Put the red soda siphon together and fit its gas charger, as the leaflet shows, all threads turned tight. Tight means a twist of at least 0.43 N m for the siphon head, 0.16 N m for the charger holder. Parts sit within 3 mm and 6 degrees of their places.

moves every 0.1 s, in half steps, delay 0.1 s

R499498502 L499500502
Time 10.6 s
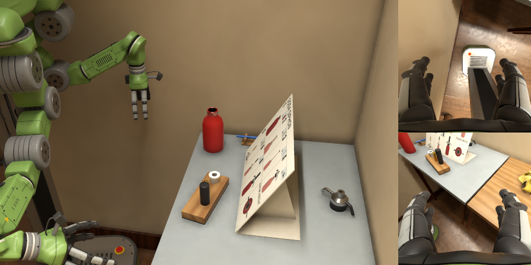C533 R429688413577552537547493412126t518426647i518574647m482574647r482426647e377653466 L435689586500600500503500400126t518574647i518426647m482426647r482574647e363652584

R499494502 L499494502
R499482502e500482500 L499482502e500482500
R499466502e500468500 L499466502e500468500
R499452502e500458500 L499454502e500456500
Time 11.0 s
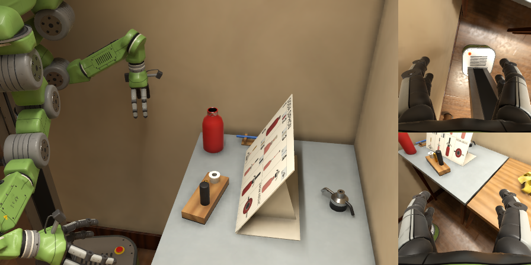C533 R429683413577552537547493412126t518426647i518574647m482574647r482426647e377649466 L435683586500600500503500400126t518574647i518426647m482426647r482574647e363648584

R499450502e500454500 L499452502e502454501
R499452502e500454500 L499452502e503456500
R500456503e500458500 L502456501e500456500
R500456503e500456500 L502458501e500456500
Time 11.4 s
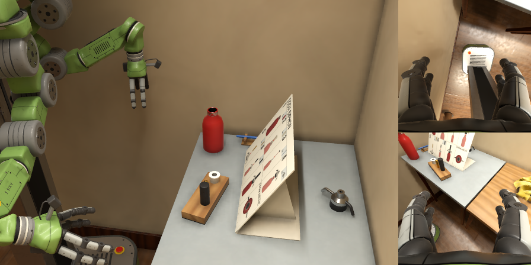C533 R430673413577552537547493412126t518426647i518574647m482574647r482426647e377639466 L436674586500600500503500400126t518574647i518426647m482426647r482574647e363638584

R499456502e500456500 L499458502e500456500
R499466502e500462500 L499466502e497464500
R499482502e500476500 L499482502e497478500
L499494502e500492500
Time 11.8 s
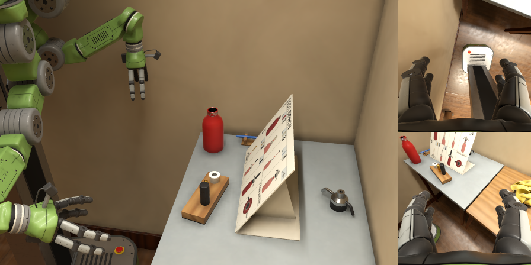C533 R429666413577552537547493412126t518426647i518574647m482574647r482426647e377632466 L436667586500600500503500400126t518574647i518426647m482426647r482574647e363630584

hold
hold
hold
L486510488498494490500
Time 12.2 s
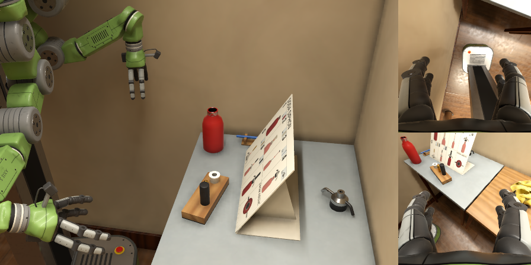C533 R430666413577552537547493412126t518426647i518574647m482574647r482426647e377631466 L435668586501600500504500400126t518574647i518426647m482426647r482574647e363630584

L471522475496484480500
L458532463494470476500
L450540454488458477500
L448544450486454483500
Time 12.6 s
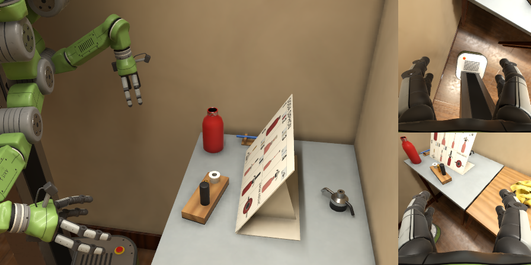C533 R429666413577552537547493412126t518426647i518574647m482574647r482426647e377631466 L428674578517598497524493403126t518574647i518426647m482426647r482574647e348644586

L448544450484454491500
R502498501 L459536459484466497500e447502546
Re500496500 L471526472489480501500e467492535
Re500494500 L483516486e483498520
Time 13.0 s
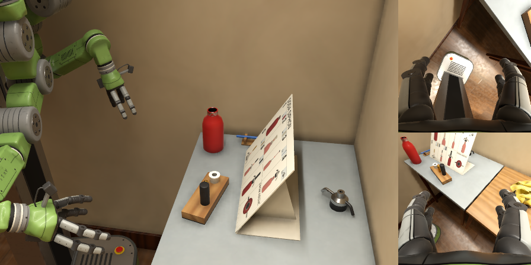C533 R430666413577552537547493412126t518426647i518574647m482574647r482426647e377631466 L419682568523597493547482414126t518574647i518426647m482426647r482574647e337647596

L493506496497498500500
hold
hold
hold
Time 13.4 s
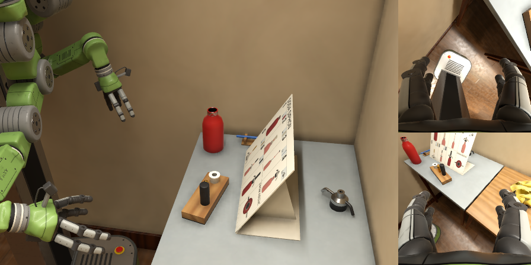C533 R430666413577552537547493412126t518426647i518574647m482574647r482426647e377631466 L418682568523597492547482414126t518574647i518426647m482426647r482574647e336647597

hold
hold
L500500503
hold
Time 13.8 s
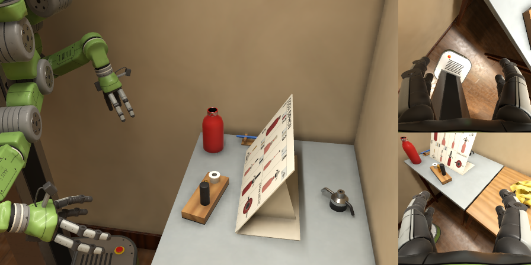C533 R430666413577552537547493412126t518426647i518574647m482574647r482426647e377631466 L418682568523597492547482414126t518574647i518426647m482426647r482574647e336647597

hold
hold
B505498505
B517495516
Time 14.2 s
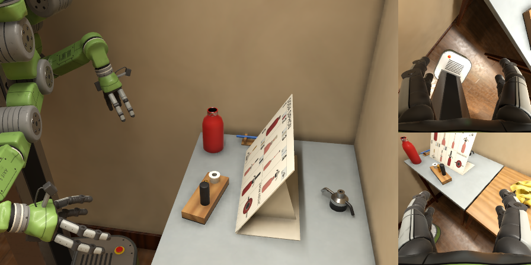C533 R432666413577551538548493413126t518426647i518574647m482574647r482426647e378631466 L419682569524597492548481415126t518574647i518426647m482426647r482574647e336647596

B531491529
B542488540
B549486547
B553486550
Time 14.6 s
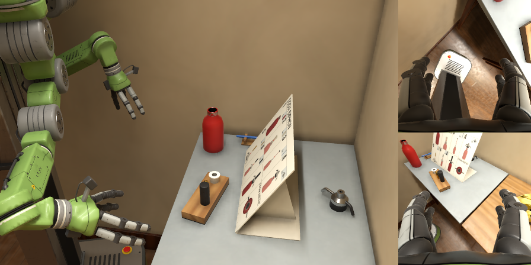C533 R461666418572552546557493418126t518426647i518574647m482574647r482426647e403631465 L432682572524597495557481420126t518574647i518426647m482426647r482574647e347648589

B553486550
B548487546
B539489538
B527493527
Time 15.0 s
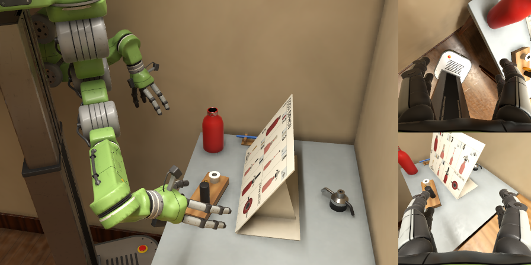C533 R499667430565552556568493427126t518426647i518574647m482574647r482426647e433631468 L449683577524597498568482429126t518574647i518426647m482426647r482574647e360647584

B514496515
hold
hold
hold
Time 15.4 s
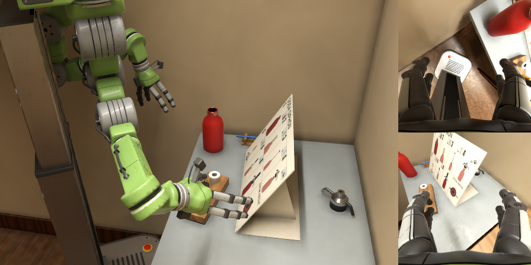C533 R503666433564552557570493429126t518426647i518574647m482574647r482426647e438630469 L449682579524597499570481431126t518574647i518426647m482426647r482574647e361647583

hold
hold
hold
hold
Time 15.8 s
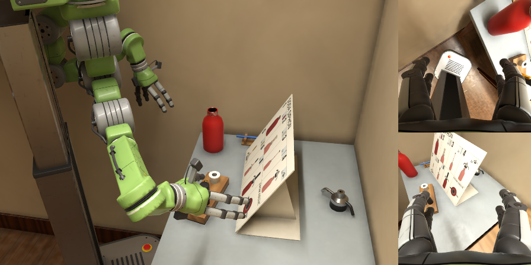C533 R504666433564552557570493429126t518426647i518574647m482574647r482426647e438631469 L450682579524597499570482431126t518574647i518426647m482426647r482574647e362647583

hold
hold
R497500503500498500500
R507506517498488506500t500506500i500494500m500494500r500506500
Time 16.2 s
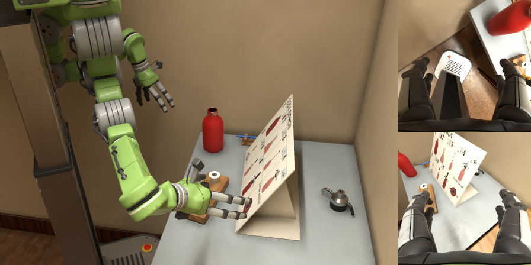C533 R504667433562552558571493430126t518426647i518574647m482574647r482426647e438631469 L449682579524597499570482431126t518574647i518426647m482426647r482574647e362647583

R517514533494478513500t500512500i500489500m500489500r500511500e517504493
R529522549490466518500t500511500i500489500m500489500r500511500e525502492
R535528564486456519500t500509499i500489499m500489499r500511499e535496493
R537530574482450518500t500506500i500489500m500489500r500511500
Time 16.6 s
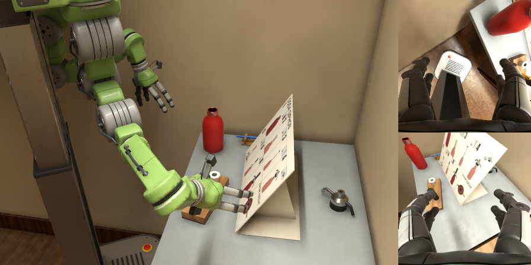C533 R510673445536565567588499453102t518440647i518559647m482559647r482441647e444630468 L450682579524597499570482431126t518574647i518426647m482426647r482574647e362648583

R536534581477446514500t500505500i500489500m500489500r500511500
R532534588475444508500t500506500i500488500m500488500r500512500
R527532592473446503500t500507500i500489500m500489500r500511500
R521526589470450504500t500508500i500489500m500489500r500511500
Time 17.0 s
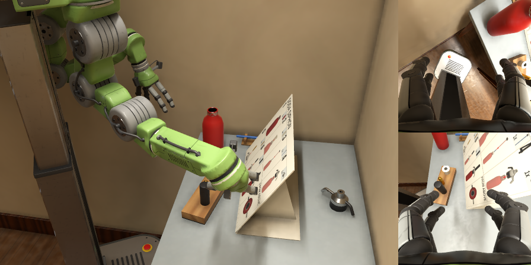C533 R516681464504579561600500494081t518448647i518545647m482545647r482455647e451632471 L450682579524597499570482431126t518574647i518426647m482426647r482574647e362648583

R516524585466452505500t500508500i500488500m500488500r500512500e516504537
R515522584465454504500t500509500i500495500m500495500r500505500e516498537
R513522583465456504500t500509500i500495500m500495500r500505500e516498537
R509524582465458504500t500509500i500496500m500496500r500504500
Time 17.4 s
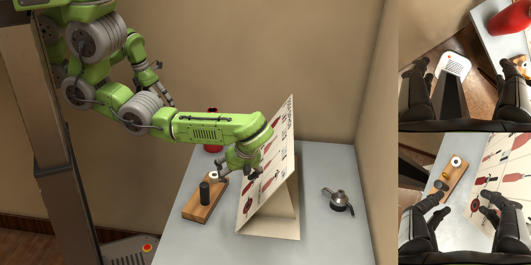C533 R518686480485591539597506524064t518458647i518538647m482538647r482462647e455632480 L450682579524597499570482431126t518574647i518426647m482426647r482574647e362648583

R502526584466460502500t500501500i500498500m500498500r500502500
R488530587466462497500t500507499i500487498m500487498r500513498e486514541
R475532587465466488500t500502500i500499500m500499500r500501500e463524540 Le500498500
R462530578464478480500t500504499i500495499m500495499r500505499
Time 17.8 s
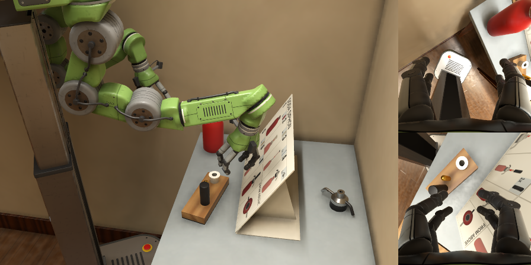C533 R516693498480598507586514549049t518464646i518529646m482529646r482471646e452636489 L450682579524597499570482431126t518574647i518426647m482426647r482574647e362648583

R454526566465490470500t500501501i500505501m500505501r500495501
R449524559466496463500t500501500
R446526556469498463500
R443532559473496467500
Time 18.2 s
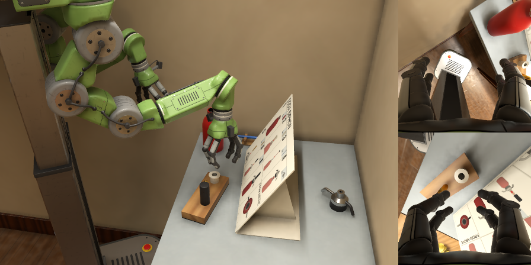C533 R506699511505598480586506550052t518466647i518534647m482534647r482467647e435643489 L449682579524597499570482431126t518574647i518426647m482426647r482574647e362648583

R445540558480494475500
R465544538490496487500
R487542512
R499526502
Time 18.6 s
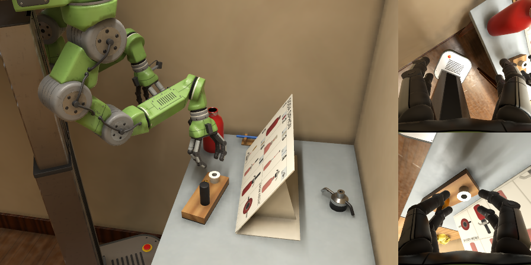C533 R499708519518594470585500552052t518466646i518534647m482534647r482466647e430646486 L450682579524597499570482431126t518574647i518426647m482426647r482574647e362648583

R501508498
R500500497500500500500
hold
R498502499
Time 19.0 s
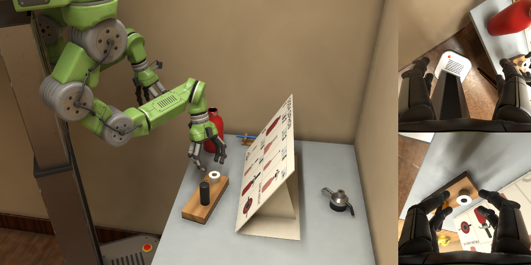C533 R499709519518594470585500552052t518466646i518534647m482534647r482466647e430647486 L450682579524597499570482431126t518574647i518426647m482426647r482574647e362648583

R501510496
R502520491
R502528491
R501530493
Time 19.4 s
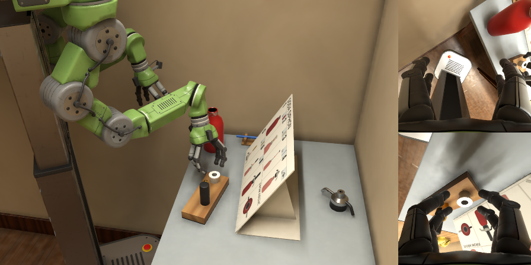C533 R499714518518594470585500552052t518466646i518534647m482534647r482466647e430648486 L450682579524597499570482431126t518574647i518426647m482426647r482574647e362648583

R500526494
R501518496
R501510498
hold
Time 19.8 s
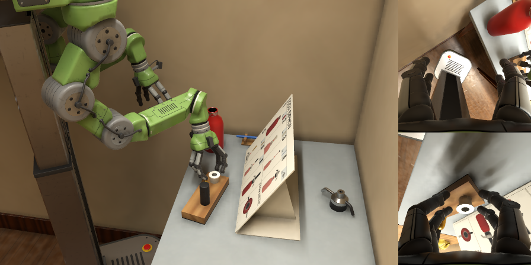C533 R499717517518594471585500552052t518466646i518534647m482534647r482466647e430649486 L450682579524597499570482431126t518574647i518426647m482426647r482574647e362648583

hold
Rt500502501i500497500m500497500r500503500
Rt500508501i500491500m500491500r500509500
Rt500506500i500495500m500495500r500505500
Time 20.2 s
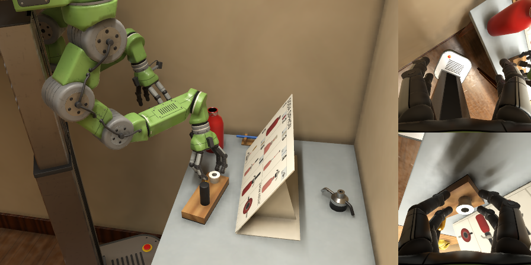C533 R499717517518594471585500553043t518470647i518529647m482529647r482471647e430649486 L450682579524597499570482431126t518574647i518426647m482426647r482574647e362648583

Rt500505498i500492498m500492498r500508498
Rt500503500i500497500m500497500r500503500
Rt500501500i500498500m500498500r500502500
Rt500504499i500494499m500494499r500506499
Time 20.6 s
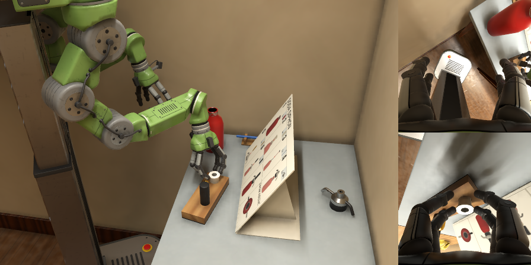C533 R499717517518594471585500553035t518474647i518525647m482526647r482474647e430649486 L450682579524597499570482431126t518574647i518426647m482426647r482574647e362648583

Rt500508498i500489497m500488497r500512497
Rt500509497i500487495m500486495r500514495
Ri500491497m500487496r500513496
R500498500t500503499i500496499r500512496
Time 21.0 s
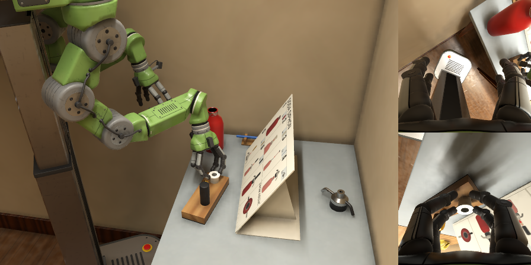C533 R499717517518594471585500553014t518483644i518513642m482524646r482477646e430649486 L450682579524597499570482431126t518574647i518426647m482426647r482574647e362648583

R500486500t500500501i500500501m500489497r500511497
R498474499t500499501r500510497
R498464499t500494503i500510504m500499501r500501501
R500460500t500495502
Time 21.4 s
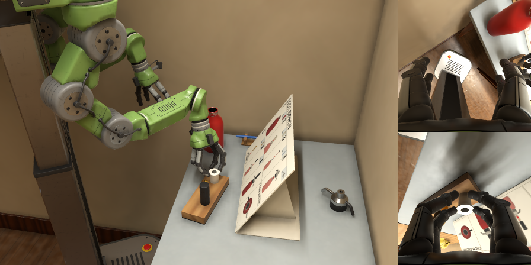C533 R499711517518594471585500553021t518480646i518517645m482525647r482476647e430648486 L450682579524597499570482431126t518574647i518426647m482426647r482574647e362648583

R500466500m500498501
R500476500m500497500r500503500
R500488497500500500500m500496499
Rr500504499
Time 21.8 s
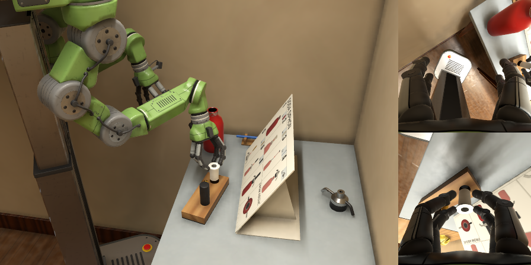C533 R499707517518594471585500553028t518478646i518522647m482525647r482475647e429646485 L450682579524597499570482431126t518574647i518426647m482426647r482574647e362648583

R500500500m500495499
Rm500495499r500505499
hold
Rm500495498
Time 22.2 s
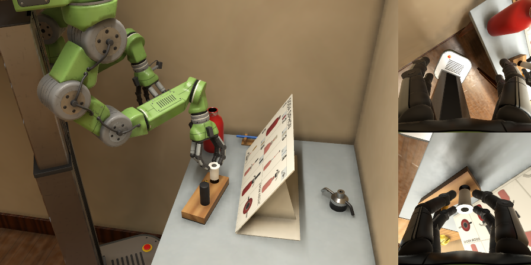C533 R499707517518594471585500553028t518478646i518522647m482524647r482476647e429646486 L450682579524597499570482431126t518574647i518426647m482426647r482574647e362648583

R500494503503498500500m500494498r500505499
R500480516510488501500r500506498
R499464528517476504500
R499448538522458505500r500507498
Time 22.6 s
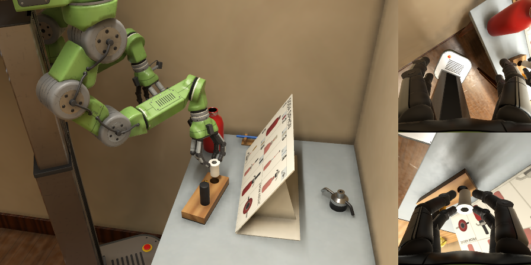C533 R499703521519596480580497560028t518478646i518522647m482524647r482476647e428645485 L450682579524597499570482431126t518574647i518426647m482426647r482574647e362648583

R499438547523442504500m500494498
R498438551520432501500m500493498r500507498
R500438552517426499500
R500440552510420495500r500508498
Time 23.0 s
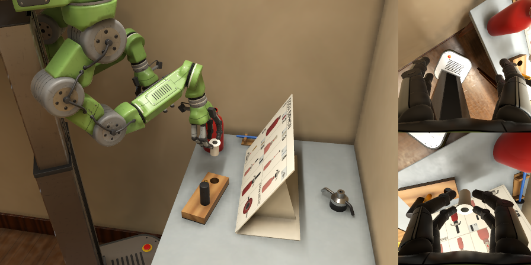C533 R499687534522597508534485593028t518478646i518522647m482524647r482476647e426644483 L450682579524597499570482431126t518574647i518426647m482426647r482574647e362648583

R500442555502416491500
R500444561498414487500m500492498
R501446569495412485500r500508498
R500448579492414482500r500509498
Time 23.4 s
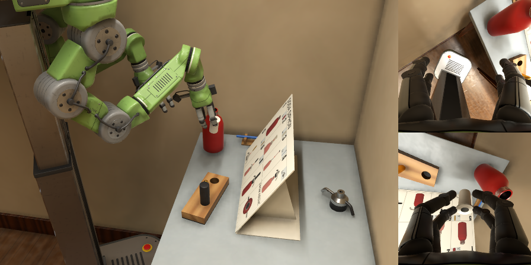C533 R499675549523595520468488594028t518478646i518522647m482524647r482476647e431643487 L450682579524597499570482431126t518574647i518426647m482426647r482574647e362648583

R501452585490418481500
R499456587492432482500m500491498
R499466578493450486500r500509497
R498496551497472492500
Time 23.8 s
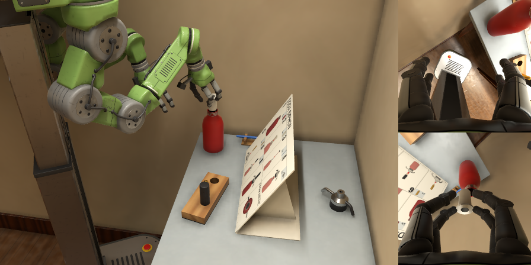C533 R499667567524594524429500570028t518478646i518522647m482524647r482476647e440641497 L450682579524597499570482431126t518574647i518426647m482426647r482574647e362648583

R499520520500490497500r500510497
R500518503m500490498
R500506497
Rm500489497
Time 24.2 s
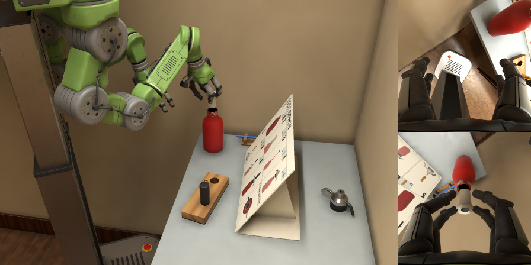C533 R499670568524594525427500568028t518478646i518522647m482524647r482477647e441643498 L450682579524597499570482431126t518574647i518426647m482426647r482574647e362648583

hold
hold
R500502497m500489497
R501508496504500501500
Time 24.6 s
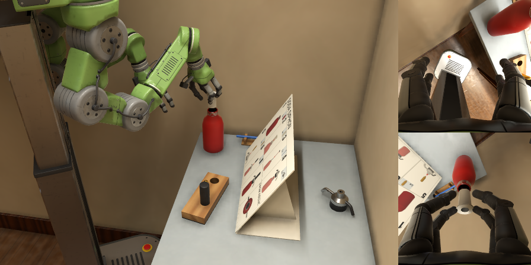C533 R500671568524594525427500569028t518478646i518522647m482524647r482477647e440643498 L450682579524597499570481431126t518574647i518426647m482426647r482574647e362648583

R501512496m500488496r500510497
R500510497
R498506499r500511497
hold
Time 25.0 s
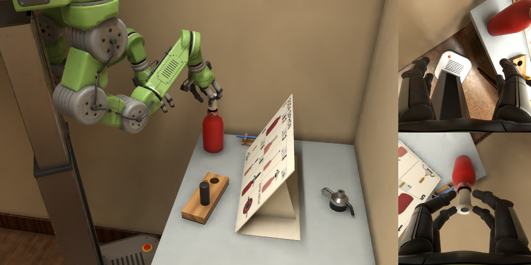C533 R500673568523594527427498569028t518478646i518522647m482523647r482476647e440644497 L450682579524597499570482431126t518574647i518426647m482426647r482574647e362648583

hold
Rm500488496
hold
R498502499499500502500r500512497
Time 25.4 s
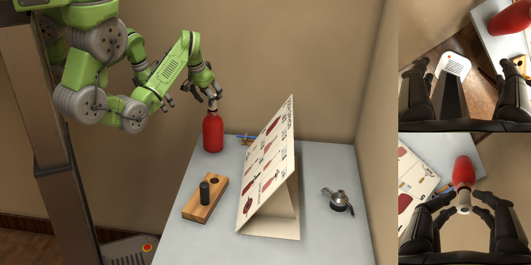C533 R500673568523594527427498569028t518478646i518522647m482523647r482476647e440644497 L450682579524597499570481431126t518574647i518426647m482426647r482574647e362648583

R498504499497500500500
R500508497r500513497
R500512497
Rm500488497
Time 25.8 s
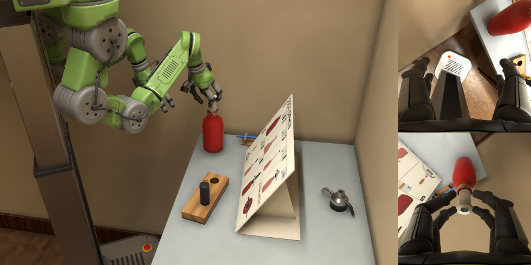C533 R500675568523594525427499569028t518478646i518522647m482523646r482476647e440645497 L450682579524597499570482431126t518574647i518426647m482426647r482574647e362648583

hold
Rr500514496
R498500499m500487496
R498502499
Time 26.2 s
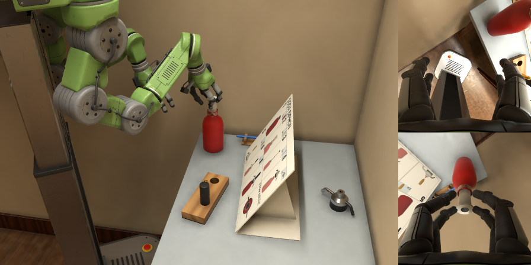C533 R500675568523594525427499569028t518478646i518522647m482524647r482477647e440645497 L450682579524597499570482431126t518574647i518426647m482426647r482574647e362648583

R498508499r500514496
R498516499m500486496
R500526500
R500530500
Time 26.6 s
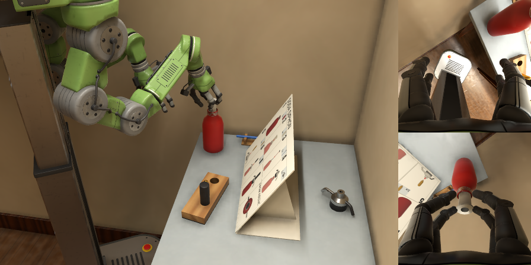C533 R500679568523594525427499569028t518478646i518522647m482523647r482477647e439646496 L450682579524597499570481431126t518574647i518426647m482426647r482574647e362648583

R498530499
R498528499
R500522500
R500514500t500497500i500503500m500488496r500512496
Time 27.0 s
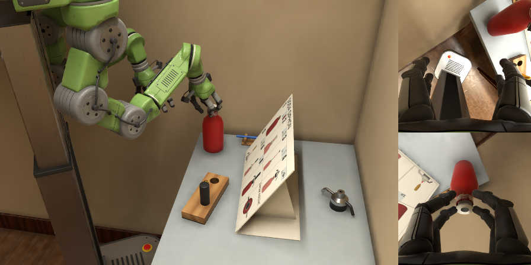C533 R500685568523594525427499569028t518478646i518522647m482523647r482477647e438648495 L450682579524597499570482431126t518574647i518426647m482426647r482574647e362648583

R498506499t500491501i500509500m500495497r500505497
Rt500489500i500511500m500500497r500500497
Rm500501498r500499498
Rm500503499r500497499
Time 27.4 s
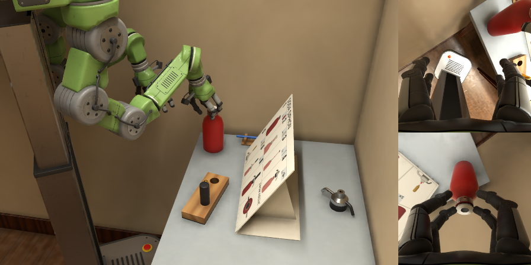C533 R499686568523594525427499569049t518467647i518532647m482525645r482475645e438648495 L450682579524597499570482431126t518574647i518426647m482426647r482574647e362648583

Rm500504500r500496500
Rm500506501r500494500
Rm500506501r500493501
Rm500505502r500494502
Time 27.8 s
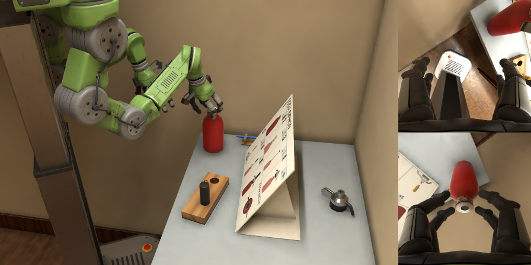C533 R499686568523594525427499569051t518466646i518534647m482531646r482468645e438648495 L450682579524597499570482431126t518574647i518426647m482426647r482574647e362648583

hold
Rm500502501
hold
hold
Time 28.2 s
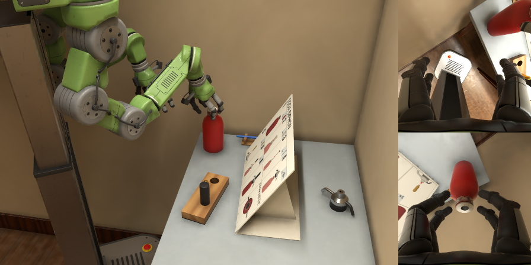C533 R499686568523594525427499569051t518466646i518534647m482534647r482466647e438648495 L450682579524597499570481431126t518574647i518426647m482426647r482574647e362648583

R506472500502502501500t500505500i500494500m500494500r500506500
R518448500502506501500t500511500i500489500m500488500r500511500
R553454509503524505500t500512500i500488500m500488500r500512500
R588480520505546512500t500503500i500495499m500495499r500505499
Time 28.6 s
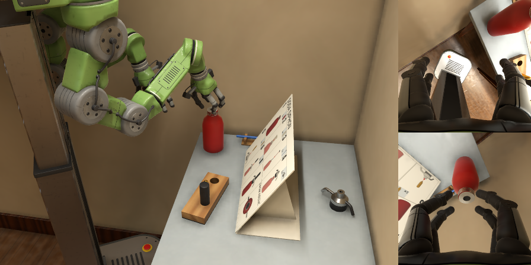C533 R508677570523594525437495578030t518477646i518523647m482523647r482476647e442645499 L449682579524597499570481431126t518574647i518426647m482426647r482574647e362648583

R598520524509568521500t500506498i500490497m500490497r500511497
R592558522509582529500t500501500i500499500m500498500r500501500
R579584518507582535500t500505499i500494499m500494499r500506499
R568598513503574537500t500499501i500502501m500502501r500498501
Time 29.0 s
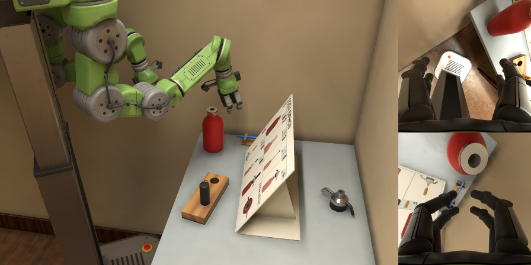C533 R525689574514597518486484598024t518479646i518520646m482519646r482480646e459639512 L450682579524597499570482431126t518574647i518426647m482426647r482574647e362648583

R558604513501560530500t500501500i500497500m500497500r500503500
R548598512500542518500t500499501i500503501m500503501r500498501
R528580508502522507500i500502501
R509558505
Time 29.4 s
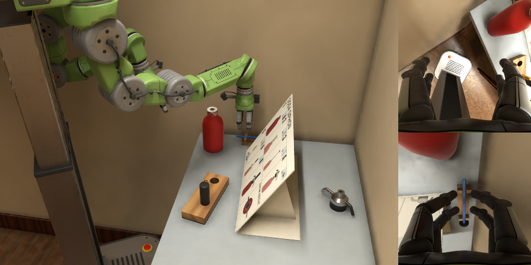C533 R535709577503599515521485597025t518479646i518520646m482520646r482480646e473636520 L450682579524597499570482431126t518574647i518426647m482426647r482574647e362648583

R499532502
R496510499500500497500
hold
hold
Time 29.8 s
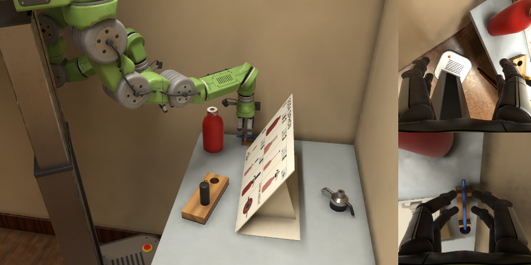C533 R535714577504599515521485597026t518479647i518521647m482521647r482479647e474637521 L450682579524597499570481431126t518574647i518426647m482426647r482574647e362648583

R498508499
R497516500502500501500
R497522500
R499524502
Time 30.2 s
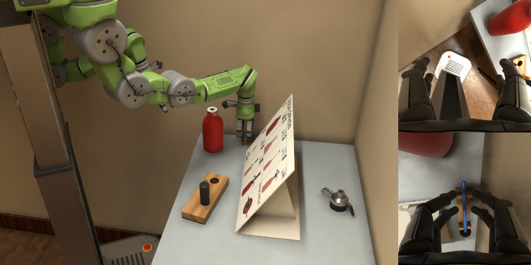C533 R535718578503599515521484596026t518479647i518521647m482521647r482479647e474638521 L450682579524597499570482431126t518574647i518426647m482426647r482574647e362648583

R499524502
R499518502
R499516502
R499512502
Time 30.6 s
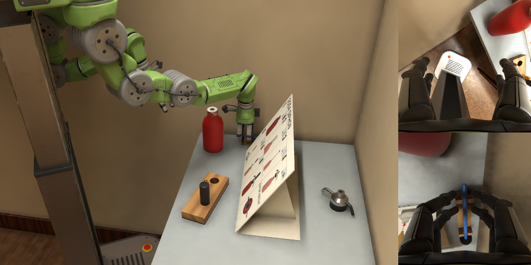C533 R535722578503599516521484596026t518479647i518521647m482521647r482479647e475638522 L450682579524597499570482431126t518574647i518426647m482426647r482574647e362648583

hold
R498500499
Rt500503500i500497500m500497500r500503500
Rt500505500i500495500m500495500r500505500
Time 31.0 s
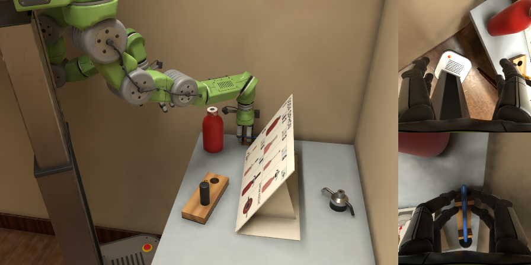C533 R535723578504599516521484596023t518480647i518520647m482520647r482481647e475638522 L450682579524597499570482431126t518574647i518426647m482426647r482574647e362648583

Rt500505500i500495500
Rt500505500i500495500m500495500r500505500
Rt500505500i500495500m500495500r500505500
Rt500505500i500495500m500495500r500505500
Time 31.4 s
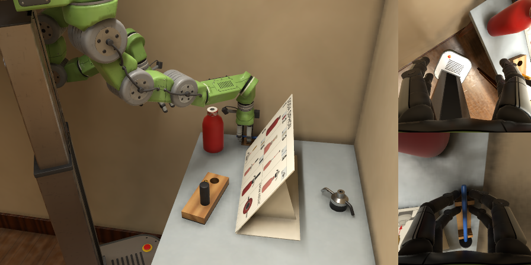C533 R535723578504599516521484596010t518487647i518514647m482514647r482487647e475638522 L450682579524597499570482431126t518574647i518426647m482426647r482574647e362648583

Rt500505500i500494500m500495500r500505500
Rt500505500i500494500m500495500r500505500
Rt500501499i500497499m500498499r500502499
Rt500506497i500490495m500491496r500509496
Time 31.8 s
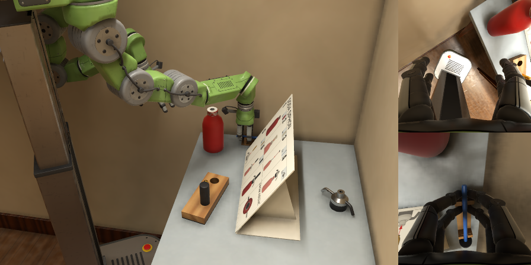C533 R535723578504599516521484596007t518489647i518511648m482512647r482489647e475638522 L450682579524597499570482431126t518574647i518426647m482426647r482574647e362648583

Rt500511494i500483491m500484492r500516492
Rt500515493i500480490m500480490r500520490
R498496499i500481491m500481491
R498486499
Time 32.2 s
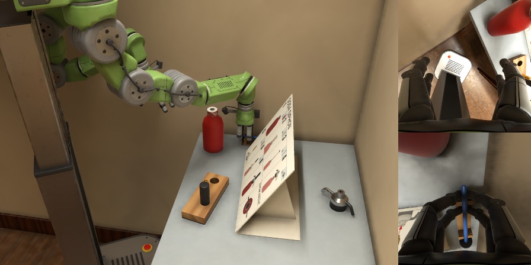C533 R535722578503599516521484596004t518490646i518510646m482510646r482490646e475638522 L450682579524597499570482431126t518574647i518426647m482426647r482574647e362648583

R498474499t500513494
R497466497
R498460499
R498466499
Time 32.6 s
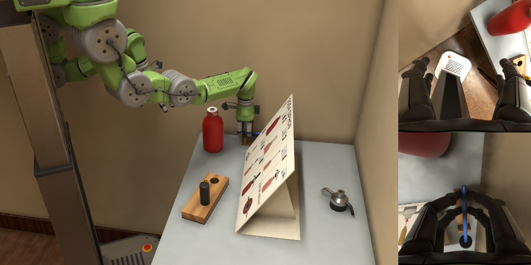C533 R535716578504599516521484596004t518490646i518510646m482510646r482490646e474637521 L450682579524597499570481431126t518574647i518426647m482426647r482574647e362648583

R500476497
R500488497
hold
hold
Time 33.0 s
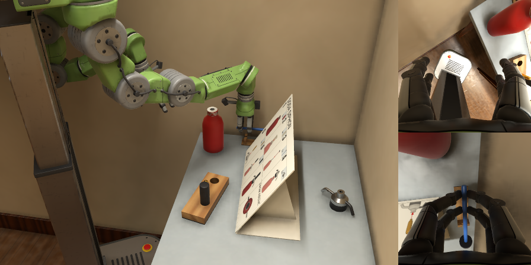C533 R535713578504599516521484596004t518490646i518510646m482510646r482490646e474636521 L450682579524597499570482431126t518574647i518426647m482426647r482574647e362648583

hold
hold
hold
R497496497
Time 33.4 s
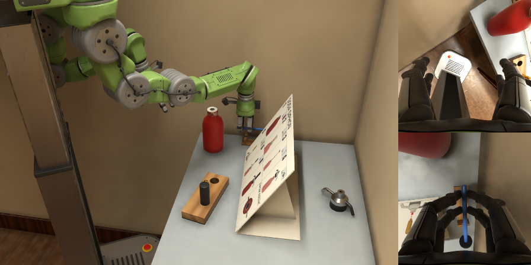C533 R535713578503599516521484596004t518490646i518510646m482510646r482490646e474636521 L450682579524597499570481431126t518574647i518426647m482426647r482574647e362648583

hold
hold
hold
R496470499
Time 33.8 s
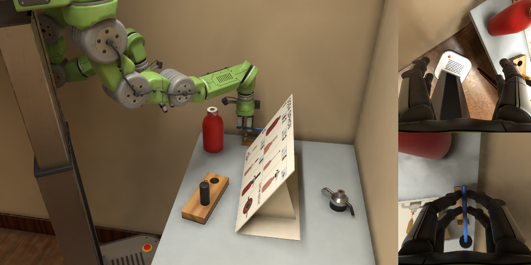C533 R535712578503599516521484596004t518490646i518510646m482510646r482490646e474636521 L450682579524597499570482431126t518574647i518426647m482426647r482574647e362648583

R490438499500502500500
R473420503509510502500
R454412508519520506500
R442408508532528509500
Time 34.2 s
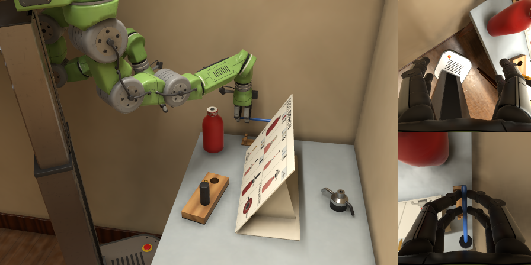C533 R530696580504597522529478593004t518490646i518510646m482510646r482490646e468635517 L450682579524597498570481431126t518574647i518426647m482426647r482574647e362648583

R438406507544534514500
R439408506550536519500
R444412507553540524500
R446414501549546535500
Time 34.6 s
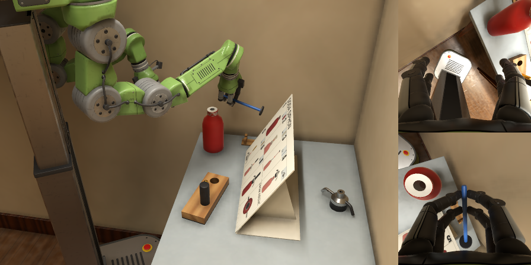C533 R517676582504584554556454568004t518490646i518510646m482510646r482490646e454637504 L450682579524597498570481431126t518574647i518426647m482426647r482574647e362648583

R449420488539552544500
R469448460516560548500
R491482431494566553500
R509508416476564546500
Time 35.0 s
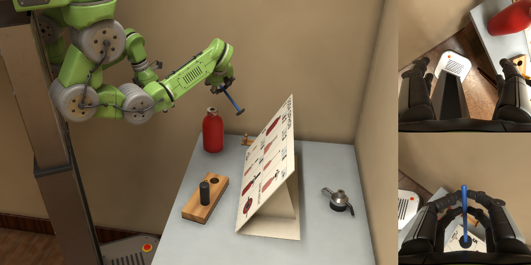C533 R511664574504577564592472528004t518490646i518510646m482510646r482490646e444634495 L450682579524597498570481431126t518574647i518426647m482426647r482574647e362648583

R520526412463560537500
R523532415458556527500
R524532417456556520500
R525532416456560517500
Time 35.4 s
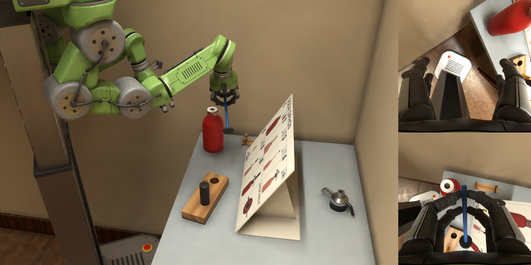C533 R515671555508593536599496489004t518490646i518510646m482510646r482490646e445629495 L450682579524597499570482431126t518574647i518426647m482426647r482574647e362648583

R525536416459564514500
R522554419465570510500
R516574429472576508500
R504596464482574511500
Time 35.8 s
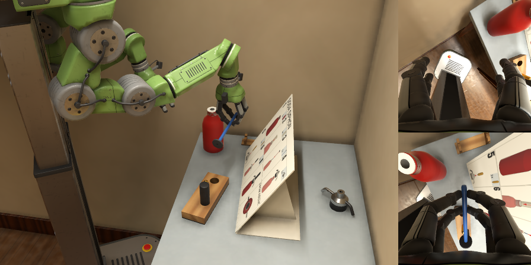C533 R520683537509599507581497442004t518490646i518510646m482510646r482490646e448629496 L450682579524597499570482431126t518574647i518426647m482426647r482574647e362648583

R493612502490566515500
R488618526493554515500
R486616535494542513500
R485606532496532510500
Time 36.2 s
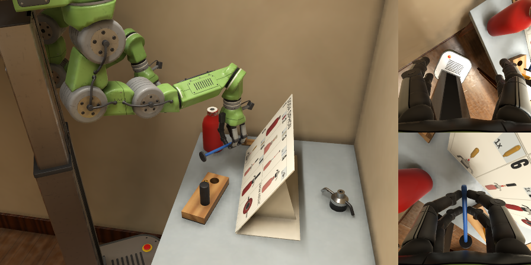C533 R518708541498600498551500414004t518490646i518510646m482510646r482490646e455634502 L450682579524597499570482431126t518574647i518426647m482426647r482574647e362648583

R486594525499522504500
R488572514500510500500
R495548503
R497528500
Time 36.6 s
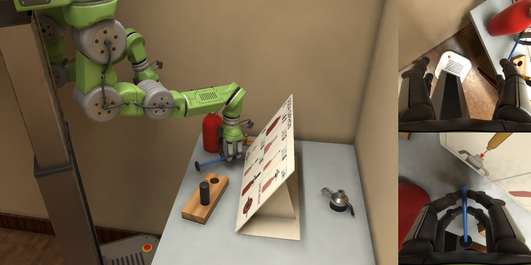C533 R517724544495600497542500409004t518490646i518510646m482510646r482490646e459638505 L450682579524597499570482431126t518574647i518426647m482426647r482574647e362648583

R497514500
R498506499
R498504499t500510496i500486494m500487495r500514494
Rt500504498i500495498m500495498r500505498
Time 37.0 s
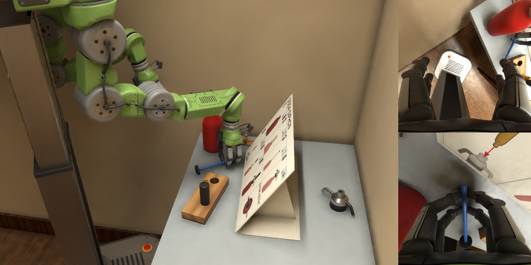C533 R516727545496600498542500409004t518490646i518510646m482510646r482490646e459639505 L450682579524597499570482431126t518574647i518426647m482426647r482574647e362648583

R498500499t500499500i500501500m500501500r500499500
Rt500499500i500501500r500499500
Rt500498500i500501500m500501500r500498500
Rt500498500i500502500m500502500r500498500
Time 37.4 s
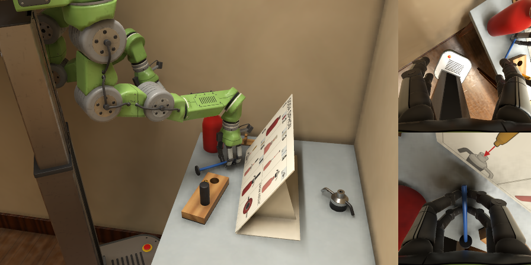C533 R516727544496600498542500409009t518487647i518512647m482512646r482487646e459639505 L450682579524597499570482431126t518574647i518426647m482426647r482574647e362648583

Rt500494500i500506500m500506500r500494500
Rt500492500i500508500m500508500r500492500
Ri500507500
hold
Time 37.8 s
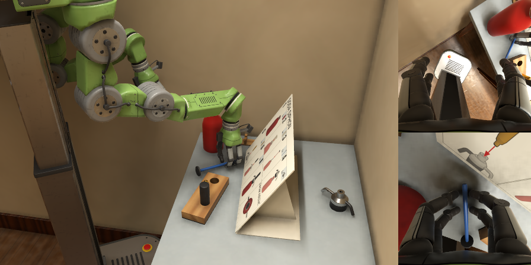C533 R516727545496600498542500409023t518480647i518519647m482519646r482481646e459639505 L450682579524597499570482431126t518574647i518426647m482426647r482574647e362648583

Rm500502500
hold
hold
hold
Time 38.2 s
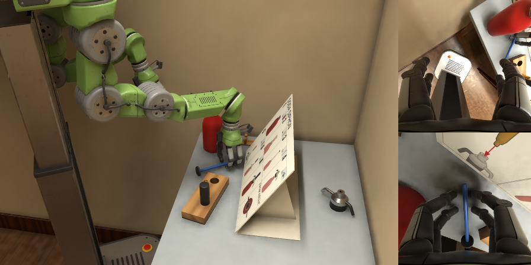C533 R516727544496600498542500409025t518479647i518521647m482521646r482479647e459639505 L450682579524597499570482431126t518574647i518426647m482426647r482574647e362648583

R497472497t500494500i500506500m500506500r500494500
R491446492500500497500t500489500i500511500m500511500r500489500
R476440476499500486500
R456442459498498475500
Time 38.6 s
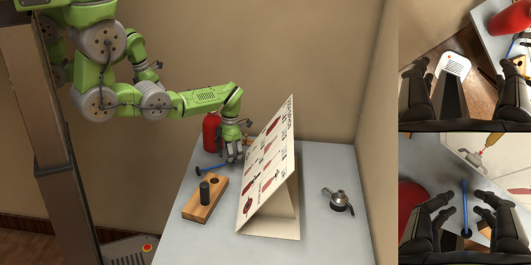C533 R515718542500600498542498409043t518470647i518529647m482529647r482471647e452637501 L450682579524597498570482431126t518574647i518426647m482426647r482574647e362648583

R441446455499494465500m500503500e387504426
R437454456501494462500e380518415 Le502502501
R430462461507494458500
R421472469512492455500
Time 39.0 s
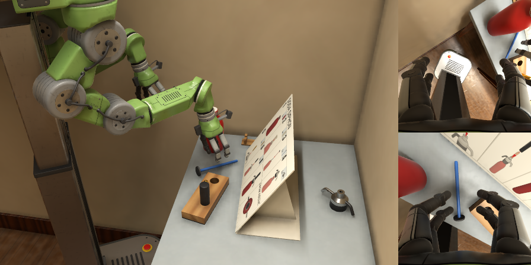C533 R502708533529596501544487411047t518468647i518532647m482532647r482468647e426638483 L449682579524597499570481431126t518574647i518426647m482426647r482574647e362648583

R419486478515492455500
R422504486520494459500
R444520494519494469500
R477534499
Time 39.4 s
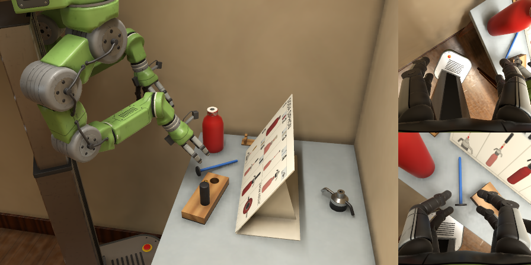C533 R487707530555582514544486411047t518468647i518532647m482532647r482468647e413641457 L449682579524597499570481431126t518574647i518426647m482426647r482574647e362648583

R500534503503498497500
R505518504
hold
hold
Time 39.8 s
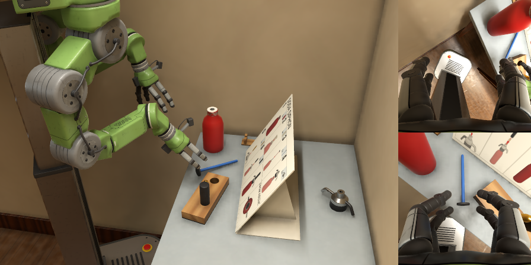C533 R487712531557581515544486412047t518468647i518532647m482532647r482468647e413643457 L450682579524597499570482431126t518574647i518426647m482426647r482574647e362648583

hold
R500510500
R504520501
R509528502e498522509 Le500498500
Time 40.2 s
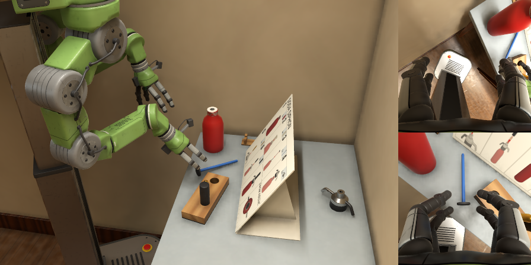C533 R487714531556581515544486412047t518468647i518532647m482532647r482468647e414644457 L450682579524597499570482431126t518574647i518426647m482426647r482574647e362648583

R510532504
R510528504
R507524504
R504522501
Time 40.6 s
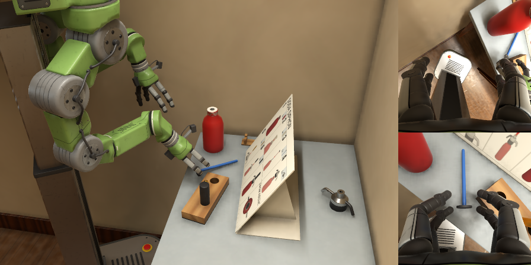C533 R489720532556581515544486412047t518468647i518532647m482532647r482468647e414648460 L450682579524597499570482431126t518574647i518426647m482426647r482574647e362648583

R504518501
Re496514499
hold
hold
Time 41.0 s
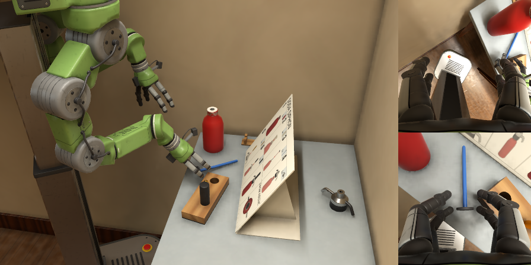C533 R490722532556581516545486412047t518468647i518532647m482532647r482468647e414649461 L450682579524597499570482431126t518574647i518426647m482426647r482574647e362648583

R500500500t500503500i500497500m500497500r500503500
Rt500505500i500495500m500495500r500505500
Rt500505500i500495500
Rt500505500i500495500m500495500r500505500
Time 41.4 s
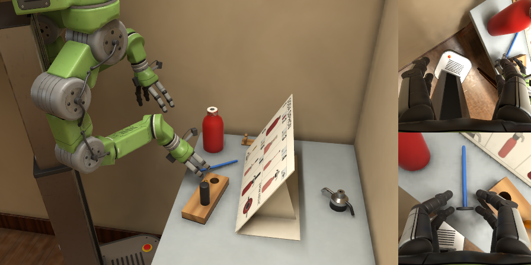C533 R490722532556581516544486412039t518473647i518528647m482528647r482472647e414649461 L450682579524597499570482431126t518574647i518426647m482426647r482574647e362648583

Rt500505500i500495500m500495500r500505500
Rt500504500i500495500m500495500r500505500
Rt500503499i500495499m500496499r500504499
Rt500505498i500491497m500491497r500509497
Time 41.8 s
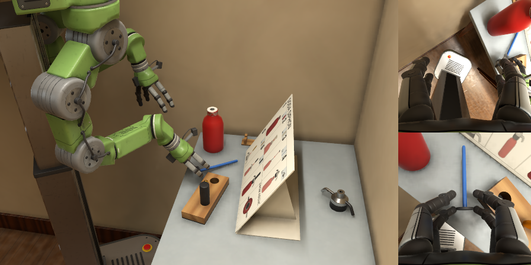C533 R490722532556581516544486412028t518478646i518522647m482525647r482475647e414649461 L450682579524597499570482431126t518574647i518426647m482426647r482574647e362648583

R500498500t500507497i500488495m500486495r500514495
R499484502i500491497m500487496r500513496
R499466504t500503499
R498448506t500494503i500509504m500498501r500502501
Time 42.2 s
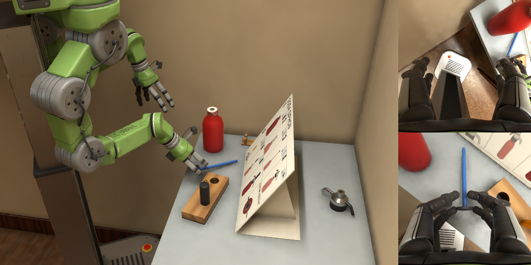C533 R490719532556581516544486412011t518484644i518512643m482524646r482476646e414648460 L450682579524597499570482431126t518574647i518426647m482426647r482574647e362648583

R496438507t500494503
R496436510i500509503m500497500
R496440507m500495500r500504500
R498452506m500497499r500503499
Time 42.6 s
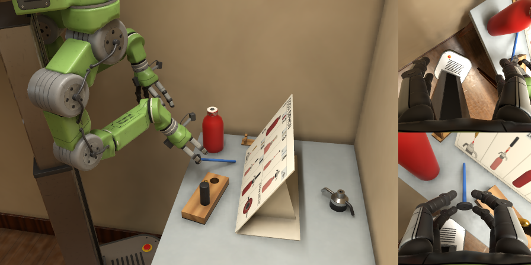C533 R488704534556581516545486412027t518478647i518521647m482521647r482478647e414645458 L450682579524597499570481431126t518574647i518426647m482426647r482574647e362648583

R499468504m500499500r500501500
R500484503m500501500
Rr500499500e498540496
Rm500501500
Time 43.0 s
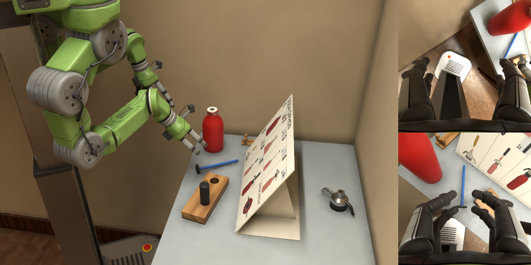C533 R488701534556581516545486412027t518478647i518522647m482522647r482479647e415644458 L450682579524597499570482431126t518574647i518426647m482426647r482574647e362648583

hold
hold
hold
R502500501
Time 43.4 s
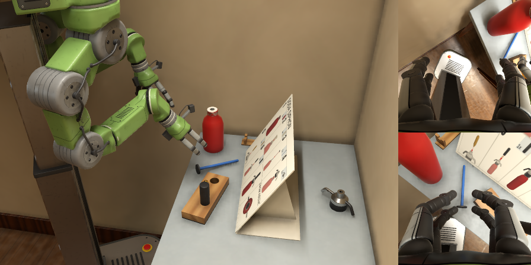C533 R488701534556581516545486412027t518478647i518522647m482522647r482478647e415644458 L450682579524597499570482431126t518574647i518426647m482426647r482574647e362648583

hold
R502500501
Re496542499
hold
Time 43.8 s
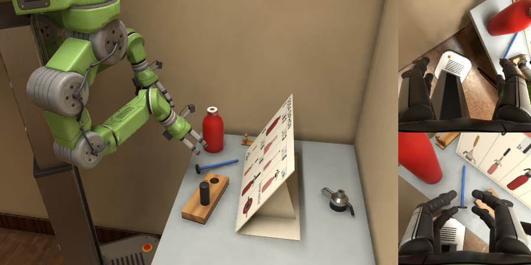C533 R489701535556581516544486412027t518478647i518522647m482522647r482478647e415644459 L450682579524597499570482431126t518574647i518426647m482426647r482574647e362648583

hold
R488520490516508506500t500494500i500506500m500505500r500495500e482506484 Le500498500
R479540482526516512500t500490500i500510500m500510500r500490500
R489548488519512509500t500491500
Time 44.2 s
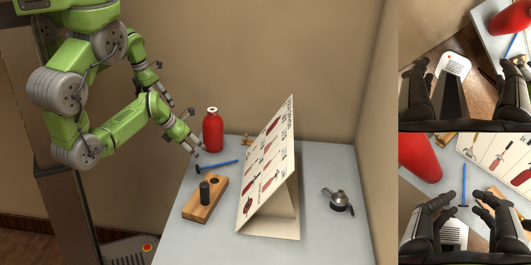C533 R486705533554582520539497408037t518473647i518526647m482526647r482474647e411645456 L450682579524597499570482431126t518574647i518426647m482426647r482574647e362648583

R504546501i500506500
R507530504
hold
hold
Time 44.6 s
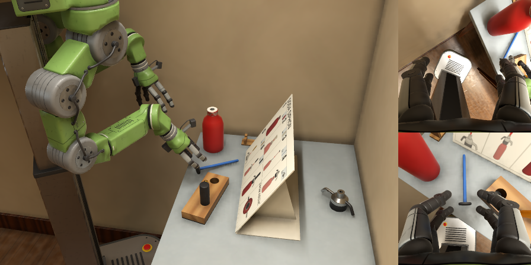C533 R487712533553582522538500407047t518468647i518532647m482532647r482468647e411647457 L450682579524597499570482431126t518574647i518426647m482426647r482574647e362647583

hold
R503510500
R506520502
R509526505e502522510 Le500498500
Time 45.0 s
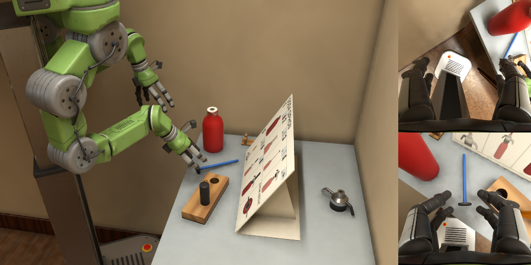C533 R488714533553582522538500407048t518468647i518532647m482532647r482468647e411648458 L449682579524597499570482431126t518574647i518426647m482426647r482574647e362647583

R510530504
R509528502
R507526504
R506522502
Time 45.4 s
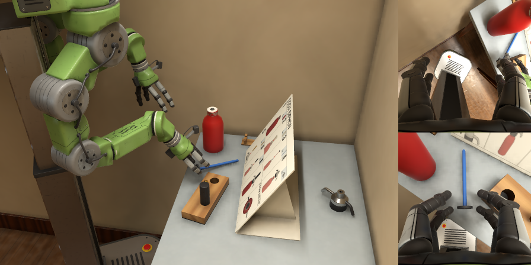C533 R490720534553582522538500407048t518468647i518532647m482532647r482468647e411651460 L450682579524597499570482431126t518574647i518426647m482426647r482574647e362647583

R504516501
hold
hold
R502500501
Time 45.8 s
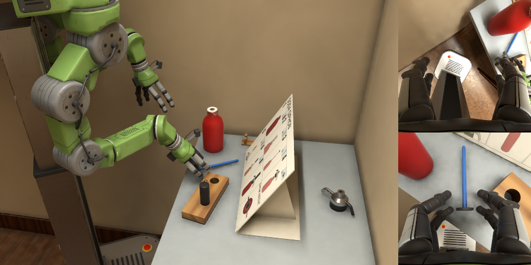C533 R490722534553582522538500407048t518468647i518532647m482532647r482468647e412652461 L450682579524597499570482431126t518574647i518426647m482426647r482574647e362647583

Rt500505500i500495500m500495500r500505500
R500500500
Rt500505500i500495500m500495500r500505500
Rt500505500i500495500m500495500r500506500
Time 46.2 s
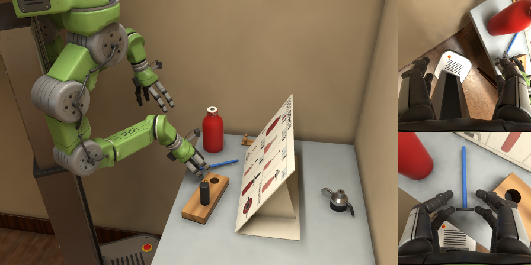C533 R490723534553582522538500407038t518473647i518528647m482527647r482473647e412652461 L450682579524597499570482431126t518574647i518426647m482426647r482574647e362647583

Rt500505500i500495500m500495500r500505500
Rt500502499i500497499m500497499r500503499
Rt500504499i500493498m500492498r500508498
Rt500507498i500489497m500487496r500513496
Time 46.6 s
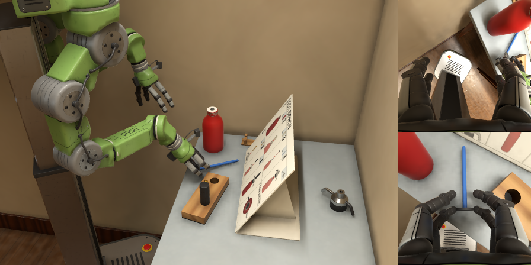C533 R490723534553582522538500407029t518477646i518522646m482525647r482475647e412652461 L450682579524597499570482431126t518574647i518426647m482426647r482574647e362647583

R500490500t500508497i500488496m500485495r500515495
R500474500t500505498i500492497
R500458500t500495502i500507503m500498500r500502500
R500442500m500497500
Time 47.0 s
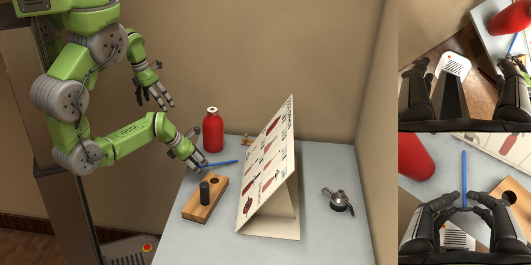C533 R490717534553582522538500407013t518483644i518513643m482524646r482476646e411651460 L450682579524597499570482431126t518574647i518426647m482426647r482574647e362647583

R500436500r500503500
R500436500r500504500
R502446501m500495499r500505499
R502460501m500495500r500506499
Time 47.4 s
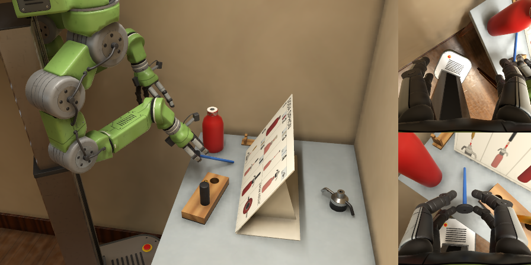C533 R490704534553582522538500407027t518478646i518521647m482525647r482475647e410647459 L450682579524597499570481431126t518574647i518426647m482426647r482574647e362647583

R502476501m500494500
R501490498m500494499r500507499
R501498498m500493498
Rm500493498r500507498
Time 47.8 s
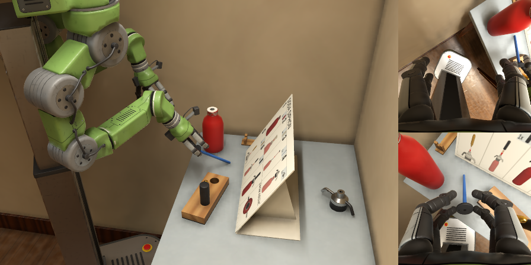C533 R490701534553582522538500407027t518478646i518521647m482524648r482476648e410647459 L450682579524597499570482431126t518574647i518426647m482426647r482574647e362647583

Rm500492498r500508498
R498498499498500499500
R498484490487500491500r500508497e512504489
R501464480472496481500m500491497r500509497
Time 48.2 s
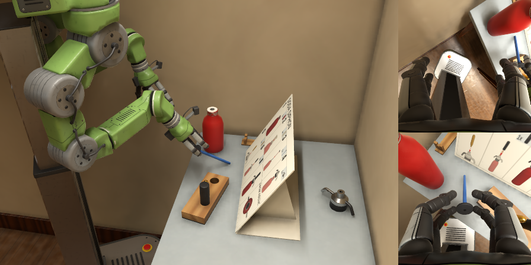C533 R490699533555581519538495408027t518478646i518521647m482524648r482476647e411647458 L450682579524597499570481431126t518574647i518426647m482426647r482574647e362647583

R506444481456480475500
R510434488443464474500r500510497
R518436513439444482500m500490497
R524442539440428490500
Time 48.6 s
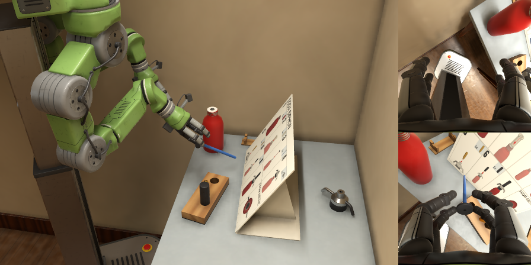C533 R493686531566575506556455431027t518478646i518521647m482524647r482476647e418646459 L450682579524597499570482431126t518574647i518426647m482426647r482574647e362648583

R527452555443420493500r500511497
R527458560447418494500m500489497
R527460558448418492500
R527462555450416491500m500488496
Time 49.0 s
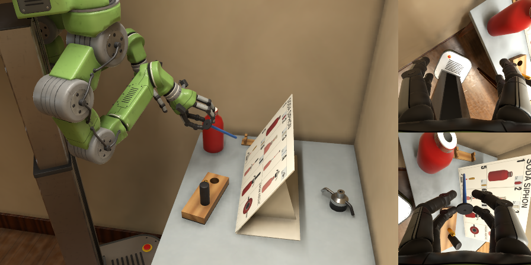C533 R499675545564576516576435507027t518478646i518521647m482524647r482476647e422648470 L450682579524597499570482431126t518574647i518426647m482426647r482574647e362648583

R525464553454414489500r500512497
R524464552456416486500
R524464552455416482500m500488496r500513496
R525462553455414479500m500487496
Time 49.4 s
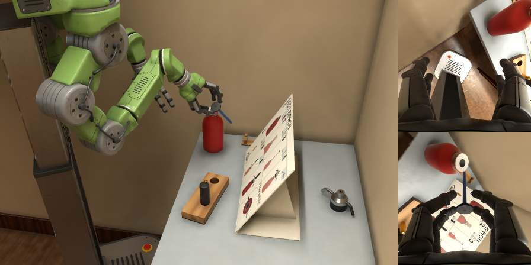C533 R504668558558577529543442570027t518478646i518521647m482524647r482476647e427649480 L450682579524597499570482431126t518574647i518426647m482426647r482574647e362648583

R524460555456414481500
R519458551456416478500r500514496
R513452543454416476500
R504446532453418481500m500486496r500515496
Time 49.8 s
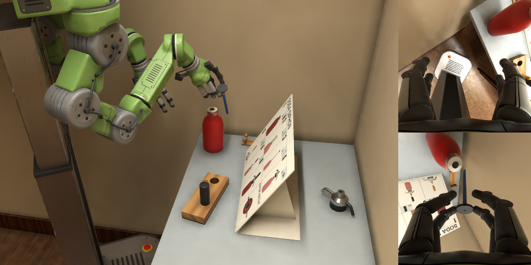C533 R508658568549579536480470593027t518478646i518521647m482524647r482476647e435646492 L450682579524597499570482431126t518574647i518426647m482426647r482574647e362648583

R491438519453426494500
R482434506454434505500
R474428496459440514500m500485496r500516495
R469430489464448517500
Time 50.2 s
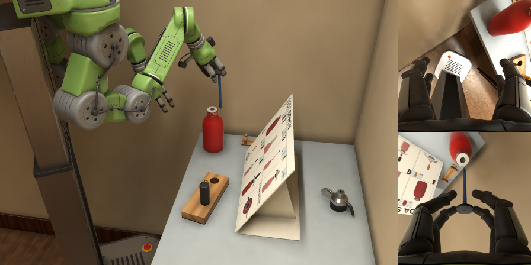C533 R503643569528592528437496577027t518478646i518521647m482524647r482476647e444633503 L450682579524597499570482431126t518574647i518426647m482426647r482574647e362648583

R475462489477464512500
R485498493489482504500r500516495
R491510495496494502500m500484495r500517495
hold
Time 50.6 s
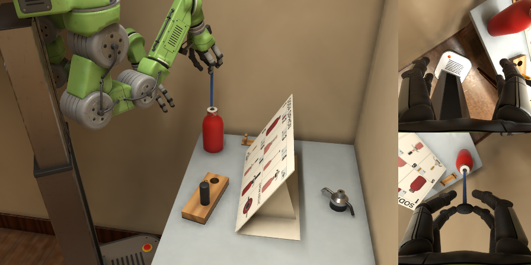C533 R500642568522595524427500569027t518478646i518521647m482524647r482476647e447629506 L450682579524597499570481431126t518574647i518426647m482426647r482574647e362648583

hold
Rm500483495r500517494
R498500499500500500500r500518494
R498504499503500497500
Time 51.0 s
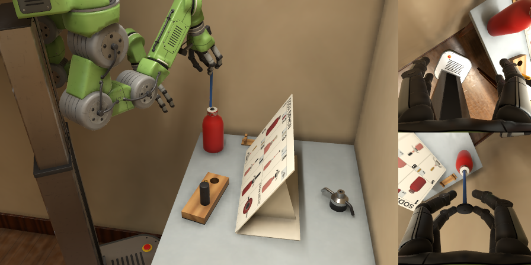C533 R500642568522594524427500569027t518478646i518521647m482524647r482477647e447629506 L450682579524597499570481431126t518574647i518426647m482426647r482574647e362648583

R497508497507500492500m500482494
R497510495507500492500
R497510495504500495500
R497508497m500481494r500519494
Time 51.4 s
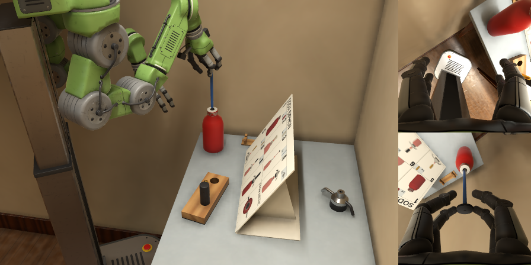C533 R500644568526593527427500569027t518478646i518521647m482524647r482477647e445634504 L450682579524597499570481431126t518574647i518426647m482426647r482574647e362648583

hold
hold
Rm500480494
Rr500520493
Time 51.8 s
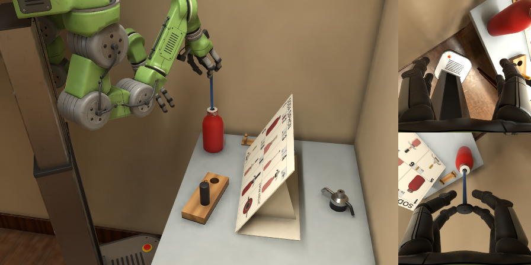C533 R500644568526593527427501569027t518478646i518521647m482524647r482477647e445635504 L450682579524597499570481431126t518574647i518426647m482426647r482574647e362648583

Rm500480493
R501502498503500500500
R501506498m500479493
R498510499
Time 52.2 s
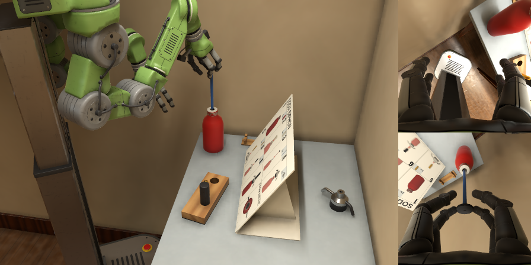C533 R500645568527592528427500569027t518478646i518521647m482524647r482477647e445636504 L450682579524597499570481431126t518574647i518426647m482426647r482574647e362648583

R498508499r500521493
hold
Rm500478492
hold
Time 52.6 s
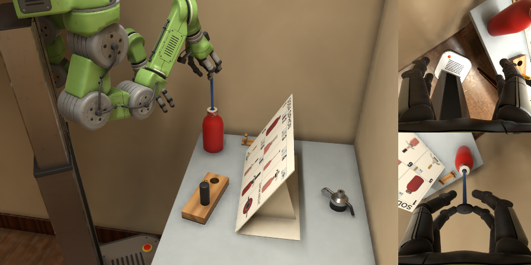C533 R500646568526592528427500569027t518478646i518521647m482524647r482477647e445636504 L450682579524597499570481431126t518574647i518426647m482426647r482574647e362648583

R498500499r500522492
R498510499
R498528499
R498548499m500477492
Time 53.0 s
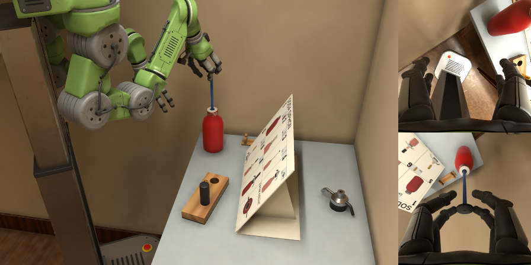C533 R500649568526592528427500569027t518478646i518521647m482523647r482477647e445638503 L450682579524597499570481431126t518574647i518426647m482426647r482574647e362648583

R500564500
R501572498m500477491r500523492
R500574497500500500500
R498576499
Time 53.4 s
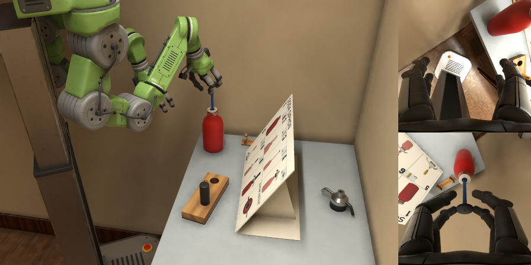C533 R500667568526592528427500569027t518478646i518521647m482523647r482477647e442647500 L450682579524597499570481431126t518574647i518426647m482426647r482574647e362648583

R498576499m500476491
R498572499500500500500r500524491
R498564499
R498550499
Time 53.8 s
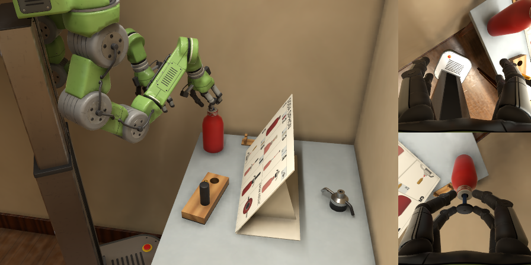C533 R500682568526593528427500569027t518478646i518521647m482523647r482477647e439653496 L450682579524597499570481431126t518574647i518426647m482426647r482574647e362648583

R500532497
R498518499t500494500i500506500m500482492r500519492
R498506499t500488500i500512500m500488494r500512494
Rt500487500i500514500m500493495r500507495
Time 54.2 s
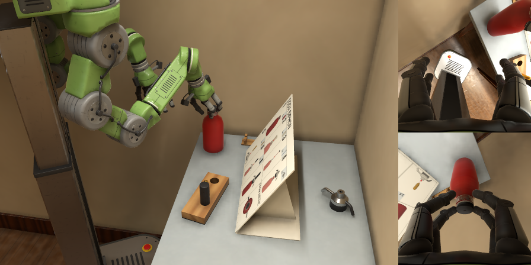C533 R500685568526592528427500569038t518473647i518526647m482524646r482477646e438655495 L450682579524597499570482431126t518574647i518426647m482426647r482574647e362648583

Ri500510500m500495496r500505496
Rm500497497r500503497
Rm500499499r500501499
Rm500501500r500499500
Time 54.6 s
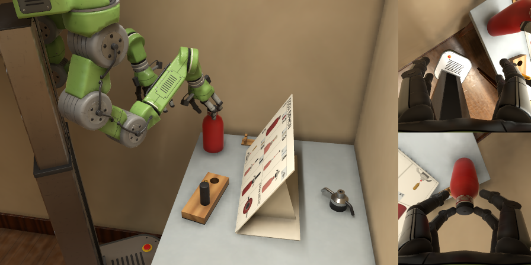C533 R500685568526592528427500569055t518464646i518536647m482525644r482475644e438655495 L450682579524597499570481431126t518574647i518426647m482426647r482574647e362648583

Rm500503501r500497501
Rm500505501r500496501
Rm500507502r500493502
Rm500508502r500492502
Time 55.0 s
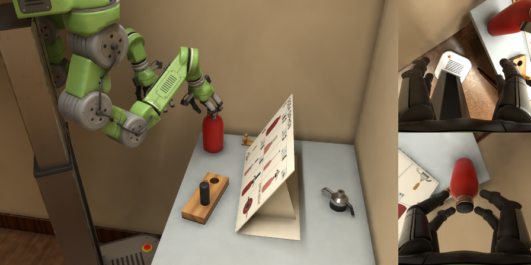C533 R500685568526592528427500569056t518464646i518536647m482529645r482471645e438655495 L450682579524597499570481431126t518574647i518426647m482426647r482574647e362648583

Rm500506502r500493502
Rm500504501
hold
hold
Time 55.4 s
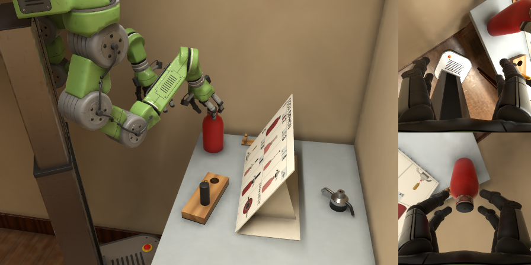C533 R500685568526592528427500569056t518464646i518536647m482535647r482464647e438655495 L450682579524597499570481431126t518574647i518426647m482426647r482574647e362648583

hold
hold
hold
R497498497
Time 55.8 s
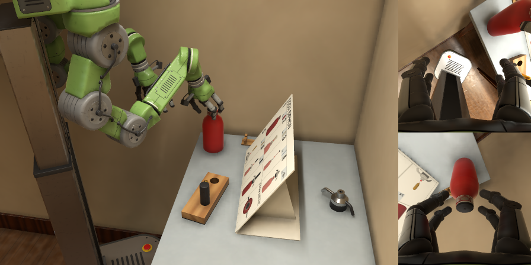C533 R500685568526592528427500569056t518464646i518536647m482536647r482464647e438655495 L450682579524597499570481431126t518574647i518426647m482426647r482574647e362648583

hold
hold
hold
R501496498e502502501 L500496500e497492500
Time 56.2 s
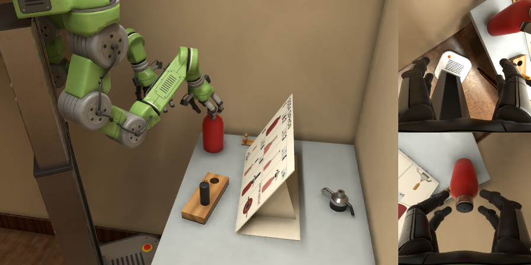C533 R499685568526592528427500569056t518464646i518536647m482536647r482464647e438655495 L450682579524597499570481431126t518574647i518426647m482426647r482574647e362648583

R501484498e502492501 L500484500e497480500
R500474500e502478501 L500472497e500474500
R498474499e500474500 L500474497e499474502
R498486499e500484500 L498486499e498486499
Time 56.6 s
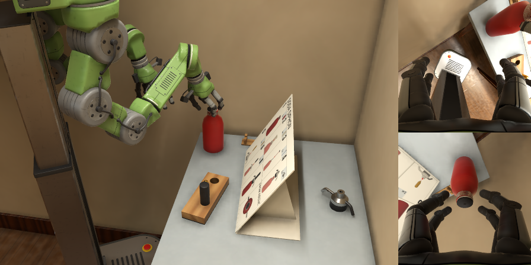C533 R500681568526592528427500569056t518464646i518536647m482536647r482464647e438651495 L450678579524597499570481431126t518574647i518426647m482426647r482574647e362643583

Re500494500 Le498496499
hold
hold
R498480496
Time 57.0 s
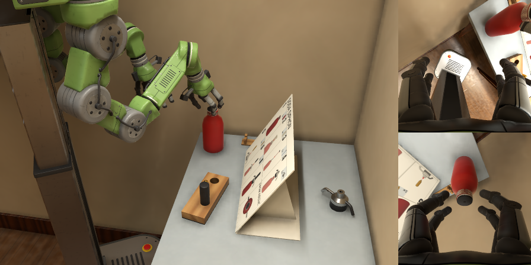C533 R500680568526592528427500569056t518464646i518536647m482536647r482464647e438650495 L450677579524597499570481431126t518574647i518426647m482426647r482574647e362642583

R497460495
R495458496
R495466496
R497480497
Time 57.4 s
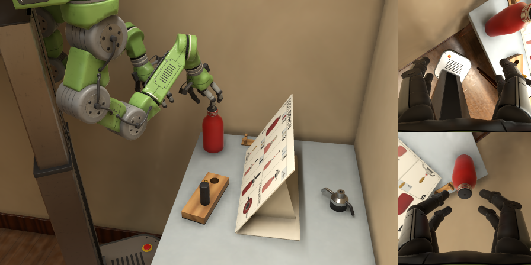C533 R499672567526592528427500569056t518464646i518536647m482536647r482464647e439648496 L450677579524597499570482431126t518574647i518426647m482426647r482574647e362642583

hold
hold
B501499500
B506494497
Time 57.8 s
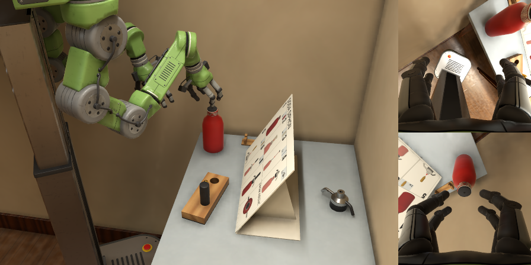C533 R499672567526592528427500569056t518464646i518536647m482536647r482464647e439647496 L450677579524597499570481431126t518574647i518426647m482426647r482574647e362642583

B515484493
B525474489
B533465485
B538460483
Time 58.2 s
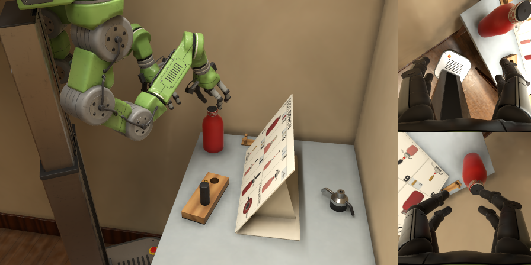C533 R511671557528592527430500571056t518464646i518536647m482536647r482464647e450648488 L463677571525597497567481429126t518574647i518426647m482426647r482574647e377642578

B539458483
B536461484
B531467486
B522477489
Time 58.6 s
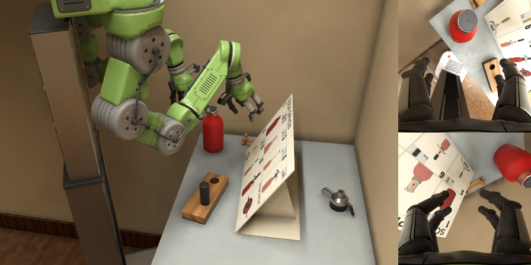C533 R536672539528592526433499574056t518464646i518536647m482536647r482464647e469647474 L488678555523597497564482425126t518574647i518426647m482426647r482574647e399642567

B512488494
hold
hold
hold
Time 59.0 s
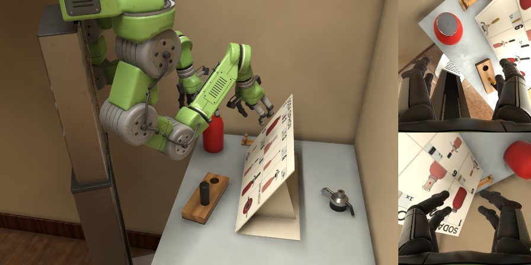C533 R537671537529592525434500575056t518464646i518536647m482536647r482464647e472647471 L490677553524597496563481425126t518574647i518426647m482426647r482574647e403642565

hold
hold
hold
hold
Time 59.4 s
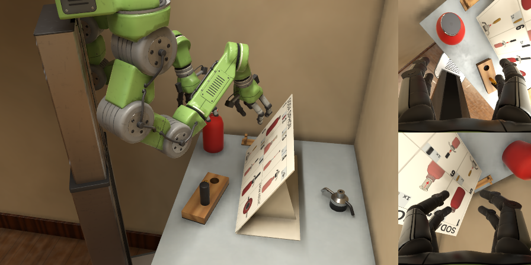C533 R538672536529592525434500575056t518464646i518536647m482536647r482464647e472647471 L490677553524597496563482425126t518574647i518426647m482426647r482574647e403642565

hold
hold
R505472494500504500500t500498500i500502500m500502500r500498500
R517444483499508502500
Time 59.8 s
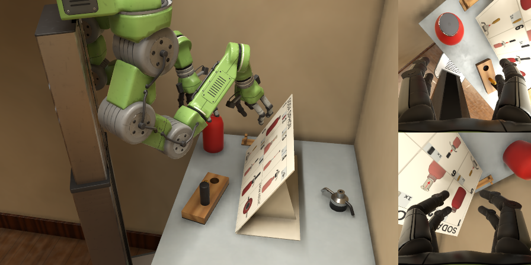C533 R539667535529592525435500576057t518463646i518537647m482536647r482464647e473647472 L490677553524597496563481425126t518574647i518426647m482426647r482574647e403642565

R528420477499514504500m500502500
R536406470500520506500
R543398466500526506500
R547404461502532507500
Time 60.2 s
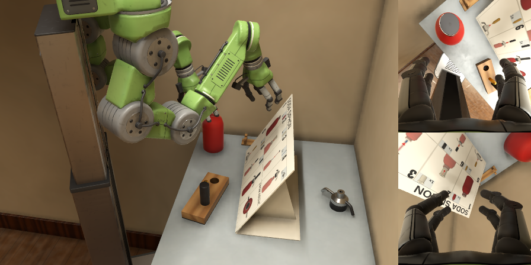C533 R548647529529594520449497586059t518462646i518538647m482538647r482463647e480635476 L490677553524597496563482425126t518574647i518426647m482426647r482574647e403642565

R560436449502538507500
R576470436505542507500e544470501
R584504430506544505500e545494497
R587526427506542505500e545506491
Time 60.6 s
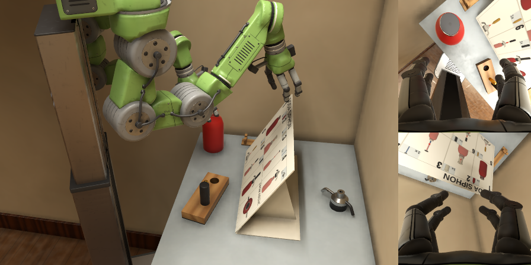C533 R562642517529595515475492597059t518462646i518538647m482538647r482463647e489627477 L490677553524597496563481425126t518574647i518426647m482426647r482574647e403642565

R587536427505540507500e549508492
R587538430503540508500e555504492 Le500500500
R583546434502542513500e559496490
R575558438501542517500e559494490
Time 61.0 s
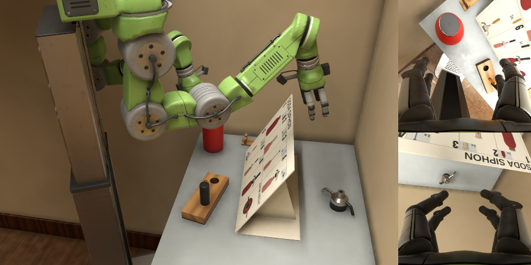C533 R584652499522597509511488599059t518462646i518538647m482538647r482463647e502626475 L491677553524597496563482425126t518574647i518426647m482426647r482574647e403642565

R562578450500540518500e556502493 Le500498500
R550596461497536519500e551510496 Le500496500
R540606469496534517500
R532608475496530517500
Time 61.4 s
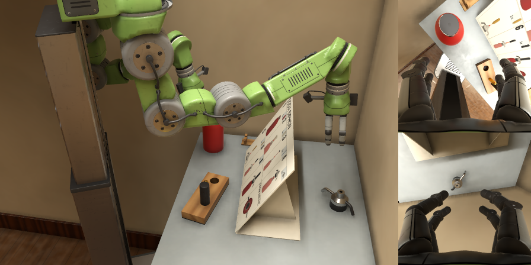C533 R593670491509599503536493593059t518462646i518538647m482538647r482463647e514626474 L491677553524597496563482425126t518574647i518426647m482426647r482574647e403642565

R528610477497526513500
R528612477496522510500
R524610481498514506500
R517602486498508499500
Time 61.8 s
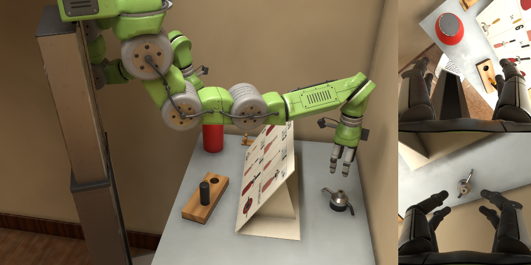C533 R600694486499600500552500586059t518462646i518538647m482538647r482463647e524628473 L491677553524597496563482425126t518574647i518426647m482426647r482574647e403642565

R507580492
R500556497
R499530502500500497500
hold
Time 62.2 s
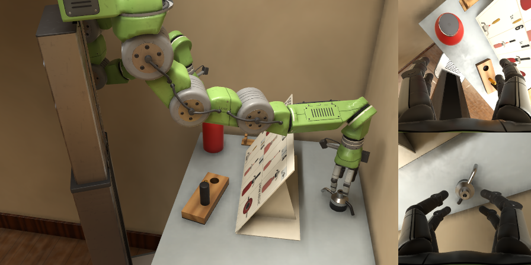C533 R601707485500600500553500585059t518462646i518538647m482538647r482463647e526630473 L490677553524597496563482425126t518574647i518426647m482426647r482574647e403642565

hold
hold
R497512500
R497524500
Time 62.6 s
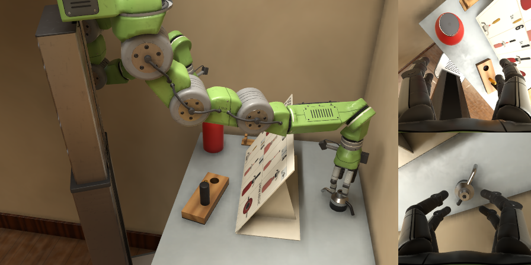C533 R601709485500600500553500585059t518462646i518538647m482538647r482463647e526631473 L491677553524597496563482425126t518574647i518426647m482426647r482574647e403642565

R497534500
R497538500
R498536499
R498532499
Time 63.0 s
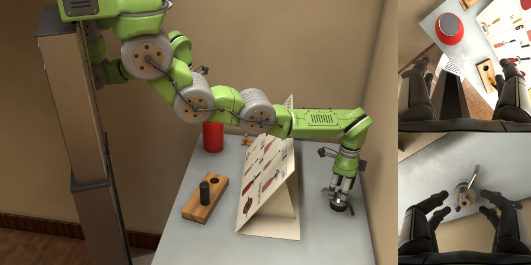C533 R601717485500600500553500585059t518462646i518538647m482538647r482463647e528631474 L491677553524597496563482425126t518574647i518426647m482426647r482574647e403642565

R497528500
R497524500
R498522499
R498518499
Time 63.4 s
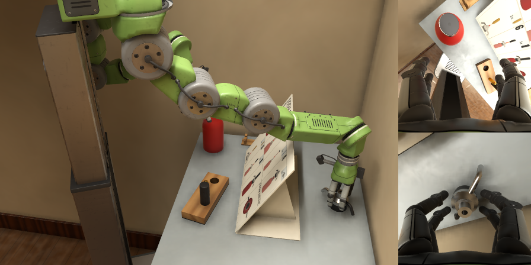C533 R601723485500600500553500585059t518462646i518538647m482538647r482463647e530631474 L491677553524597496563482425126t518574647i518426647m482426647r482574647e403642565

R497510500
hold
hold
Rt500503500i500497500m500497500r500503500
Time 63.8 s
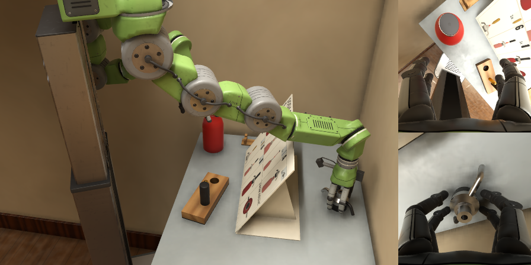C533 R601725486500600500553500585059t518462646i518538647m482538647r482463647e531630474 L491677553524597496563482425126t518574647i518426647m482426647r482574647e403642565

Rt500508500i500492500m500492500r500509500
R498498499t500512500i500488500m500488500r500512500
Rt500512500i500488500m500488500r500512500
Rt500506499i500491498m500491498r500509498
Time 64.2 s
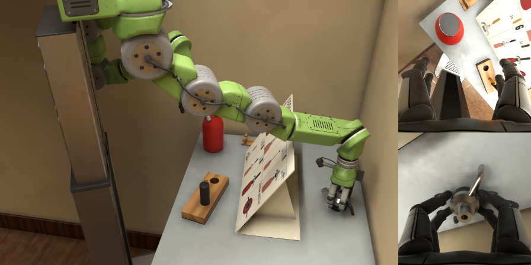C533 R601725485500600500553500585039t518473647i518528647m482528647r482472647e531630474 L491677553524597496563482425126t518574647i518426647m482426647r482574647e403642565

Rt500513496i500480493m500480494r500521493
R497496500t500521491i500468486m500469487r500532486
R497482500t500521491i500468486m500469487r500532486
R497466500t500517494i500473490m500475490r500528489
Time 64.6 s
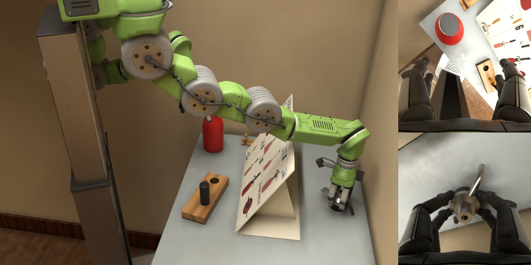C533 R601723486500600500553500585035t519475645i518526646m482525646r482474646e530631474 L491677553524597496563482425126t518574647i518426647m482426647r482574647e403642565

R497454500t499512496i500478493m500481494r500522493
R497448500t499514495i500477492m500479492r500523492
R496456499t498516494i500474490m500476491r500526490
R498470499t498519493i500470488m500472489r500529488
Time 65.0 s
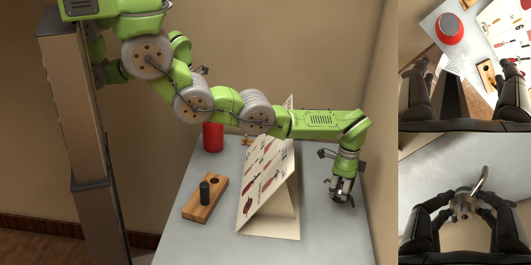C533 R601713485501600500553500585034t520475645i518526646m482525646r482475646e526632473 L490677553524597496563482425126t518574647i518426647m482426647r482574647e403642565

R498484499t498520492i500469487m500471488r500530487
hold
Rt498520493i500470488
hold
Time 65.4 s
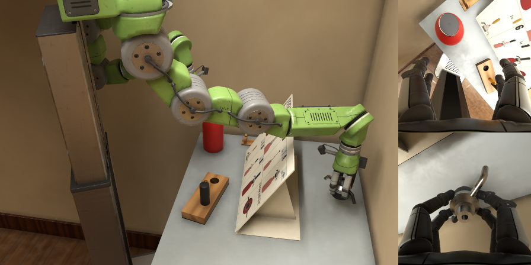C533 R601712485500600500553500585034t520476645i518525646m482524645r482476645e526631473 L491677553524597496563482425126t518574647i518426647m482426647r482574647e403642565

R497496500
Rt498519493i501470488m501472488r501529488
R497496500
R497496500
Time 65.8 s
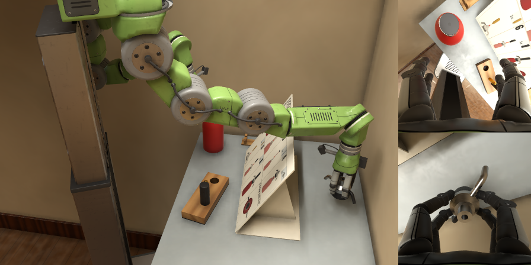C533 R601712486500600500553500585034t520475645i518525646m482524645r482476646e526631473 L491677553524597496563482425126t518574647i518426647m482426647r482574647e403642565

R497496500i501471488m501473489r501528488
hold
hold
R497468500502500486500
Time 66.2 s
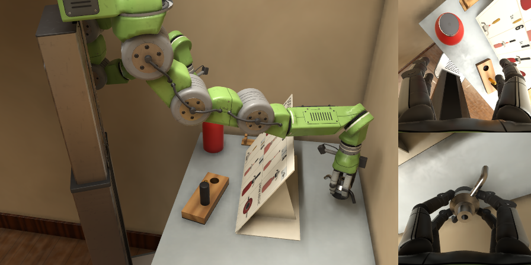C533 R601712486500600500553500585034t520476645i518526646m482524645r482476645e526631473 L491677553524597496563482425126t518574647i518426647m482426647r482574647e403642565

R496432499504500471500i501471489m501472489r501528489
R490402499506500463500i501471489m501472489r501528489
R490384499507498458500i501471489m501472489r501528489
R493376499505500467500i501471489m501473489r501528489
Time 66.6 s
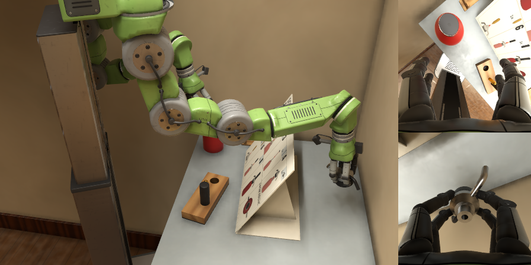C533 R600692486527596504550483585034t520475645i518525646m482524645r482476646e508639470 L490677553524597496563482425126t518574647i518426647m482426647r482574647e403642565

R496374499504500480500i501471489m501473489r501528489
R500374500504500490500i501471489m501473489r501528489
R503376500i501471489m501473489r501528489
R503378500i502471489m502473489r502528489
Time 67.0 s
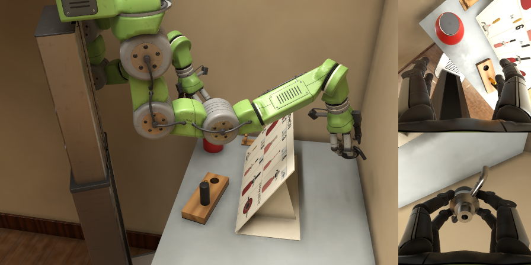C533 R600665486536593506548475584034t520475645i518525646m482524645r482476646e506633470 L491677553524597496563482425126t518574647i518426647m482426647r482574647e403642565

R498384499i502471489m502473489r502528489
R496406499i502471489m502473489r502528489
R497434500500500500500i502471489m502473489r502528489
R497464500i502471488m502473489r502528489
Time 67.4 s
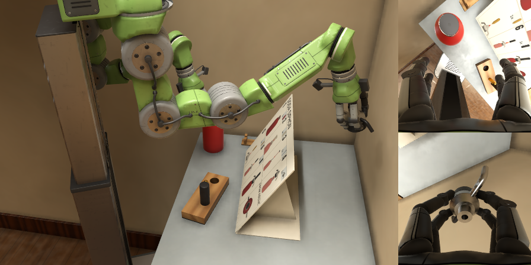C533 R600645486536593506548476584034t520475645i518525646m482524645r482476646e510623471 L490677553524597496563482425126t518574647i518426647m482426647r482574647e403642565

Ri502471488m502473489r502528489
Ri502471489m502473489r502528489
Ri502471489m502473489r502528489
Ri502471488m502473489r502528489
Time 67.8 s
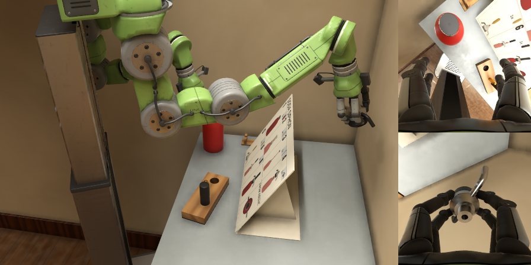C533 R600644486536593506548476584034t520475645i518525646m482524645r482476646e510622471 L491677553524597496563482425126t518574647i518426647m482426647r482574647e403642565

Ri502471488m502473489r502528489 B493502501
Ri502471488m502473489r502528489 B482505503
Ri502471489m502473489r502528489 B469509504
Ri502471488m502473489r502528489 B458512506
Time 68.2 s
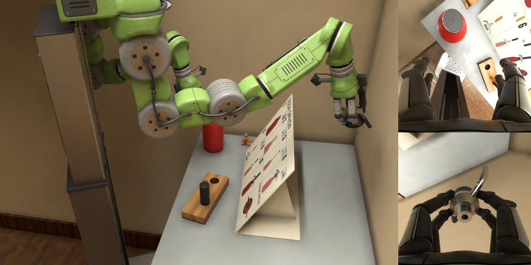C533 R595645487535593507548476584034t520475645i518525646m482524645r482476646e503622472 L484678553523597497564482425126t518574647i518426647m482426647r482574647e395641565

Ri502471488m502473489r502528489 B450515507
Ri502471488m502473489r502528489 B444517508
Ri503471488m503473489r503528489 B441517508
Ri503471488m503473489r503528489 B442517508
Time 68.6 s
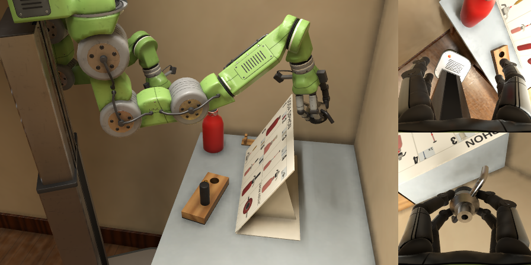C533 R567643493536593507546476586034t520475645i518525646m482524645r482476646e479622475 L456677556524597497565481427126t518574647i518426647m482426647r482574647e368642566

Ri503471489m503473489r503528489 B446516508
Ri503471489m503473489r503528489 B452514507
Ri503471488m503473489r503528489 B461511506
Ri503471488m503473489r503528489 B472508504
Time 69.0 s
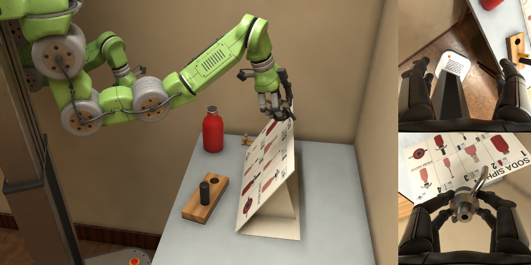C533 R545644497536593508544476587034t520475645i518525646m482524645r482476646e457622477 L432677558525597498567481428126t518574647i518426647m482426647r482574647e345642565

Ri503471488m503473489r503528489 B484505502
Ri503471489m503473489r503528489
Ri503471489m503473489r503528489
Ri503471488m503473489r503528489
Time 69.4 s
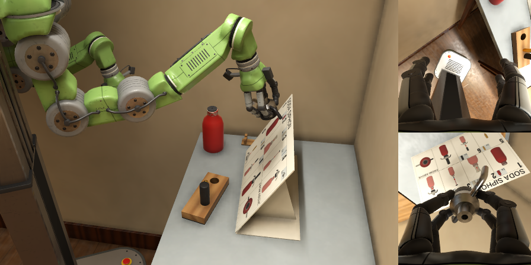C533 R542644498536593508543476587034t520475645i518525646m482524645r482476646e453622478 L428677558524597498567481428126t518574647i518426647m482426647r482574647e341642565

Ri503471488m503473489r503528489
Ri503471489m503473489r503528489
Ri503471489m503473489r503528489
Ri503471488m503473489r503528489
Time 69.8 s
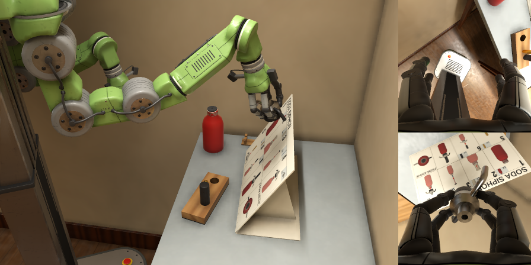C533 R542644497536593508543476587034t520475645i518525646m482524645r482476646e453622477 L429677558524597498567482428126t518574647i518426647m482426647r482574647e341642566

Ri503471488m503473489r503528489
Ri503471488m504473489r504528489
Ri504471489m504473489r504528489
R494502510500494500500i504471489m504473489r504528489 L508506499504500495500t500495500i500505500m500505500r500495500
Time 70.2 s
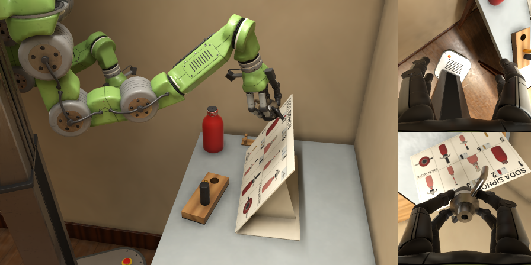C533 R542644498536593508544476587034t520475645i518525646m482524645r482476646e453622478 L429677558524597498567482428126t518574647i518426647m482426647r482574647e341642565

R477508533498480499500i504471488m504473489r504528489 L521520500512500484500
R463514558493460496500i504471488m504473489r504528489 L541534501519500472500t500495500i500505500m500505500r500495500
R455522577485436493500i504471488m504473489r504528489 L561548503527500463500t500497500i500504500m500504500r500496500
R452526586478418492500i504471488m504473489r504528489 L577558503534502458500t500497500i500505500m500505500r500495500
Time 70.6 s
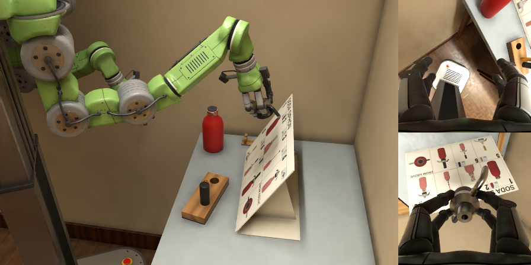C533 R536648509535593513515480597034t520475645i518525646m482524645r482476646e449626480 L439685559541591511564480426119t518568647i518432647m482432647r482568647e342647574

R455528583474410491500i504471488m504473489r504528489 L588562502538506456500t500497500
R462526575472410489500i504471488m504473489r504528489 L592566500541508456500i500499500m500499500r500501500
R464524566472410489500i504471488m504473489r504528489 L594568499542508457500t500496501i500507501m500507501r500493501
R464520564471408488500i504471488m504473489r504528489 L592568497542506460500t500501500i500501500m500501500r500499500
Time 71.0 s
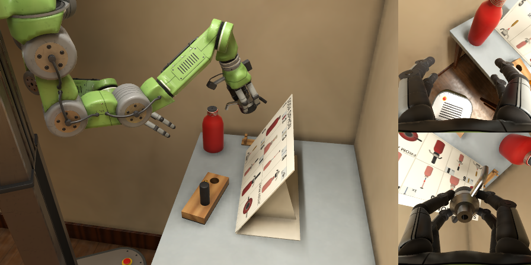C533 R527654527532593517448502586034t520475645i518525646m482524645r482476646e445631486 L460699561567567533555485418112t518564647i518436647m482436647r482564647e352655579

R462518562471408488500i504471488m504473489r504528489 L589568498544504461500t500498501i500504501m500504501r500496501
R464518564471410491500i504471488m504473489r504528489 L585566499542502460500t500500499i500497499m500497499r500503499
R466518563471412496500i504471488m504473489r504528489 L578562501540500460500
R466518563469412502500i504471488m504473489r504528489 L568552501533498465500t500501499
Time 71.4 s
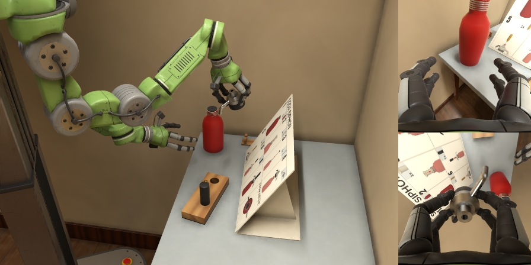C533 R518659543525596515405522521034t520476645i518525646m482524645r482476646e445633493 L481714562582528550552498415111t518563647i518437647m482437647r482563647e368664570

R468518565471414506500i504471488m504473489r504528489 L551538499524498473500
R467518566474418512500i505471488m505473489r505528489e525482553 L530522499514498483500e538504475
R462518568474420515500i505471488m505473489r505528489e527476558 L511508499e523502486
R459520575478422516500t497519492i505471488m505473489r505528489 L500500500501500498500e508498494
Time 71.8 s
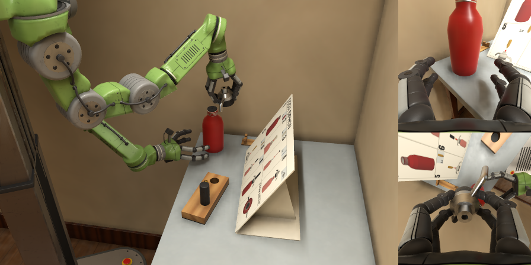C533 R511664558509599505410510457034t520475645i518525646m482524645r482476646e450628504 L488718562584514552553500415112t518564646i518436647m482436647r482564647e380666562

R455522583484428515500i505471488m505473489r505528489
R460526574490444512500i505471488m505472489r505528489
R474528546496468507500t498520492i505470487m505471488r505529488
R487524521502488501500t498521492i505469487m505470488r505530488
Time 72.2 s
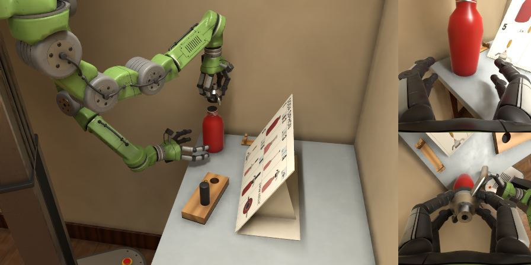C533 R504670571499600499431499428034t519475645i518525645m482524645r482476645e453623516 L487718562584514552553500415112t518564646i518436647m482436647r482564647e380666562

R495512503i505468487m505470487r505530488
Ri505468487m505470487r505530488
Ri505469487m505470487r505530488
R498498499500500500500i505469487m505470488r505530488
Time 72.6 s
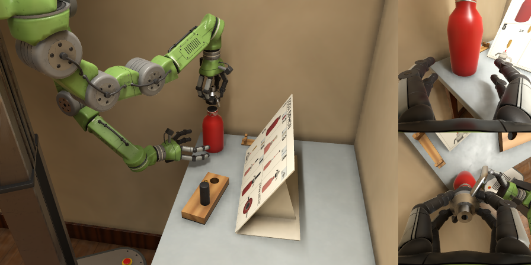C533 R503672572500600500431500427034t519475645i518525645m482524645r482476646e452624516 L487718562584514552553500415112t518564646i518436647m482436647r482564647e380666562

Ri505469487m505470488r505530488
R498498499i505469487m505470487r505530488
Ri505469487m505470487r505530488
Ri505469487m505470487r505530488
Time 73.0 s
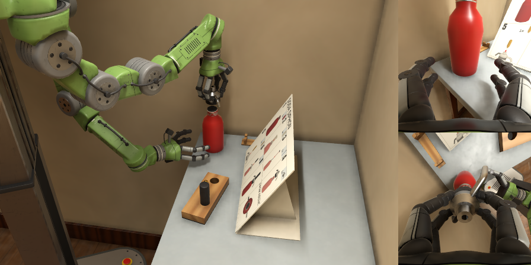C533 R503672572500600500431500427034t519475645i518525645m482524645r482476646e452624516 L487718562584514552553500415112t518564646i518436647m482436647r482564647e380666562

R497498495i505469487m505470487r505530488 L497496495
R497498495i505469487m505470487r505530488
Ri505469487m505470487r505530488 L498498496
Ri505469487m505470487r505530488
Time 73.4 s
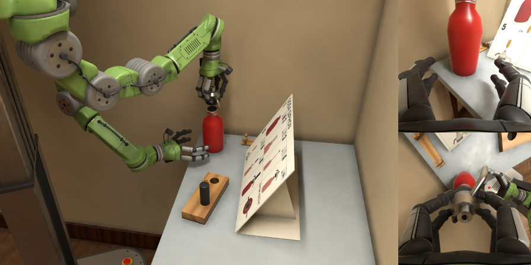C533 R503672571500600500431500427034t519475645i518525645m482524645r482476646e452624516 L487717561584514552553500415112t518564646i518436647m482436647r482564647e380666562

Ri505469487m505470487r505530488
Ri505469487m505470487r505530488
Ri505469487m505470487r505530488 L510498506
Ri505469487m505470487r505530488 L524498515
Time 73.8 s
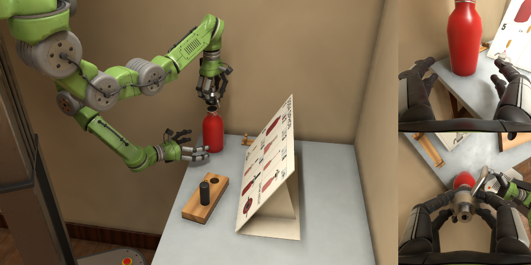C533 R503672571500600500431500427034t519475645i518525645m482524645r482476646e452624516 L489717562584514552553500415112t518564646i518436647m482436647r482564647e380666562

Ri505469487m505470487r505530488 L537500524
Ri505469487m505470487r505530488 L549498529
Ri505469487m505470487r505530488 L553498533
Ri505469487m505470487r505530488 L555498534
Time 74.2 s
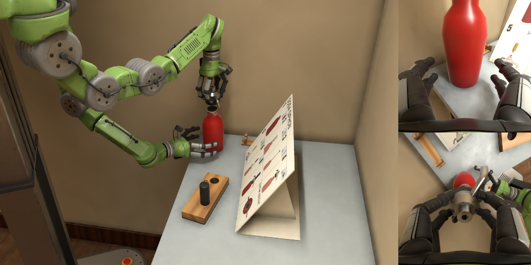C533 R503672571500600500431500427034t519475645i518525645m482524645r482476646e452624516 L499718568584514552553500415112t518564646i518436647m482436647r482564647e387665560

Ri505469487m505470487r505530488 L553498533
Ri505469487m505470487r505530488 L548498531t500497500i500502500m500502500r500498500
Ri505469487m505470487r505530488 L537498524t500494500i500505500m500505500r500495500
Ri505469487m505470487r505530488 L525498517i500505500m500505500r500495500
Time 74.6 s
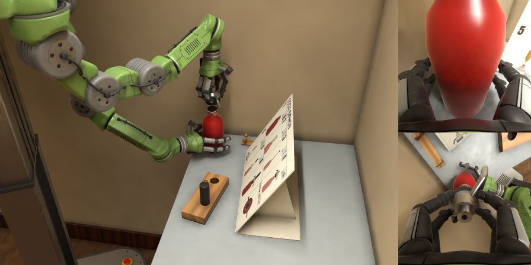C533 R503672571500600500431500427034t519475645i518525645m482524645r482476646e452624516 L509718575584514552553500415107t518561646i518438647m482438647r482562647e395664558

Ri505469487m505470487r505530488 L513498509i500505500m500505500r500495500
Ri505469487m505470487r506530488 Li500505500m500505500r500495500
Ri505469487m505470487r506530488 Lt500499500i500505500m500505500r500495500
Ri506469487m506470487r506530488 Lt500498500i500505500m500505500r500495500
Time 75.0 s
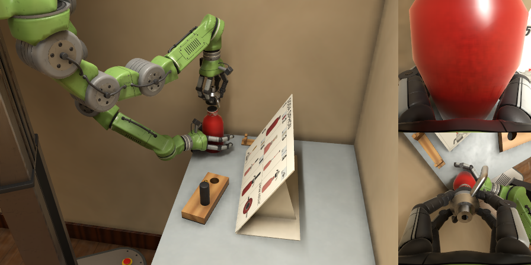C533 R503672571500600500431500427034t519475645i518525645m482524645r482476646e452624516 L511718577584514552553500415097t518557647i518445646m482445646r482555646e397664558

Ri506469487m506470487r506530488 Lt500497500i500506500m500506500r500495500
Ri506469487m506470487r506530488 Lt500496500i500506500m500506500r500494500
Ri506469487m506470487r506530488 Lt500496500i500506500m500506500r500494500
Ri506469487m506470487r506530488 Lt500496500i500506500m500506500r500494500
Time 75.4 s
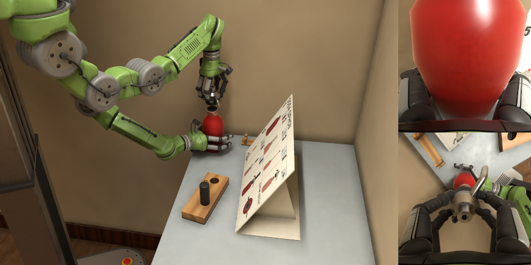C533 R503672571500600500431500427034t519475645i518525645m482524645r482476646e452624516 L511718577584514552553500415087t518554646i518451646m482451646r482549646e397664558

Ri506469487m506470487r506530488 Lt500496500i500506500m500506500r500495500
Ri506469487m506470487r506530488 Lt500496500i500505500m500505500r500495500
Ri506469487m506470487r506530488 Lt500496500i500505500m500505500r500495500
Ri506469487m506470487r506530488 Lt500496500i500505500m500505500r500495500
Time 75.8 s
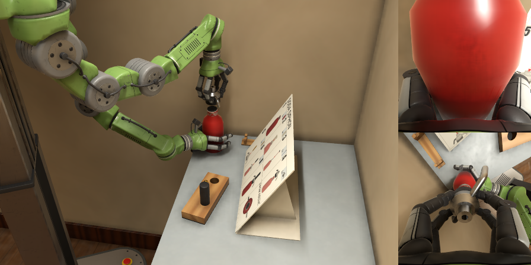C533 R503672571500600500431500427034t519475645i518525645m482524645r482476646e452624516 L511718577584514552553500415074t518548646i518458646m482458646r482543646e397664558

Ri506469487m506470487r506530488 Lt500496500i500505500m500505500r500495500
Ri506469487m506470487r506530488 Lt500496500i500505500m500505500r500495500
Ri506469487m506470487r506530488 Lt500495500i500505500m500505500r500495500
Ri506469487m506470487r506530488 Lt500495500i500505500m500505500r500495500
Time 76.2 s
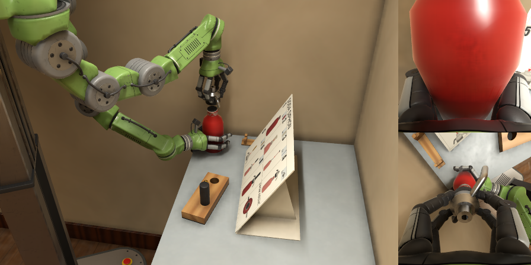C533 R503672571500600500431500427034t519475645i518525645m482524645r482476646e452624516 L511718577584514552553500415065t518544646i518463646m482463646r482538646e397664558

Ri506469487m506470487r506530488 Lt500495500i500505500m500505500r500495500
Ri506469487m506470487r506530488 Lt500495500i500500501m500505500r500495500
Ri506469487m506470487r506530488 Lt500495500i500499500m500505500r500495500
Ri506469487m506470487r506530488 Lt500495500i500498500m500505500r500495500
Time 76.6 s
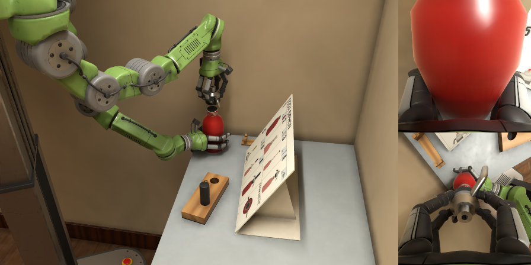C533 R503672571500600500431500427034t519475645i518525645m482524645r482476646e452624516 L511718577584514552553500415057t518537646i518465647m482468646r482532646e397664558

Ri506469487m506470487r506530488 Lt500495500m500505500r500495500
Ri506469487m506470487r506530488 Lt500501500m500505500r500495500
Ri506469487m506470487r506530488 Lt500498500i500503500m500503500r500497500
Ri506469487m506470487r506530488 Lt500488498i500519497m500516496r500484496
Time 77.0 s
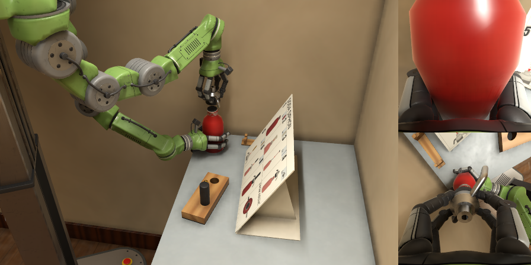C533 R503672571500600500431500427034t519475645i518525645m482524645r482476646e452624516 L511718577584514552553500415054t518535647i518465647m482472647r482529647e397664558

Ri506469487m506470487r506530488 Lt500477494i500532491m500529490r500472490
Ri506469487m506470487r506530488 Lt500472491i500536486m500536484r500464484
Ri506469487m506470487r506530488 Li500529489m500535485r500465485
Ri506469487m506470487r506530488 Lt500475492i500524492
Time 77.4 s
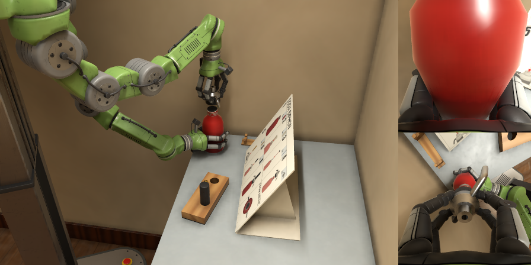C533 R503672571500600500431500427034t519475645i518525645m482524645r482476646e452624516 L511718577584514552553500415033t518529645i518480641m482477644r482524644e397664558

Ri506469487m506470487r506530488 L497498497500500500500i500523493m500533487r500467487
R497500497i506469487m506470487r506530488
R494504498498500499500i506469487m506470487r506530488
R493512499i506469487m506470487r506530488
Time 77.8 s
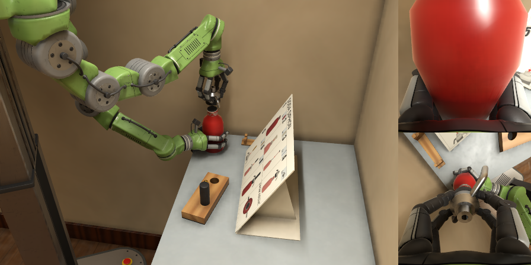C533 R503673571500600499431500427034t519475645i518525645m482524645r482476646e452624516 L511718577584514552553500415034t518529645i518479641m482477644r482524644e397664558

R494520498i506469487m506470487r506530488
R497522497i506469487m506470487r506530488
R497520497i506469487m506470487r506530488
R497514497i506469487m506470487r506530488
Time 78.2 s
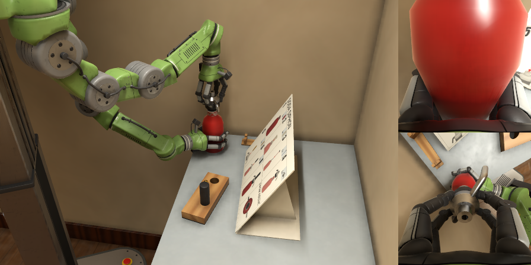C533 R503678571500600499431499427034t519475645i518525645m482524645r482476646e451627515 L511718577584514552553500415034t518529645i518479641m482477644r482524644e397664558

R497508497i506469487m506470487r506530488
Ri506469487m506470487r507530488
R498498499i506469487m506470487r507530488
Ri506469487m506470487r507530488
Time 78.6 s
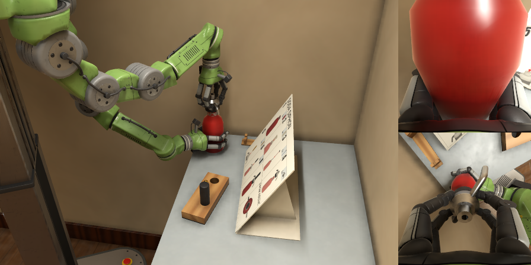C533 R503680572500600499431499427034t519475645i518525645m482524645r482476646e451627515 L511718577584514552553500415034t518529645i518479641m482477644r482524644e397664558

Ri506469487m506470487r507530488
Ri507469487m507470487r507529488
R497498497i507469487m507470487r507529488
R497500497502500501500i507469487m507470487r507530488
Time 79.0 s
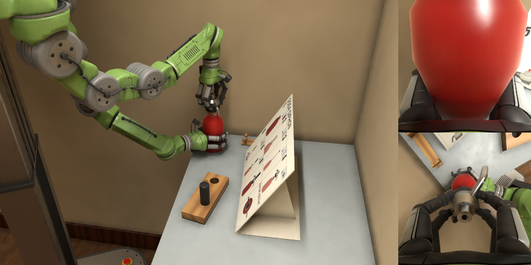C533 R503680572500600499431499427034t519475645i518525645m482524645r482476645e451627515 L511718577584514552553500415034t518529645i518479641m482477644r482524644e397664558

R497502497i507469487m507470487r507530488
R497506497i507469487m507470487r507530488
Ri507469487m507470487r507530488
Ri507469487m507470487r507530488
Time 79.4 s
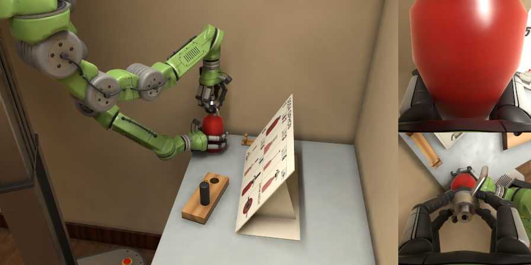C533 R503681572499600500431499427034t519475645i518525645m482524645r482476646e451628515 L511718577584514552553500415034t518529645i518479641m482477644r482524644e397664558

Ri507469487m507470487r507529488
Ri507469487m507470487r507529488
Ri507469487m507470487r507529488
R498502499i507469487m507470487r507530488
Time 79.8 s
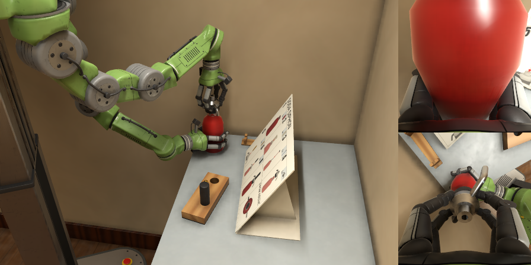C533 R503681572499600500431499427034t519475645i518525645m482524645r482476645e451628515 L511718577584514552553500415034t518529645i518479641m482477644r482524644e397664558

R500506497i507469487m507470487r507530488
R498508496i507469487m507470487r507530488
R497506497498502499500i507469487m507470487r507529488
R498504499498536499500i507469487m507470487r507529488
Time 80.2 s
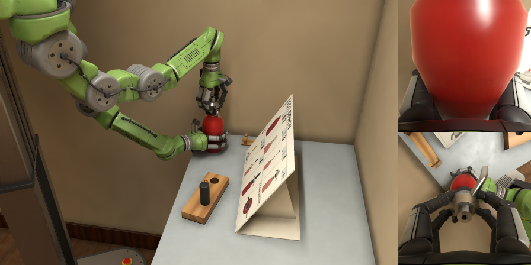C533 R503683572500600499431499428034t519475645i518525645m482524645r482476645e451628515 L511718577584514552553500415034t518529645i518479641m482477644r482524644e397664558

R498502499500578500500i507469487m507470487r507529488
R497502497500600500500i507469487m507470487r507529488
R500502497500606500500i507469487m507470487r507529488
R498502499500606500500i507469487m507470487r507530488
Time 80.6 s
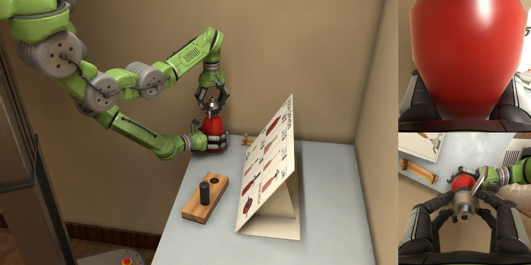C533 R503683572499600500400499497034t519475645i518525645m482524645r482476645e451626515 L511718577584514552552500415034t518529645i518479641m482477644r482524644e397664558

R497502497500606500500i507469487m507470487r507529489
R498502499500606500500i507469487m507470487r507529488
R500502497500604500500i507469487m507470487r507530488
R498502499500604500500i507469487m507470487r507529488e501494498
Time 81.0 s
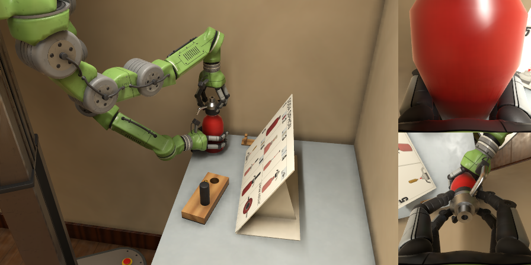C533 R503683572499600500428499569034t519475645i518525645m482524645r482476645e451623515 L511718577584514552552500415034t518529645i518479641m482477644r482524644e397664558

R497502497502606501500i507469487m507470487r507529488
R497502497502606501500i507469487m507470487r507530488
R498502499500604500500i507469487m507470487r507530488
R498502499500604500500i507469487m507470487r507530488
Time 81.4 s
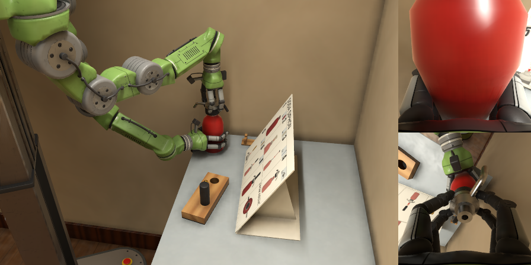C533 R503683572500600501490499599034t519475645i518525645m482524645r482476645e451621514 L511718577584514552552500415034t518529645i518479641m482477644r482524644e397664558

R497502497502606501500i507469487m507470487r507530488
R497502497502606501500i507469487m507470487r507530488
R498502499500604500500i507469487m507470487r507530488
R498502499500604500500i507469487m507470487r507530488e502492501
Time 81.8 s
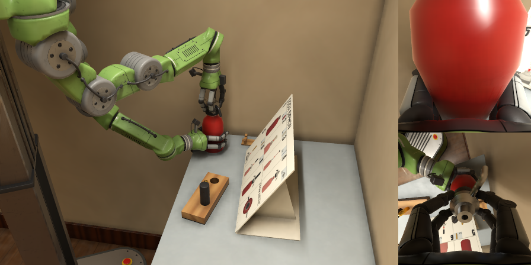C533 R503683571500600501564499577034t519475645i518525645m482524645r482475645e450618514 L511718577584514552552500415034t518529645i518479641m482477644r482524644e397664558

R498502499500606500500i507469487m507470487r507530488e500504500
R497502497500606500500i507469487m507470487r507530488
R498502499501604498500i507469487m507470487r508530488e500498500
R498502499501604498500i507469487m507470487r508530488e500506500
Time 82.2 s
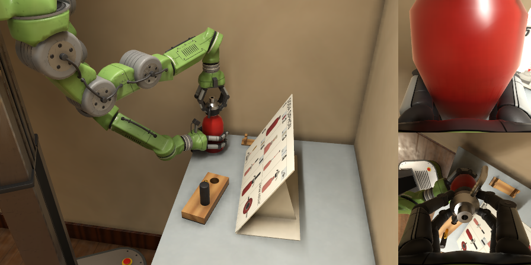C533 R503683571501600500600499497034t519475645i518525645m482524645r482475645e450617514 L511718577584514552552500415034t518529645i518479641m482477644r482524644e397665558

R497502497502604501500i507469487m507470487r508530488e502508501 Le500500500
R498502499502604501500i507469487m507470487r508530488e502504501
R498502499500606500500t499519493i505472489m505473489r505526490
R498502499500604500500t499508498i503488497m503489497r503511497e500502503 Le501498498
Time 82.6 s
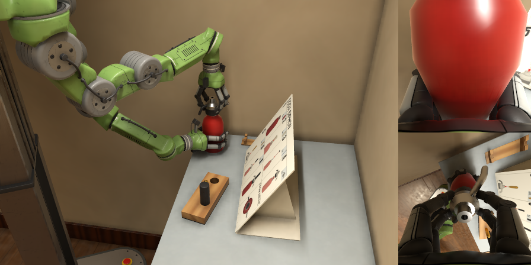C533 R503683571501600500567499426034t519475645i518525645m482524645r482475645e450617514 L511718577584514552552500415034t518529645i518479641m482477644r482524644e397665558

R498502499500602500500t500499500i500500501m500500501r500500501
R498502499500570500500i500501500m500501500r500499500
Rt500498500i500501500m500501500r500499500
R498504499500504500500t499498500i500502500m500502500r500499500
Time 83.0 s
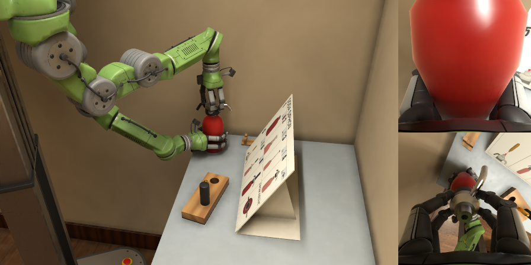C533 R503683571500600499533499405038t519473646i518527646m482527646r482473646e451616515 L511718577584514552552500415034t518529645i518479641m482477644r482524644e397665558

Rt499496500i500504500m500504500r500496500
Rt499489500i500511500m500511500r500489500
Rt500490501i500512500m500513500r500487500
R497498497t500494501i500507501m500509501r500492501
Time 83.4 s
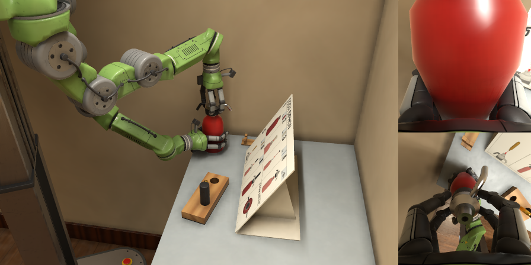C533 R503684572500600499532499405059t519463646i518538646m482538646r482462646e451617515 L511718577584514552552500415034t518529645i518479641m482477644r482524644e397665558

R497496497m500503501
R497478497501496498500i500499500m500499500r500501500
R497460497501492498500m500498500
R497454497500486500500
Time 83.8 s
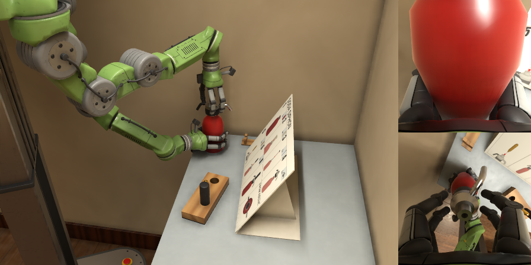C533 R503680572501600500535500406060t519462647i518538647m482539646r482462647e450615514 L511718577584514552552500415034t518529645i518479641m482477644r482524644e397665558

R497460497499476502500e505490504 Le503498500
R498476499499444502500
R500492497500410500500
R498498496500394500500
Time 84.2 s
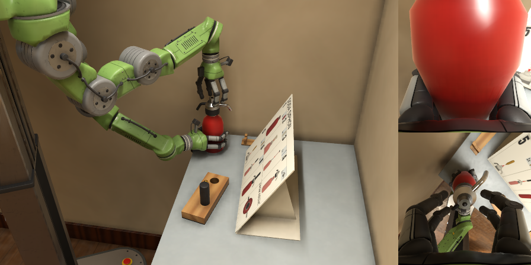C533 R503675572501600500571500429059t519462647i518538646m482538647r482462646e450615514 L511718577584514552552500415034t518529645i518479641m482477644r482524644e397665558

R497498497500392500500
R498498499500392500500
R498498499500390500500e505520504 Le503498500
R497498497500390500500
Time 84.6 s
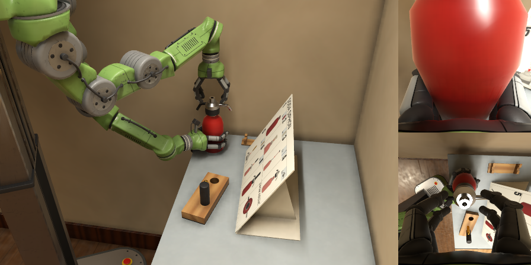C533 R503674572501600500600499505059t519462647i518538646m482538647r482462646e450619515 L511718577584514552552500415034t518529645i518479641m482477644r482524644e397665558

R497498497498390499500
R498500496497392500500
R498498499499392502500
R498498499500390500500
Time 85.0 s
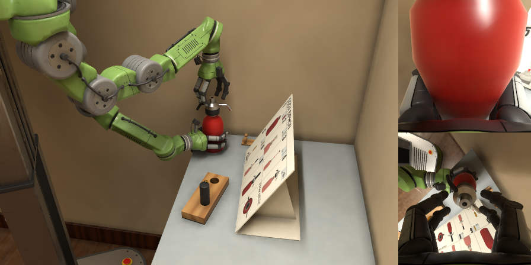C533 R503674571500600500563500577059t519462647i518538646m482538647r482462646e451622515 L511718577584514552553500415034t518529645i518479641m482477644r482524644e397664558

R497498497500390500500
R497500497500390500500e505518504 Le503498500
R498498499500392500500
R497498497500392500500
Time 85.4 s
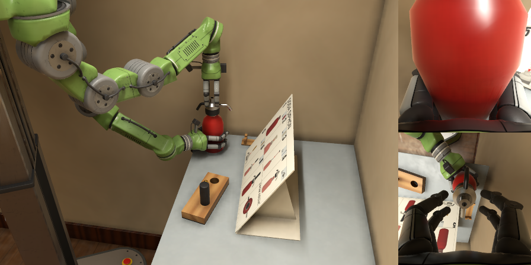C533 R503674572500600500475500597059t519462647i518538646m482538647r482462646e451625515 L511718577584514552553500415034t518529645i518479641m482477644r482524644e397664558

R497498497500390500500
R498498496500390500500
R498498496498392499500
R498498499498392499500
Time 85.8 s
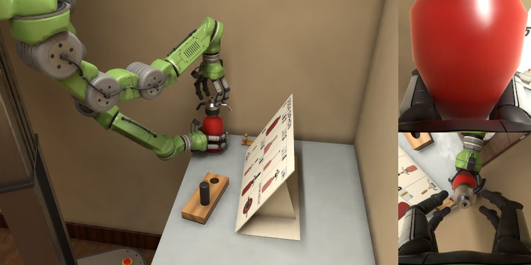C533 R503674571500600500416500555059t519462647i518538646m482538647r482462646e451628515 L511718577584514552553500415034t518529645i518479641m482477644r482524644e397664558

R498498499500390500500
R497498497500390500500
R497500497500390500500
R497500497500390500500
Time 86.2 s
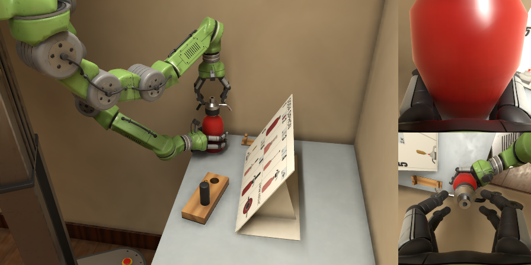C533 R503675571500600500407500464059t519462647i518538646m482538647r482462646e452629516 L511718577584514552552500415034t518529645i518479641m482477644r482524644e397664558

R497500497500392500500t500502500i500498500m500498500r500502500
R497520497500398500500t500508500i500492500m500492500r500508500
R497544497501408498500t500512500i500488500m500488500r500512500
R498544499501428498500t500512500i500488500m500488500r500512500
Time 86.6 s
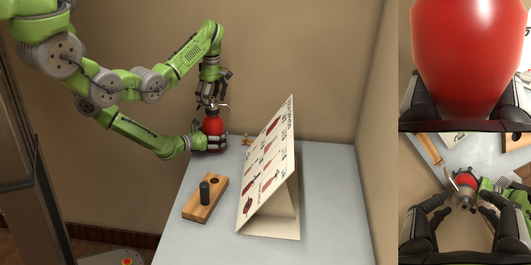C533 R503680571500600500449500414046t519469647i518532646m482532647r482468646e452633516 L511718577584514552553500415034t518529645i518479641m482477644r482524644e397664558

R498528499501450498500t500503499i500496499m500496499r500504499
R497514497500474500500t500509497i500486496m500486496r500513496
R497506497500492500500t500517494i500473490m500474490r500525491
hold
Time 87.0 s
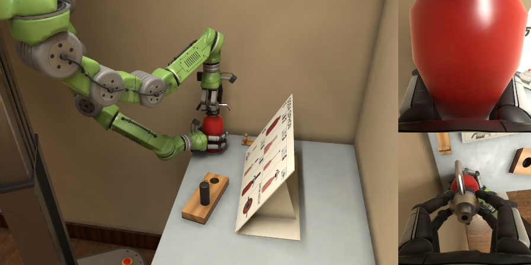C533 R503684572500600500471500404035t519475646i518526646m482525645r482474645e451634515 L511718577584514552553500415034t518529645i518479641m482477644r482524644e397664558

Rt500518494i500471490m500473490r500528490
R497500497500506500500t499522492i500467486m500468487r500532487
R497500497500540500500
R497500497500582500500m500469487
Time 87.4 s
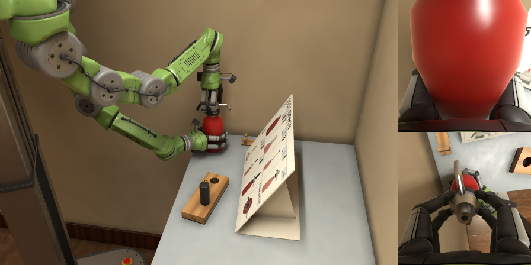C533 R503684572500600500459500409034t519476646i518526645m482525645r482475645e451634515 L511718577584514552553500415034t518529645i518479641m482477644r482524644e397664558

R497500497500602500500t500521492i500468487m500470488r500531488
R497500497500604500500t500518493i500472489m500473490r500527490
R497500497500604500500t499520492i500469487m500471488r500530488
R497500497500604500500t499520492
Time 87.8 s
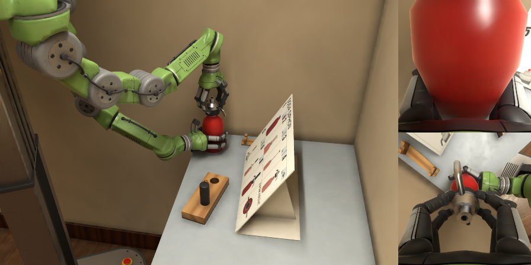C533 R503684572500600500406500465034t519475646i518526645m482525645r482474645e451633515 L511718577584514552552500415034t518529645i518479641m482477644r482524644e397664558

R498500499502606501500
R498500499502606501500m500470488
R497500497500604500500
R498500499500604500500
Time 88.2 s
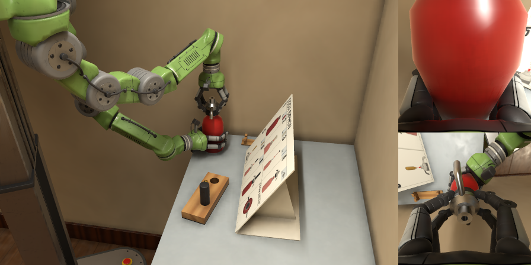C533 R503684571500600500414500551034t519475646i518526645m482525645r482474645e451631515 L511718577584514552552500415034t518529645i518479641m482477644r482524644e397664558

R498500499500604500500t500521492i500468487r500531487e501496498
R497500497500606500500
R498500499502606501500
R498500499502606501500
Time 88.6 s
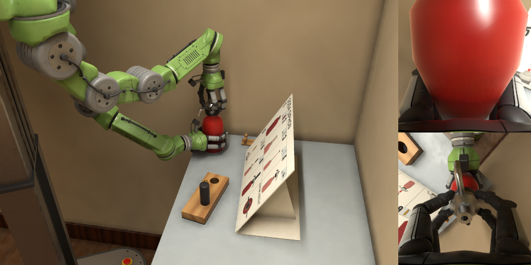C533 R503684572500600500468500595034t519476646i518526645m482525645r482474645e451629515 L511718577584514552552500415034t518529645i518479641m482477644r482524644e397665558

R497500497500604500500
R498500499500604500500
R498500499501606498500e498494499
R498500499501606498500
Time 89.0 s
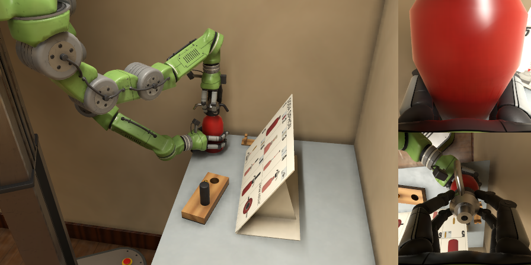C533 R503684571500600500555500584034t519476646i518526645m482525645r482474645e451627515 L511718577584514552552500415034t518529645i518479641m482477644r482524644e397665558

R498500499500604500500
R498500499500604500500e503490500
R498500499501606498500
R498500499501604498500
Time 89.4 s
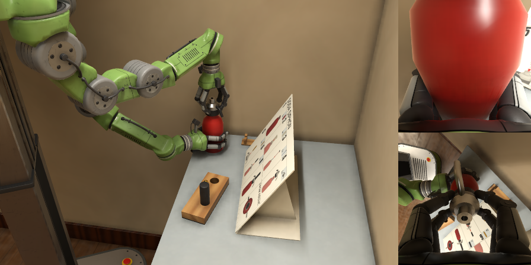C533 R503684571500600500596500529034t519476646i518526645m482525645r482474645e450625515 L511718577584514552552500415034t518529645i518479641m482477644r482524644e397665558

R498500499500604500500
R498500499500606500500
R498500499501606498500e501492498
R498500499501604498500t499516494i501474490m501476491r501525491
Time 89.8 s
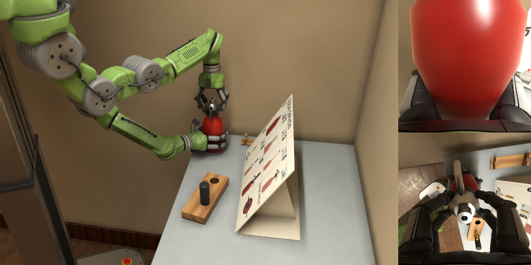C533 R503684571500600500587500451034t519476646i518526645m482525645r482474645e450621514 L511718577584514552552500415034t518529645i518479641m482477644r482524644e397665558

R498500499500604500500t500506499i500490498m500490498r500510498
R498500499500600500500t500499500i500500501m500500501r500500501
R498500499500566500500t500499500i500501500m500501500r500499500
Rt500499500i500501500m500501500r500499500
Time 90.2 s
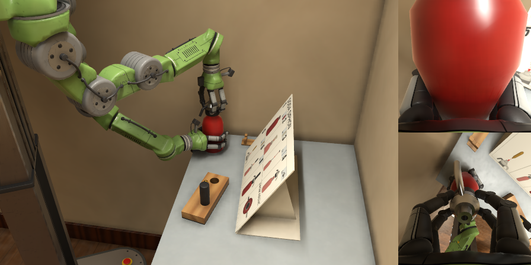C533 R503684572500600500537500407038t519473646i518528646m482527646r482472646e451618515 L511718577584514552552500415034t518529645i518479641m482477644r482524644e397665558

Rt500498499i500502499m500501499r500498499
R498500499501500498500t500495500i500505500m500504500r500495500
R497500497t500490500i500511500m500511500r500489500
Rt499491501i500508501m500511501r500491501
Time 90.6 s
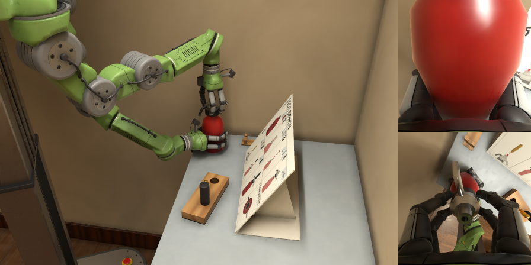C533 R503685571500600500536500407052t519466646i518535646m482534646r482465646e450619514 L511718577584514552552500415034t518529645i518479641m482477644r482524644e397665558

Rm500507501
R498496499500498500500m500502500
R498480499500484500500e503498503
R500460497500464500500e502494501
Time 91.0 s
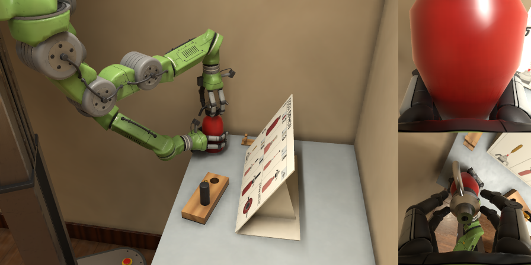C533 R503682572500600500545500410059t518463646i518538647m482538646r482462647e450618514 L511718577584514552552500415034t518529645i518479641m482477644r482524644e397665558

R498454496500434500500e503492503
R497460497500408500500e503496503
R498474499500398500500e505504504 Le507494498
R498488499500400500500
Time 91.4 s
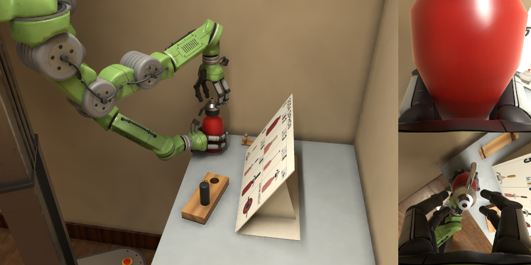C533 R503675572500600501591500459059t518462646i518538647m482538646r482462647e450618514 L511718577584514552552500415034t518529645i518479641m482477644r482524644e397665558

R498498499498402499500
R497500497498402499500
R497498497500402500500
R498498496500402500500
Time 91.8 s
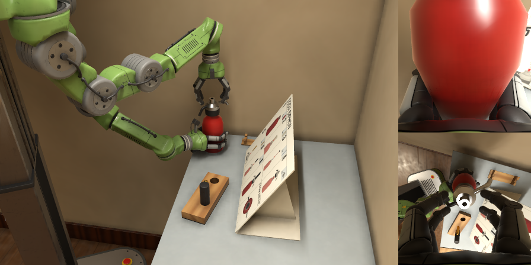C533 R503675572500600500597499523059t518462646i518538647m482538646r482462647e451621515 L511718577584514552552500415034t518529645i518479641m482477644r482524644e397664558

R500498497500402500500
R498498499500402500500e506516505 Le503498500
R497498497500402500500
R497498497500402500500
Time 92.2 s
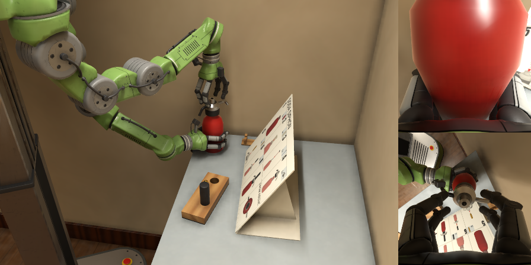C533 R503675572500600501547499588059t518462646i518538647m482538646r482462647e451624515 L511718577584514552552500415034t518529645i518479641m482477644r482524644e397664558

R498498499498404499500
R497498497498404499500
R497498497500402500500
R498500496500400500500t500502500i500498500m500498500r500502500
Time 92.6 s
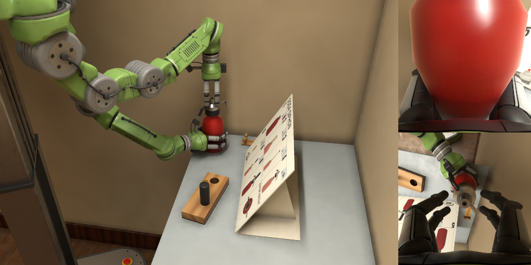C533 R503675571500600500483500599059t518462646i518538647m482538646r482462647e451626515 L511718577584514552552500415034t518529645i518479641m482477644r482524644e397664558

R498520499500398500500t500507500i500493500m500493500r500507500
R498542499500398500500t500512500i500488500m500488500r500512500
R497544497500414500500t500512500i500488500m500488500r500512500
R497532497501438498500t500502499i500496499m500497499r500504499
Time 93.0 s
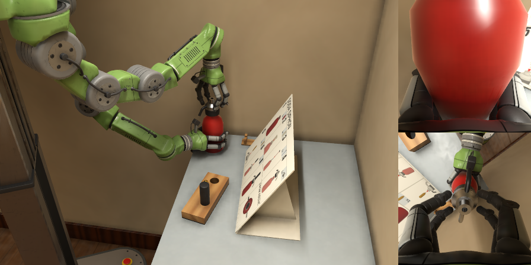C533 R503682571499600500422500562039t518473647i518528647m482528646r482472647e451630515 L511718577584514552552500415034t518529645i518479641m482477644r482524644e397664558

R498516499501466498500t500508497i500487496m500488497r500512496
Rt500518494i500473490m500476491r500525491
Rt500524491i500465485m500467487r500534486
hold
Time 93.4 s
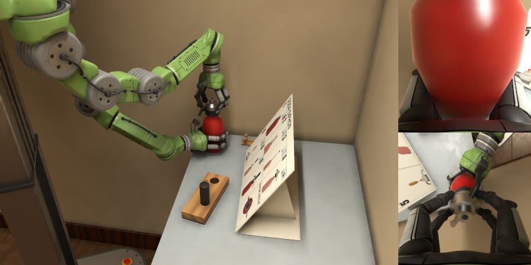C533 R503684572500600500413500550035t519475645i518526646m482525645r482475645e451632515 L511718577584514552553500415034t518529645i518479641m482477644r482524644e397664558

R497500497500504500500t499521492i500468487m500471488r500530488
R497500497500534500500t499522492i500466486m500469487r500531487
R497500497500574500500e500500500
R497500497500598500500
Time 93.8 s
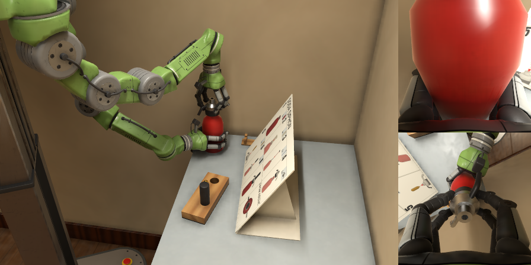C533 R503684571500600500430500571034t519475645i518526646m482525645r482475645e451632515 L511718577584514552553500415034t518529645i518479641m482477644r482524644e397664558

R497500497500602500500
R498500499500602500500
R498500499500600500500
R497500497500600500500e500496497
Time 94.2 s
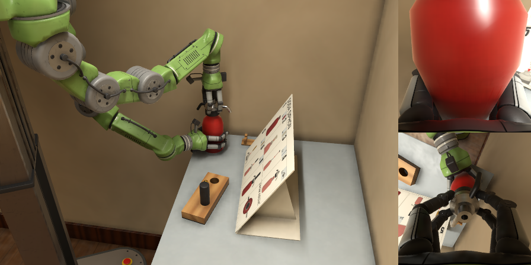C533 R503684571500600500500500600034t519475645i518526646m482525645r482475645e451629515 L511718577584514552552500415034t518529645i518479641m482477644r482524644e397664558

R498500499501602498500
R498500499500602500500
R498500499500600500500
R498500499501602498500
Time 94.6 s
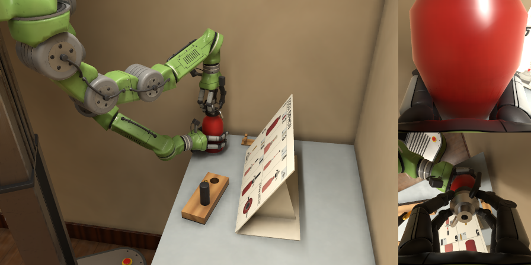C533 R503684571500600500570500572034t519475645i518526646m482525645r482475645e451627515 L511718577584514552552500415034t518529645i518479641m482477644r482524644e397665558

R497500497501602498500e501494498
R498500499502600501500
R498500499502600501500
R498500499500602500500e500490500
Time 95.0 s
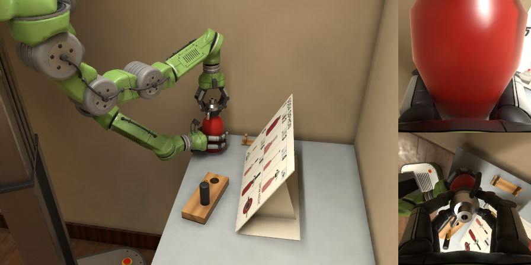C533 R503684571500600500600500502034t519475645i518526646m482525645r482475645e451625514 L511718577584514552552500415034t518529645i518479641m482477644r482524644e397665558

R498500499500602500500
R498500499500602500500
R498500499500600500500t499519493i501471489m501474490r501527490
R498500499500600500500t500508498i500487497m500489497r500512497e500490500
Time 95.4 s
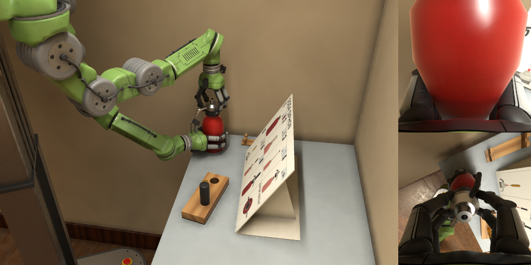C533 R503684571500600500573500432034t519475645i518526646m482525645r482475645e451622514 L511718577584514552552500415034t518529645i518479641m482477644r482524644e397664558

R498500499500598500500t500499500i500500501m500500501r500500501
R498500499500566500500t500499500i500501500m500501500r500499500
R498500499501526498500t500499500i500501500m500501500r500499500
Rt500499499i500501499m500501499r500498499
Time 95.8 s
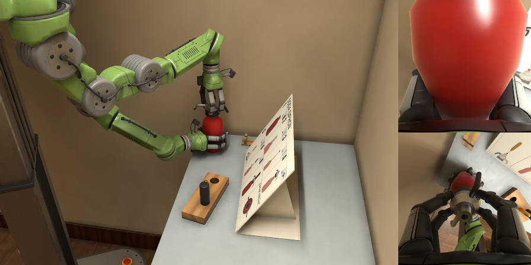C533 R503684571500600501532500405040t519473646i518529646m482527646r482472646e450621514 L511718577584514552552500415034t518529645i518479641m482477644r482524644e397664558

R498500499500500500500t500496500i500504500m500504500r500496500
Rt499489500i500510500m500511500r500490500
Rt499489501i500510500m500513501r500489501
Rt499494501i500506501m500508501r500493501
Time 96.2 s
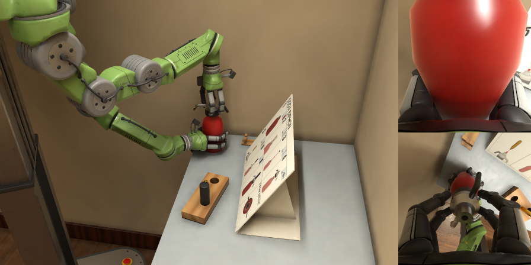C533 R503685571500600500532500405059t518462646i518537646m482538646r482463646e450621514 L511718577584514552552500415034t518529645i518479641m482477644r482524644e397664558

R498492499m500502501
R500474497500494500500
R500458497500488500500
R497456497500482500500
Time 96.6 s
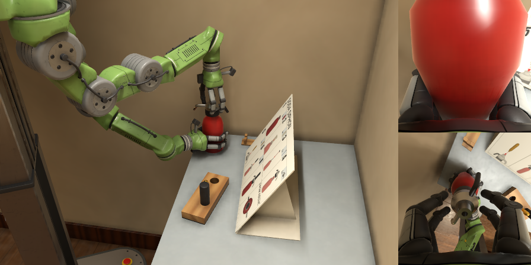C533 R503679571500600500538500407060t518462647i518538647m482538647r482462647e451619514 L511718577584514552552500415034t518529645i518479641m482477644r482524644e397664558

R497464497500470500500
R498480499500436500500e503506503 Le503498500
R498492499500406500500e505514504
R498498499498394499500e503516503 Le500500500
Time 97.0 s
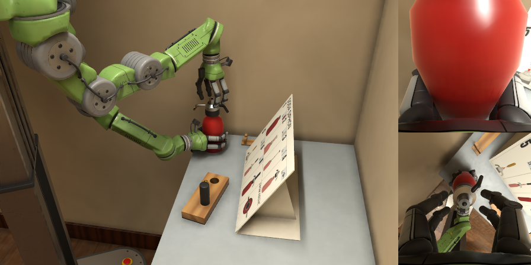C533 R503675571500600500574500433060t518462647i518538647m482538647r482462647e451619514 L511718577584514552552500415034t518529645i518479641m482477644r482524644e397665558

R497498497498390499500
R497500497500390500500
R497500497500390500500
R497498497500390500500
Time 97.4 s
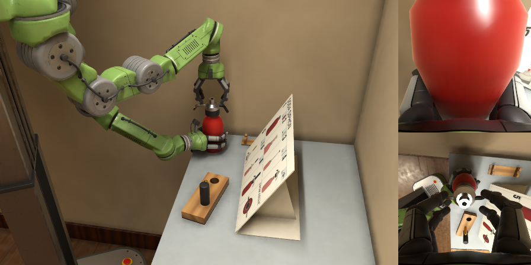C533 R503675571500600500599500510060t518462647i518538647m482538647r482462647e451623515 L511718577584514552552500415034t518529645i518479641m482477644r482524644e397665558

R498498499500390500500
R498498499500392500500e506516505 Le503498500
R498498499500392500500
R498500499500390500500
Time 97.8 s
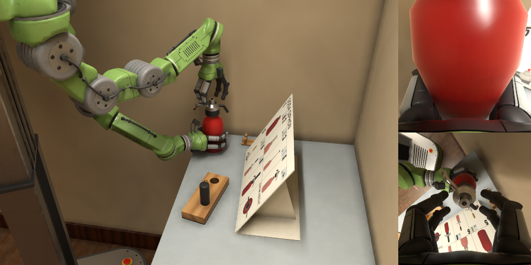C533 R503675572500600501559500581060t518462647i518538647m482538647r482462647e451626515 L511718577584514552552500415034t518529645i518479641m482477644r482524644e397664558

R498500496498390499500
R497498497498392499500
R497498500500392500500
R498498499500392500500
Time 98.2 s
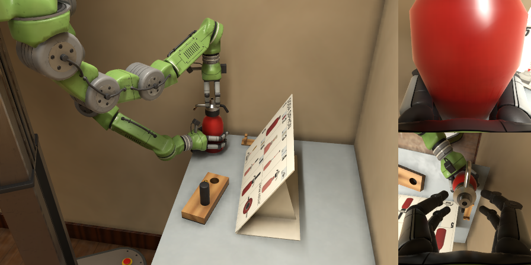C533 R503675572500600500470500595060t518462647i518538647m482538647r482462647e451628516 L511718577584514552552500415034t518529645i518479641m482477644r482524644e397664558

R498498496500390500500
R497498497500390500500
R498498499500392500500
R498498499498392499500
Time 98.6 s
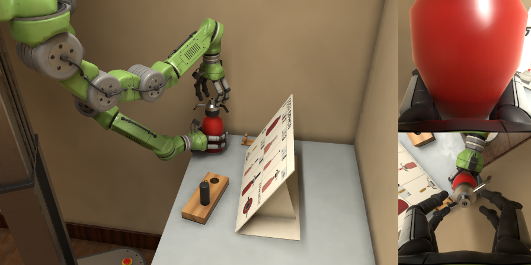C533 R503675571500600500409500541060t518462647i518538647m482538647r482462647e452629516 L511718577584514552552500415034t518529645i518479641m482477644r482524644e397664558

R497498497498390499500
R497498497500390500500
R497500497500390500500
R498498499500392500500
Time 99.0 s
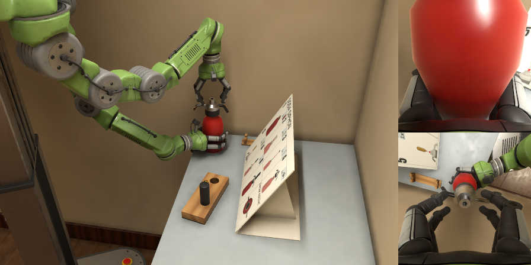C533 R503675571500600500405500469060t518462647i518538647m482538647r482462647e452631516 L511718577584514552553500415034t518529645i518479641m482477644r482524644e397664558

R498504499500394500500t500503500i500497500m500497500r500503500
R497528497501406498500t500509500i500491500m500491500r500509500
R497546497501424498500t500512500i500488500m500488500r500512500
R497540497500444500500t500512500i500487500m500488500r500512500
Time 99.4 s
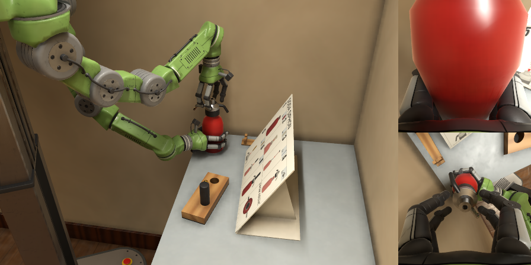C533 R503681571500600500448500415045t518470647i518531647m482531647r482468647e452634516 L511718577584514552552500415034t518529645i518479641m482477644r482524644e397664558

R498526499500462500500t500504499i500493498m500493499r500506499
R497514497501482498500t500511496i500482494m500482494r500517495
R497506497t500519493i500470488m500469488r500529489
Rt500519493m500471489r500528489
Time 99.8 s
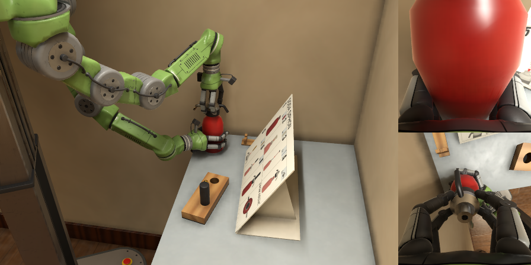C533 R503684571500600500464500407034t518475646i518526646m482526646r482474646e451636515 L511718577584514552553500415034t518529645i518479641m482477644r482524644e397664558

Rt500521492i500469487m500468487r500531487
R498500499500510500500i500470488m500470488r500530488
R498500499500550500500t500520493r500529488
R498500499500588500500t500519493i500471488
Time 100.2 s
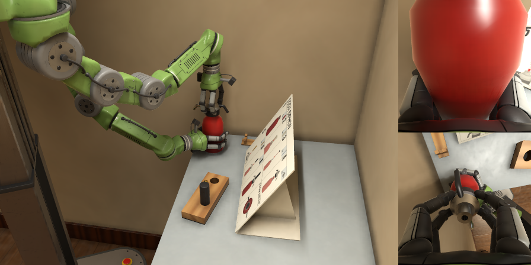C533 R503685571500600500449500414033t519476645i518525646m482526646r482475646e451635515 L511718577584514552553500415034t518529645i518479641m482477644r482524644e397664558

R498500499500602500500
R498500499502606501500
R498500499502608501500i500471489m500471489r500528489e503502500 Le503498500
R498500499500606500500
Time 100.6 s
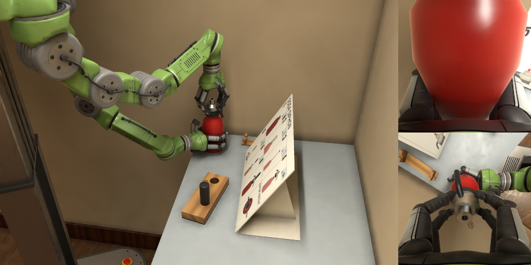C533 R503685571500600500403500476033t519476645i518525646m482526646r482475646e451635515 L511718577584514552553500415034t518529645i518479641m482477644r482524644e397664558

R498500499500606500500
R498500499500606500500
R498500499500606500500
R498500499500606500500
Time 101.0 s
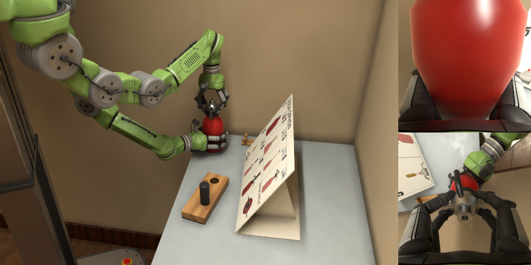C533 R503685571500600500415500553033t519476645i518525646m482526646r482475646e451634515 L511718577584514552552500415034t518529645i518479641m482477644r482524644e397664558

R498500499501606498500
R498500499501606498500e500502500 Le503498500
R498500499500606500500
R498500499502606501500
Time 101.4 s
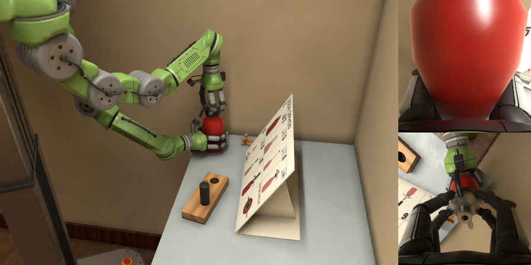C533 R503685571500600500490500600033t519476645i518525646m482525646r482475646e451633515 L511718577584514552552500415034t518529645i518479641m482477644r482524644e397664558

R498500499502606501500
R498500499500604500500
R498500499500606500500t499518493i501472489m501472489r501528489e500498500 Le503498500
R498500499501606498500
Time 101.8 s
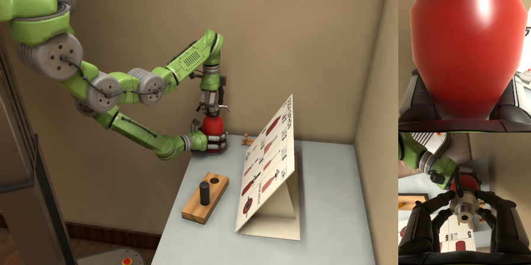C533 R503685571500600500557500582033t519476645i518525646m482525646r482475646e451632515 L511718577584514552552500415034t518529645i518479641m482477644r482524644e397664558

R500500497501604498500
R500500497500606500500t499519493i501472489m501471488r501528488
R500500497500606500500
R500500497500606500500i501471489m501470488r501529488
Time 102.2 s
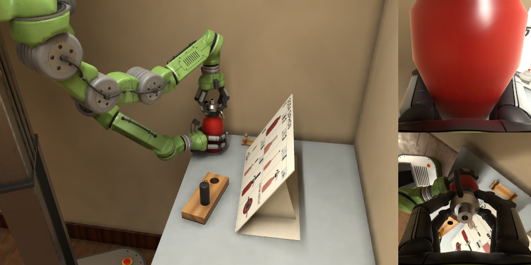C533 R503685572500600500599500516033t519476645i518525646m482525646r482475646e451630515 L511718577584514552552500415034t518529645i518479641m482477644r482524644e397664558

R500500497500606500500e500496500 Le503498500
R500500497501600498500
R498500499501584498500
R497500497500566500500
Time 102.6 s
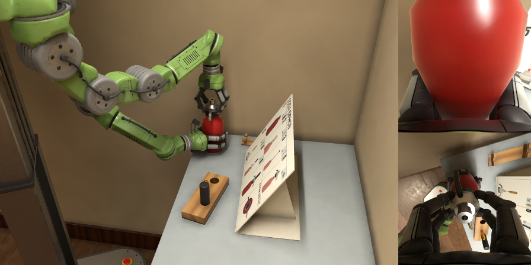C533 R503685572500600500584500446033t518475646i518525646m482526646r482475646e451629515 L511718577584514552552500415033t518529645i518480641m482477644r482524644e397664558

R498500496500548500500
R500500497500536500500
R498500499500522500500t500521492i501472489m501469487r501529488
Rt501522492i501472489m501469487r501529488
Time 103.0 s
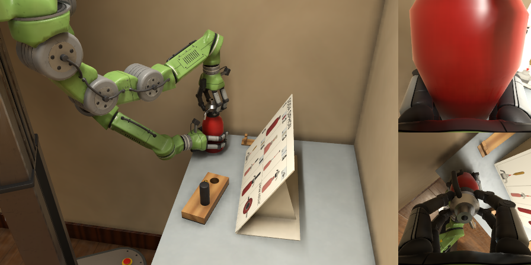C533 R503685572500600500569500427033t518475646i518524646m482526646r482475646e451628515 L511718577586514550550500414033t518529645i518480641m482478644r482524644e397664559

Ri501471489m501468487r501530488
hold
Rt500516495i501479493m501477492r501522492
Rt500505499i500494499m500493499r500507499
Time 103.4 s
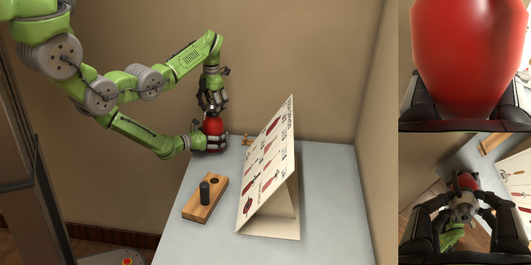C533 R503685572500600500569500427033t518475646i518524646m482526646r482475646e451628515 L511718577586514550550500413033t518529645i518480641m482478644r482524644e396664559

Rt500499500i500501500m500501500r500499500
Rt500499500i500501500m500501500r500499500
Rt500498500i500502500m500501500r500499500
Rt500498500i500502500m500501500r500499500
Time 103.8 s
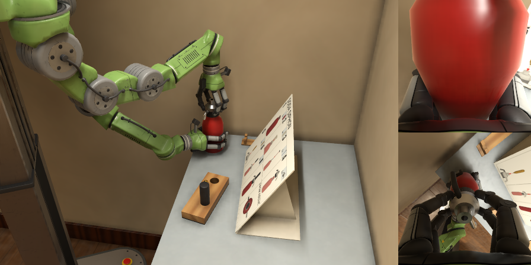C533 R503685571500600500567500426039t518472646i518527646m482528646r482472646e451628515 L511718577585514551552500414033t518529645i518480641m482478644r482524644e397664558

Rt500494500i500507500m500506500r500494500
Rt500490500i500512500m500511500r500489500
Rt500492500i500509500m500509500r500488500
Rm500505500r500494500
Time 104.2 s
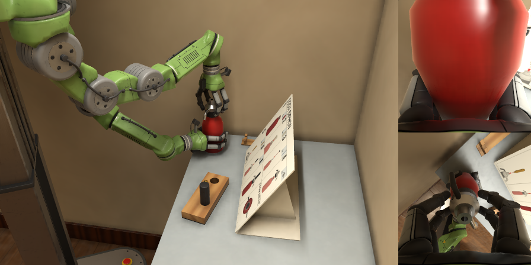C533 R503685572500600500567500425057t518463646i518536646m482537646r482463646e451628515 L511718577584514552552500415033t518529645i518480641m482478644r482524644e397664558

hold
hold
R497492497
R497466497
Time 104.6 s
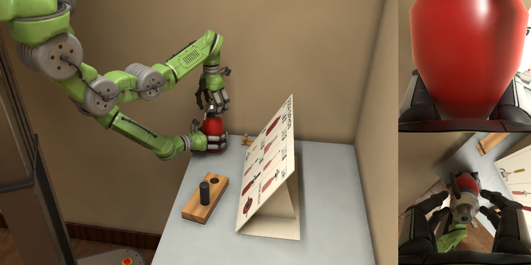C533 R503685571500600500567500425059t518462646i518537646m482538646r482461646e451628515 L511718577584514552553500415033t518529645i518480641m482478644r482524644e397664558

R497442492t500503500i500497500m500497500r500503500
R488436474501494498500t500509500i500491500m500491500r500509500
R477450451503486497500t500511500i500488500m500488500r500512500
R466484426505470491500t500511500i500489500m500489500r500512500
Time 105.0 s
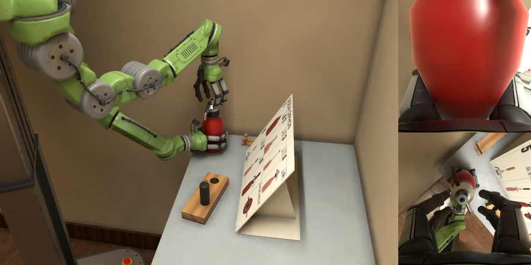C533 R501673566502600502570500429045t518470646i518530646m482531646r482468646e447627510 L511718577584514552553500415033t518529645i518480641m482478644r482524644e397664558

R459514407509456484500t500503499i500495499m500495499r500505499
R452528393510442477500t500511497i500483495m500483495r500517495e419598398 Le503498500
R451532389506432471500t500499500i500500501m500499500r500501500
R452536387501426469500t500507499i500491498m500490498r500510498
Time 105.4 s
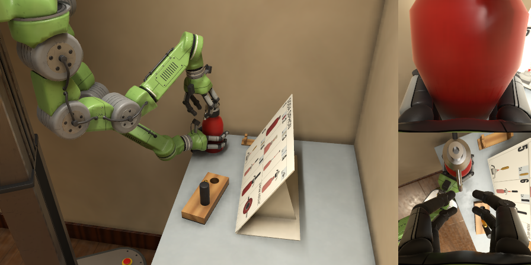C533 R492677545517598513592489463022t518479644i518518644m482518644r482481644e429646488 L511718577584514552553500415033t518529645i518480641m482477644r482524644e398664558

R459536388495422472500t500497502i500506503m500506503r500495503
R475540391482422482500
R492544396470430492500i500506502m500506502
R506544410458442506500
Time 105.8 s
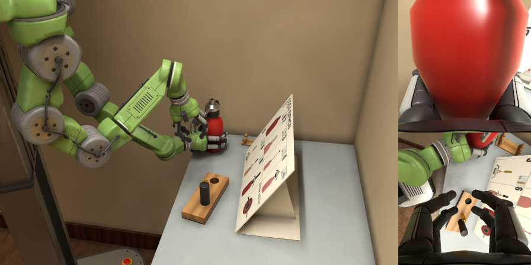C533 R487687519521597512594476526031t518476646i518523647m482523647r482477647e414656472 L511718577584514552553500415033t518529645i518480641m482477644r482524644e398664558

R517544422450454515500
R524548426455464519500
R526552430464474517500e534510513 Le500498500
R516552453479486509500
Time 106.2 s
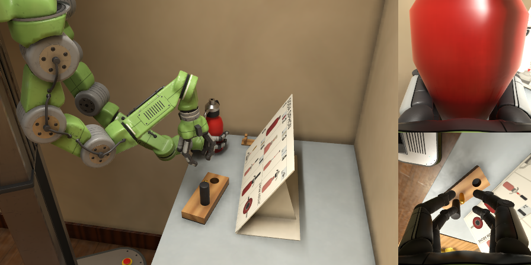C533 R492698503509599487586499552031t518476646i518524647m482524647r482477647e421656475 L511718577584514552553500415033t518529645i518480641m482477644r482524644e398663558

R505544478492494503500
R499524492
hold
R497500500
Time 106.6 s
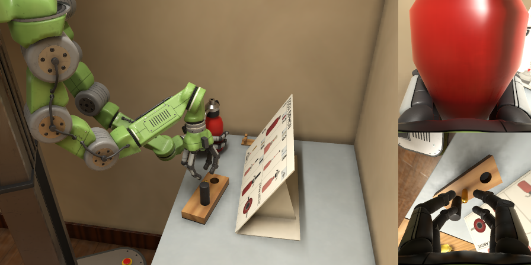C533 R492702501509599485585500553031t518476646i518524647m482524647r482477647e421658475 L511718577584514552553500415033t518529645i518480641m482477644r482524644e398663558

hold
R497502500
R497510500
R497518500
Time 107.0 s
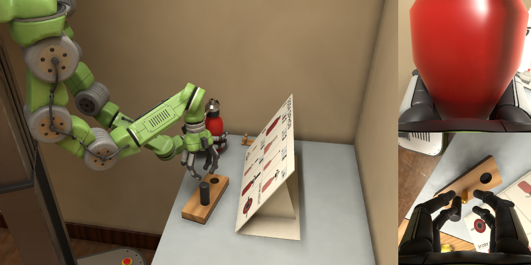C533 R492704502509599485585500553031t518476646i518524647m482524647r482477647e420658475 L511718577584514552553500415033t518529645i518480641m482477644r482524644e398663558

R498526499
R498528499
R498528499501500498500
R498524499
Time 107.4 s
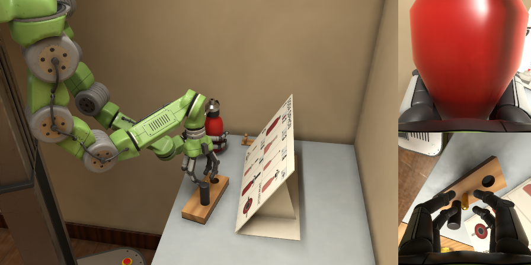C533 R492710502509599485585500553031t518476646i518524647m482524647r482477647e420660474 L511718577584514552553500415033t518529645i518480641m482477644r482524644e398663558

R500520497
R498514499
R498508499
hold
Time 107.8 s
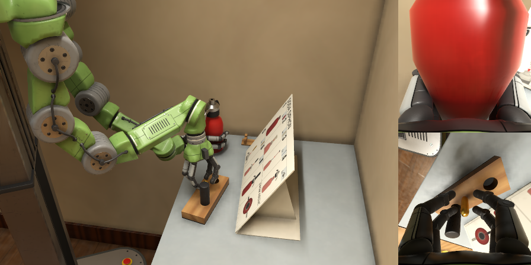C533 R492713501509599486585500553031t518476646i518524647m482524647r482477647e419661474 L511718577584514552553500415033t518529645i518480641m482477644r482524644e398663558

hold
Rt500503500i500496500m500496500r500504500
Rt500508500i500491500m500491500r500509500
Rt500502500i500497499m500498499r500503499
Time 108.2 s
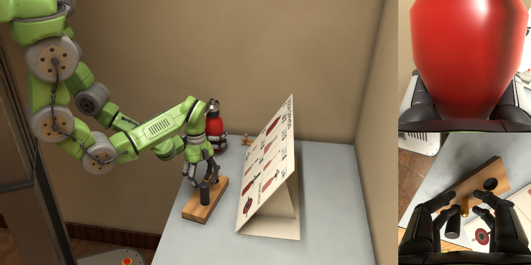C533 R492713501509599486585500553022t518481646i518519647m482519647r482482647e419661474 L511718577584514552553500415033t518529645i518480641m482477644r482524644e398663558

Rt500505499i500492498m500492498r500508498
Rt500502500i500497500m500497500r500503500
Rt500504501i500496501r500504501
Rt500503501i500497501m500502501r500498501
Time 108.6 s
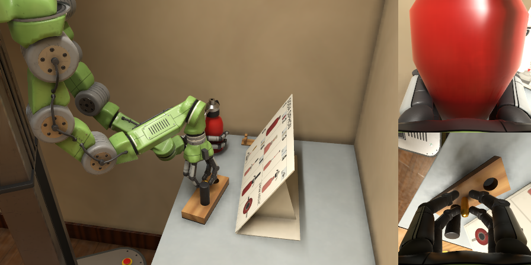C533 R492713501509599486585500553015t518484646i518515646m482516646r482484647e419661474 L511718577584514552553500415033t518529645i518480641m482477644r482524644e398663558

Rt500501500i500499500m500499500r500502500
Rt500503498i500494497m500493497r500507497
Rt500509497i500487495m500484495r500516495
Rt500510496i500485494m500483494r500517493
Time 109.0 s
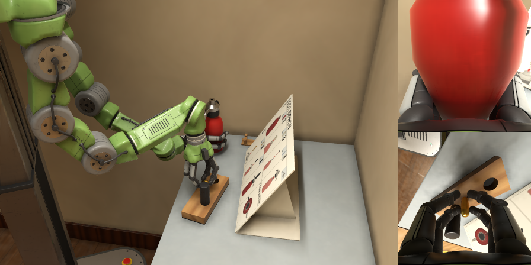C533 R492713501509599486585500553000t518491645i518506644m482515646r482486647e419661474 L511718577584514552553500415033t518529645i518480641m482477644r482524644e398663558

Ri500490496
R498494499t500503498i500495498m500485494r500515494
R498476499t500496502i500508503m500498500r500502500
R497462500m500497500
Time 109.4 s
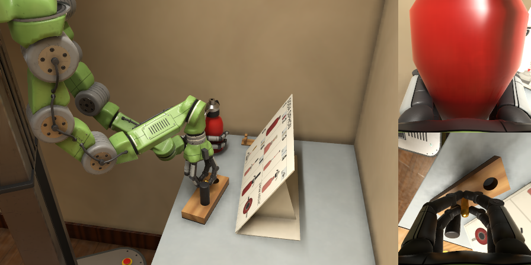C533 R492710501509599486585500553001t518490645i518507644m482515647r482485647e419660474 L511718577584514552553500415033t518529645i518480641m482477644r482524644e398663558

R497460500i500508503r500503500
R498466499i500504502m500495500r500504499
R498480499m500495499r500505499
Rm500494498r500505498
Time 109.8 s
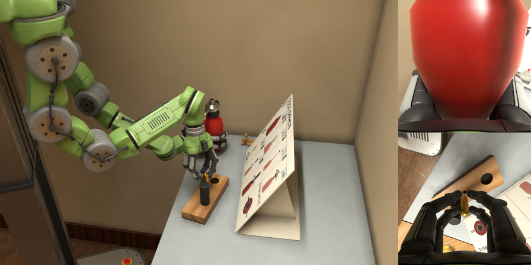C533 R492705501509599486585500553008t518488646i518513647m482515648r482485648e420659474 L511718577584514552553500415033t518529645i518480641m482477644r482524644e398663558

Rm500494498r500506498
Rm500494498
Rm500493498r500507498
Rr500508497
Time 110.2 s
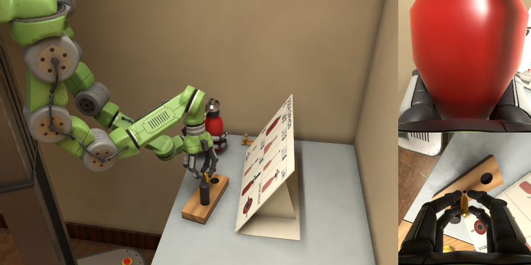C533 R492705501509599486585500553009t518488646i518513647m482515648r482485648e420659474 L511718577584514552553500415033t518529645i518480641m482477644r482524644e398663558

R499500502
Rm500492497r500509497
Rr500509497
Rm500491496r500509496
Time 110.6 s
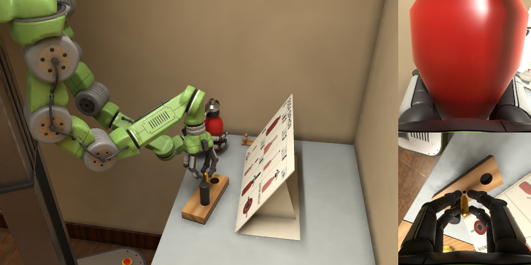C533 R492705501509599486585500553009t518488646i518513647m482515648r482485648e420659474 L511718577584514552553500415033t518529645i518480641m482477644r482524644e398663558

Rr500510496
R497498500m500491496
R498488514505496497500r500510496
R501472535515488492500m500490496r500511496
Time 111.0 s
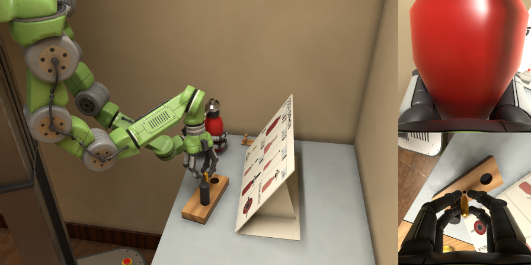C533 R492704503510599487584498554009t518488646i518513647m482515647r482485647e420658474 L511718577584514552553500415033t518529645i518480641m482477644r482524644e398663558

R501454557522474487500
R504440575526460485500m500489496
R505434586524450484500r500512496
R507432590516442482500
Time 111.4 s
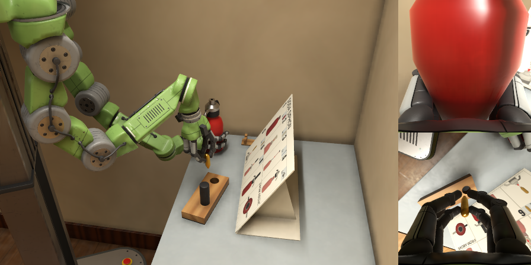C533 R494692519521597509565479573009t518488646i518513647m482514647r482485647e419658475 L511718577584514552553500415033t518529645i518480641m482477644r482524644e398663558

R505432592506438484500m500488495r500512495e532496533 Le500498500
R505430592496436486500r500513495
R507430593488436490500
R507430593480440493500m500487496
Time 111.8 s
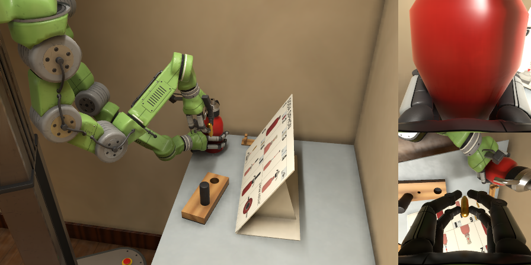C533 R496677540524595518521476595009t518488646i518513647m482514647r482486647e429654485 L511718577584514552553500415033t518529645i518480641m482477644r482524644e398663558

R508428594476444498500m500487495r500514494
R508428594476448503500
R505430592480456504500m500486495e550410586
R505434586485464503500e535404573 Le500502500
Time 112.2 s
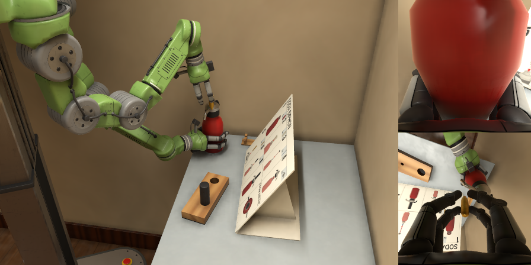C533 R497662561518598509482494598009t518488646i518513647m482515647r482486647e441637505 L511718577584514552553500415033t518529645i518480641m482478644r482524644e398663558

R503462564490476502500m500485494r500515494e522432551
R501502533497490500500e507480522
R498518511e500506503
R498512499m500484494e498510499
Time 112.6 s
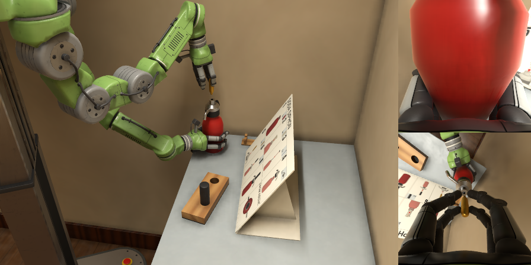C533 R498659571516599506471499596009t518488646i518513647m482514647r482486647e443629512 L511718577584514552553500415033t518529645i518480641m482478644r482524644e398664558

Rr500516494e501506498
hold
Rm500484493
Rm500483493r500517493
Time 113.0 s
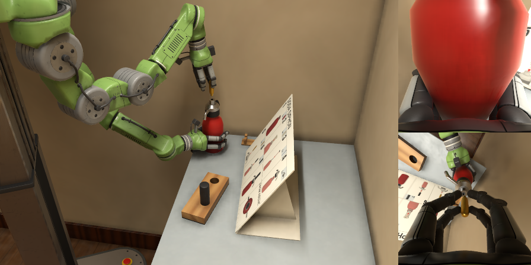C533 R498660570516598507472498596009t518488646i518513647m482514647r482486647e443629512 L511718577584514552553500415033t518529645i518480641m482478644r482524644e397664558

R498498499500498500500
R498502496
R500506494
R500510494m500482493r500518493
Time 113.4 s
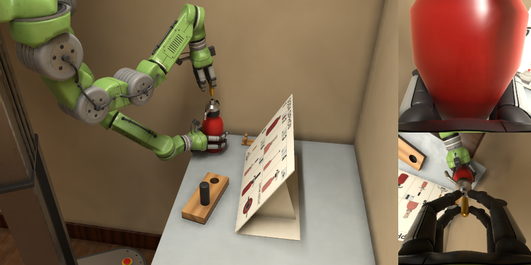C533 R498661570516598507471498596009t518488646i518513647m482514647r482486647e443630511 L511718577584514552553500415033t518529645i518480641m482478644r482524644e397664558

R498510496r500518492
Rm500482492
hold
Rm500481492r500519492
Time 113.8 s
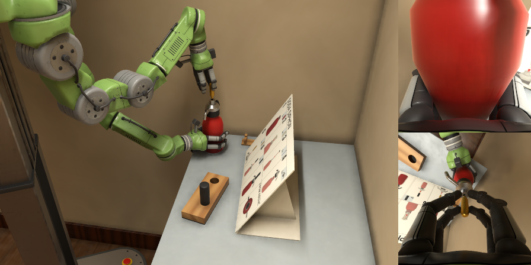C533 R498662570516598507471498596009t518488646i518513647m482514647r482486647e443631511 L511718577584514552553500415033t518529645i518480641m482478644r482524644e397664558

hold
hold
R497500500502500501500
R497504500500500503500m500480491r500520491
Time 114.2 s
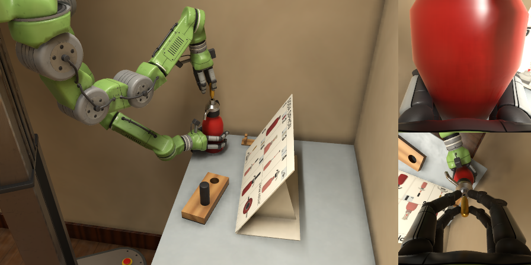C533 R498662570515599507471498596009t518488646i518513647m482514647r482486647e443631511 L511718577584514552553500415033t518529645i518480641m482478644r482524644e397664558

R497508497
R497508497
R497504497
Rr500521491
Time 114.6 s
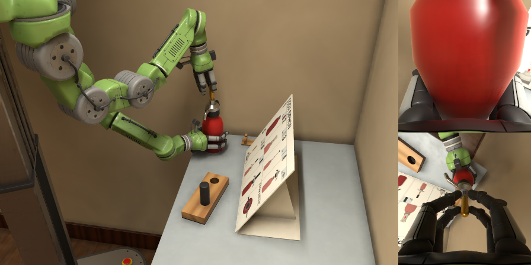C533 R498664570515599507471498596009t518488646i518513647m482514647r482486647e443631511 L511718577584514552553500415033t518529645i518480641m482478644r482524644e397664558

R498500499m500479491
Rr500521490
hold
R498500499r500522490
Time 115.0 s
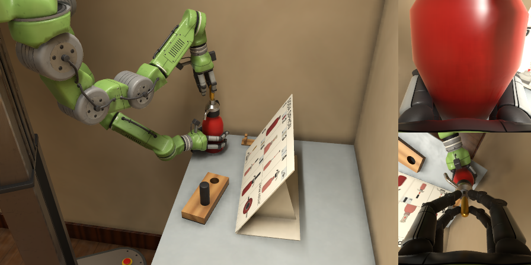C533 R498664570515599507471498596009t518488646i518513647m482514647r482486647e443632511 L511718577584514552553500415033t518529645i518480641m482478644r482524644e397664558

R498504499501500498500m500478490
R497506497
R497504497t500496501i500503500m500482491r500518491
R498502499t500490501i500509500m500488492r500512492
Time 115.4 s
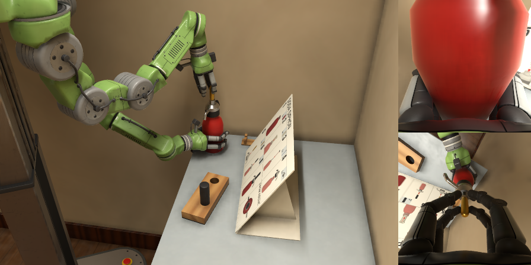C533 R498666570515599507471497596010t518487646i518513647m482514647r482486647e443633510 L511718577584514552553500415033t518529645i518480641m482478644r482524644e397664558

Rt500487500i500513500m500494493r500506493
Rm500496494r500504494
Rm500498496r500502496
Rt500498500m500500498r500500498
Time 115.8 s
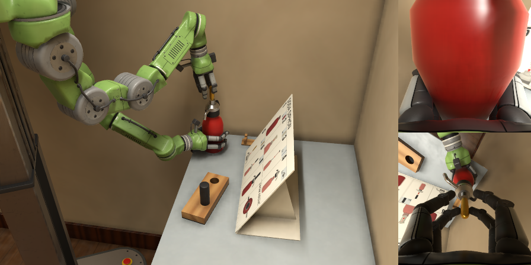C533 R499666570515599507471497596035t518475646i518526647m482515642r482485642e443633510 L511718577584514552553500415033t518529645i518480641m482478644r482524644e397664558

Rm500502499r500499499
Rm500504501r500497501
Rm500505502r500496502
Rm500507504r500493504
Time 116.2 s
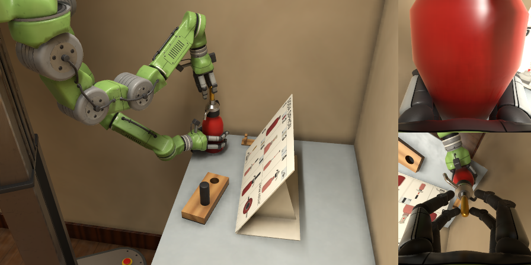C533 R499666570515599507471497596036t518474646i518526647m482519643r482481643e443633510 L511718577584514552553500415033t518529645i518480641m482478644r482524644e397664558

Rm500507503r500492503
R497492497t500503500i500497499m500502502r500497502
R495470496t500503499i500494498m500498500r500502500 Lt500477494i500524492m500533486r500467488
R495450485t500506498i500489497m500492498r500509498
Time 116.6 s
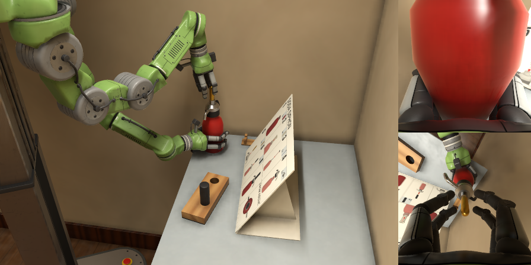C533 R498661569515599508471497596029t518477646i518522646m482522646r482478646e443631510 L511718577584514552553500415033t518529645i518480641m482478644r482524644e397664558

R493454457500492497500t500501500i500499500m500500501r500500501
R492472427500484494500t500503500i500497500m500496500r500503500e481504452
R491486403501474490500t500498502i500504502m500504502r500496502e466516426 Le503498500
R492496387502464486500t500499501i500503501e457526412
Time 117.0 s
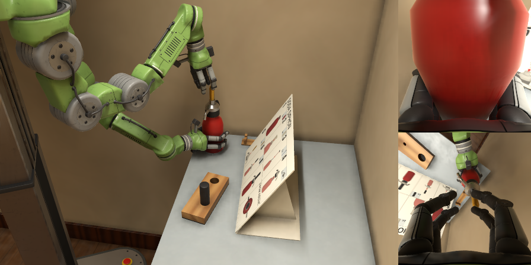C533 R497656553520597511456498590026t518478646i518520646m482521646r482479646e438632500 L511718577584514552553500415033t518529645i518480641m482478644r482524644e398663558

R493504383500456484500m500503501e454538413
R493508386497450485500
R493520388490444487500r500499500
R493534391485442490500
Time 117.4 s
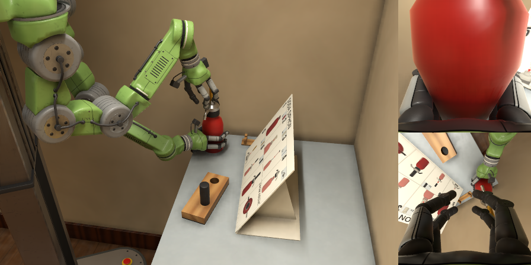C533 R496658531525595518429506570029t518478647i518523646m482523647r482477647e428641482 L511718577584514552553500415033t518529645i518480641m482478644r482524644e398664558

R494550400480442499500e471528457
R493564407476442506500e479512469
R495570411474446512500e484498476 Le503500500
R496572412474450515500e490492481
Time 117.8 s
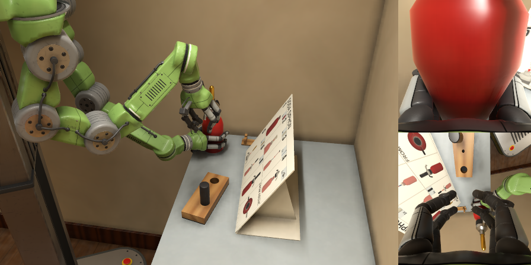C533 R495671510515598512406511532029t518478647i518523646m482523647r482477647e423645474 L511718577584513552553500415033t518529645i518480641m482478644r482524644e398663558

R495572414477454517500e496502486
R495572417483460517500e499510489
R496570422488470511500e495518488
R494566434492478506500
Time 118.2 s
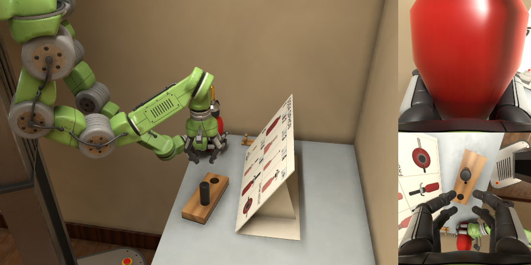C533 R494689490501600501400501500029t518478647i518523646m482523647r482477647e422646471 L511718577584514552553500415033t518529645i518480641m482477644r482524644e398663558

R494554461
R499540486
R500522497498500499500
R497506500
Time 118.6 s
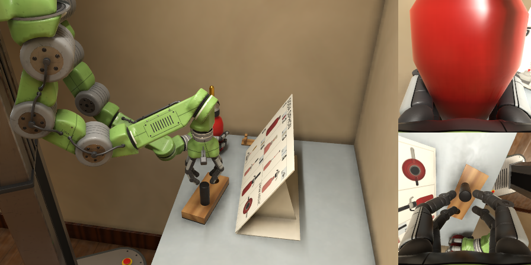C533 R494697486500600500400500497029t518478647i518523646m482523647r482477647e420651470 L511718577584514552553500415033t518529645i518480641m482478644r482524644e398664558

hold
hold
R497510500
R496524502
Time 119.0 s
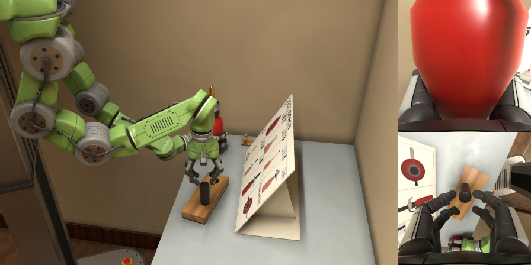C533 R494699487500600500400500497029t518478647i518523646m482523647r482477647e420651470 L511718577584514552553500415033t518529645i518480641m482478644r482524644e398664558

R496530502
R497530500
R497526500
R497520500
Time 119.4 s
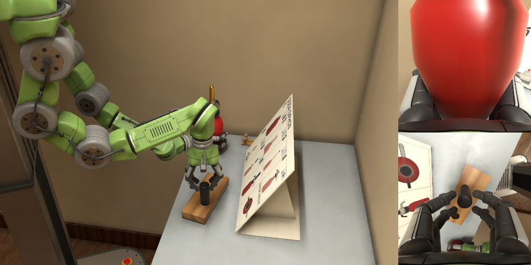C533 R493705487500600500400500497029t518478647i518523646m482523647r482477647e419654470 L511718577584514552553500415033t518529645i518480641m482478644r482524644e398664558

R498510499
hold
hold
Rt500503500i500498500m500497500r500503500
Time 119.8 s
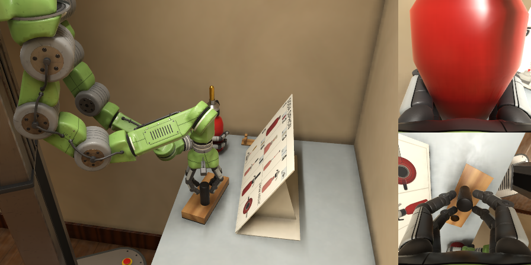C533 R493706487500600500400500497029t518478647i518523646m482523647r482477647e419654470 L511718577584514552553500415033t518529645i518480641m482478644r482524644e398664558

Rt500505500i500495500m500495500r500506500
Rt500505500m500495500
Rt500505500i500495500m500495500r500506500
Rt500505500i500495500m500495500r500506500
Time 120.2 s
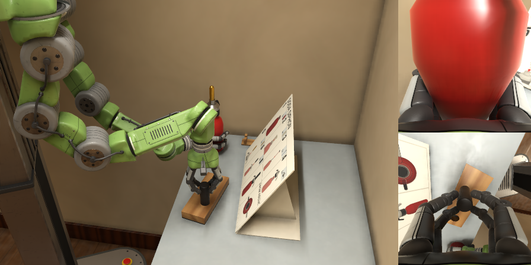C533 R493706487500600500400500497019t518483647i518518646m482518647r482483647e419654470 L511718577584514552553500415033t518529645i518480641m482478644r482524644e398664558

Rt500505500i500495500m500495500r500506500
Rt500505500i500495500m500494500r500506500
Rt500505500i500495500m500494500r500506500
Rt500501500i500499500m500494500r500501500
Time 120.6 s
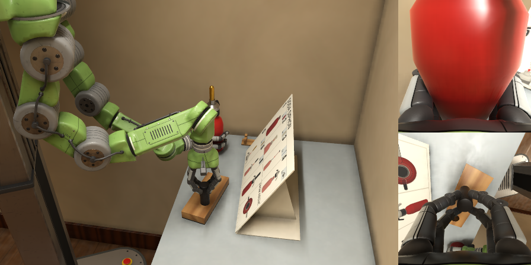C533 R494706487500600500400500497009t518489647i518514647m482512647r482488647e419654470 L511718577584514552553500415033t518529645i518480641m482478644r482524644e398664558

Rt500504498i500495498m500495497r500506497
Rt500509496i500487495m500488494r500513494
Rt500512494i500483492m500484492r500518491
R497496500t500509496i500488495m500488495r500513495
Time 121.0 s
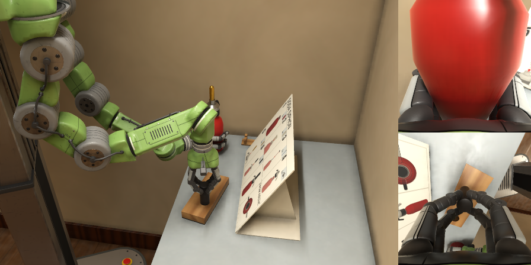C533 R493706487500600500400500497003t519491646i518511646m482509646r482492646e419654470 L511718577584514552553500415033t518529645i518480641m482478644r482524644e398664558

R497484500t499509496i500488495m500488495r500512495
R498474499
R498472499
R497474500
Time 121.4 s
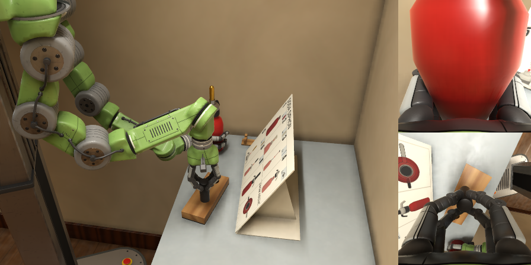C533 R494702487501600500400501497003t519491646i518510646m482509646r482492646e419653470 L511718577584514552553500415033t518529645i518480641m482478644r482524644e398664558

R497484500i500487494m500487494r500513494
hold
Rt499509496i500486494r500514494
Rt499510496m500486494
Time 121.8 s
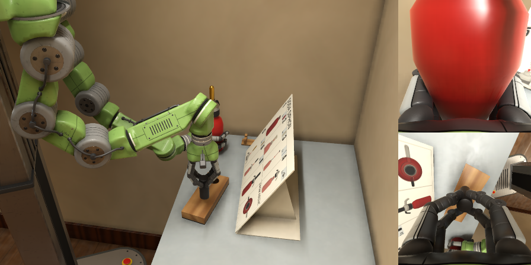C533 R493700487500600500400500497003t519491646i518510646m482509646r482492646e419652470 L511718577584514552553500415033t518529645i518480641m482478644r482524644e398664558

R499496502r500515493
R499482523505494491500
R501464548510486482500
R504446572512474476500
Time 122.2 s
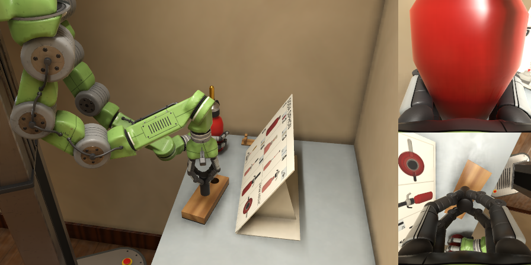C533 R494696492507600504401507492002t519492646i518510646m482509646r482492646e417652470 L511718577584514552552500415033t518529645i518480641m482478644r482524644e398664558

R506436587512462474500t499511495i500484493m500484493
R507432593508452475500t499512494i500482491m500483491r500517491
R507430596502446476500 Lt500476493i500523493
R509428597497440479500
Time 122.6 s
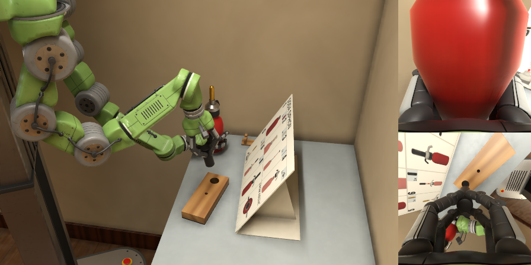C533 R496681513523596514412526460002t519492646i518510645m482508645r482493646e419651473 L511718577584514552553500415033t518529645i518480641m482478644r482524644e398664558

R509430597492436482500
R509428597488436487500
R509426597482436493500
R510428599477436502500
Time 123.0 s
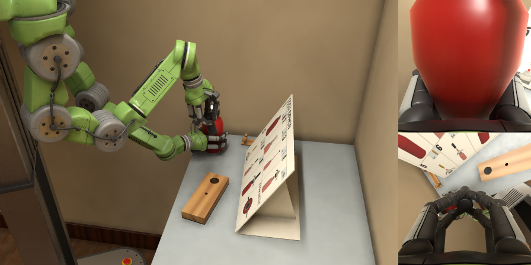C533 R499666535524596516445527421002t519492646i518510645m482508645r482493646e430644485 L511718577584514552553500415033t518529645i518480641m482478644r482524644e398664558

R512428600475436510500
R512428600476440516500
R511428597479448519500
R510428593484456518500
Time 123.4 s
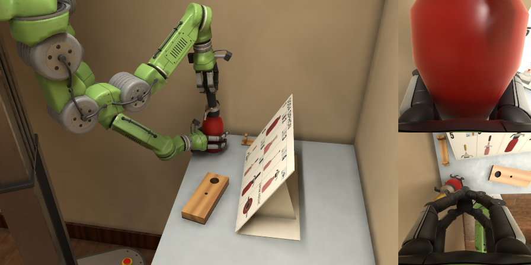C533 R502648559506600503489504401002t519492646i518510645m482508645r482493646e446621505 L511718577584514552553500415033t518529645i518480641m482478644r482524644e398664558

R508436586490466515500
R504464559496480507500
R501492533502490501500
R498504511
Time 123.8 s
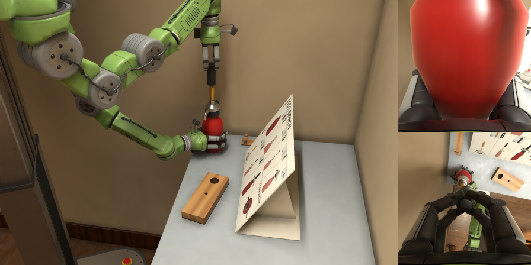C533 R503642572500600500504500400002t519492646i518510645m482508645r482493646e453606518 L511718577584514552553500415033t518529645i518480641m482478644r482524644e397664558

hold
R498500496
hold
hold
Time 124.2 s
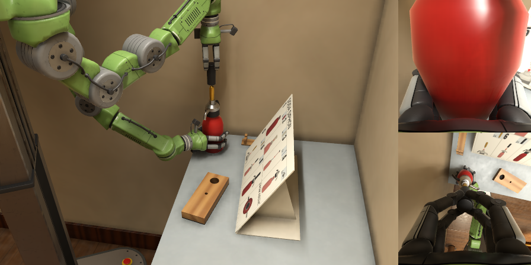C533 R503643572500600500503500400002t519492646i518510645m482508645r482493646e453607518 L511718577584514552553500415033t518529645i518480641m482478644r482524644e398664558

hold
hold
R498498496i501483492m501483492r501516492
hold
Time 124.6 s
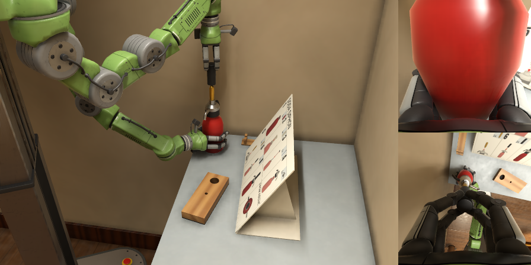C533 R503643571500600501503500400002t519492646i518510645m482508645r482493646e454607518 L511718577584514552553500415033t518529645i518480641m482478644r482524644e398664558

hold
hold
R497502497
R497508497
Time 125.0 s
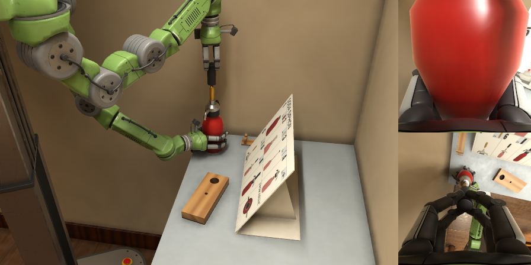C533 R503643571500600501503501400002t519492646i518510645m482508645r482493646e453607518 L511718577584514552553500415033t518529645i518480641m482478644r482524644e398664558

R497518497
R497528497
R497538497
R497542497
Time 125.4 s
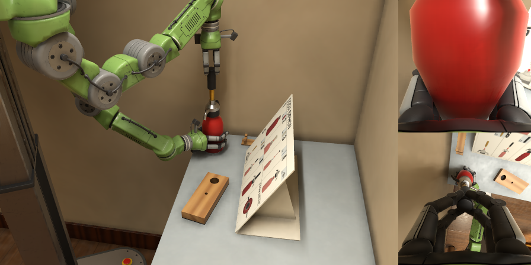C533 R503649571500600500503500400002t519492646i518510645m482508645r482493646e453612517 L511718577584514552553500415033t518529645i518480641m482478644r482524644e398664558

R497540497
R497536497t499512494i501483492m501484492r501516492
R497526497
R497512497
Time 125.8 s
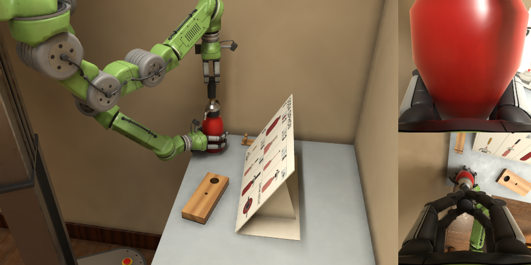C533 R503658571500600500503500400002t519492646i518510645m482508645r482493646e453618517 L511718577584514552553500415033t518529645i518480641m482478644r482524644e398664558

R497504497i501483492m501484492r501516492
Ri501483492m501484492r501516492
Ri501483492m501484492r501516492
Ri501483492m501484493r501516493
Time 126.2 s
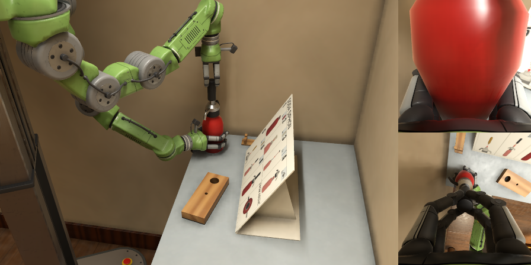C533 R503658571500600500503500400002t519492646i518510645m482508645r482493646e453619517 L511718577584514552553500415033t518529645i518480641m482478644r482524644e398664558

Ri501483492m501484493r501516493
R498498499i501483492m501484492r501516492
Ri501483492m501483492r501516492
R498498499503500500500i501483492m501483492r501516492
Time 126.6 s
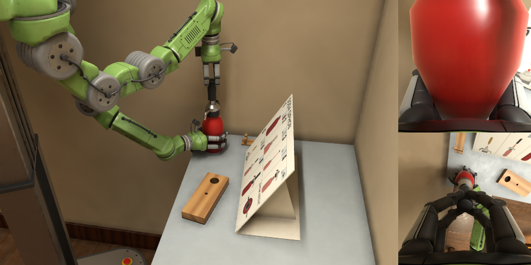C533 R503658571500600501503501400001t519492646i518510645m482508646r482493646e453619517 L511718577584514552553500415033t518529645i518480641m482478644r482524644e398664558

Ri501483492m501483492r501516492
R497500497i501483492m501483492r501516492
R497502497i501483492m501483492r501516492
R497506497i501483492m501483492r502516492
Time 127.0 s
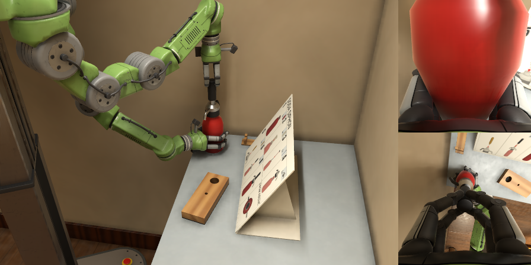C533 R503658571500600502503502400001t519492646i518510645m482508646r482493646e453620516 L511718577584514552553500415033t518529645i518480641m482478644r482524644e398664558

R498506499i502483492m502483492r502516492
Ri502483492m502483492r502516492
Ri502483492m502483492r502516492
R497498497i502483492m502483492r502516492
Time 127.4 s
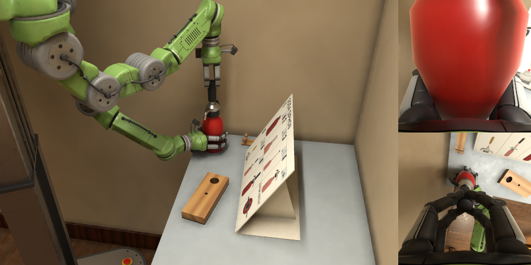C533 R503660571500600502503502400001t519492646i518510645m482508646r482493646e453620516 L511718577584514552553500415033t518529645i518480641m482478644r482524644e398664558

Ri502483492m502483492r502516492
R497500497i502483492m502483492r502516492
R497504497i502483492m502483492r502516492
R497506497i502483492m502483492r502516492
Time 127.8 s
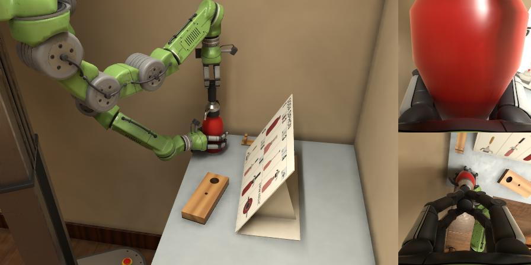C533 R503660571500600502503502400001t519492646i518510645m482508646r482493646e453621516 L511718577584514552553500415033t518529645i518480641m482478644r482524644e398664558

R497504497i502483492m502483492r502516492
R497502497500524500500i502483492m502483492r502516492
R497502497500568500500i502483492m502483492r502516492
R497502497500598500500i502483492m502483492r502516492
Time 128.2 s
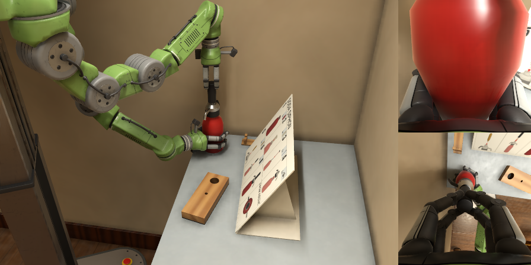C533 R503661571501600502470502405001t519492646i518510645m482508646r482493646e452620516 L511718577584514552553500415033t518529645i518480641m482478644r482524644e398664558

R497502497500606500500i502483492m502483492r502516492
R497502497500608500500i502483492m502483492r502516492
R498502496499608502500i502483492m502483492r502516492
R498502496499606502500i502483492m502483492r502516492
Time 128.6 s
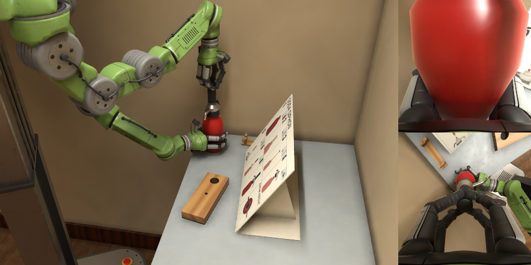C533 R503661571501600500410501457001t519492646i518510645m482508646r482493646e451616515 L511718577584513552553500415033t518529645i518480641m482478644r482524644e398664558

R498502496500606500500i502483492m502483492r502516492
R497502497500608500500i502483492m502483492r502516492
R497502497500608500500i502483492m502483492r502516492
R497502497500606500500i502483492m502483492r502516492
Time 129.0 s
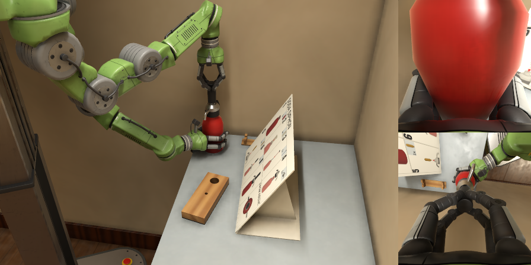C533 R503661571501600500404501527001t519492646i518510645m482508646r482493646e451611515 L511718577584513552553500415033t518529645i518480641m482478644r482524644e398664558

R497502497502606501500i502483492m502483492r502516492e503490500
R497502497502608501500t498512494i502483492m502483492r502516492e504500501
R497502497499608502500i502483492m502483492r502516492e506500502
R497502497499606502500i502483492m502483492r502516492e505498504
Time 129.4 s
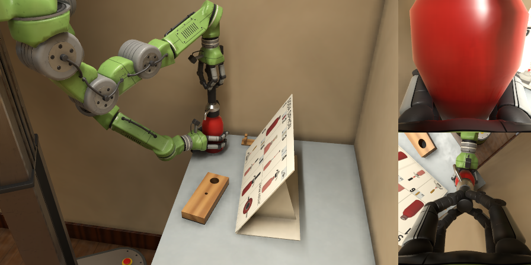C533 R503661571500600499463501593001t519492646i518510645m482508646r482493646e451609515 L511718577584514552553500415033t518529645i518480641m482478644r482524644e397664558

R497502497500606500500i502483492m502483492r502516492e503500500
R497502497500608500500i502483492m502483492r502516492e503502500
R497502497502608501500i502483492m502483492r502516493
R497502497502608501500i502483492m502483492r502516493e503498500
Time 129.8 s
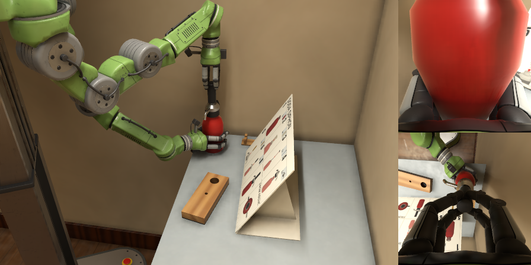C533 R503661571499600499534501594001t519492646i518510645m482508646r482493646e451608515 L511718577584514552553500415033t518529645i518480641m482478644r482524644e397664558

R497502497500606500500i502483492m502483492r502516493e504508501
R497502497500606500500i502483492m502483492r502516492e503504500
R497502497502606501500i502483492m502483492r502516492e503502500
R497502497502608501500i502483492m502483492r502516492e503504500
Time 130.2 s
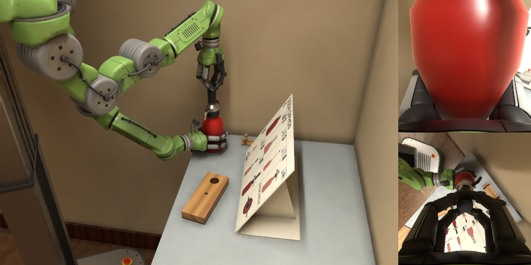C533 R503661571499600500591501540001t519492646i518510645m482509646r482493646e451609515 L511718577584514552553500415033t518529645i518480641m482478644r482524644e397664558

R497502497500608500500i502483492m502483492r502516492e503502500
R497502497500606500500i502483492m502483492r502515493e501500498
R497502497500606500500i502483492m502483492r502515493e501502498
R498502496502608501500t499506497i501491496m501491496r501508496e503506500
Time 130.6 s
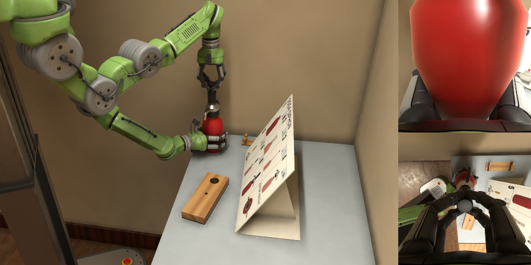C533 R503661571499600501592501461001t519492646i518510645m482509646r482493646e451609514 L511718577584514552553500415033t518529645i518480641m482478644r482524644e397664558

R497502497502608501500t500501500i500499500m500499500r500501500e501502498
R497502497500582500500t500499500i500501500m500501500r500499500
R497502497500538500500t500499500i500501500m500501500r500499500
R497502497500510500500t500498500i500502500m500502500r500498500
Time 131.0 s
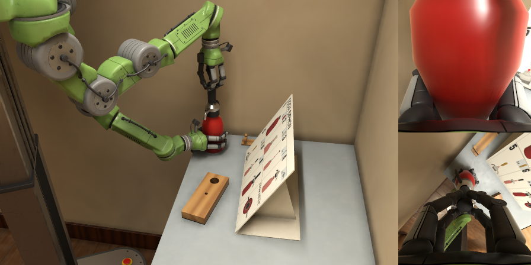C533 R503661571500600502555502417006t519490646i518511646m482510646r482491646e450608514 L511718577584513552553500415033t518529645i518480641m482478644r482524644e397664558

Rt500498500i500503500m500502500r500498500
Rt499491500i500510500m500510500r500489500
Rt499488500i500513501m500512500r500486500
Rt499489500i500513501r500486500
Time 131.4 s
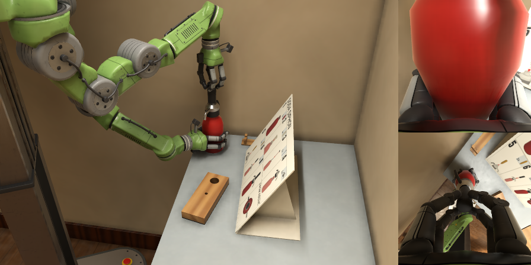C533 R503662571500600502555502416021t518482646i518519646m482518646r482483646e450609514 L511718577584514552553500415033t518529645i518480641m482478644r482524644e397664558

R498498499500498500500t500497500i500504500m500504500r500495500
R498498499500472500500i500498500
R498498499501430498500m500499500r500502500
R498496499501404498500e505522504 Le503498500
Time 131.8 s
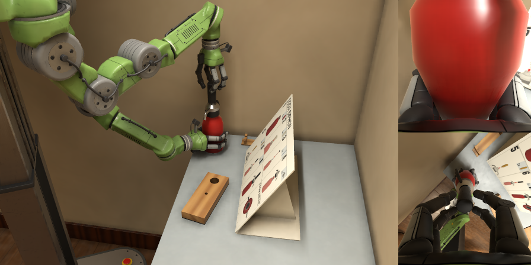C533 R503662571499600502580502440027t518478646i518522646m482522646r482478646e451610514 L511718577584514552553500415033t518529645i518480641m482478644r482524644e397664558

R498498496500396497500
R497498497500396497500
R497500497498396499500
R498498499500396500500
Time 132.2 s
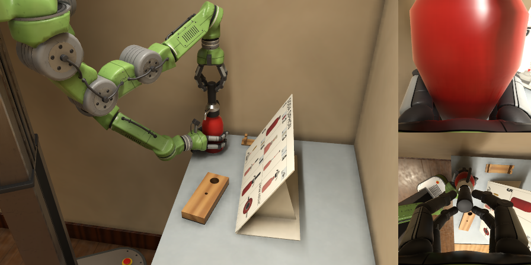C533 R503662571500600501600500506026t518479646i518521646m482521646r482479646e451614515 L511718577584514552553500415033t518529645i518480641m482478644r482524644e397664558

R498498499500396500500e508520507 Le503498500
R498498499501396498500
R497498497501396498500
R497498497498398499500
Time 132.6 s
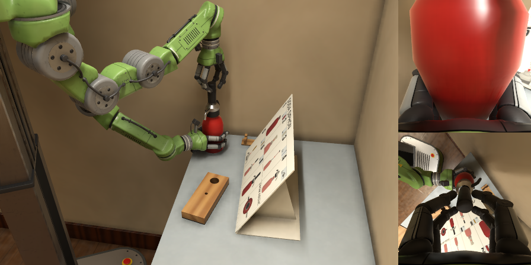C533 R503661571500600501566499575026t518479646i518521646m482521646r482479646e452618515 L511718577584514552553500415033t518529645i518480641m482478644r482524644e397664558

R498498499498398499500
R498498499500396500500
R498498496500396500500
R497498497500396500500
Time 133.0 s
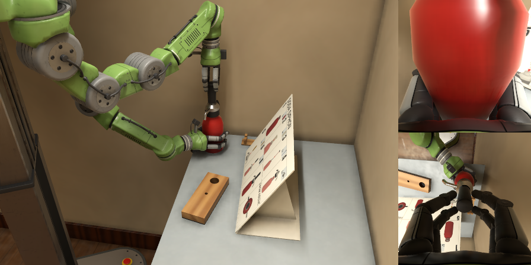C533 R503661571499600500482499598026t518479646i518521646m482521646r482479646e453621516 L511718577584514552553500415033t518529645i518480641m482478644r482524644e397664558

R498498499501398498500e503500503
R498498499501398498500
R497498497500396500500e502494501 Le503500500
R497498497498396499500
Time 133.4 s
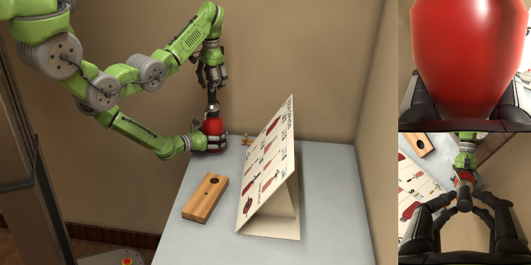C533 R503661571499600500418499557026t518479646i518521646m482521646r482479646e453621517 L511718577584514552553500415033t518529645i518480641m482478644r482524644e398663558

R498498499500396497500e503500503
R498498499500396500500
R497498497500396500500e502494501 Le503500500
R497498497500396500500
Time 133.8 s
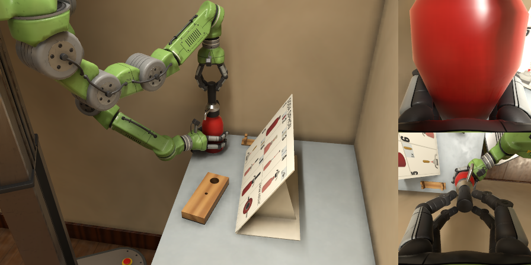C533 R503661571499600500400499491026t518479646i518521646m482521646r482479646e453620517 L511718577584514552553500415033t518529645i518480641m482478644r482524644e398663558

R497498497500396500500m500501500r500499500e503500503
R498498499500396500500t500504500i500496500m500496500r500504500e502500501
R497498497501396498500e503500500
R497498497503396500500t500504500i500496500e503500500
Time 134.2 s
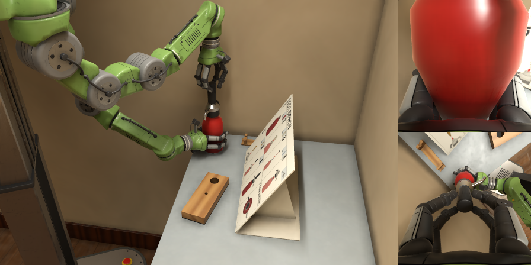C533 R503661571500600500445500416020t518482646i518518646m482518646r482481646e453620517 L511718577584514552553500415033t518529645i518480641m482478644r482524644e398663558

R497498497500398500500t500504500i500496500m500496500r500504500
R498498496500424500500t500504500i500496500m500496500r500504500
R498498499500466500500t500504500i500496500
R498498499t500504500i500496500m500496500r500504500
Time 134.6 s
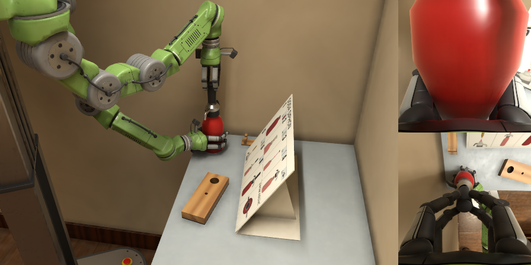C533 R503661571499600500486499401012t518486646i518514646m482515646r482485646e453621517 L511718577584514552553500415033t518529645i518480641m482478644r482524644e398663558

Rt500504500i500496500m500496500r500504500
Rt500504500i500496500
R497498497500528500500t500501500i500499500m500499500r500501500
R497498497500570500500t500505498i500492497m500492497r500507497
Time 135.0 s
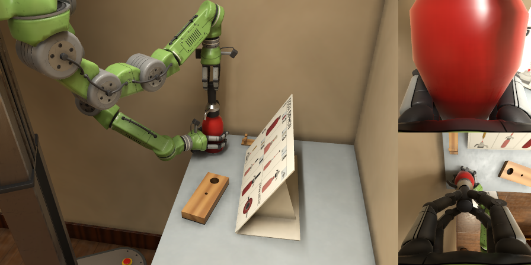C533 R503661571499600500478499402008t518488647i518512647m482513647r482487646e453621517 L511718577584514552553500415033t518529645i518480641m482478644r482524644e398663558

R497500497500596500500t500511495i500485493m500485493r500514494
R497500497500602500500t500514493i500481491m500481491r500518491
R498498499501604498500i500484492
R498496499500604500500t500510495
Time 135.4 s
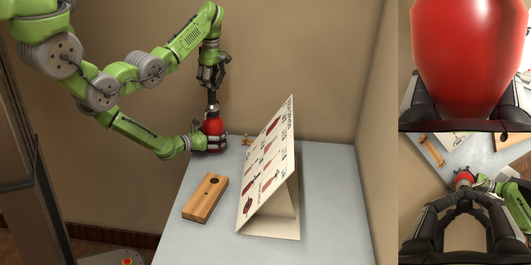C533 R503662571500600500412500453000t519492645i518508645m482509645r482491645e452618516 L511718577584514552553500415033t518529645i518480641m482478644r482524644e398663558

R497496497500604500500r500515493
R498496499498602499500
R498496499500602500500
R497496497500604500500
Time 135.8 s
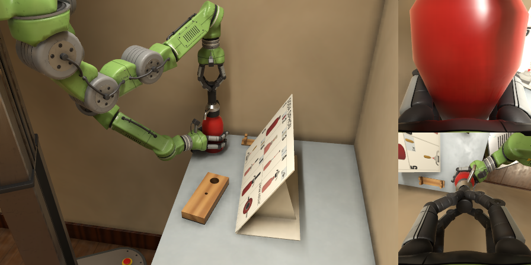C533 R503662571499600500404499529000t519492645i518508645m482509645r482491645e452613515 L511718577584514552553500415033t518529645i518480641m482478644r482524644e398663558

R498496496500604500500
R497496497500604500500
R497496497500604500500e502488501
R498496499500604500500e503500503
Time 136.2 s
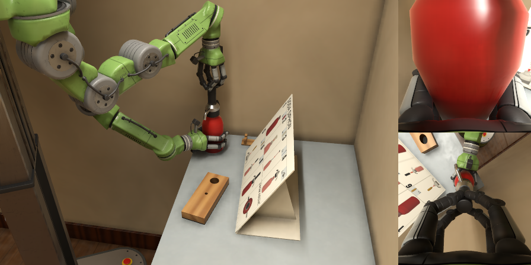C533 R503662571499600500454500589000t519493645i518508645m482509645r482491645e451609515 L511718577584514552553500415033t518529645i518480641m482478644r482524644e398663558

R498496496500602500500
R498496496500602500500e502496501
R497496497500604500500e503504503
R497496497500604500500
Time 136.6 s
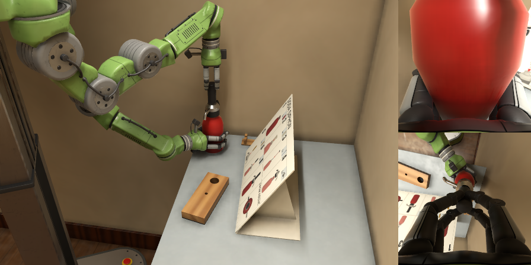C533 R503662571500600500521500598000t519493645i518508645m482509645r482491645e451610515 L511718577584514552553500415033t518529645i518480641m482478644r482524644e397664558

R497496497500604500500e503496503
R497496497500604500500e505504504 Le506496500
R497496497500604500500e503500503
R498496496500604500500e503500503
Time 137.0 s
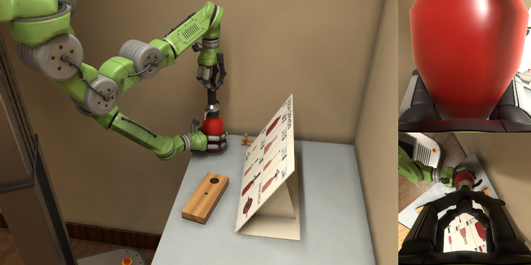C533 R503662571500600500584500554000t519493645i518508645m482509645r482491645e451610515 L511718577584514552553500415033t518529645i518480641m482478644r482524644e397664558

R498496496500604500500
R497496497500604500500e503496503
R497496497500602500500e503504503
R497496497500602500500e502500501
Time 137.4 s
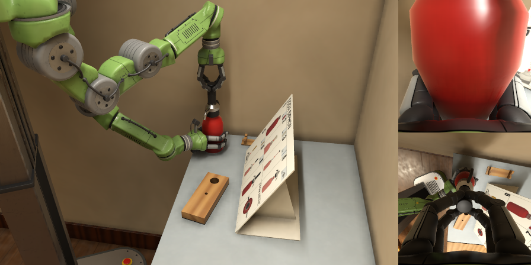C533 R503662571499600500598501478000t519493645i518508645m482509645r482491645e451610515 L511718577584514552553500415033t518529645i518480641m482478644r482524644e397664558

R497496497500604500500t499506496i500488494m500488494r500512494e502496501
R497496497498604499500t499498499i500499498m500498498r500502498e502494501
R497496497498576499500t499489501i500510501m500509501r500492501
R497496497500534500500t499488502i500513502m500512502r500489502
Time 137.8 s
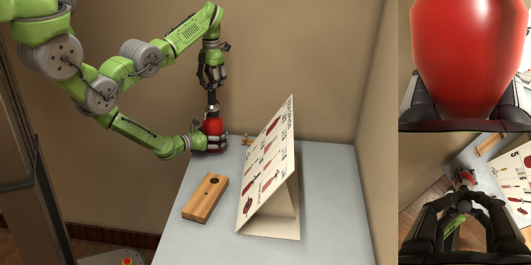C533 R503662571500600499558500418010t519486645i518512645m482513645r482487645e451609515 L511718577584514552553500415033t518529645i518480641m482478644r482524644e397664558

Rt499488502i500514502m500512502r500488502
Rt500494501i500508501m500507501r500493501
Rt500499500i500503500m500502500r500498500
R498500499500472500500i500499500
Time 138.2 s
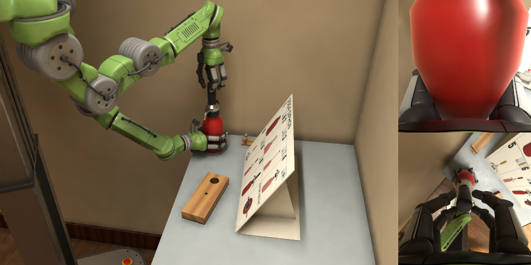C533 R503662571499600500559500419028t518478646i518522646m482522646r482478646e451608515 L511718577584514552553500415033t518529645i518480641m482478644r482524644e397664558

R498500499500430500500i500499500
R497498497501404498500e503524503 Le503498500
R497498497500396500500
R497498497500396500500
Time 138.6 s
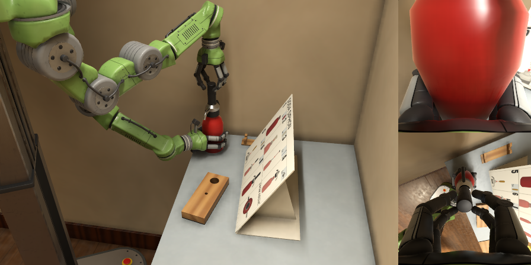C533 R503661571500600499598500478026t518479646i518521646m482521646r482479646e451612515 L511718577584514552553500415033t518529645i518480641m482478644r482524644e397664558

R498498499502396501500e506522502 Le503498500
R497500497502396501500
R500500497500396500500
R500498497500398500500
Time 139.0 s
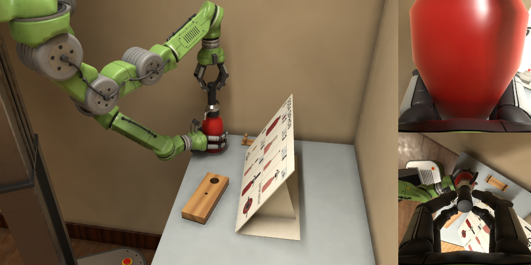C533 R503662571500600500589500546026t518479646i518521646m482521646r482479646e452616516 L511718577584514552553500415033t518529645i518480641m482478644r482524644e397664558

R497498497500398500500
R497498497500396500500e505520504 Le503498500
R497500497500396500500
R498498499500398500500
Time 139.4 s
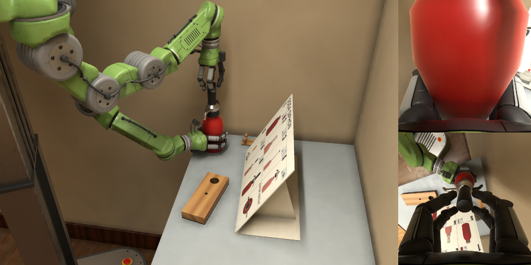C533 R503662571500600500520500598026t518479646i518521646m482521646r482479646e453620517 L511718577584514552553500415033t518529645i518480641m482478644r482524644e397664558

R498498499500396500500e503500503
R497498497500396500500
R497500497500398500500e504500501
R500498497500398500500
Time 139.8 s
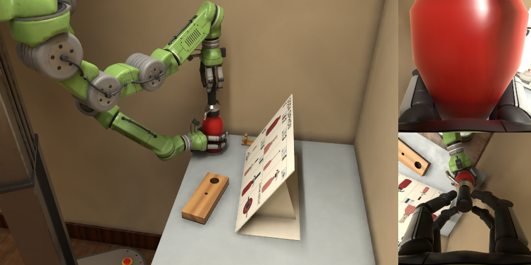C533 R503662572500600500453500588026t518479646i518521646m482521646r482479646e453621517 L511718577584514552552500415033t518529645i518480641m482478644r482524644e398663558

R498498496500396500500e504500501
R497498497500396500500e501494498 Le499504502
R497498497500396500500
R497498497500396500500e502500501
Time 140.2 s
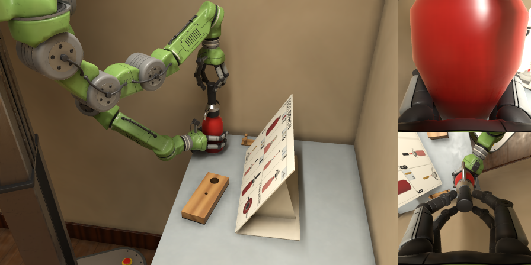C533 R503661571500600499402500519026t518479646i518521646m482521646r482479646e453621517 L511718577584514552553500415033t518529645i518480641m482478644r482524644e397664558

R498498499502396501500
R497500497502396501500e504502501
R497498497501396498500e502500501
R497498497501398498500t500504500i500495500m500496500r500505500
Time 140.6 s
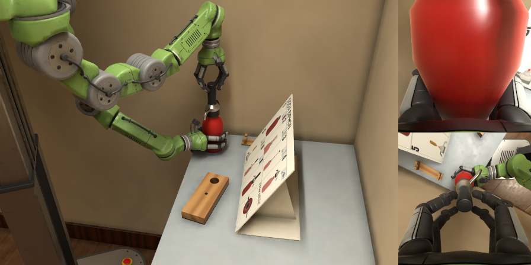C533 R503662571499600500413499451026t518479646i518521646m482521646r482479646e453621517 L511718577584514552553500415033t518529645i518480641m482478644r482524644e398663558

R497498497500398500500e502498501 Le503500500
R500498497500396500500t500504500m500496500
R498498499500396500500t500504500i500495500m500496500r500505500
R497498497500424500500t500504500i500495500m500496500r500505500
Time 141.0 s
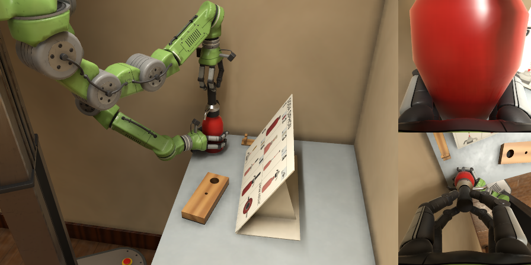C533 R503662571499600499473499404016t518484646i518516646m482517646r482484646e453622517 L511718577584514552553500415033t518529645i518480641m482478644r482524644e398663558

R497498497503466500500t500504500i500495500m500496500
Rt500504500i500495500m500495500r500505500
Rt500504500i500500499r500505500
R498498499t500499500i500501500m500495500r500499500
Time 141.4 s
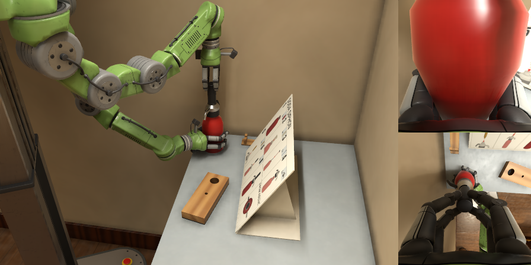C533 R503662571499600500488500401009t518488647i518513647m482513647r482488647e453623517 L511718577584514552553500415033t518529645i518480641m482478644r482524644e398663558

R498498499498528499500t500501499i500496499m500498499r500503499
R497498497498570499500t500507497i500487496m500491496r500510496
R497500497500596500500t500511495i500483493m500486493r500515493
R498498499500604500500t500511496m500486494
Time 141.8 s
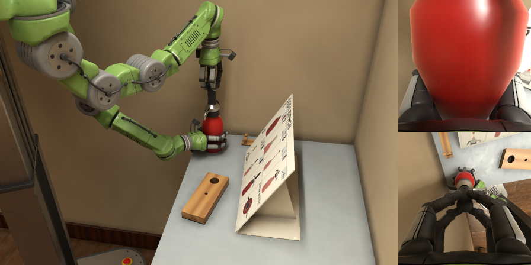C533 R503662571500600500438500422003t519490645i518509646m482509645r482492645e453621517 L511718577584514552553500415033t518529645i518480641m482478644r482524644e398663558

R498498499500604500500t500510496i500485493m500486494r500515493
R497496497500602500500t500511495i500483492m500484493r500516492
R497496497500604500500i500482491m500484492r500517492
R498496499500604500500
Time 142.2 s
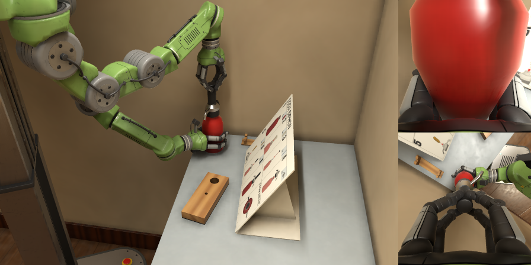C533 R503662571499600500402499479001t519492645i518509646m482508645r482492645e452617516 L511718577584514552553500415033t518529645i518480641m482478644r482524644e398663558

R498496499500602500500
R497496497500602500500
R497496497500604500500
R497496497500604500500
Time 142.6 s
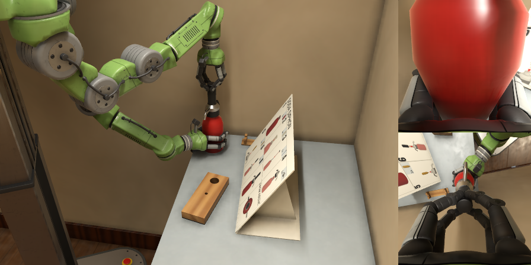C533 R503662572499600500416500555001t519492645i518509645m482508645r482492645e451612515 L511718577584514552553500415033t518529645i518480641m482478644r482524644e398663558

R497496497500602500500
R497496497500604500500e502490501
R497496497500604500500
R497496497500602500500e503498503
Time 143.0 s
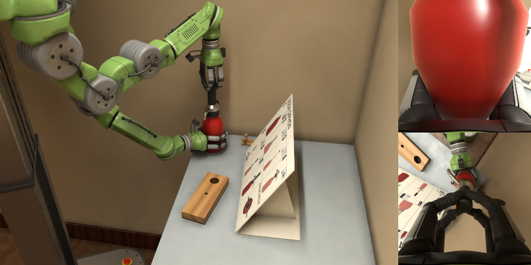C533 R503662571500600500480500598001t519492645i518509645m482508645r482492646e451609515 L511718577584514552552500415033t518529645i518480641m482478644r482524644e397663558

R497496497500602500500e503502503
R497496497500604500500e503500503
R497496497500604500500e503498503
R497496497500604500500e503496503
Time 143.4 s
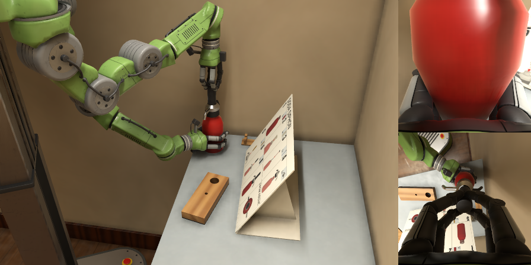C533 R503662571500600500563500577001t519492645i518509645m482508645r482492645e451610515 L511718577584514552552500415033t518529645i518480641m482478644r482524644e397664558

R497496497500604500500e503498503
R497496497500604500500e503498503
R497496497500602500500e502498501
R498496499500602500500e502500501
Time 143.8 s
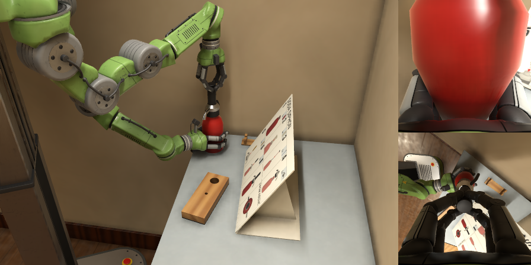C533 R503662571499600500600501510001t519492645i518509645m482508645r482492646e451610515 L511718577584514552552500415033t518529645i518480641m482478644r482524644e397664558

R497496497500604500500e502500501
R497496497500604500500e502500501
R498496499498604499500t499507496i500486493m500488494r500514493
R497496497498604499500t499499499i500497497m500499498r500503497e502496501
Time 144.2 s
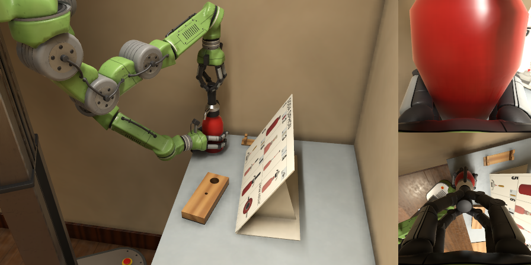C533 R503662571499600499577500436001t519491645i518509645m482508645r482492646e451609515 L511718577584514552552500415033t518529645i518480641m482478644r482524644e397664558

R497496497501576498500t499490501i500509500m500510501r500491500
R498496499501534498500t499488502i500512501m500512502r500488501
R498496499500508500500t499488502i500513502m500513502r500487502
Rt500494501i500508501m500508501
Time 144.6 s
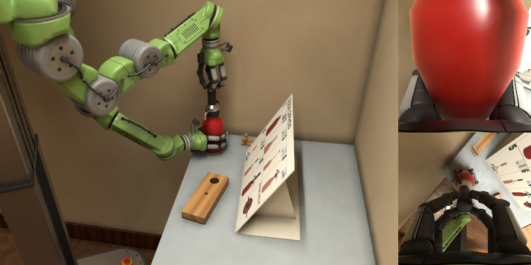C533 R503662572500600500558500419026t518479647i518520646m482520647r482480646e451609515 L511718577584514552553500415033t518529645i518480641m482478644r482524644e397665558

R497500497t500499500i500503500m500503500r500497500
R497500497500472500500
R497498497500430500500i500499500m500499500r500501500e503520503 Le503498500
R497498497500404500500
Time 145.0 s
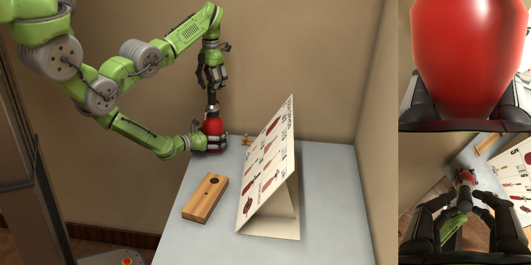C533 R503662571500600500583500444027t518479647i518522646m482522647r482479646e451611515 L511718577584514552553500415033t518529645i518480641m482478644r482524644e397664558

R497500497500396500500
R498500496500396500500
R498500496500398500500
R498498499500398500500e506522505 Le503498500
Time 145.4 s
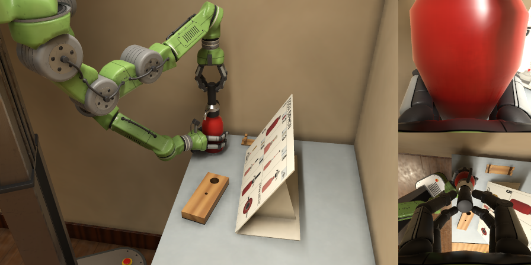C533 R503662571500600500598500519026t518479647i518521646m482521647r482479647e451615516 L511718577584514552553500415033t518529645i518480641m482478644r482524644e397664558

R498498499500396500500
R498498499500396500500
R497498497500398500500
R497498497502398501500
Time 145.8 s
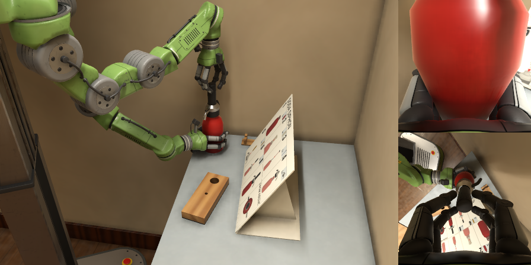C533 R503662571500600500563500577026t518479647i518521646m482521647r482479647e452619516 L511718577584514552553500415033t518529645i518480641m482478644r482524644e397664558

R497500497500396500500
R498500496500396500500
R497498497500398500500
R498498499500398500500e502496501
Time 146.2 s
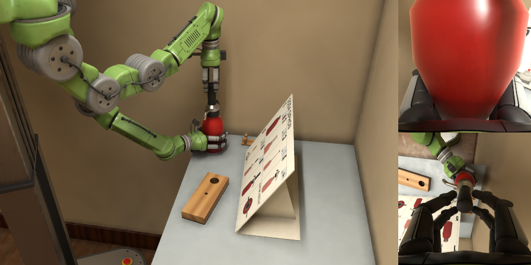C533 R503662571500600500490500599026t518479647i518521646m482521647r482479647e453622517 L511718577584514552553500415033t518529645i518480641m482478644r482524644e397664558

R498498499500396500500
R497498497500396500500
R497498497500398500500e503502503
R498498499500398500500e503496503
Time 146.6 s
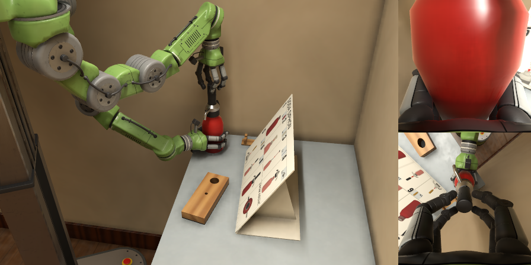C533 R503662571500600500416500555026t518479647i518521646m482521647r482479647e453622517 L511718577584514552553500415033t518529645i518480641m482478644r482524644e398663558

R497500497500396500500e503496500 Lt500476492i500522494m500532487
R497498497500396500500 Le500502500
R497498497500398500500e503500500
R497498497500398500500e500494497 Le500502500
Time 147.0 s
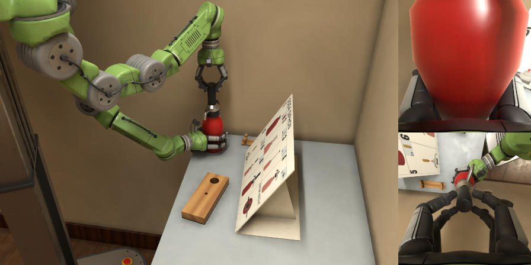C533 R503662571499600499402499479026t518479647i518521646m482521647r482479647e453622517 L511718577584514552553500415033t518529645i518480642m482478644r482524644e398663558

R498498496501396498500
R498500496500396500500t500505500i500496500m500495500r500505500e503504500
R498496499502398501500e504496501
R498498499502398501500t500505500i500496500m500495500r500505500e504498501
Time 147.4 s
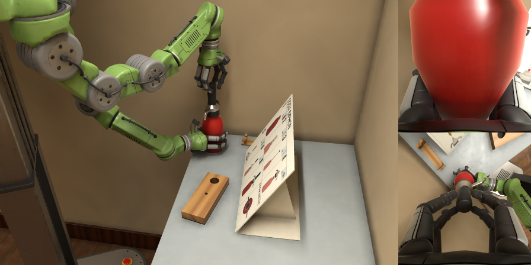C533 R503662571499600500446499416019t518483647i518518646m482517647r482483647e453621517 L511718577584514552553500415033t518529645i518480642m482477644r482524644e398663558

R497500497501396498500t500505500i500496500m500495500r500505500
R497498497501424498500t500505500i500496500m500495500r500505500
R497498497500468500500t500505500i500496500m500495500r500505500
R498498499500492500500t500499500i500496500m500495500r500505500
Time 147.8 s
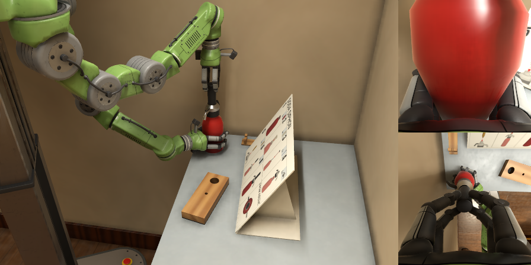C533 R503662571499600500487500401011t518487647i518514646m482513647r482487647e453623517 L511718577584514552553500415033t518529645i518480642m482477644r482524644e398663558

Ri500496500m500495500r500501500
R497498497t500501500i500499500m500499500r500502500
R497498497500502500500t500508498i500493497m500492496r500509496
R498498499500528500500t500513495i500486493m500485492r500517492
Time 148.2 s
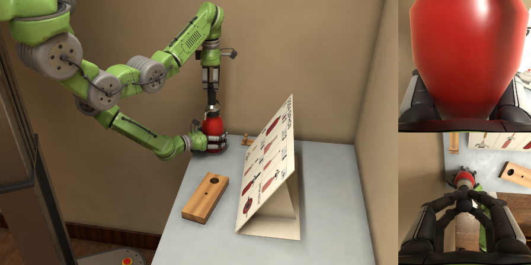C533 R503662571500600500488500401009t518488647i518513647m482511647r482488647e453623517 L511718577584514552553500415033t518529645i518480642m482477644r482524644e398663558

R498498499500570500500t500513494i500483492m500483491r500518491
R497498497500596500500t500509495i500487494m500487494r500511495
R497496497500604500500t500510496i500487495m500487495r500512495
R498496496500604500500t499511496i500485494m500485494r500514494
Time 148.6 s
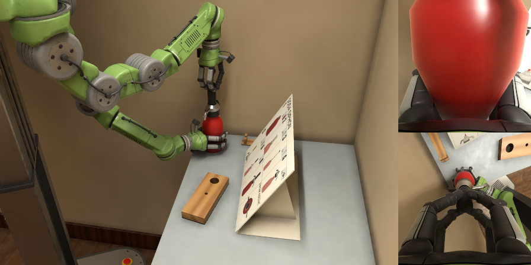C533 R503662571499600500424499435005t519490646i518511646m482508646r482493645e452620516 L511718577584514552553500415033t518529645i518480642m482477644r482524644e398663558

R498496496500604500500t499513494i500483492m500484492r500516492
R497496497500604500500i500482492m500483491
R497496497500604500500r500516492
R497496497498604499500
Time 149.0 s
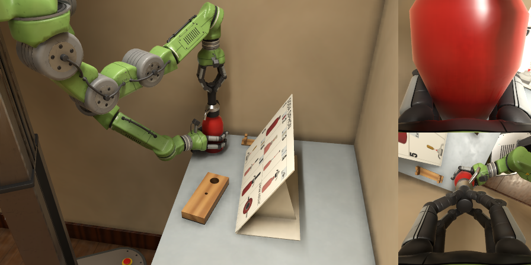C533 R503662571500600500400500509004t519490646i518510646m482508645r482493645e452616515 L511718577584514552553500415033t518529645i518480642m482477644r482524644e398663558

R497496497498602499500
R497496497500602500500
R497496497500604500500e501484498
R497496497500604500500 Li500523493
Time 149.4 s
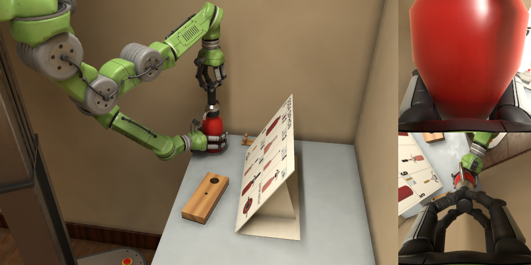C533 R503662571500600499436500577004t519490646i518510646m482508645r482493645e451612515 L511718577584513552553500415033t518529645i518480642m482477644r482524644e398663558

R497496497500604500500
R497496497500604500500e503492500
R497496497500604500500e503502500
R497496497500602500500e503500500
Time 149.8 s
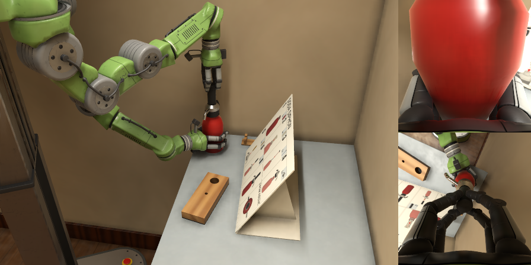C533 R503663571500600499501501600004t519490646i518510646m482508645r482493645e451610515 L511718577584514552552500415033t518529645i518480641m482477644r482524644e397664558

R497496497500602500500e503500500
R497496497500604500500e502498501
R497496497500604500500e502498501
R497496497501604498500e502500501
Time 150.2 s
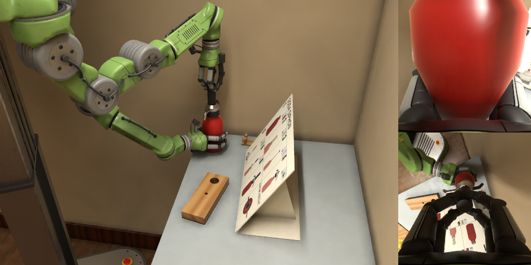C533 R503663571499600500578501563004t519490646i518510646m482508645r482493645e451610515 L511718577584514552552500415033t518529645i518480641m482477644r482524644e397664558

R497496497501604498500e502500501
R497496497500604500500e503500503
R497496497500604500500
R496496499500604500500e503496503
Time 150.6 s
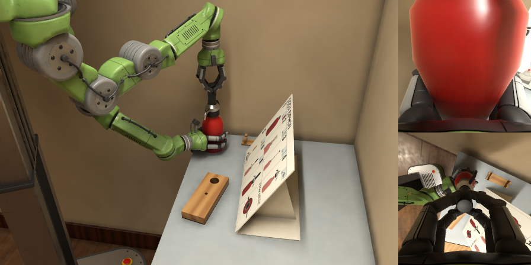C533 R503663571499600500600501498004t519490646i518510646m482508645r482493645e451609515 L511718577584514552552500415033t518529645i518480641m482477644r482524644e397664558

R496496499500604500500e503500503
R498496499500604500500t499510495i500486493m500487493r500512493e503496503
R498496499498604499500t499501498i500496497m500498498r500501498e503498503
R497496497498576499500t499492500i500507500m500510501r500489501
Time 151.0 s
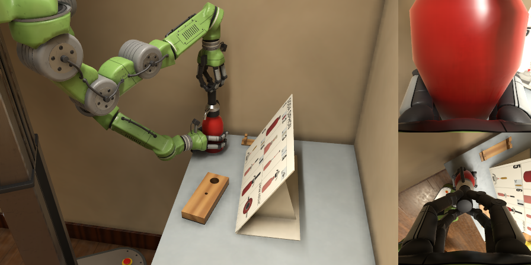C533 R503663571499600500569500428005t519489646i518511645m482508645r482493645e451610515 L511718577584514552553500415033t518529645i518480641m482477644r482524644e397664558

R497496497500534500500t499490501i500510501m500513501r500486502
Rt500490501i500511501m500513501r500486502
Ri500507501m500508501
Rt500498500i500502500m500502500r500497500
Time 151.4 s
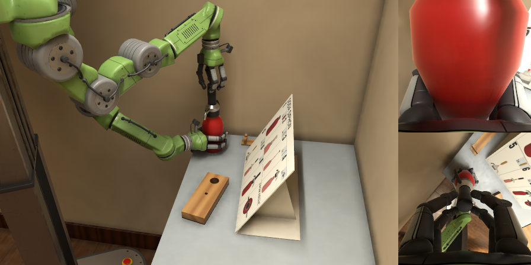C533 R503662571499600500557500418028t519478647i518522646m482522646r482478647e451609515 L511718577584514552553500415033t518529645i518480641m482477644r482524644e397664558

R497500497500472500500
R498500499500430500500t500501500i500499500m500499500r500501500
R498500499500404500500e505524504 Le503498500
R497498497500398500500
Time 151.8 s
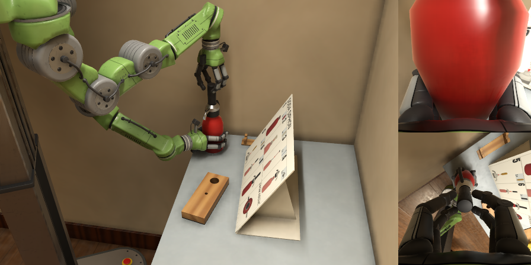C533 R503662571500600500587500451026t518479647i518521646m482521646r482478647e451612515 L511718577584514552553500415033t518529645i518480641m482477644r482524644e397664558

R497498497500398500500
R498498499502398501500
R498498499502398501500
R500498497501398498500e505522504 Le503498500
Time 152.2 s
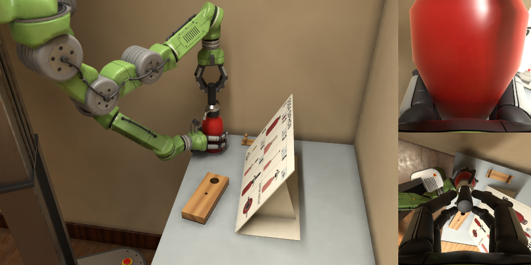C533 R503662571499600500596501526026t518479647i518521646m482521646r482479647e452615516 L511718577584514552553500415033t518529645i518480641m482477644r482524644e397664558

R497498497500398500500
R497500497500400500500
R498498499500398500500
R498498499500398500500
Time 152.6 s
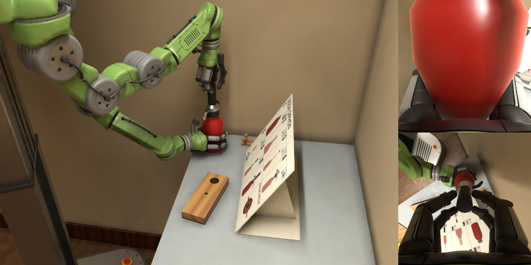C533 R503663571500600500550500587026t518479647i518521646m482521646r482479647e452619516 L511718577584514552553500415033t518529645i518480641m482477644r482524644e397664558

R498498499500398500500
R497500497500398500500
R498498499500398500500
R498498499500398500500
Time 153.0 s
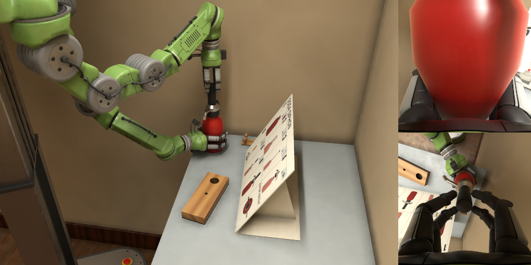C533 R503662572500600500474500597026t518479647i518521646m482521646r482479647e453622517 L511718577584514552553500415033t518529645i518480641m482477644r482524644e397664558

R497498497500398500500e503498500
R497500497500400500500t500501500r500501500
R497498497500400500500t500505500i500496500m500495500r500505500e504498501
R497500497500398500500 Le500502500
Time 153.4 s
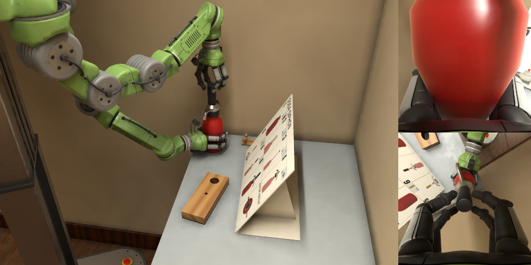C533 R503663571500600499414500551024t518480647i518520646m482520647r482480647e453622517 L511718577584514552553500415033t518529645i518480641m482477644r482524644e398663558

R498498499502398501500t500505500i500496500m500495500r500505500e504498501
R498498499500398500500t500505500i500496500m500495500r500505500 Le500502500
R500496497501424498500t500505500i500496500m500495500r500505500e502496501
R497500497500466500500t500505500i500496500m500495500r500505500 Le500502500
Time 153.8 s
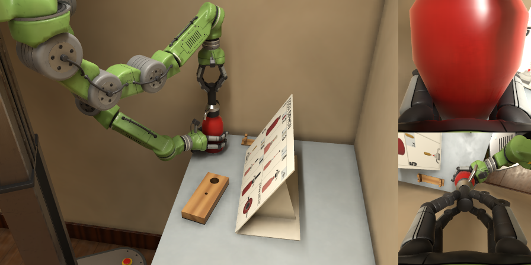C533 R503663572499600500401499483012t518487647i518515646m482514647r482486647e453622517 L511718577584514552553500415033t518529645i518480641m482477644r482524644e398663558

Rt500499500i500495500m500495500r500505500
R497498497t500499500i500501500m500495500r500505500
Ri500501500m500500499r500506500
R498498499500528500500m500501500r500507500
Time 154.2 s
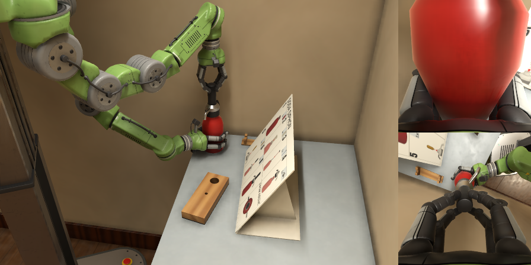C533 R503662572499600500402499483012t519487647i518515647m482512647r482490648e453622517 L511718577584514552553500415033t518529645i518480641m482478644r482524644e398663558

R498498499500572500500t500504498i500493498m500493497r500506497
R497500497500598500500t500509496i500486495m500485494r500512493
R495500496500604500500t500515493i500480491m500479490r500516490
R497498497500606500500i500480491m500483492r500516491
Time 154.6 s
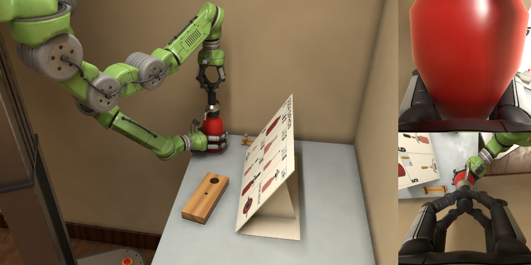C533 R503663572499600500410499544008t519488646i518512646m482507645r482494646e452619516 L511718577584514552553500415033t518529645i518480641m482478644r482524644e398663558

R497498497498606499500i500482492m500485493
R497496497498604499500i500483492m500483492r500517491
R497496497501604498500
R497496497501606498500
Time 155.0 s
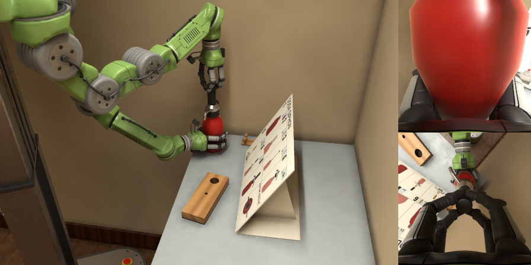C533 R503663572500600500469500595004t520490645i518510645m482504645r482495645e451615516 L511718577584513552553500415033t518529645i518480641m482478644r482524644e398663558

R497496497500606500500e501484498
R497496497500604500500
R498496499500604500500
R497496497500606500500e501484498
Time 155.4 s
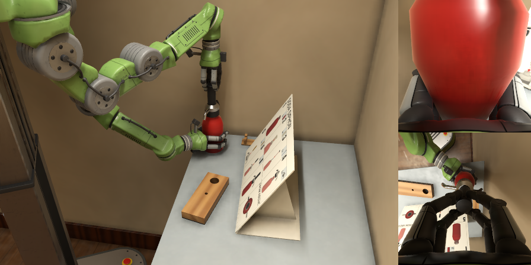C533 R503663571499600500547501588004t520490645i518510645m482504645r482496645e451611515 L511718577584513552553500415033t518529645i518480641m482478644r482524644e398663558

R496496499500606500500e500496500
R496496499501606498500e502500501
R497496500501604498500e502498501
R497496497500592500500e503500503
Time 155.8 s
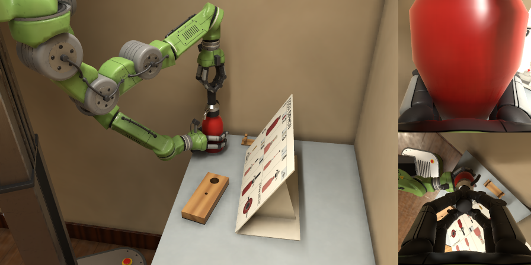C533 R503663572500600500596500527004t520490645i518510645m482504645r482496645e451610515 L511718577584514552552499415033t518529645i518480641m482478644r482524644e398663558

R497496497500574500500
R498496499500556500500e503494503
R497496500500540500500t499510495i500485493m500487493r500513493
R496496499500526500500t499512495i500484492m500485492r500514492
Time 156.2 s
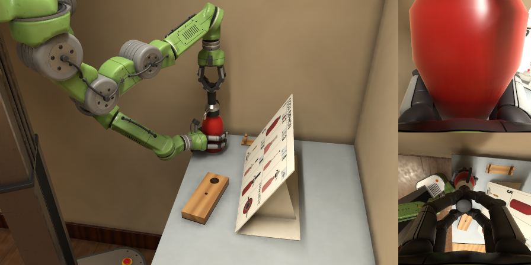C533 R503663572499600500598501480003t519490645i518509645m482505645r482497645e451610515 L511718577585514552552499415033t518529645i518480641m482478644r482524644e397663558

hold
hold
R498496499500504500500
R498496499500526500500e503508503 Le507496498
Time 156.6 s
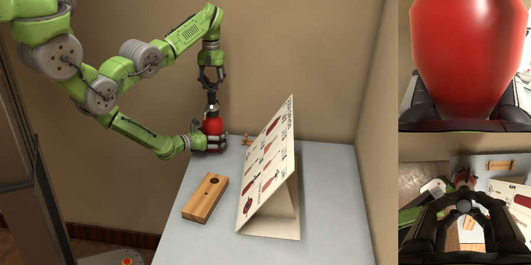C533 R503663572499600500597501477003t520490646i518509645m482505645r482497644e451609515 L511718577585514551552499415033t518529645i518480641m482478644r482524644e397664558

R497496497500548500500
R497496497500548500500
R497496497500538500500
R498496499500522500500
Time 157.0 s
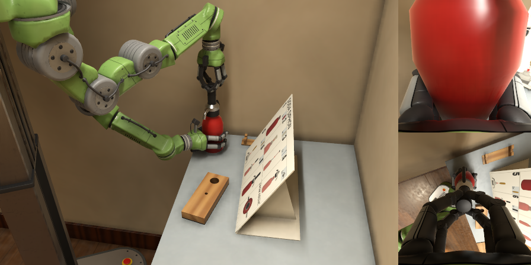C533 R503663572500600500586501448003t519490646i518508645m482506645r482498644e451609515 L511718577585514551552499414033t518529644i518480641m482478644r482524644e397663558

hold
R497496497
hold
Rt499509496i500489495m500487494r500510495 Lt500477493i500524492
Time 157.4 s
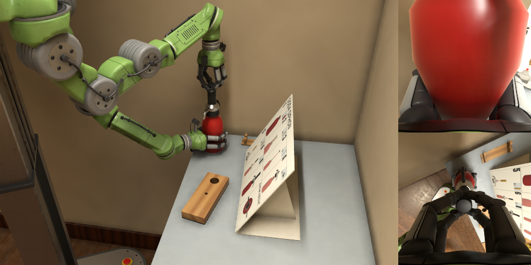C533 R503663572500600501585500447003t519490646i518508645m482506645r482498644e451609515 L511718577585514550551499414033t518529644i518480641m482478644r482524644e397663559

Rt500503498i500496498m500496498r500503498
Rt500499500i500501500m500501500r500499500
Rt500499500r500498500
Rt500499500i500502500m500502500r500497500
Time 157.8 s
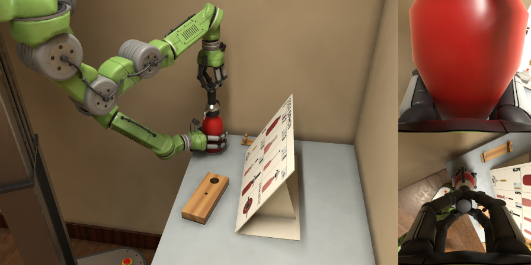C533 R503663572500600500584500446006t520487646i518509645m482508646r482497644e451609515 L511718577585514551551499414033t518529645i518480641m482478644r482524644e397663558

Rt500498500i500503500m500502500r500496500
Rt499494500i500507500m500507500r500490501
Rt499490500i500514501m500510500r500481502
Rt499489500i500516502m500509501r500477503
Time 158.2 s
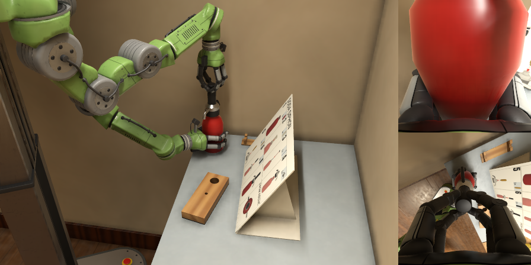C533 R503663572500600501584501445022t519480646i518518645m482516646r482487645e451609515 L511718577585514551552499414033t519529645i518480641m482478644r482524644e397663558

Rt499493500m500507501r500478502
R498496496t500498501i500504501m500506501r500490501 Lt500482496i500518495m500525491r500475492
R497474495t500495500i500506500m500510500r500494500e503498503 Lt500494499i500506499m500509498r500491498
R492452491501500498500t500490500i500510500m500514500r500493500e498496499 Lt500501500i500499500m500500501r500500501
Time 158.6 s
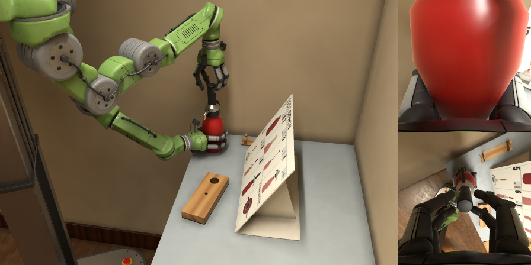C533 R503659571500600501584500445038t519473647i518527647m482525647r482472646e451609515 L511718577584514552552500415036t519531645i518479641m482476644r482525644e397663558

R477454475508500491500t500485500i500515500m500517500r500488500e472516471 Li500499500m500499500r500501500
R462468459517500483500t500486500i500514500m500515500r500487500e446544440 Lt500500499i500499500e503498500
R451478447523500480500e432562426 Lt500500499m500500499r500500499e503498500
R447484441523500480500t500496500e431572424 Lt500504500i500494501m500494500r500505500e503496500
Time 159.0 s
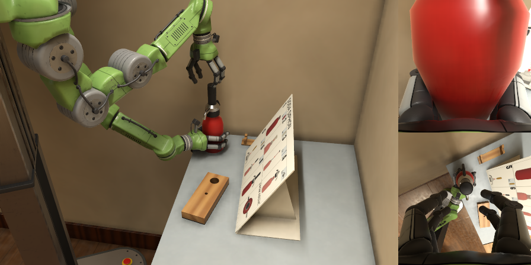C533 R495652563513598515583497445068t519457647i518542647m482541647r482459646e440617503 L511718577584514552553500415042t519534645i518476642m482474644r482528644e398664558

R444490439518500482500 Lt500512501i500483503m500483501r500515501
R438490434512500489500 Lt500520501i500472504m500474501r500524501
R437488432505500494500m500501500 Lt500522501i500468502m500477501r500522501
R449490446 Lt500517501i500477502m500481501r500519501
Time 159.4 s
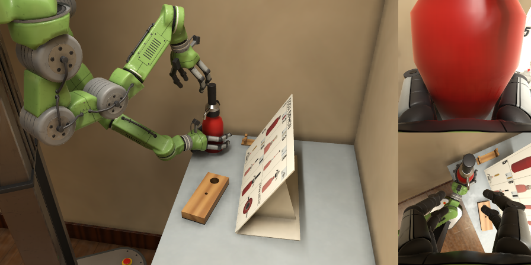C533 R484649550522595523583494444069t519457647i518542646m482542647r482458646e425628486 L511718576584514552553500415086t519553646i518450646m482451646r482549646e398663558

R463494463 Lt500511501i500485501m500485501r500515501
R482498482 Lt500507500i500494500m500490500r500510500
Li500498500
hold
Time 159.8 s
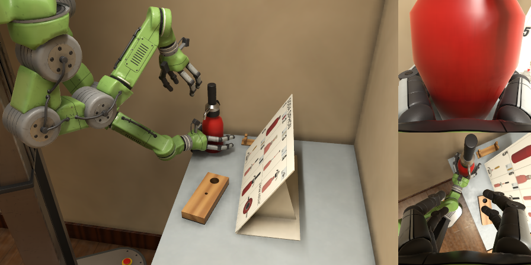C533 R479649545522595523583494444069t519457647i518542646m482543647r482458646e421629483 L511718576584514552553500415112t519565647i518436647m482437647r482563647e398663558

Lt500499500m500499500
Lt500499500
hold
hold
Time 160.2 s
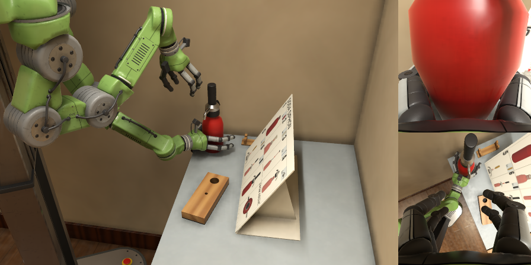C533 R479649545521595522583494444069t519457647i518542646m482543647r482458646e421629483 L511718576584514552553500415112t519564646i518436647m482436647r482564646e398663558

L495498496
Re511524512 L481498489e498498499
L461498477
L445500466
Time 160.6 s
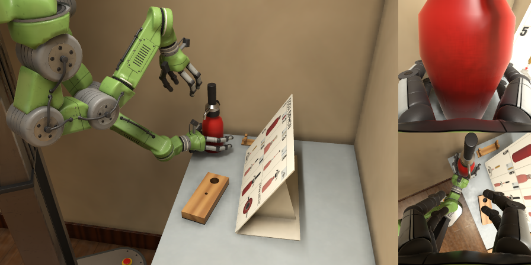C533 R479649546521595523583494444069t519457647i518542646m482543647r482458646e423632484 L507718574584514552553500415112t519564646i518436647m482436647r482564646e395663558

L433498458
L427496456
L427494456
L430492458
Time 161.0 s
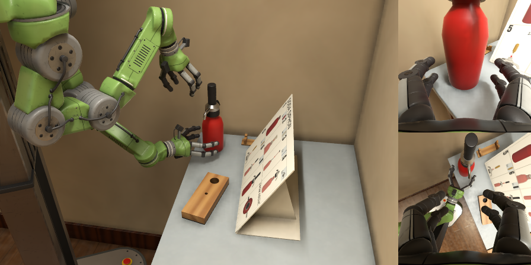C533 R479649545521595522583494445069t519457647i518542646m482543647r482458646e423632484 L492717565584515552553500415112t519564646i518436647m482436647r482564646e384663560

L440490462
L454490471
L469492481
L485496490
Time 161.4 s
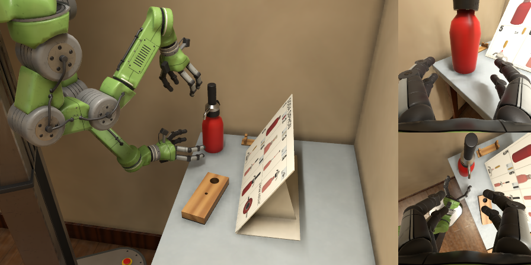C533 R479649546521595522583495444069t519457647i518542646m482543647r482458646e423632484 L481715558584514552553500415112t519564646i518436647m482436647r482564646e378662564

hold
L498498499
hold
hold
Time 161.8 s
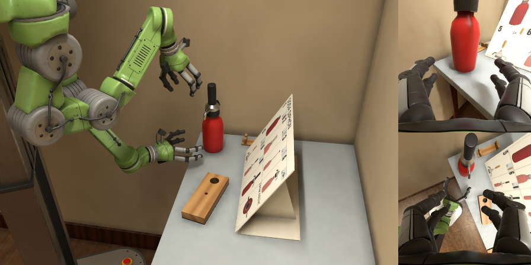C533 R479649546521595522583494444069t519457647i518542646m482543647r482458646e423632484 L481715558584514552553500415112t519564646i518436647m482436647r482564646e378662564

hold
hold
L498498499
hold
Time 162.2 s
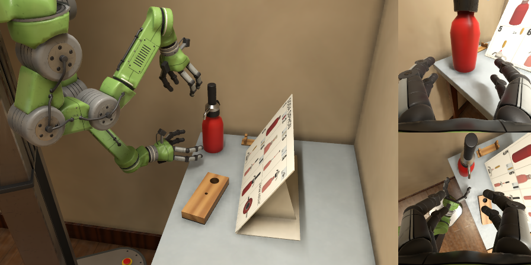C533 R479649546521595522583494444069t519457647i518542646m482543647r482458646e423632484 L481715558584514552553500415112t519564646i518436647m482436647r482564646e378662564

hold
hold
hold
hold
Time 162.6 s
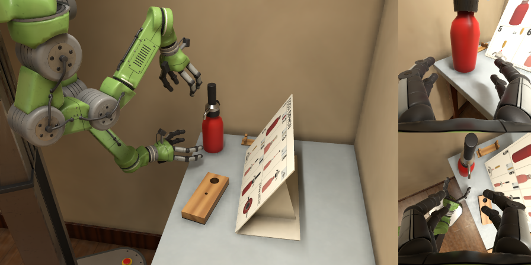C533 R479649546521595522583494444069t519457647i518542646m482543647r482458646e423632484 L481715558584514552553500415112t519564646i518436647m482436647r482564646e378662564

done
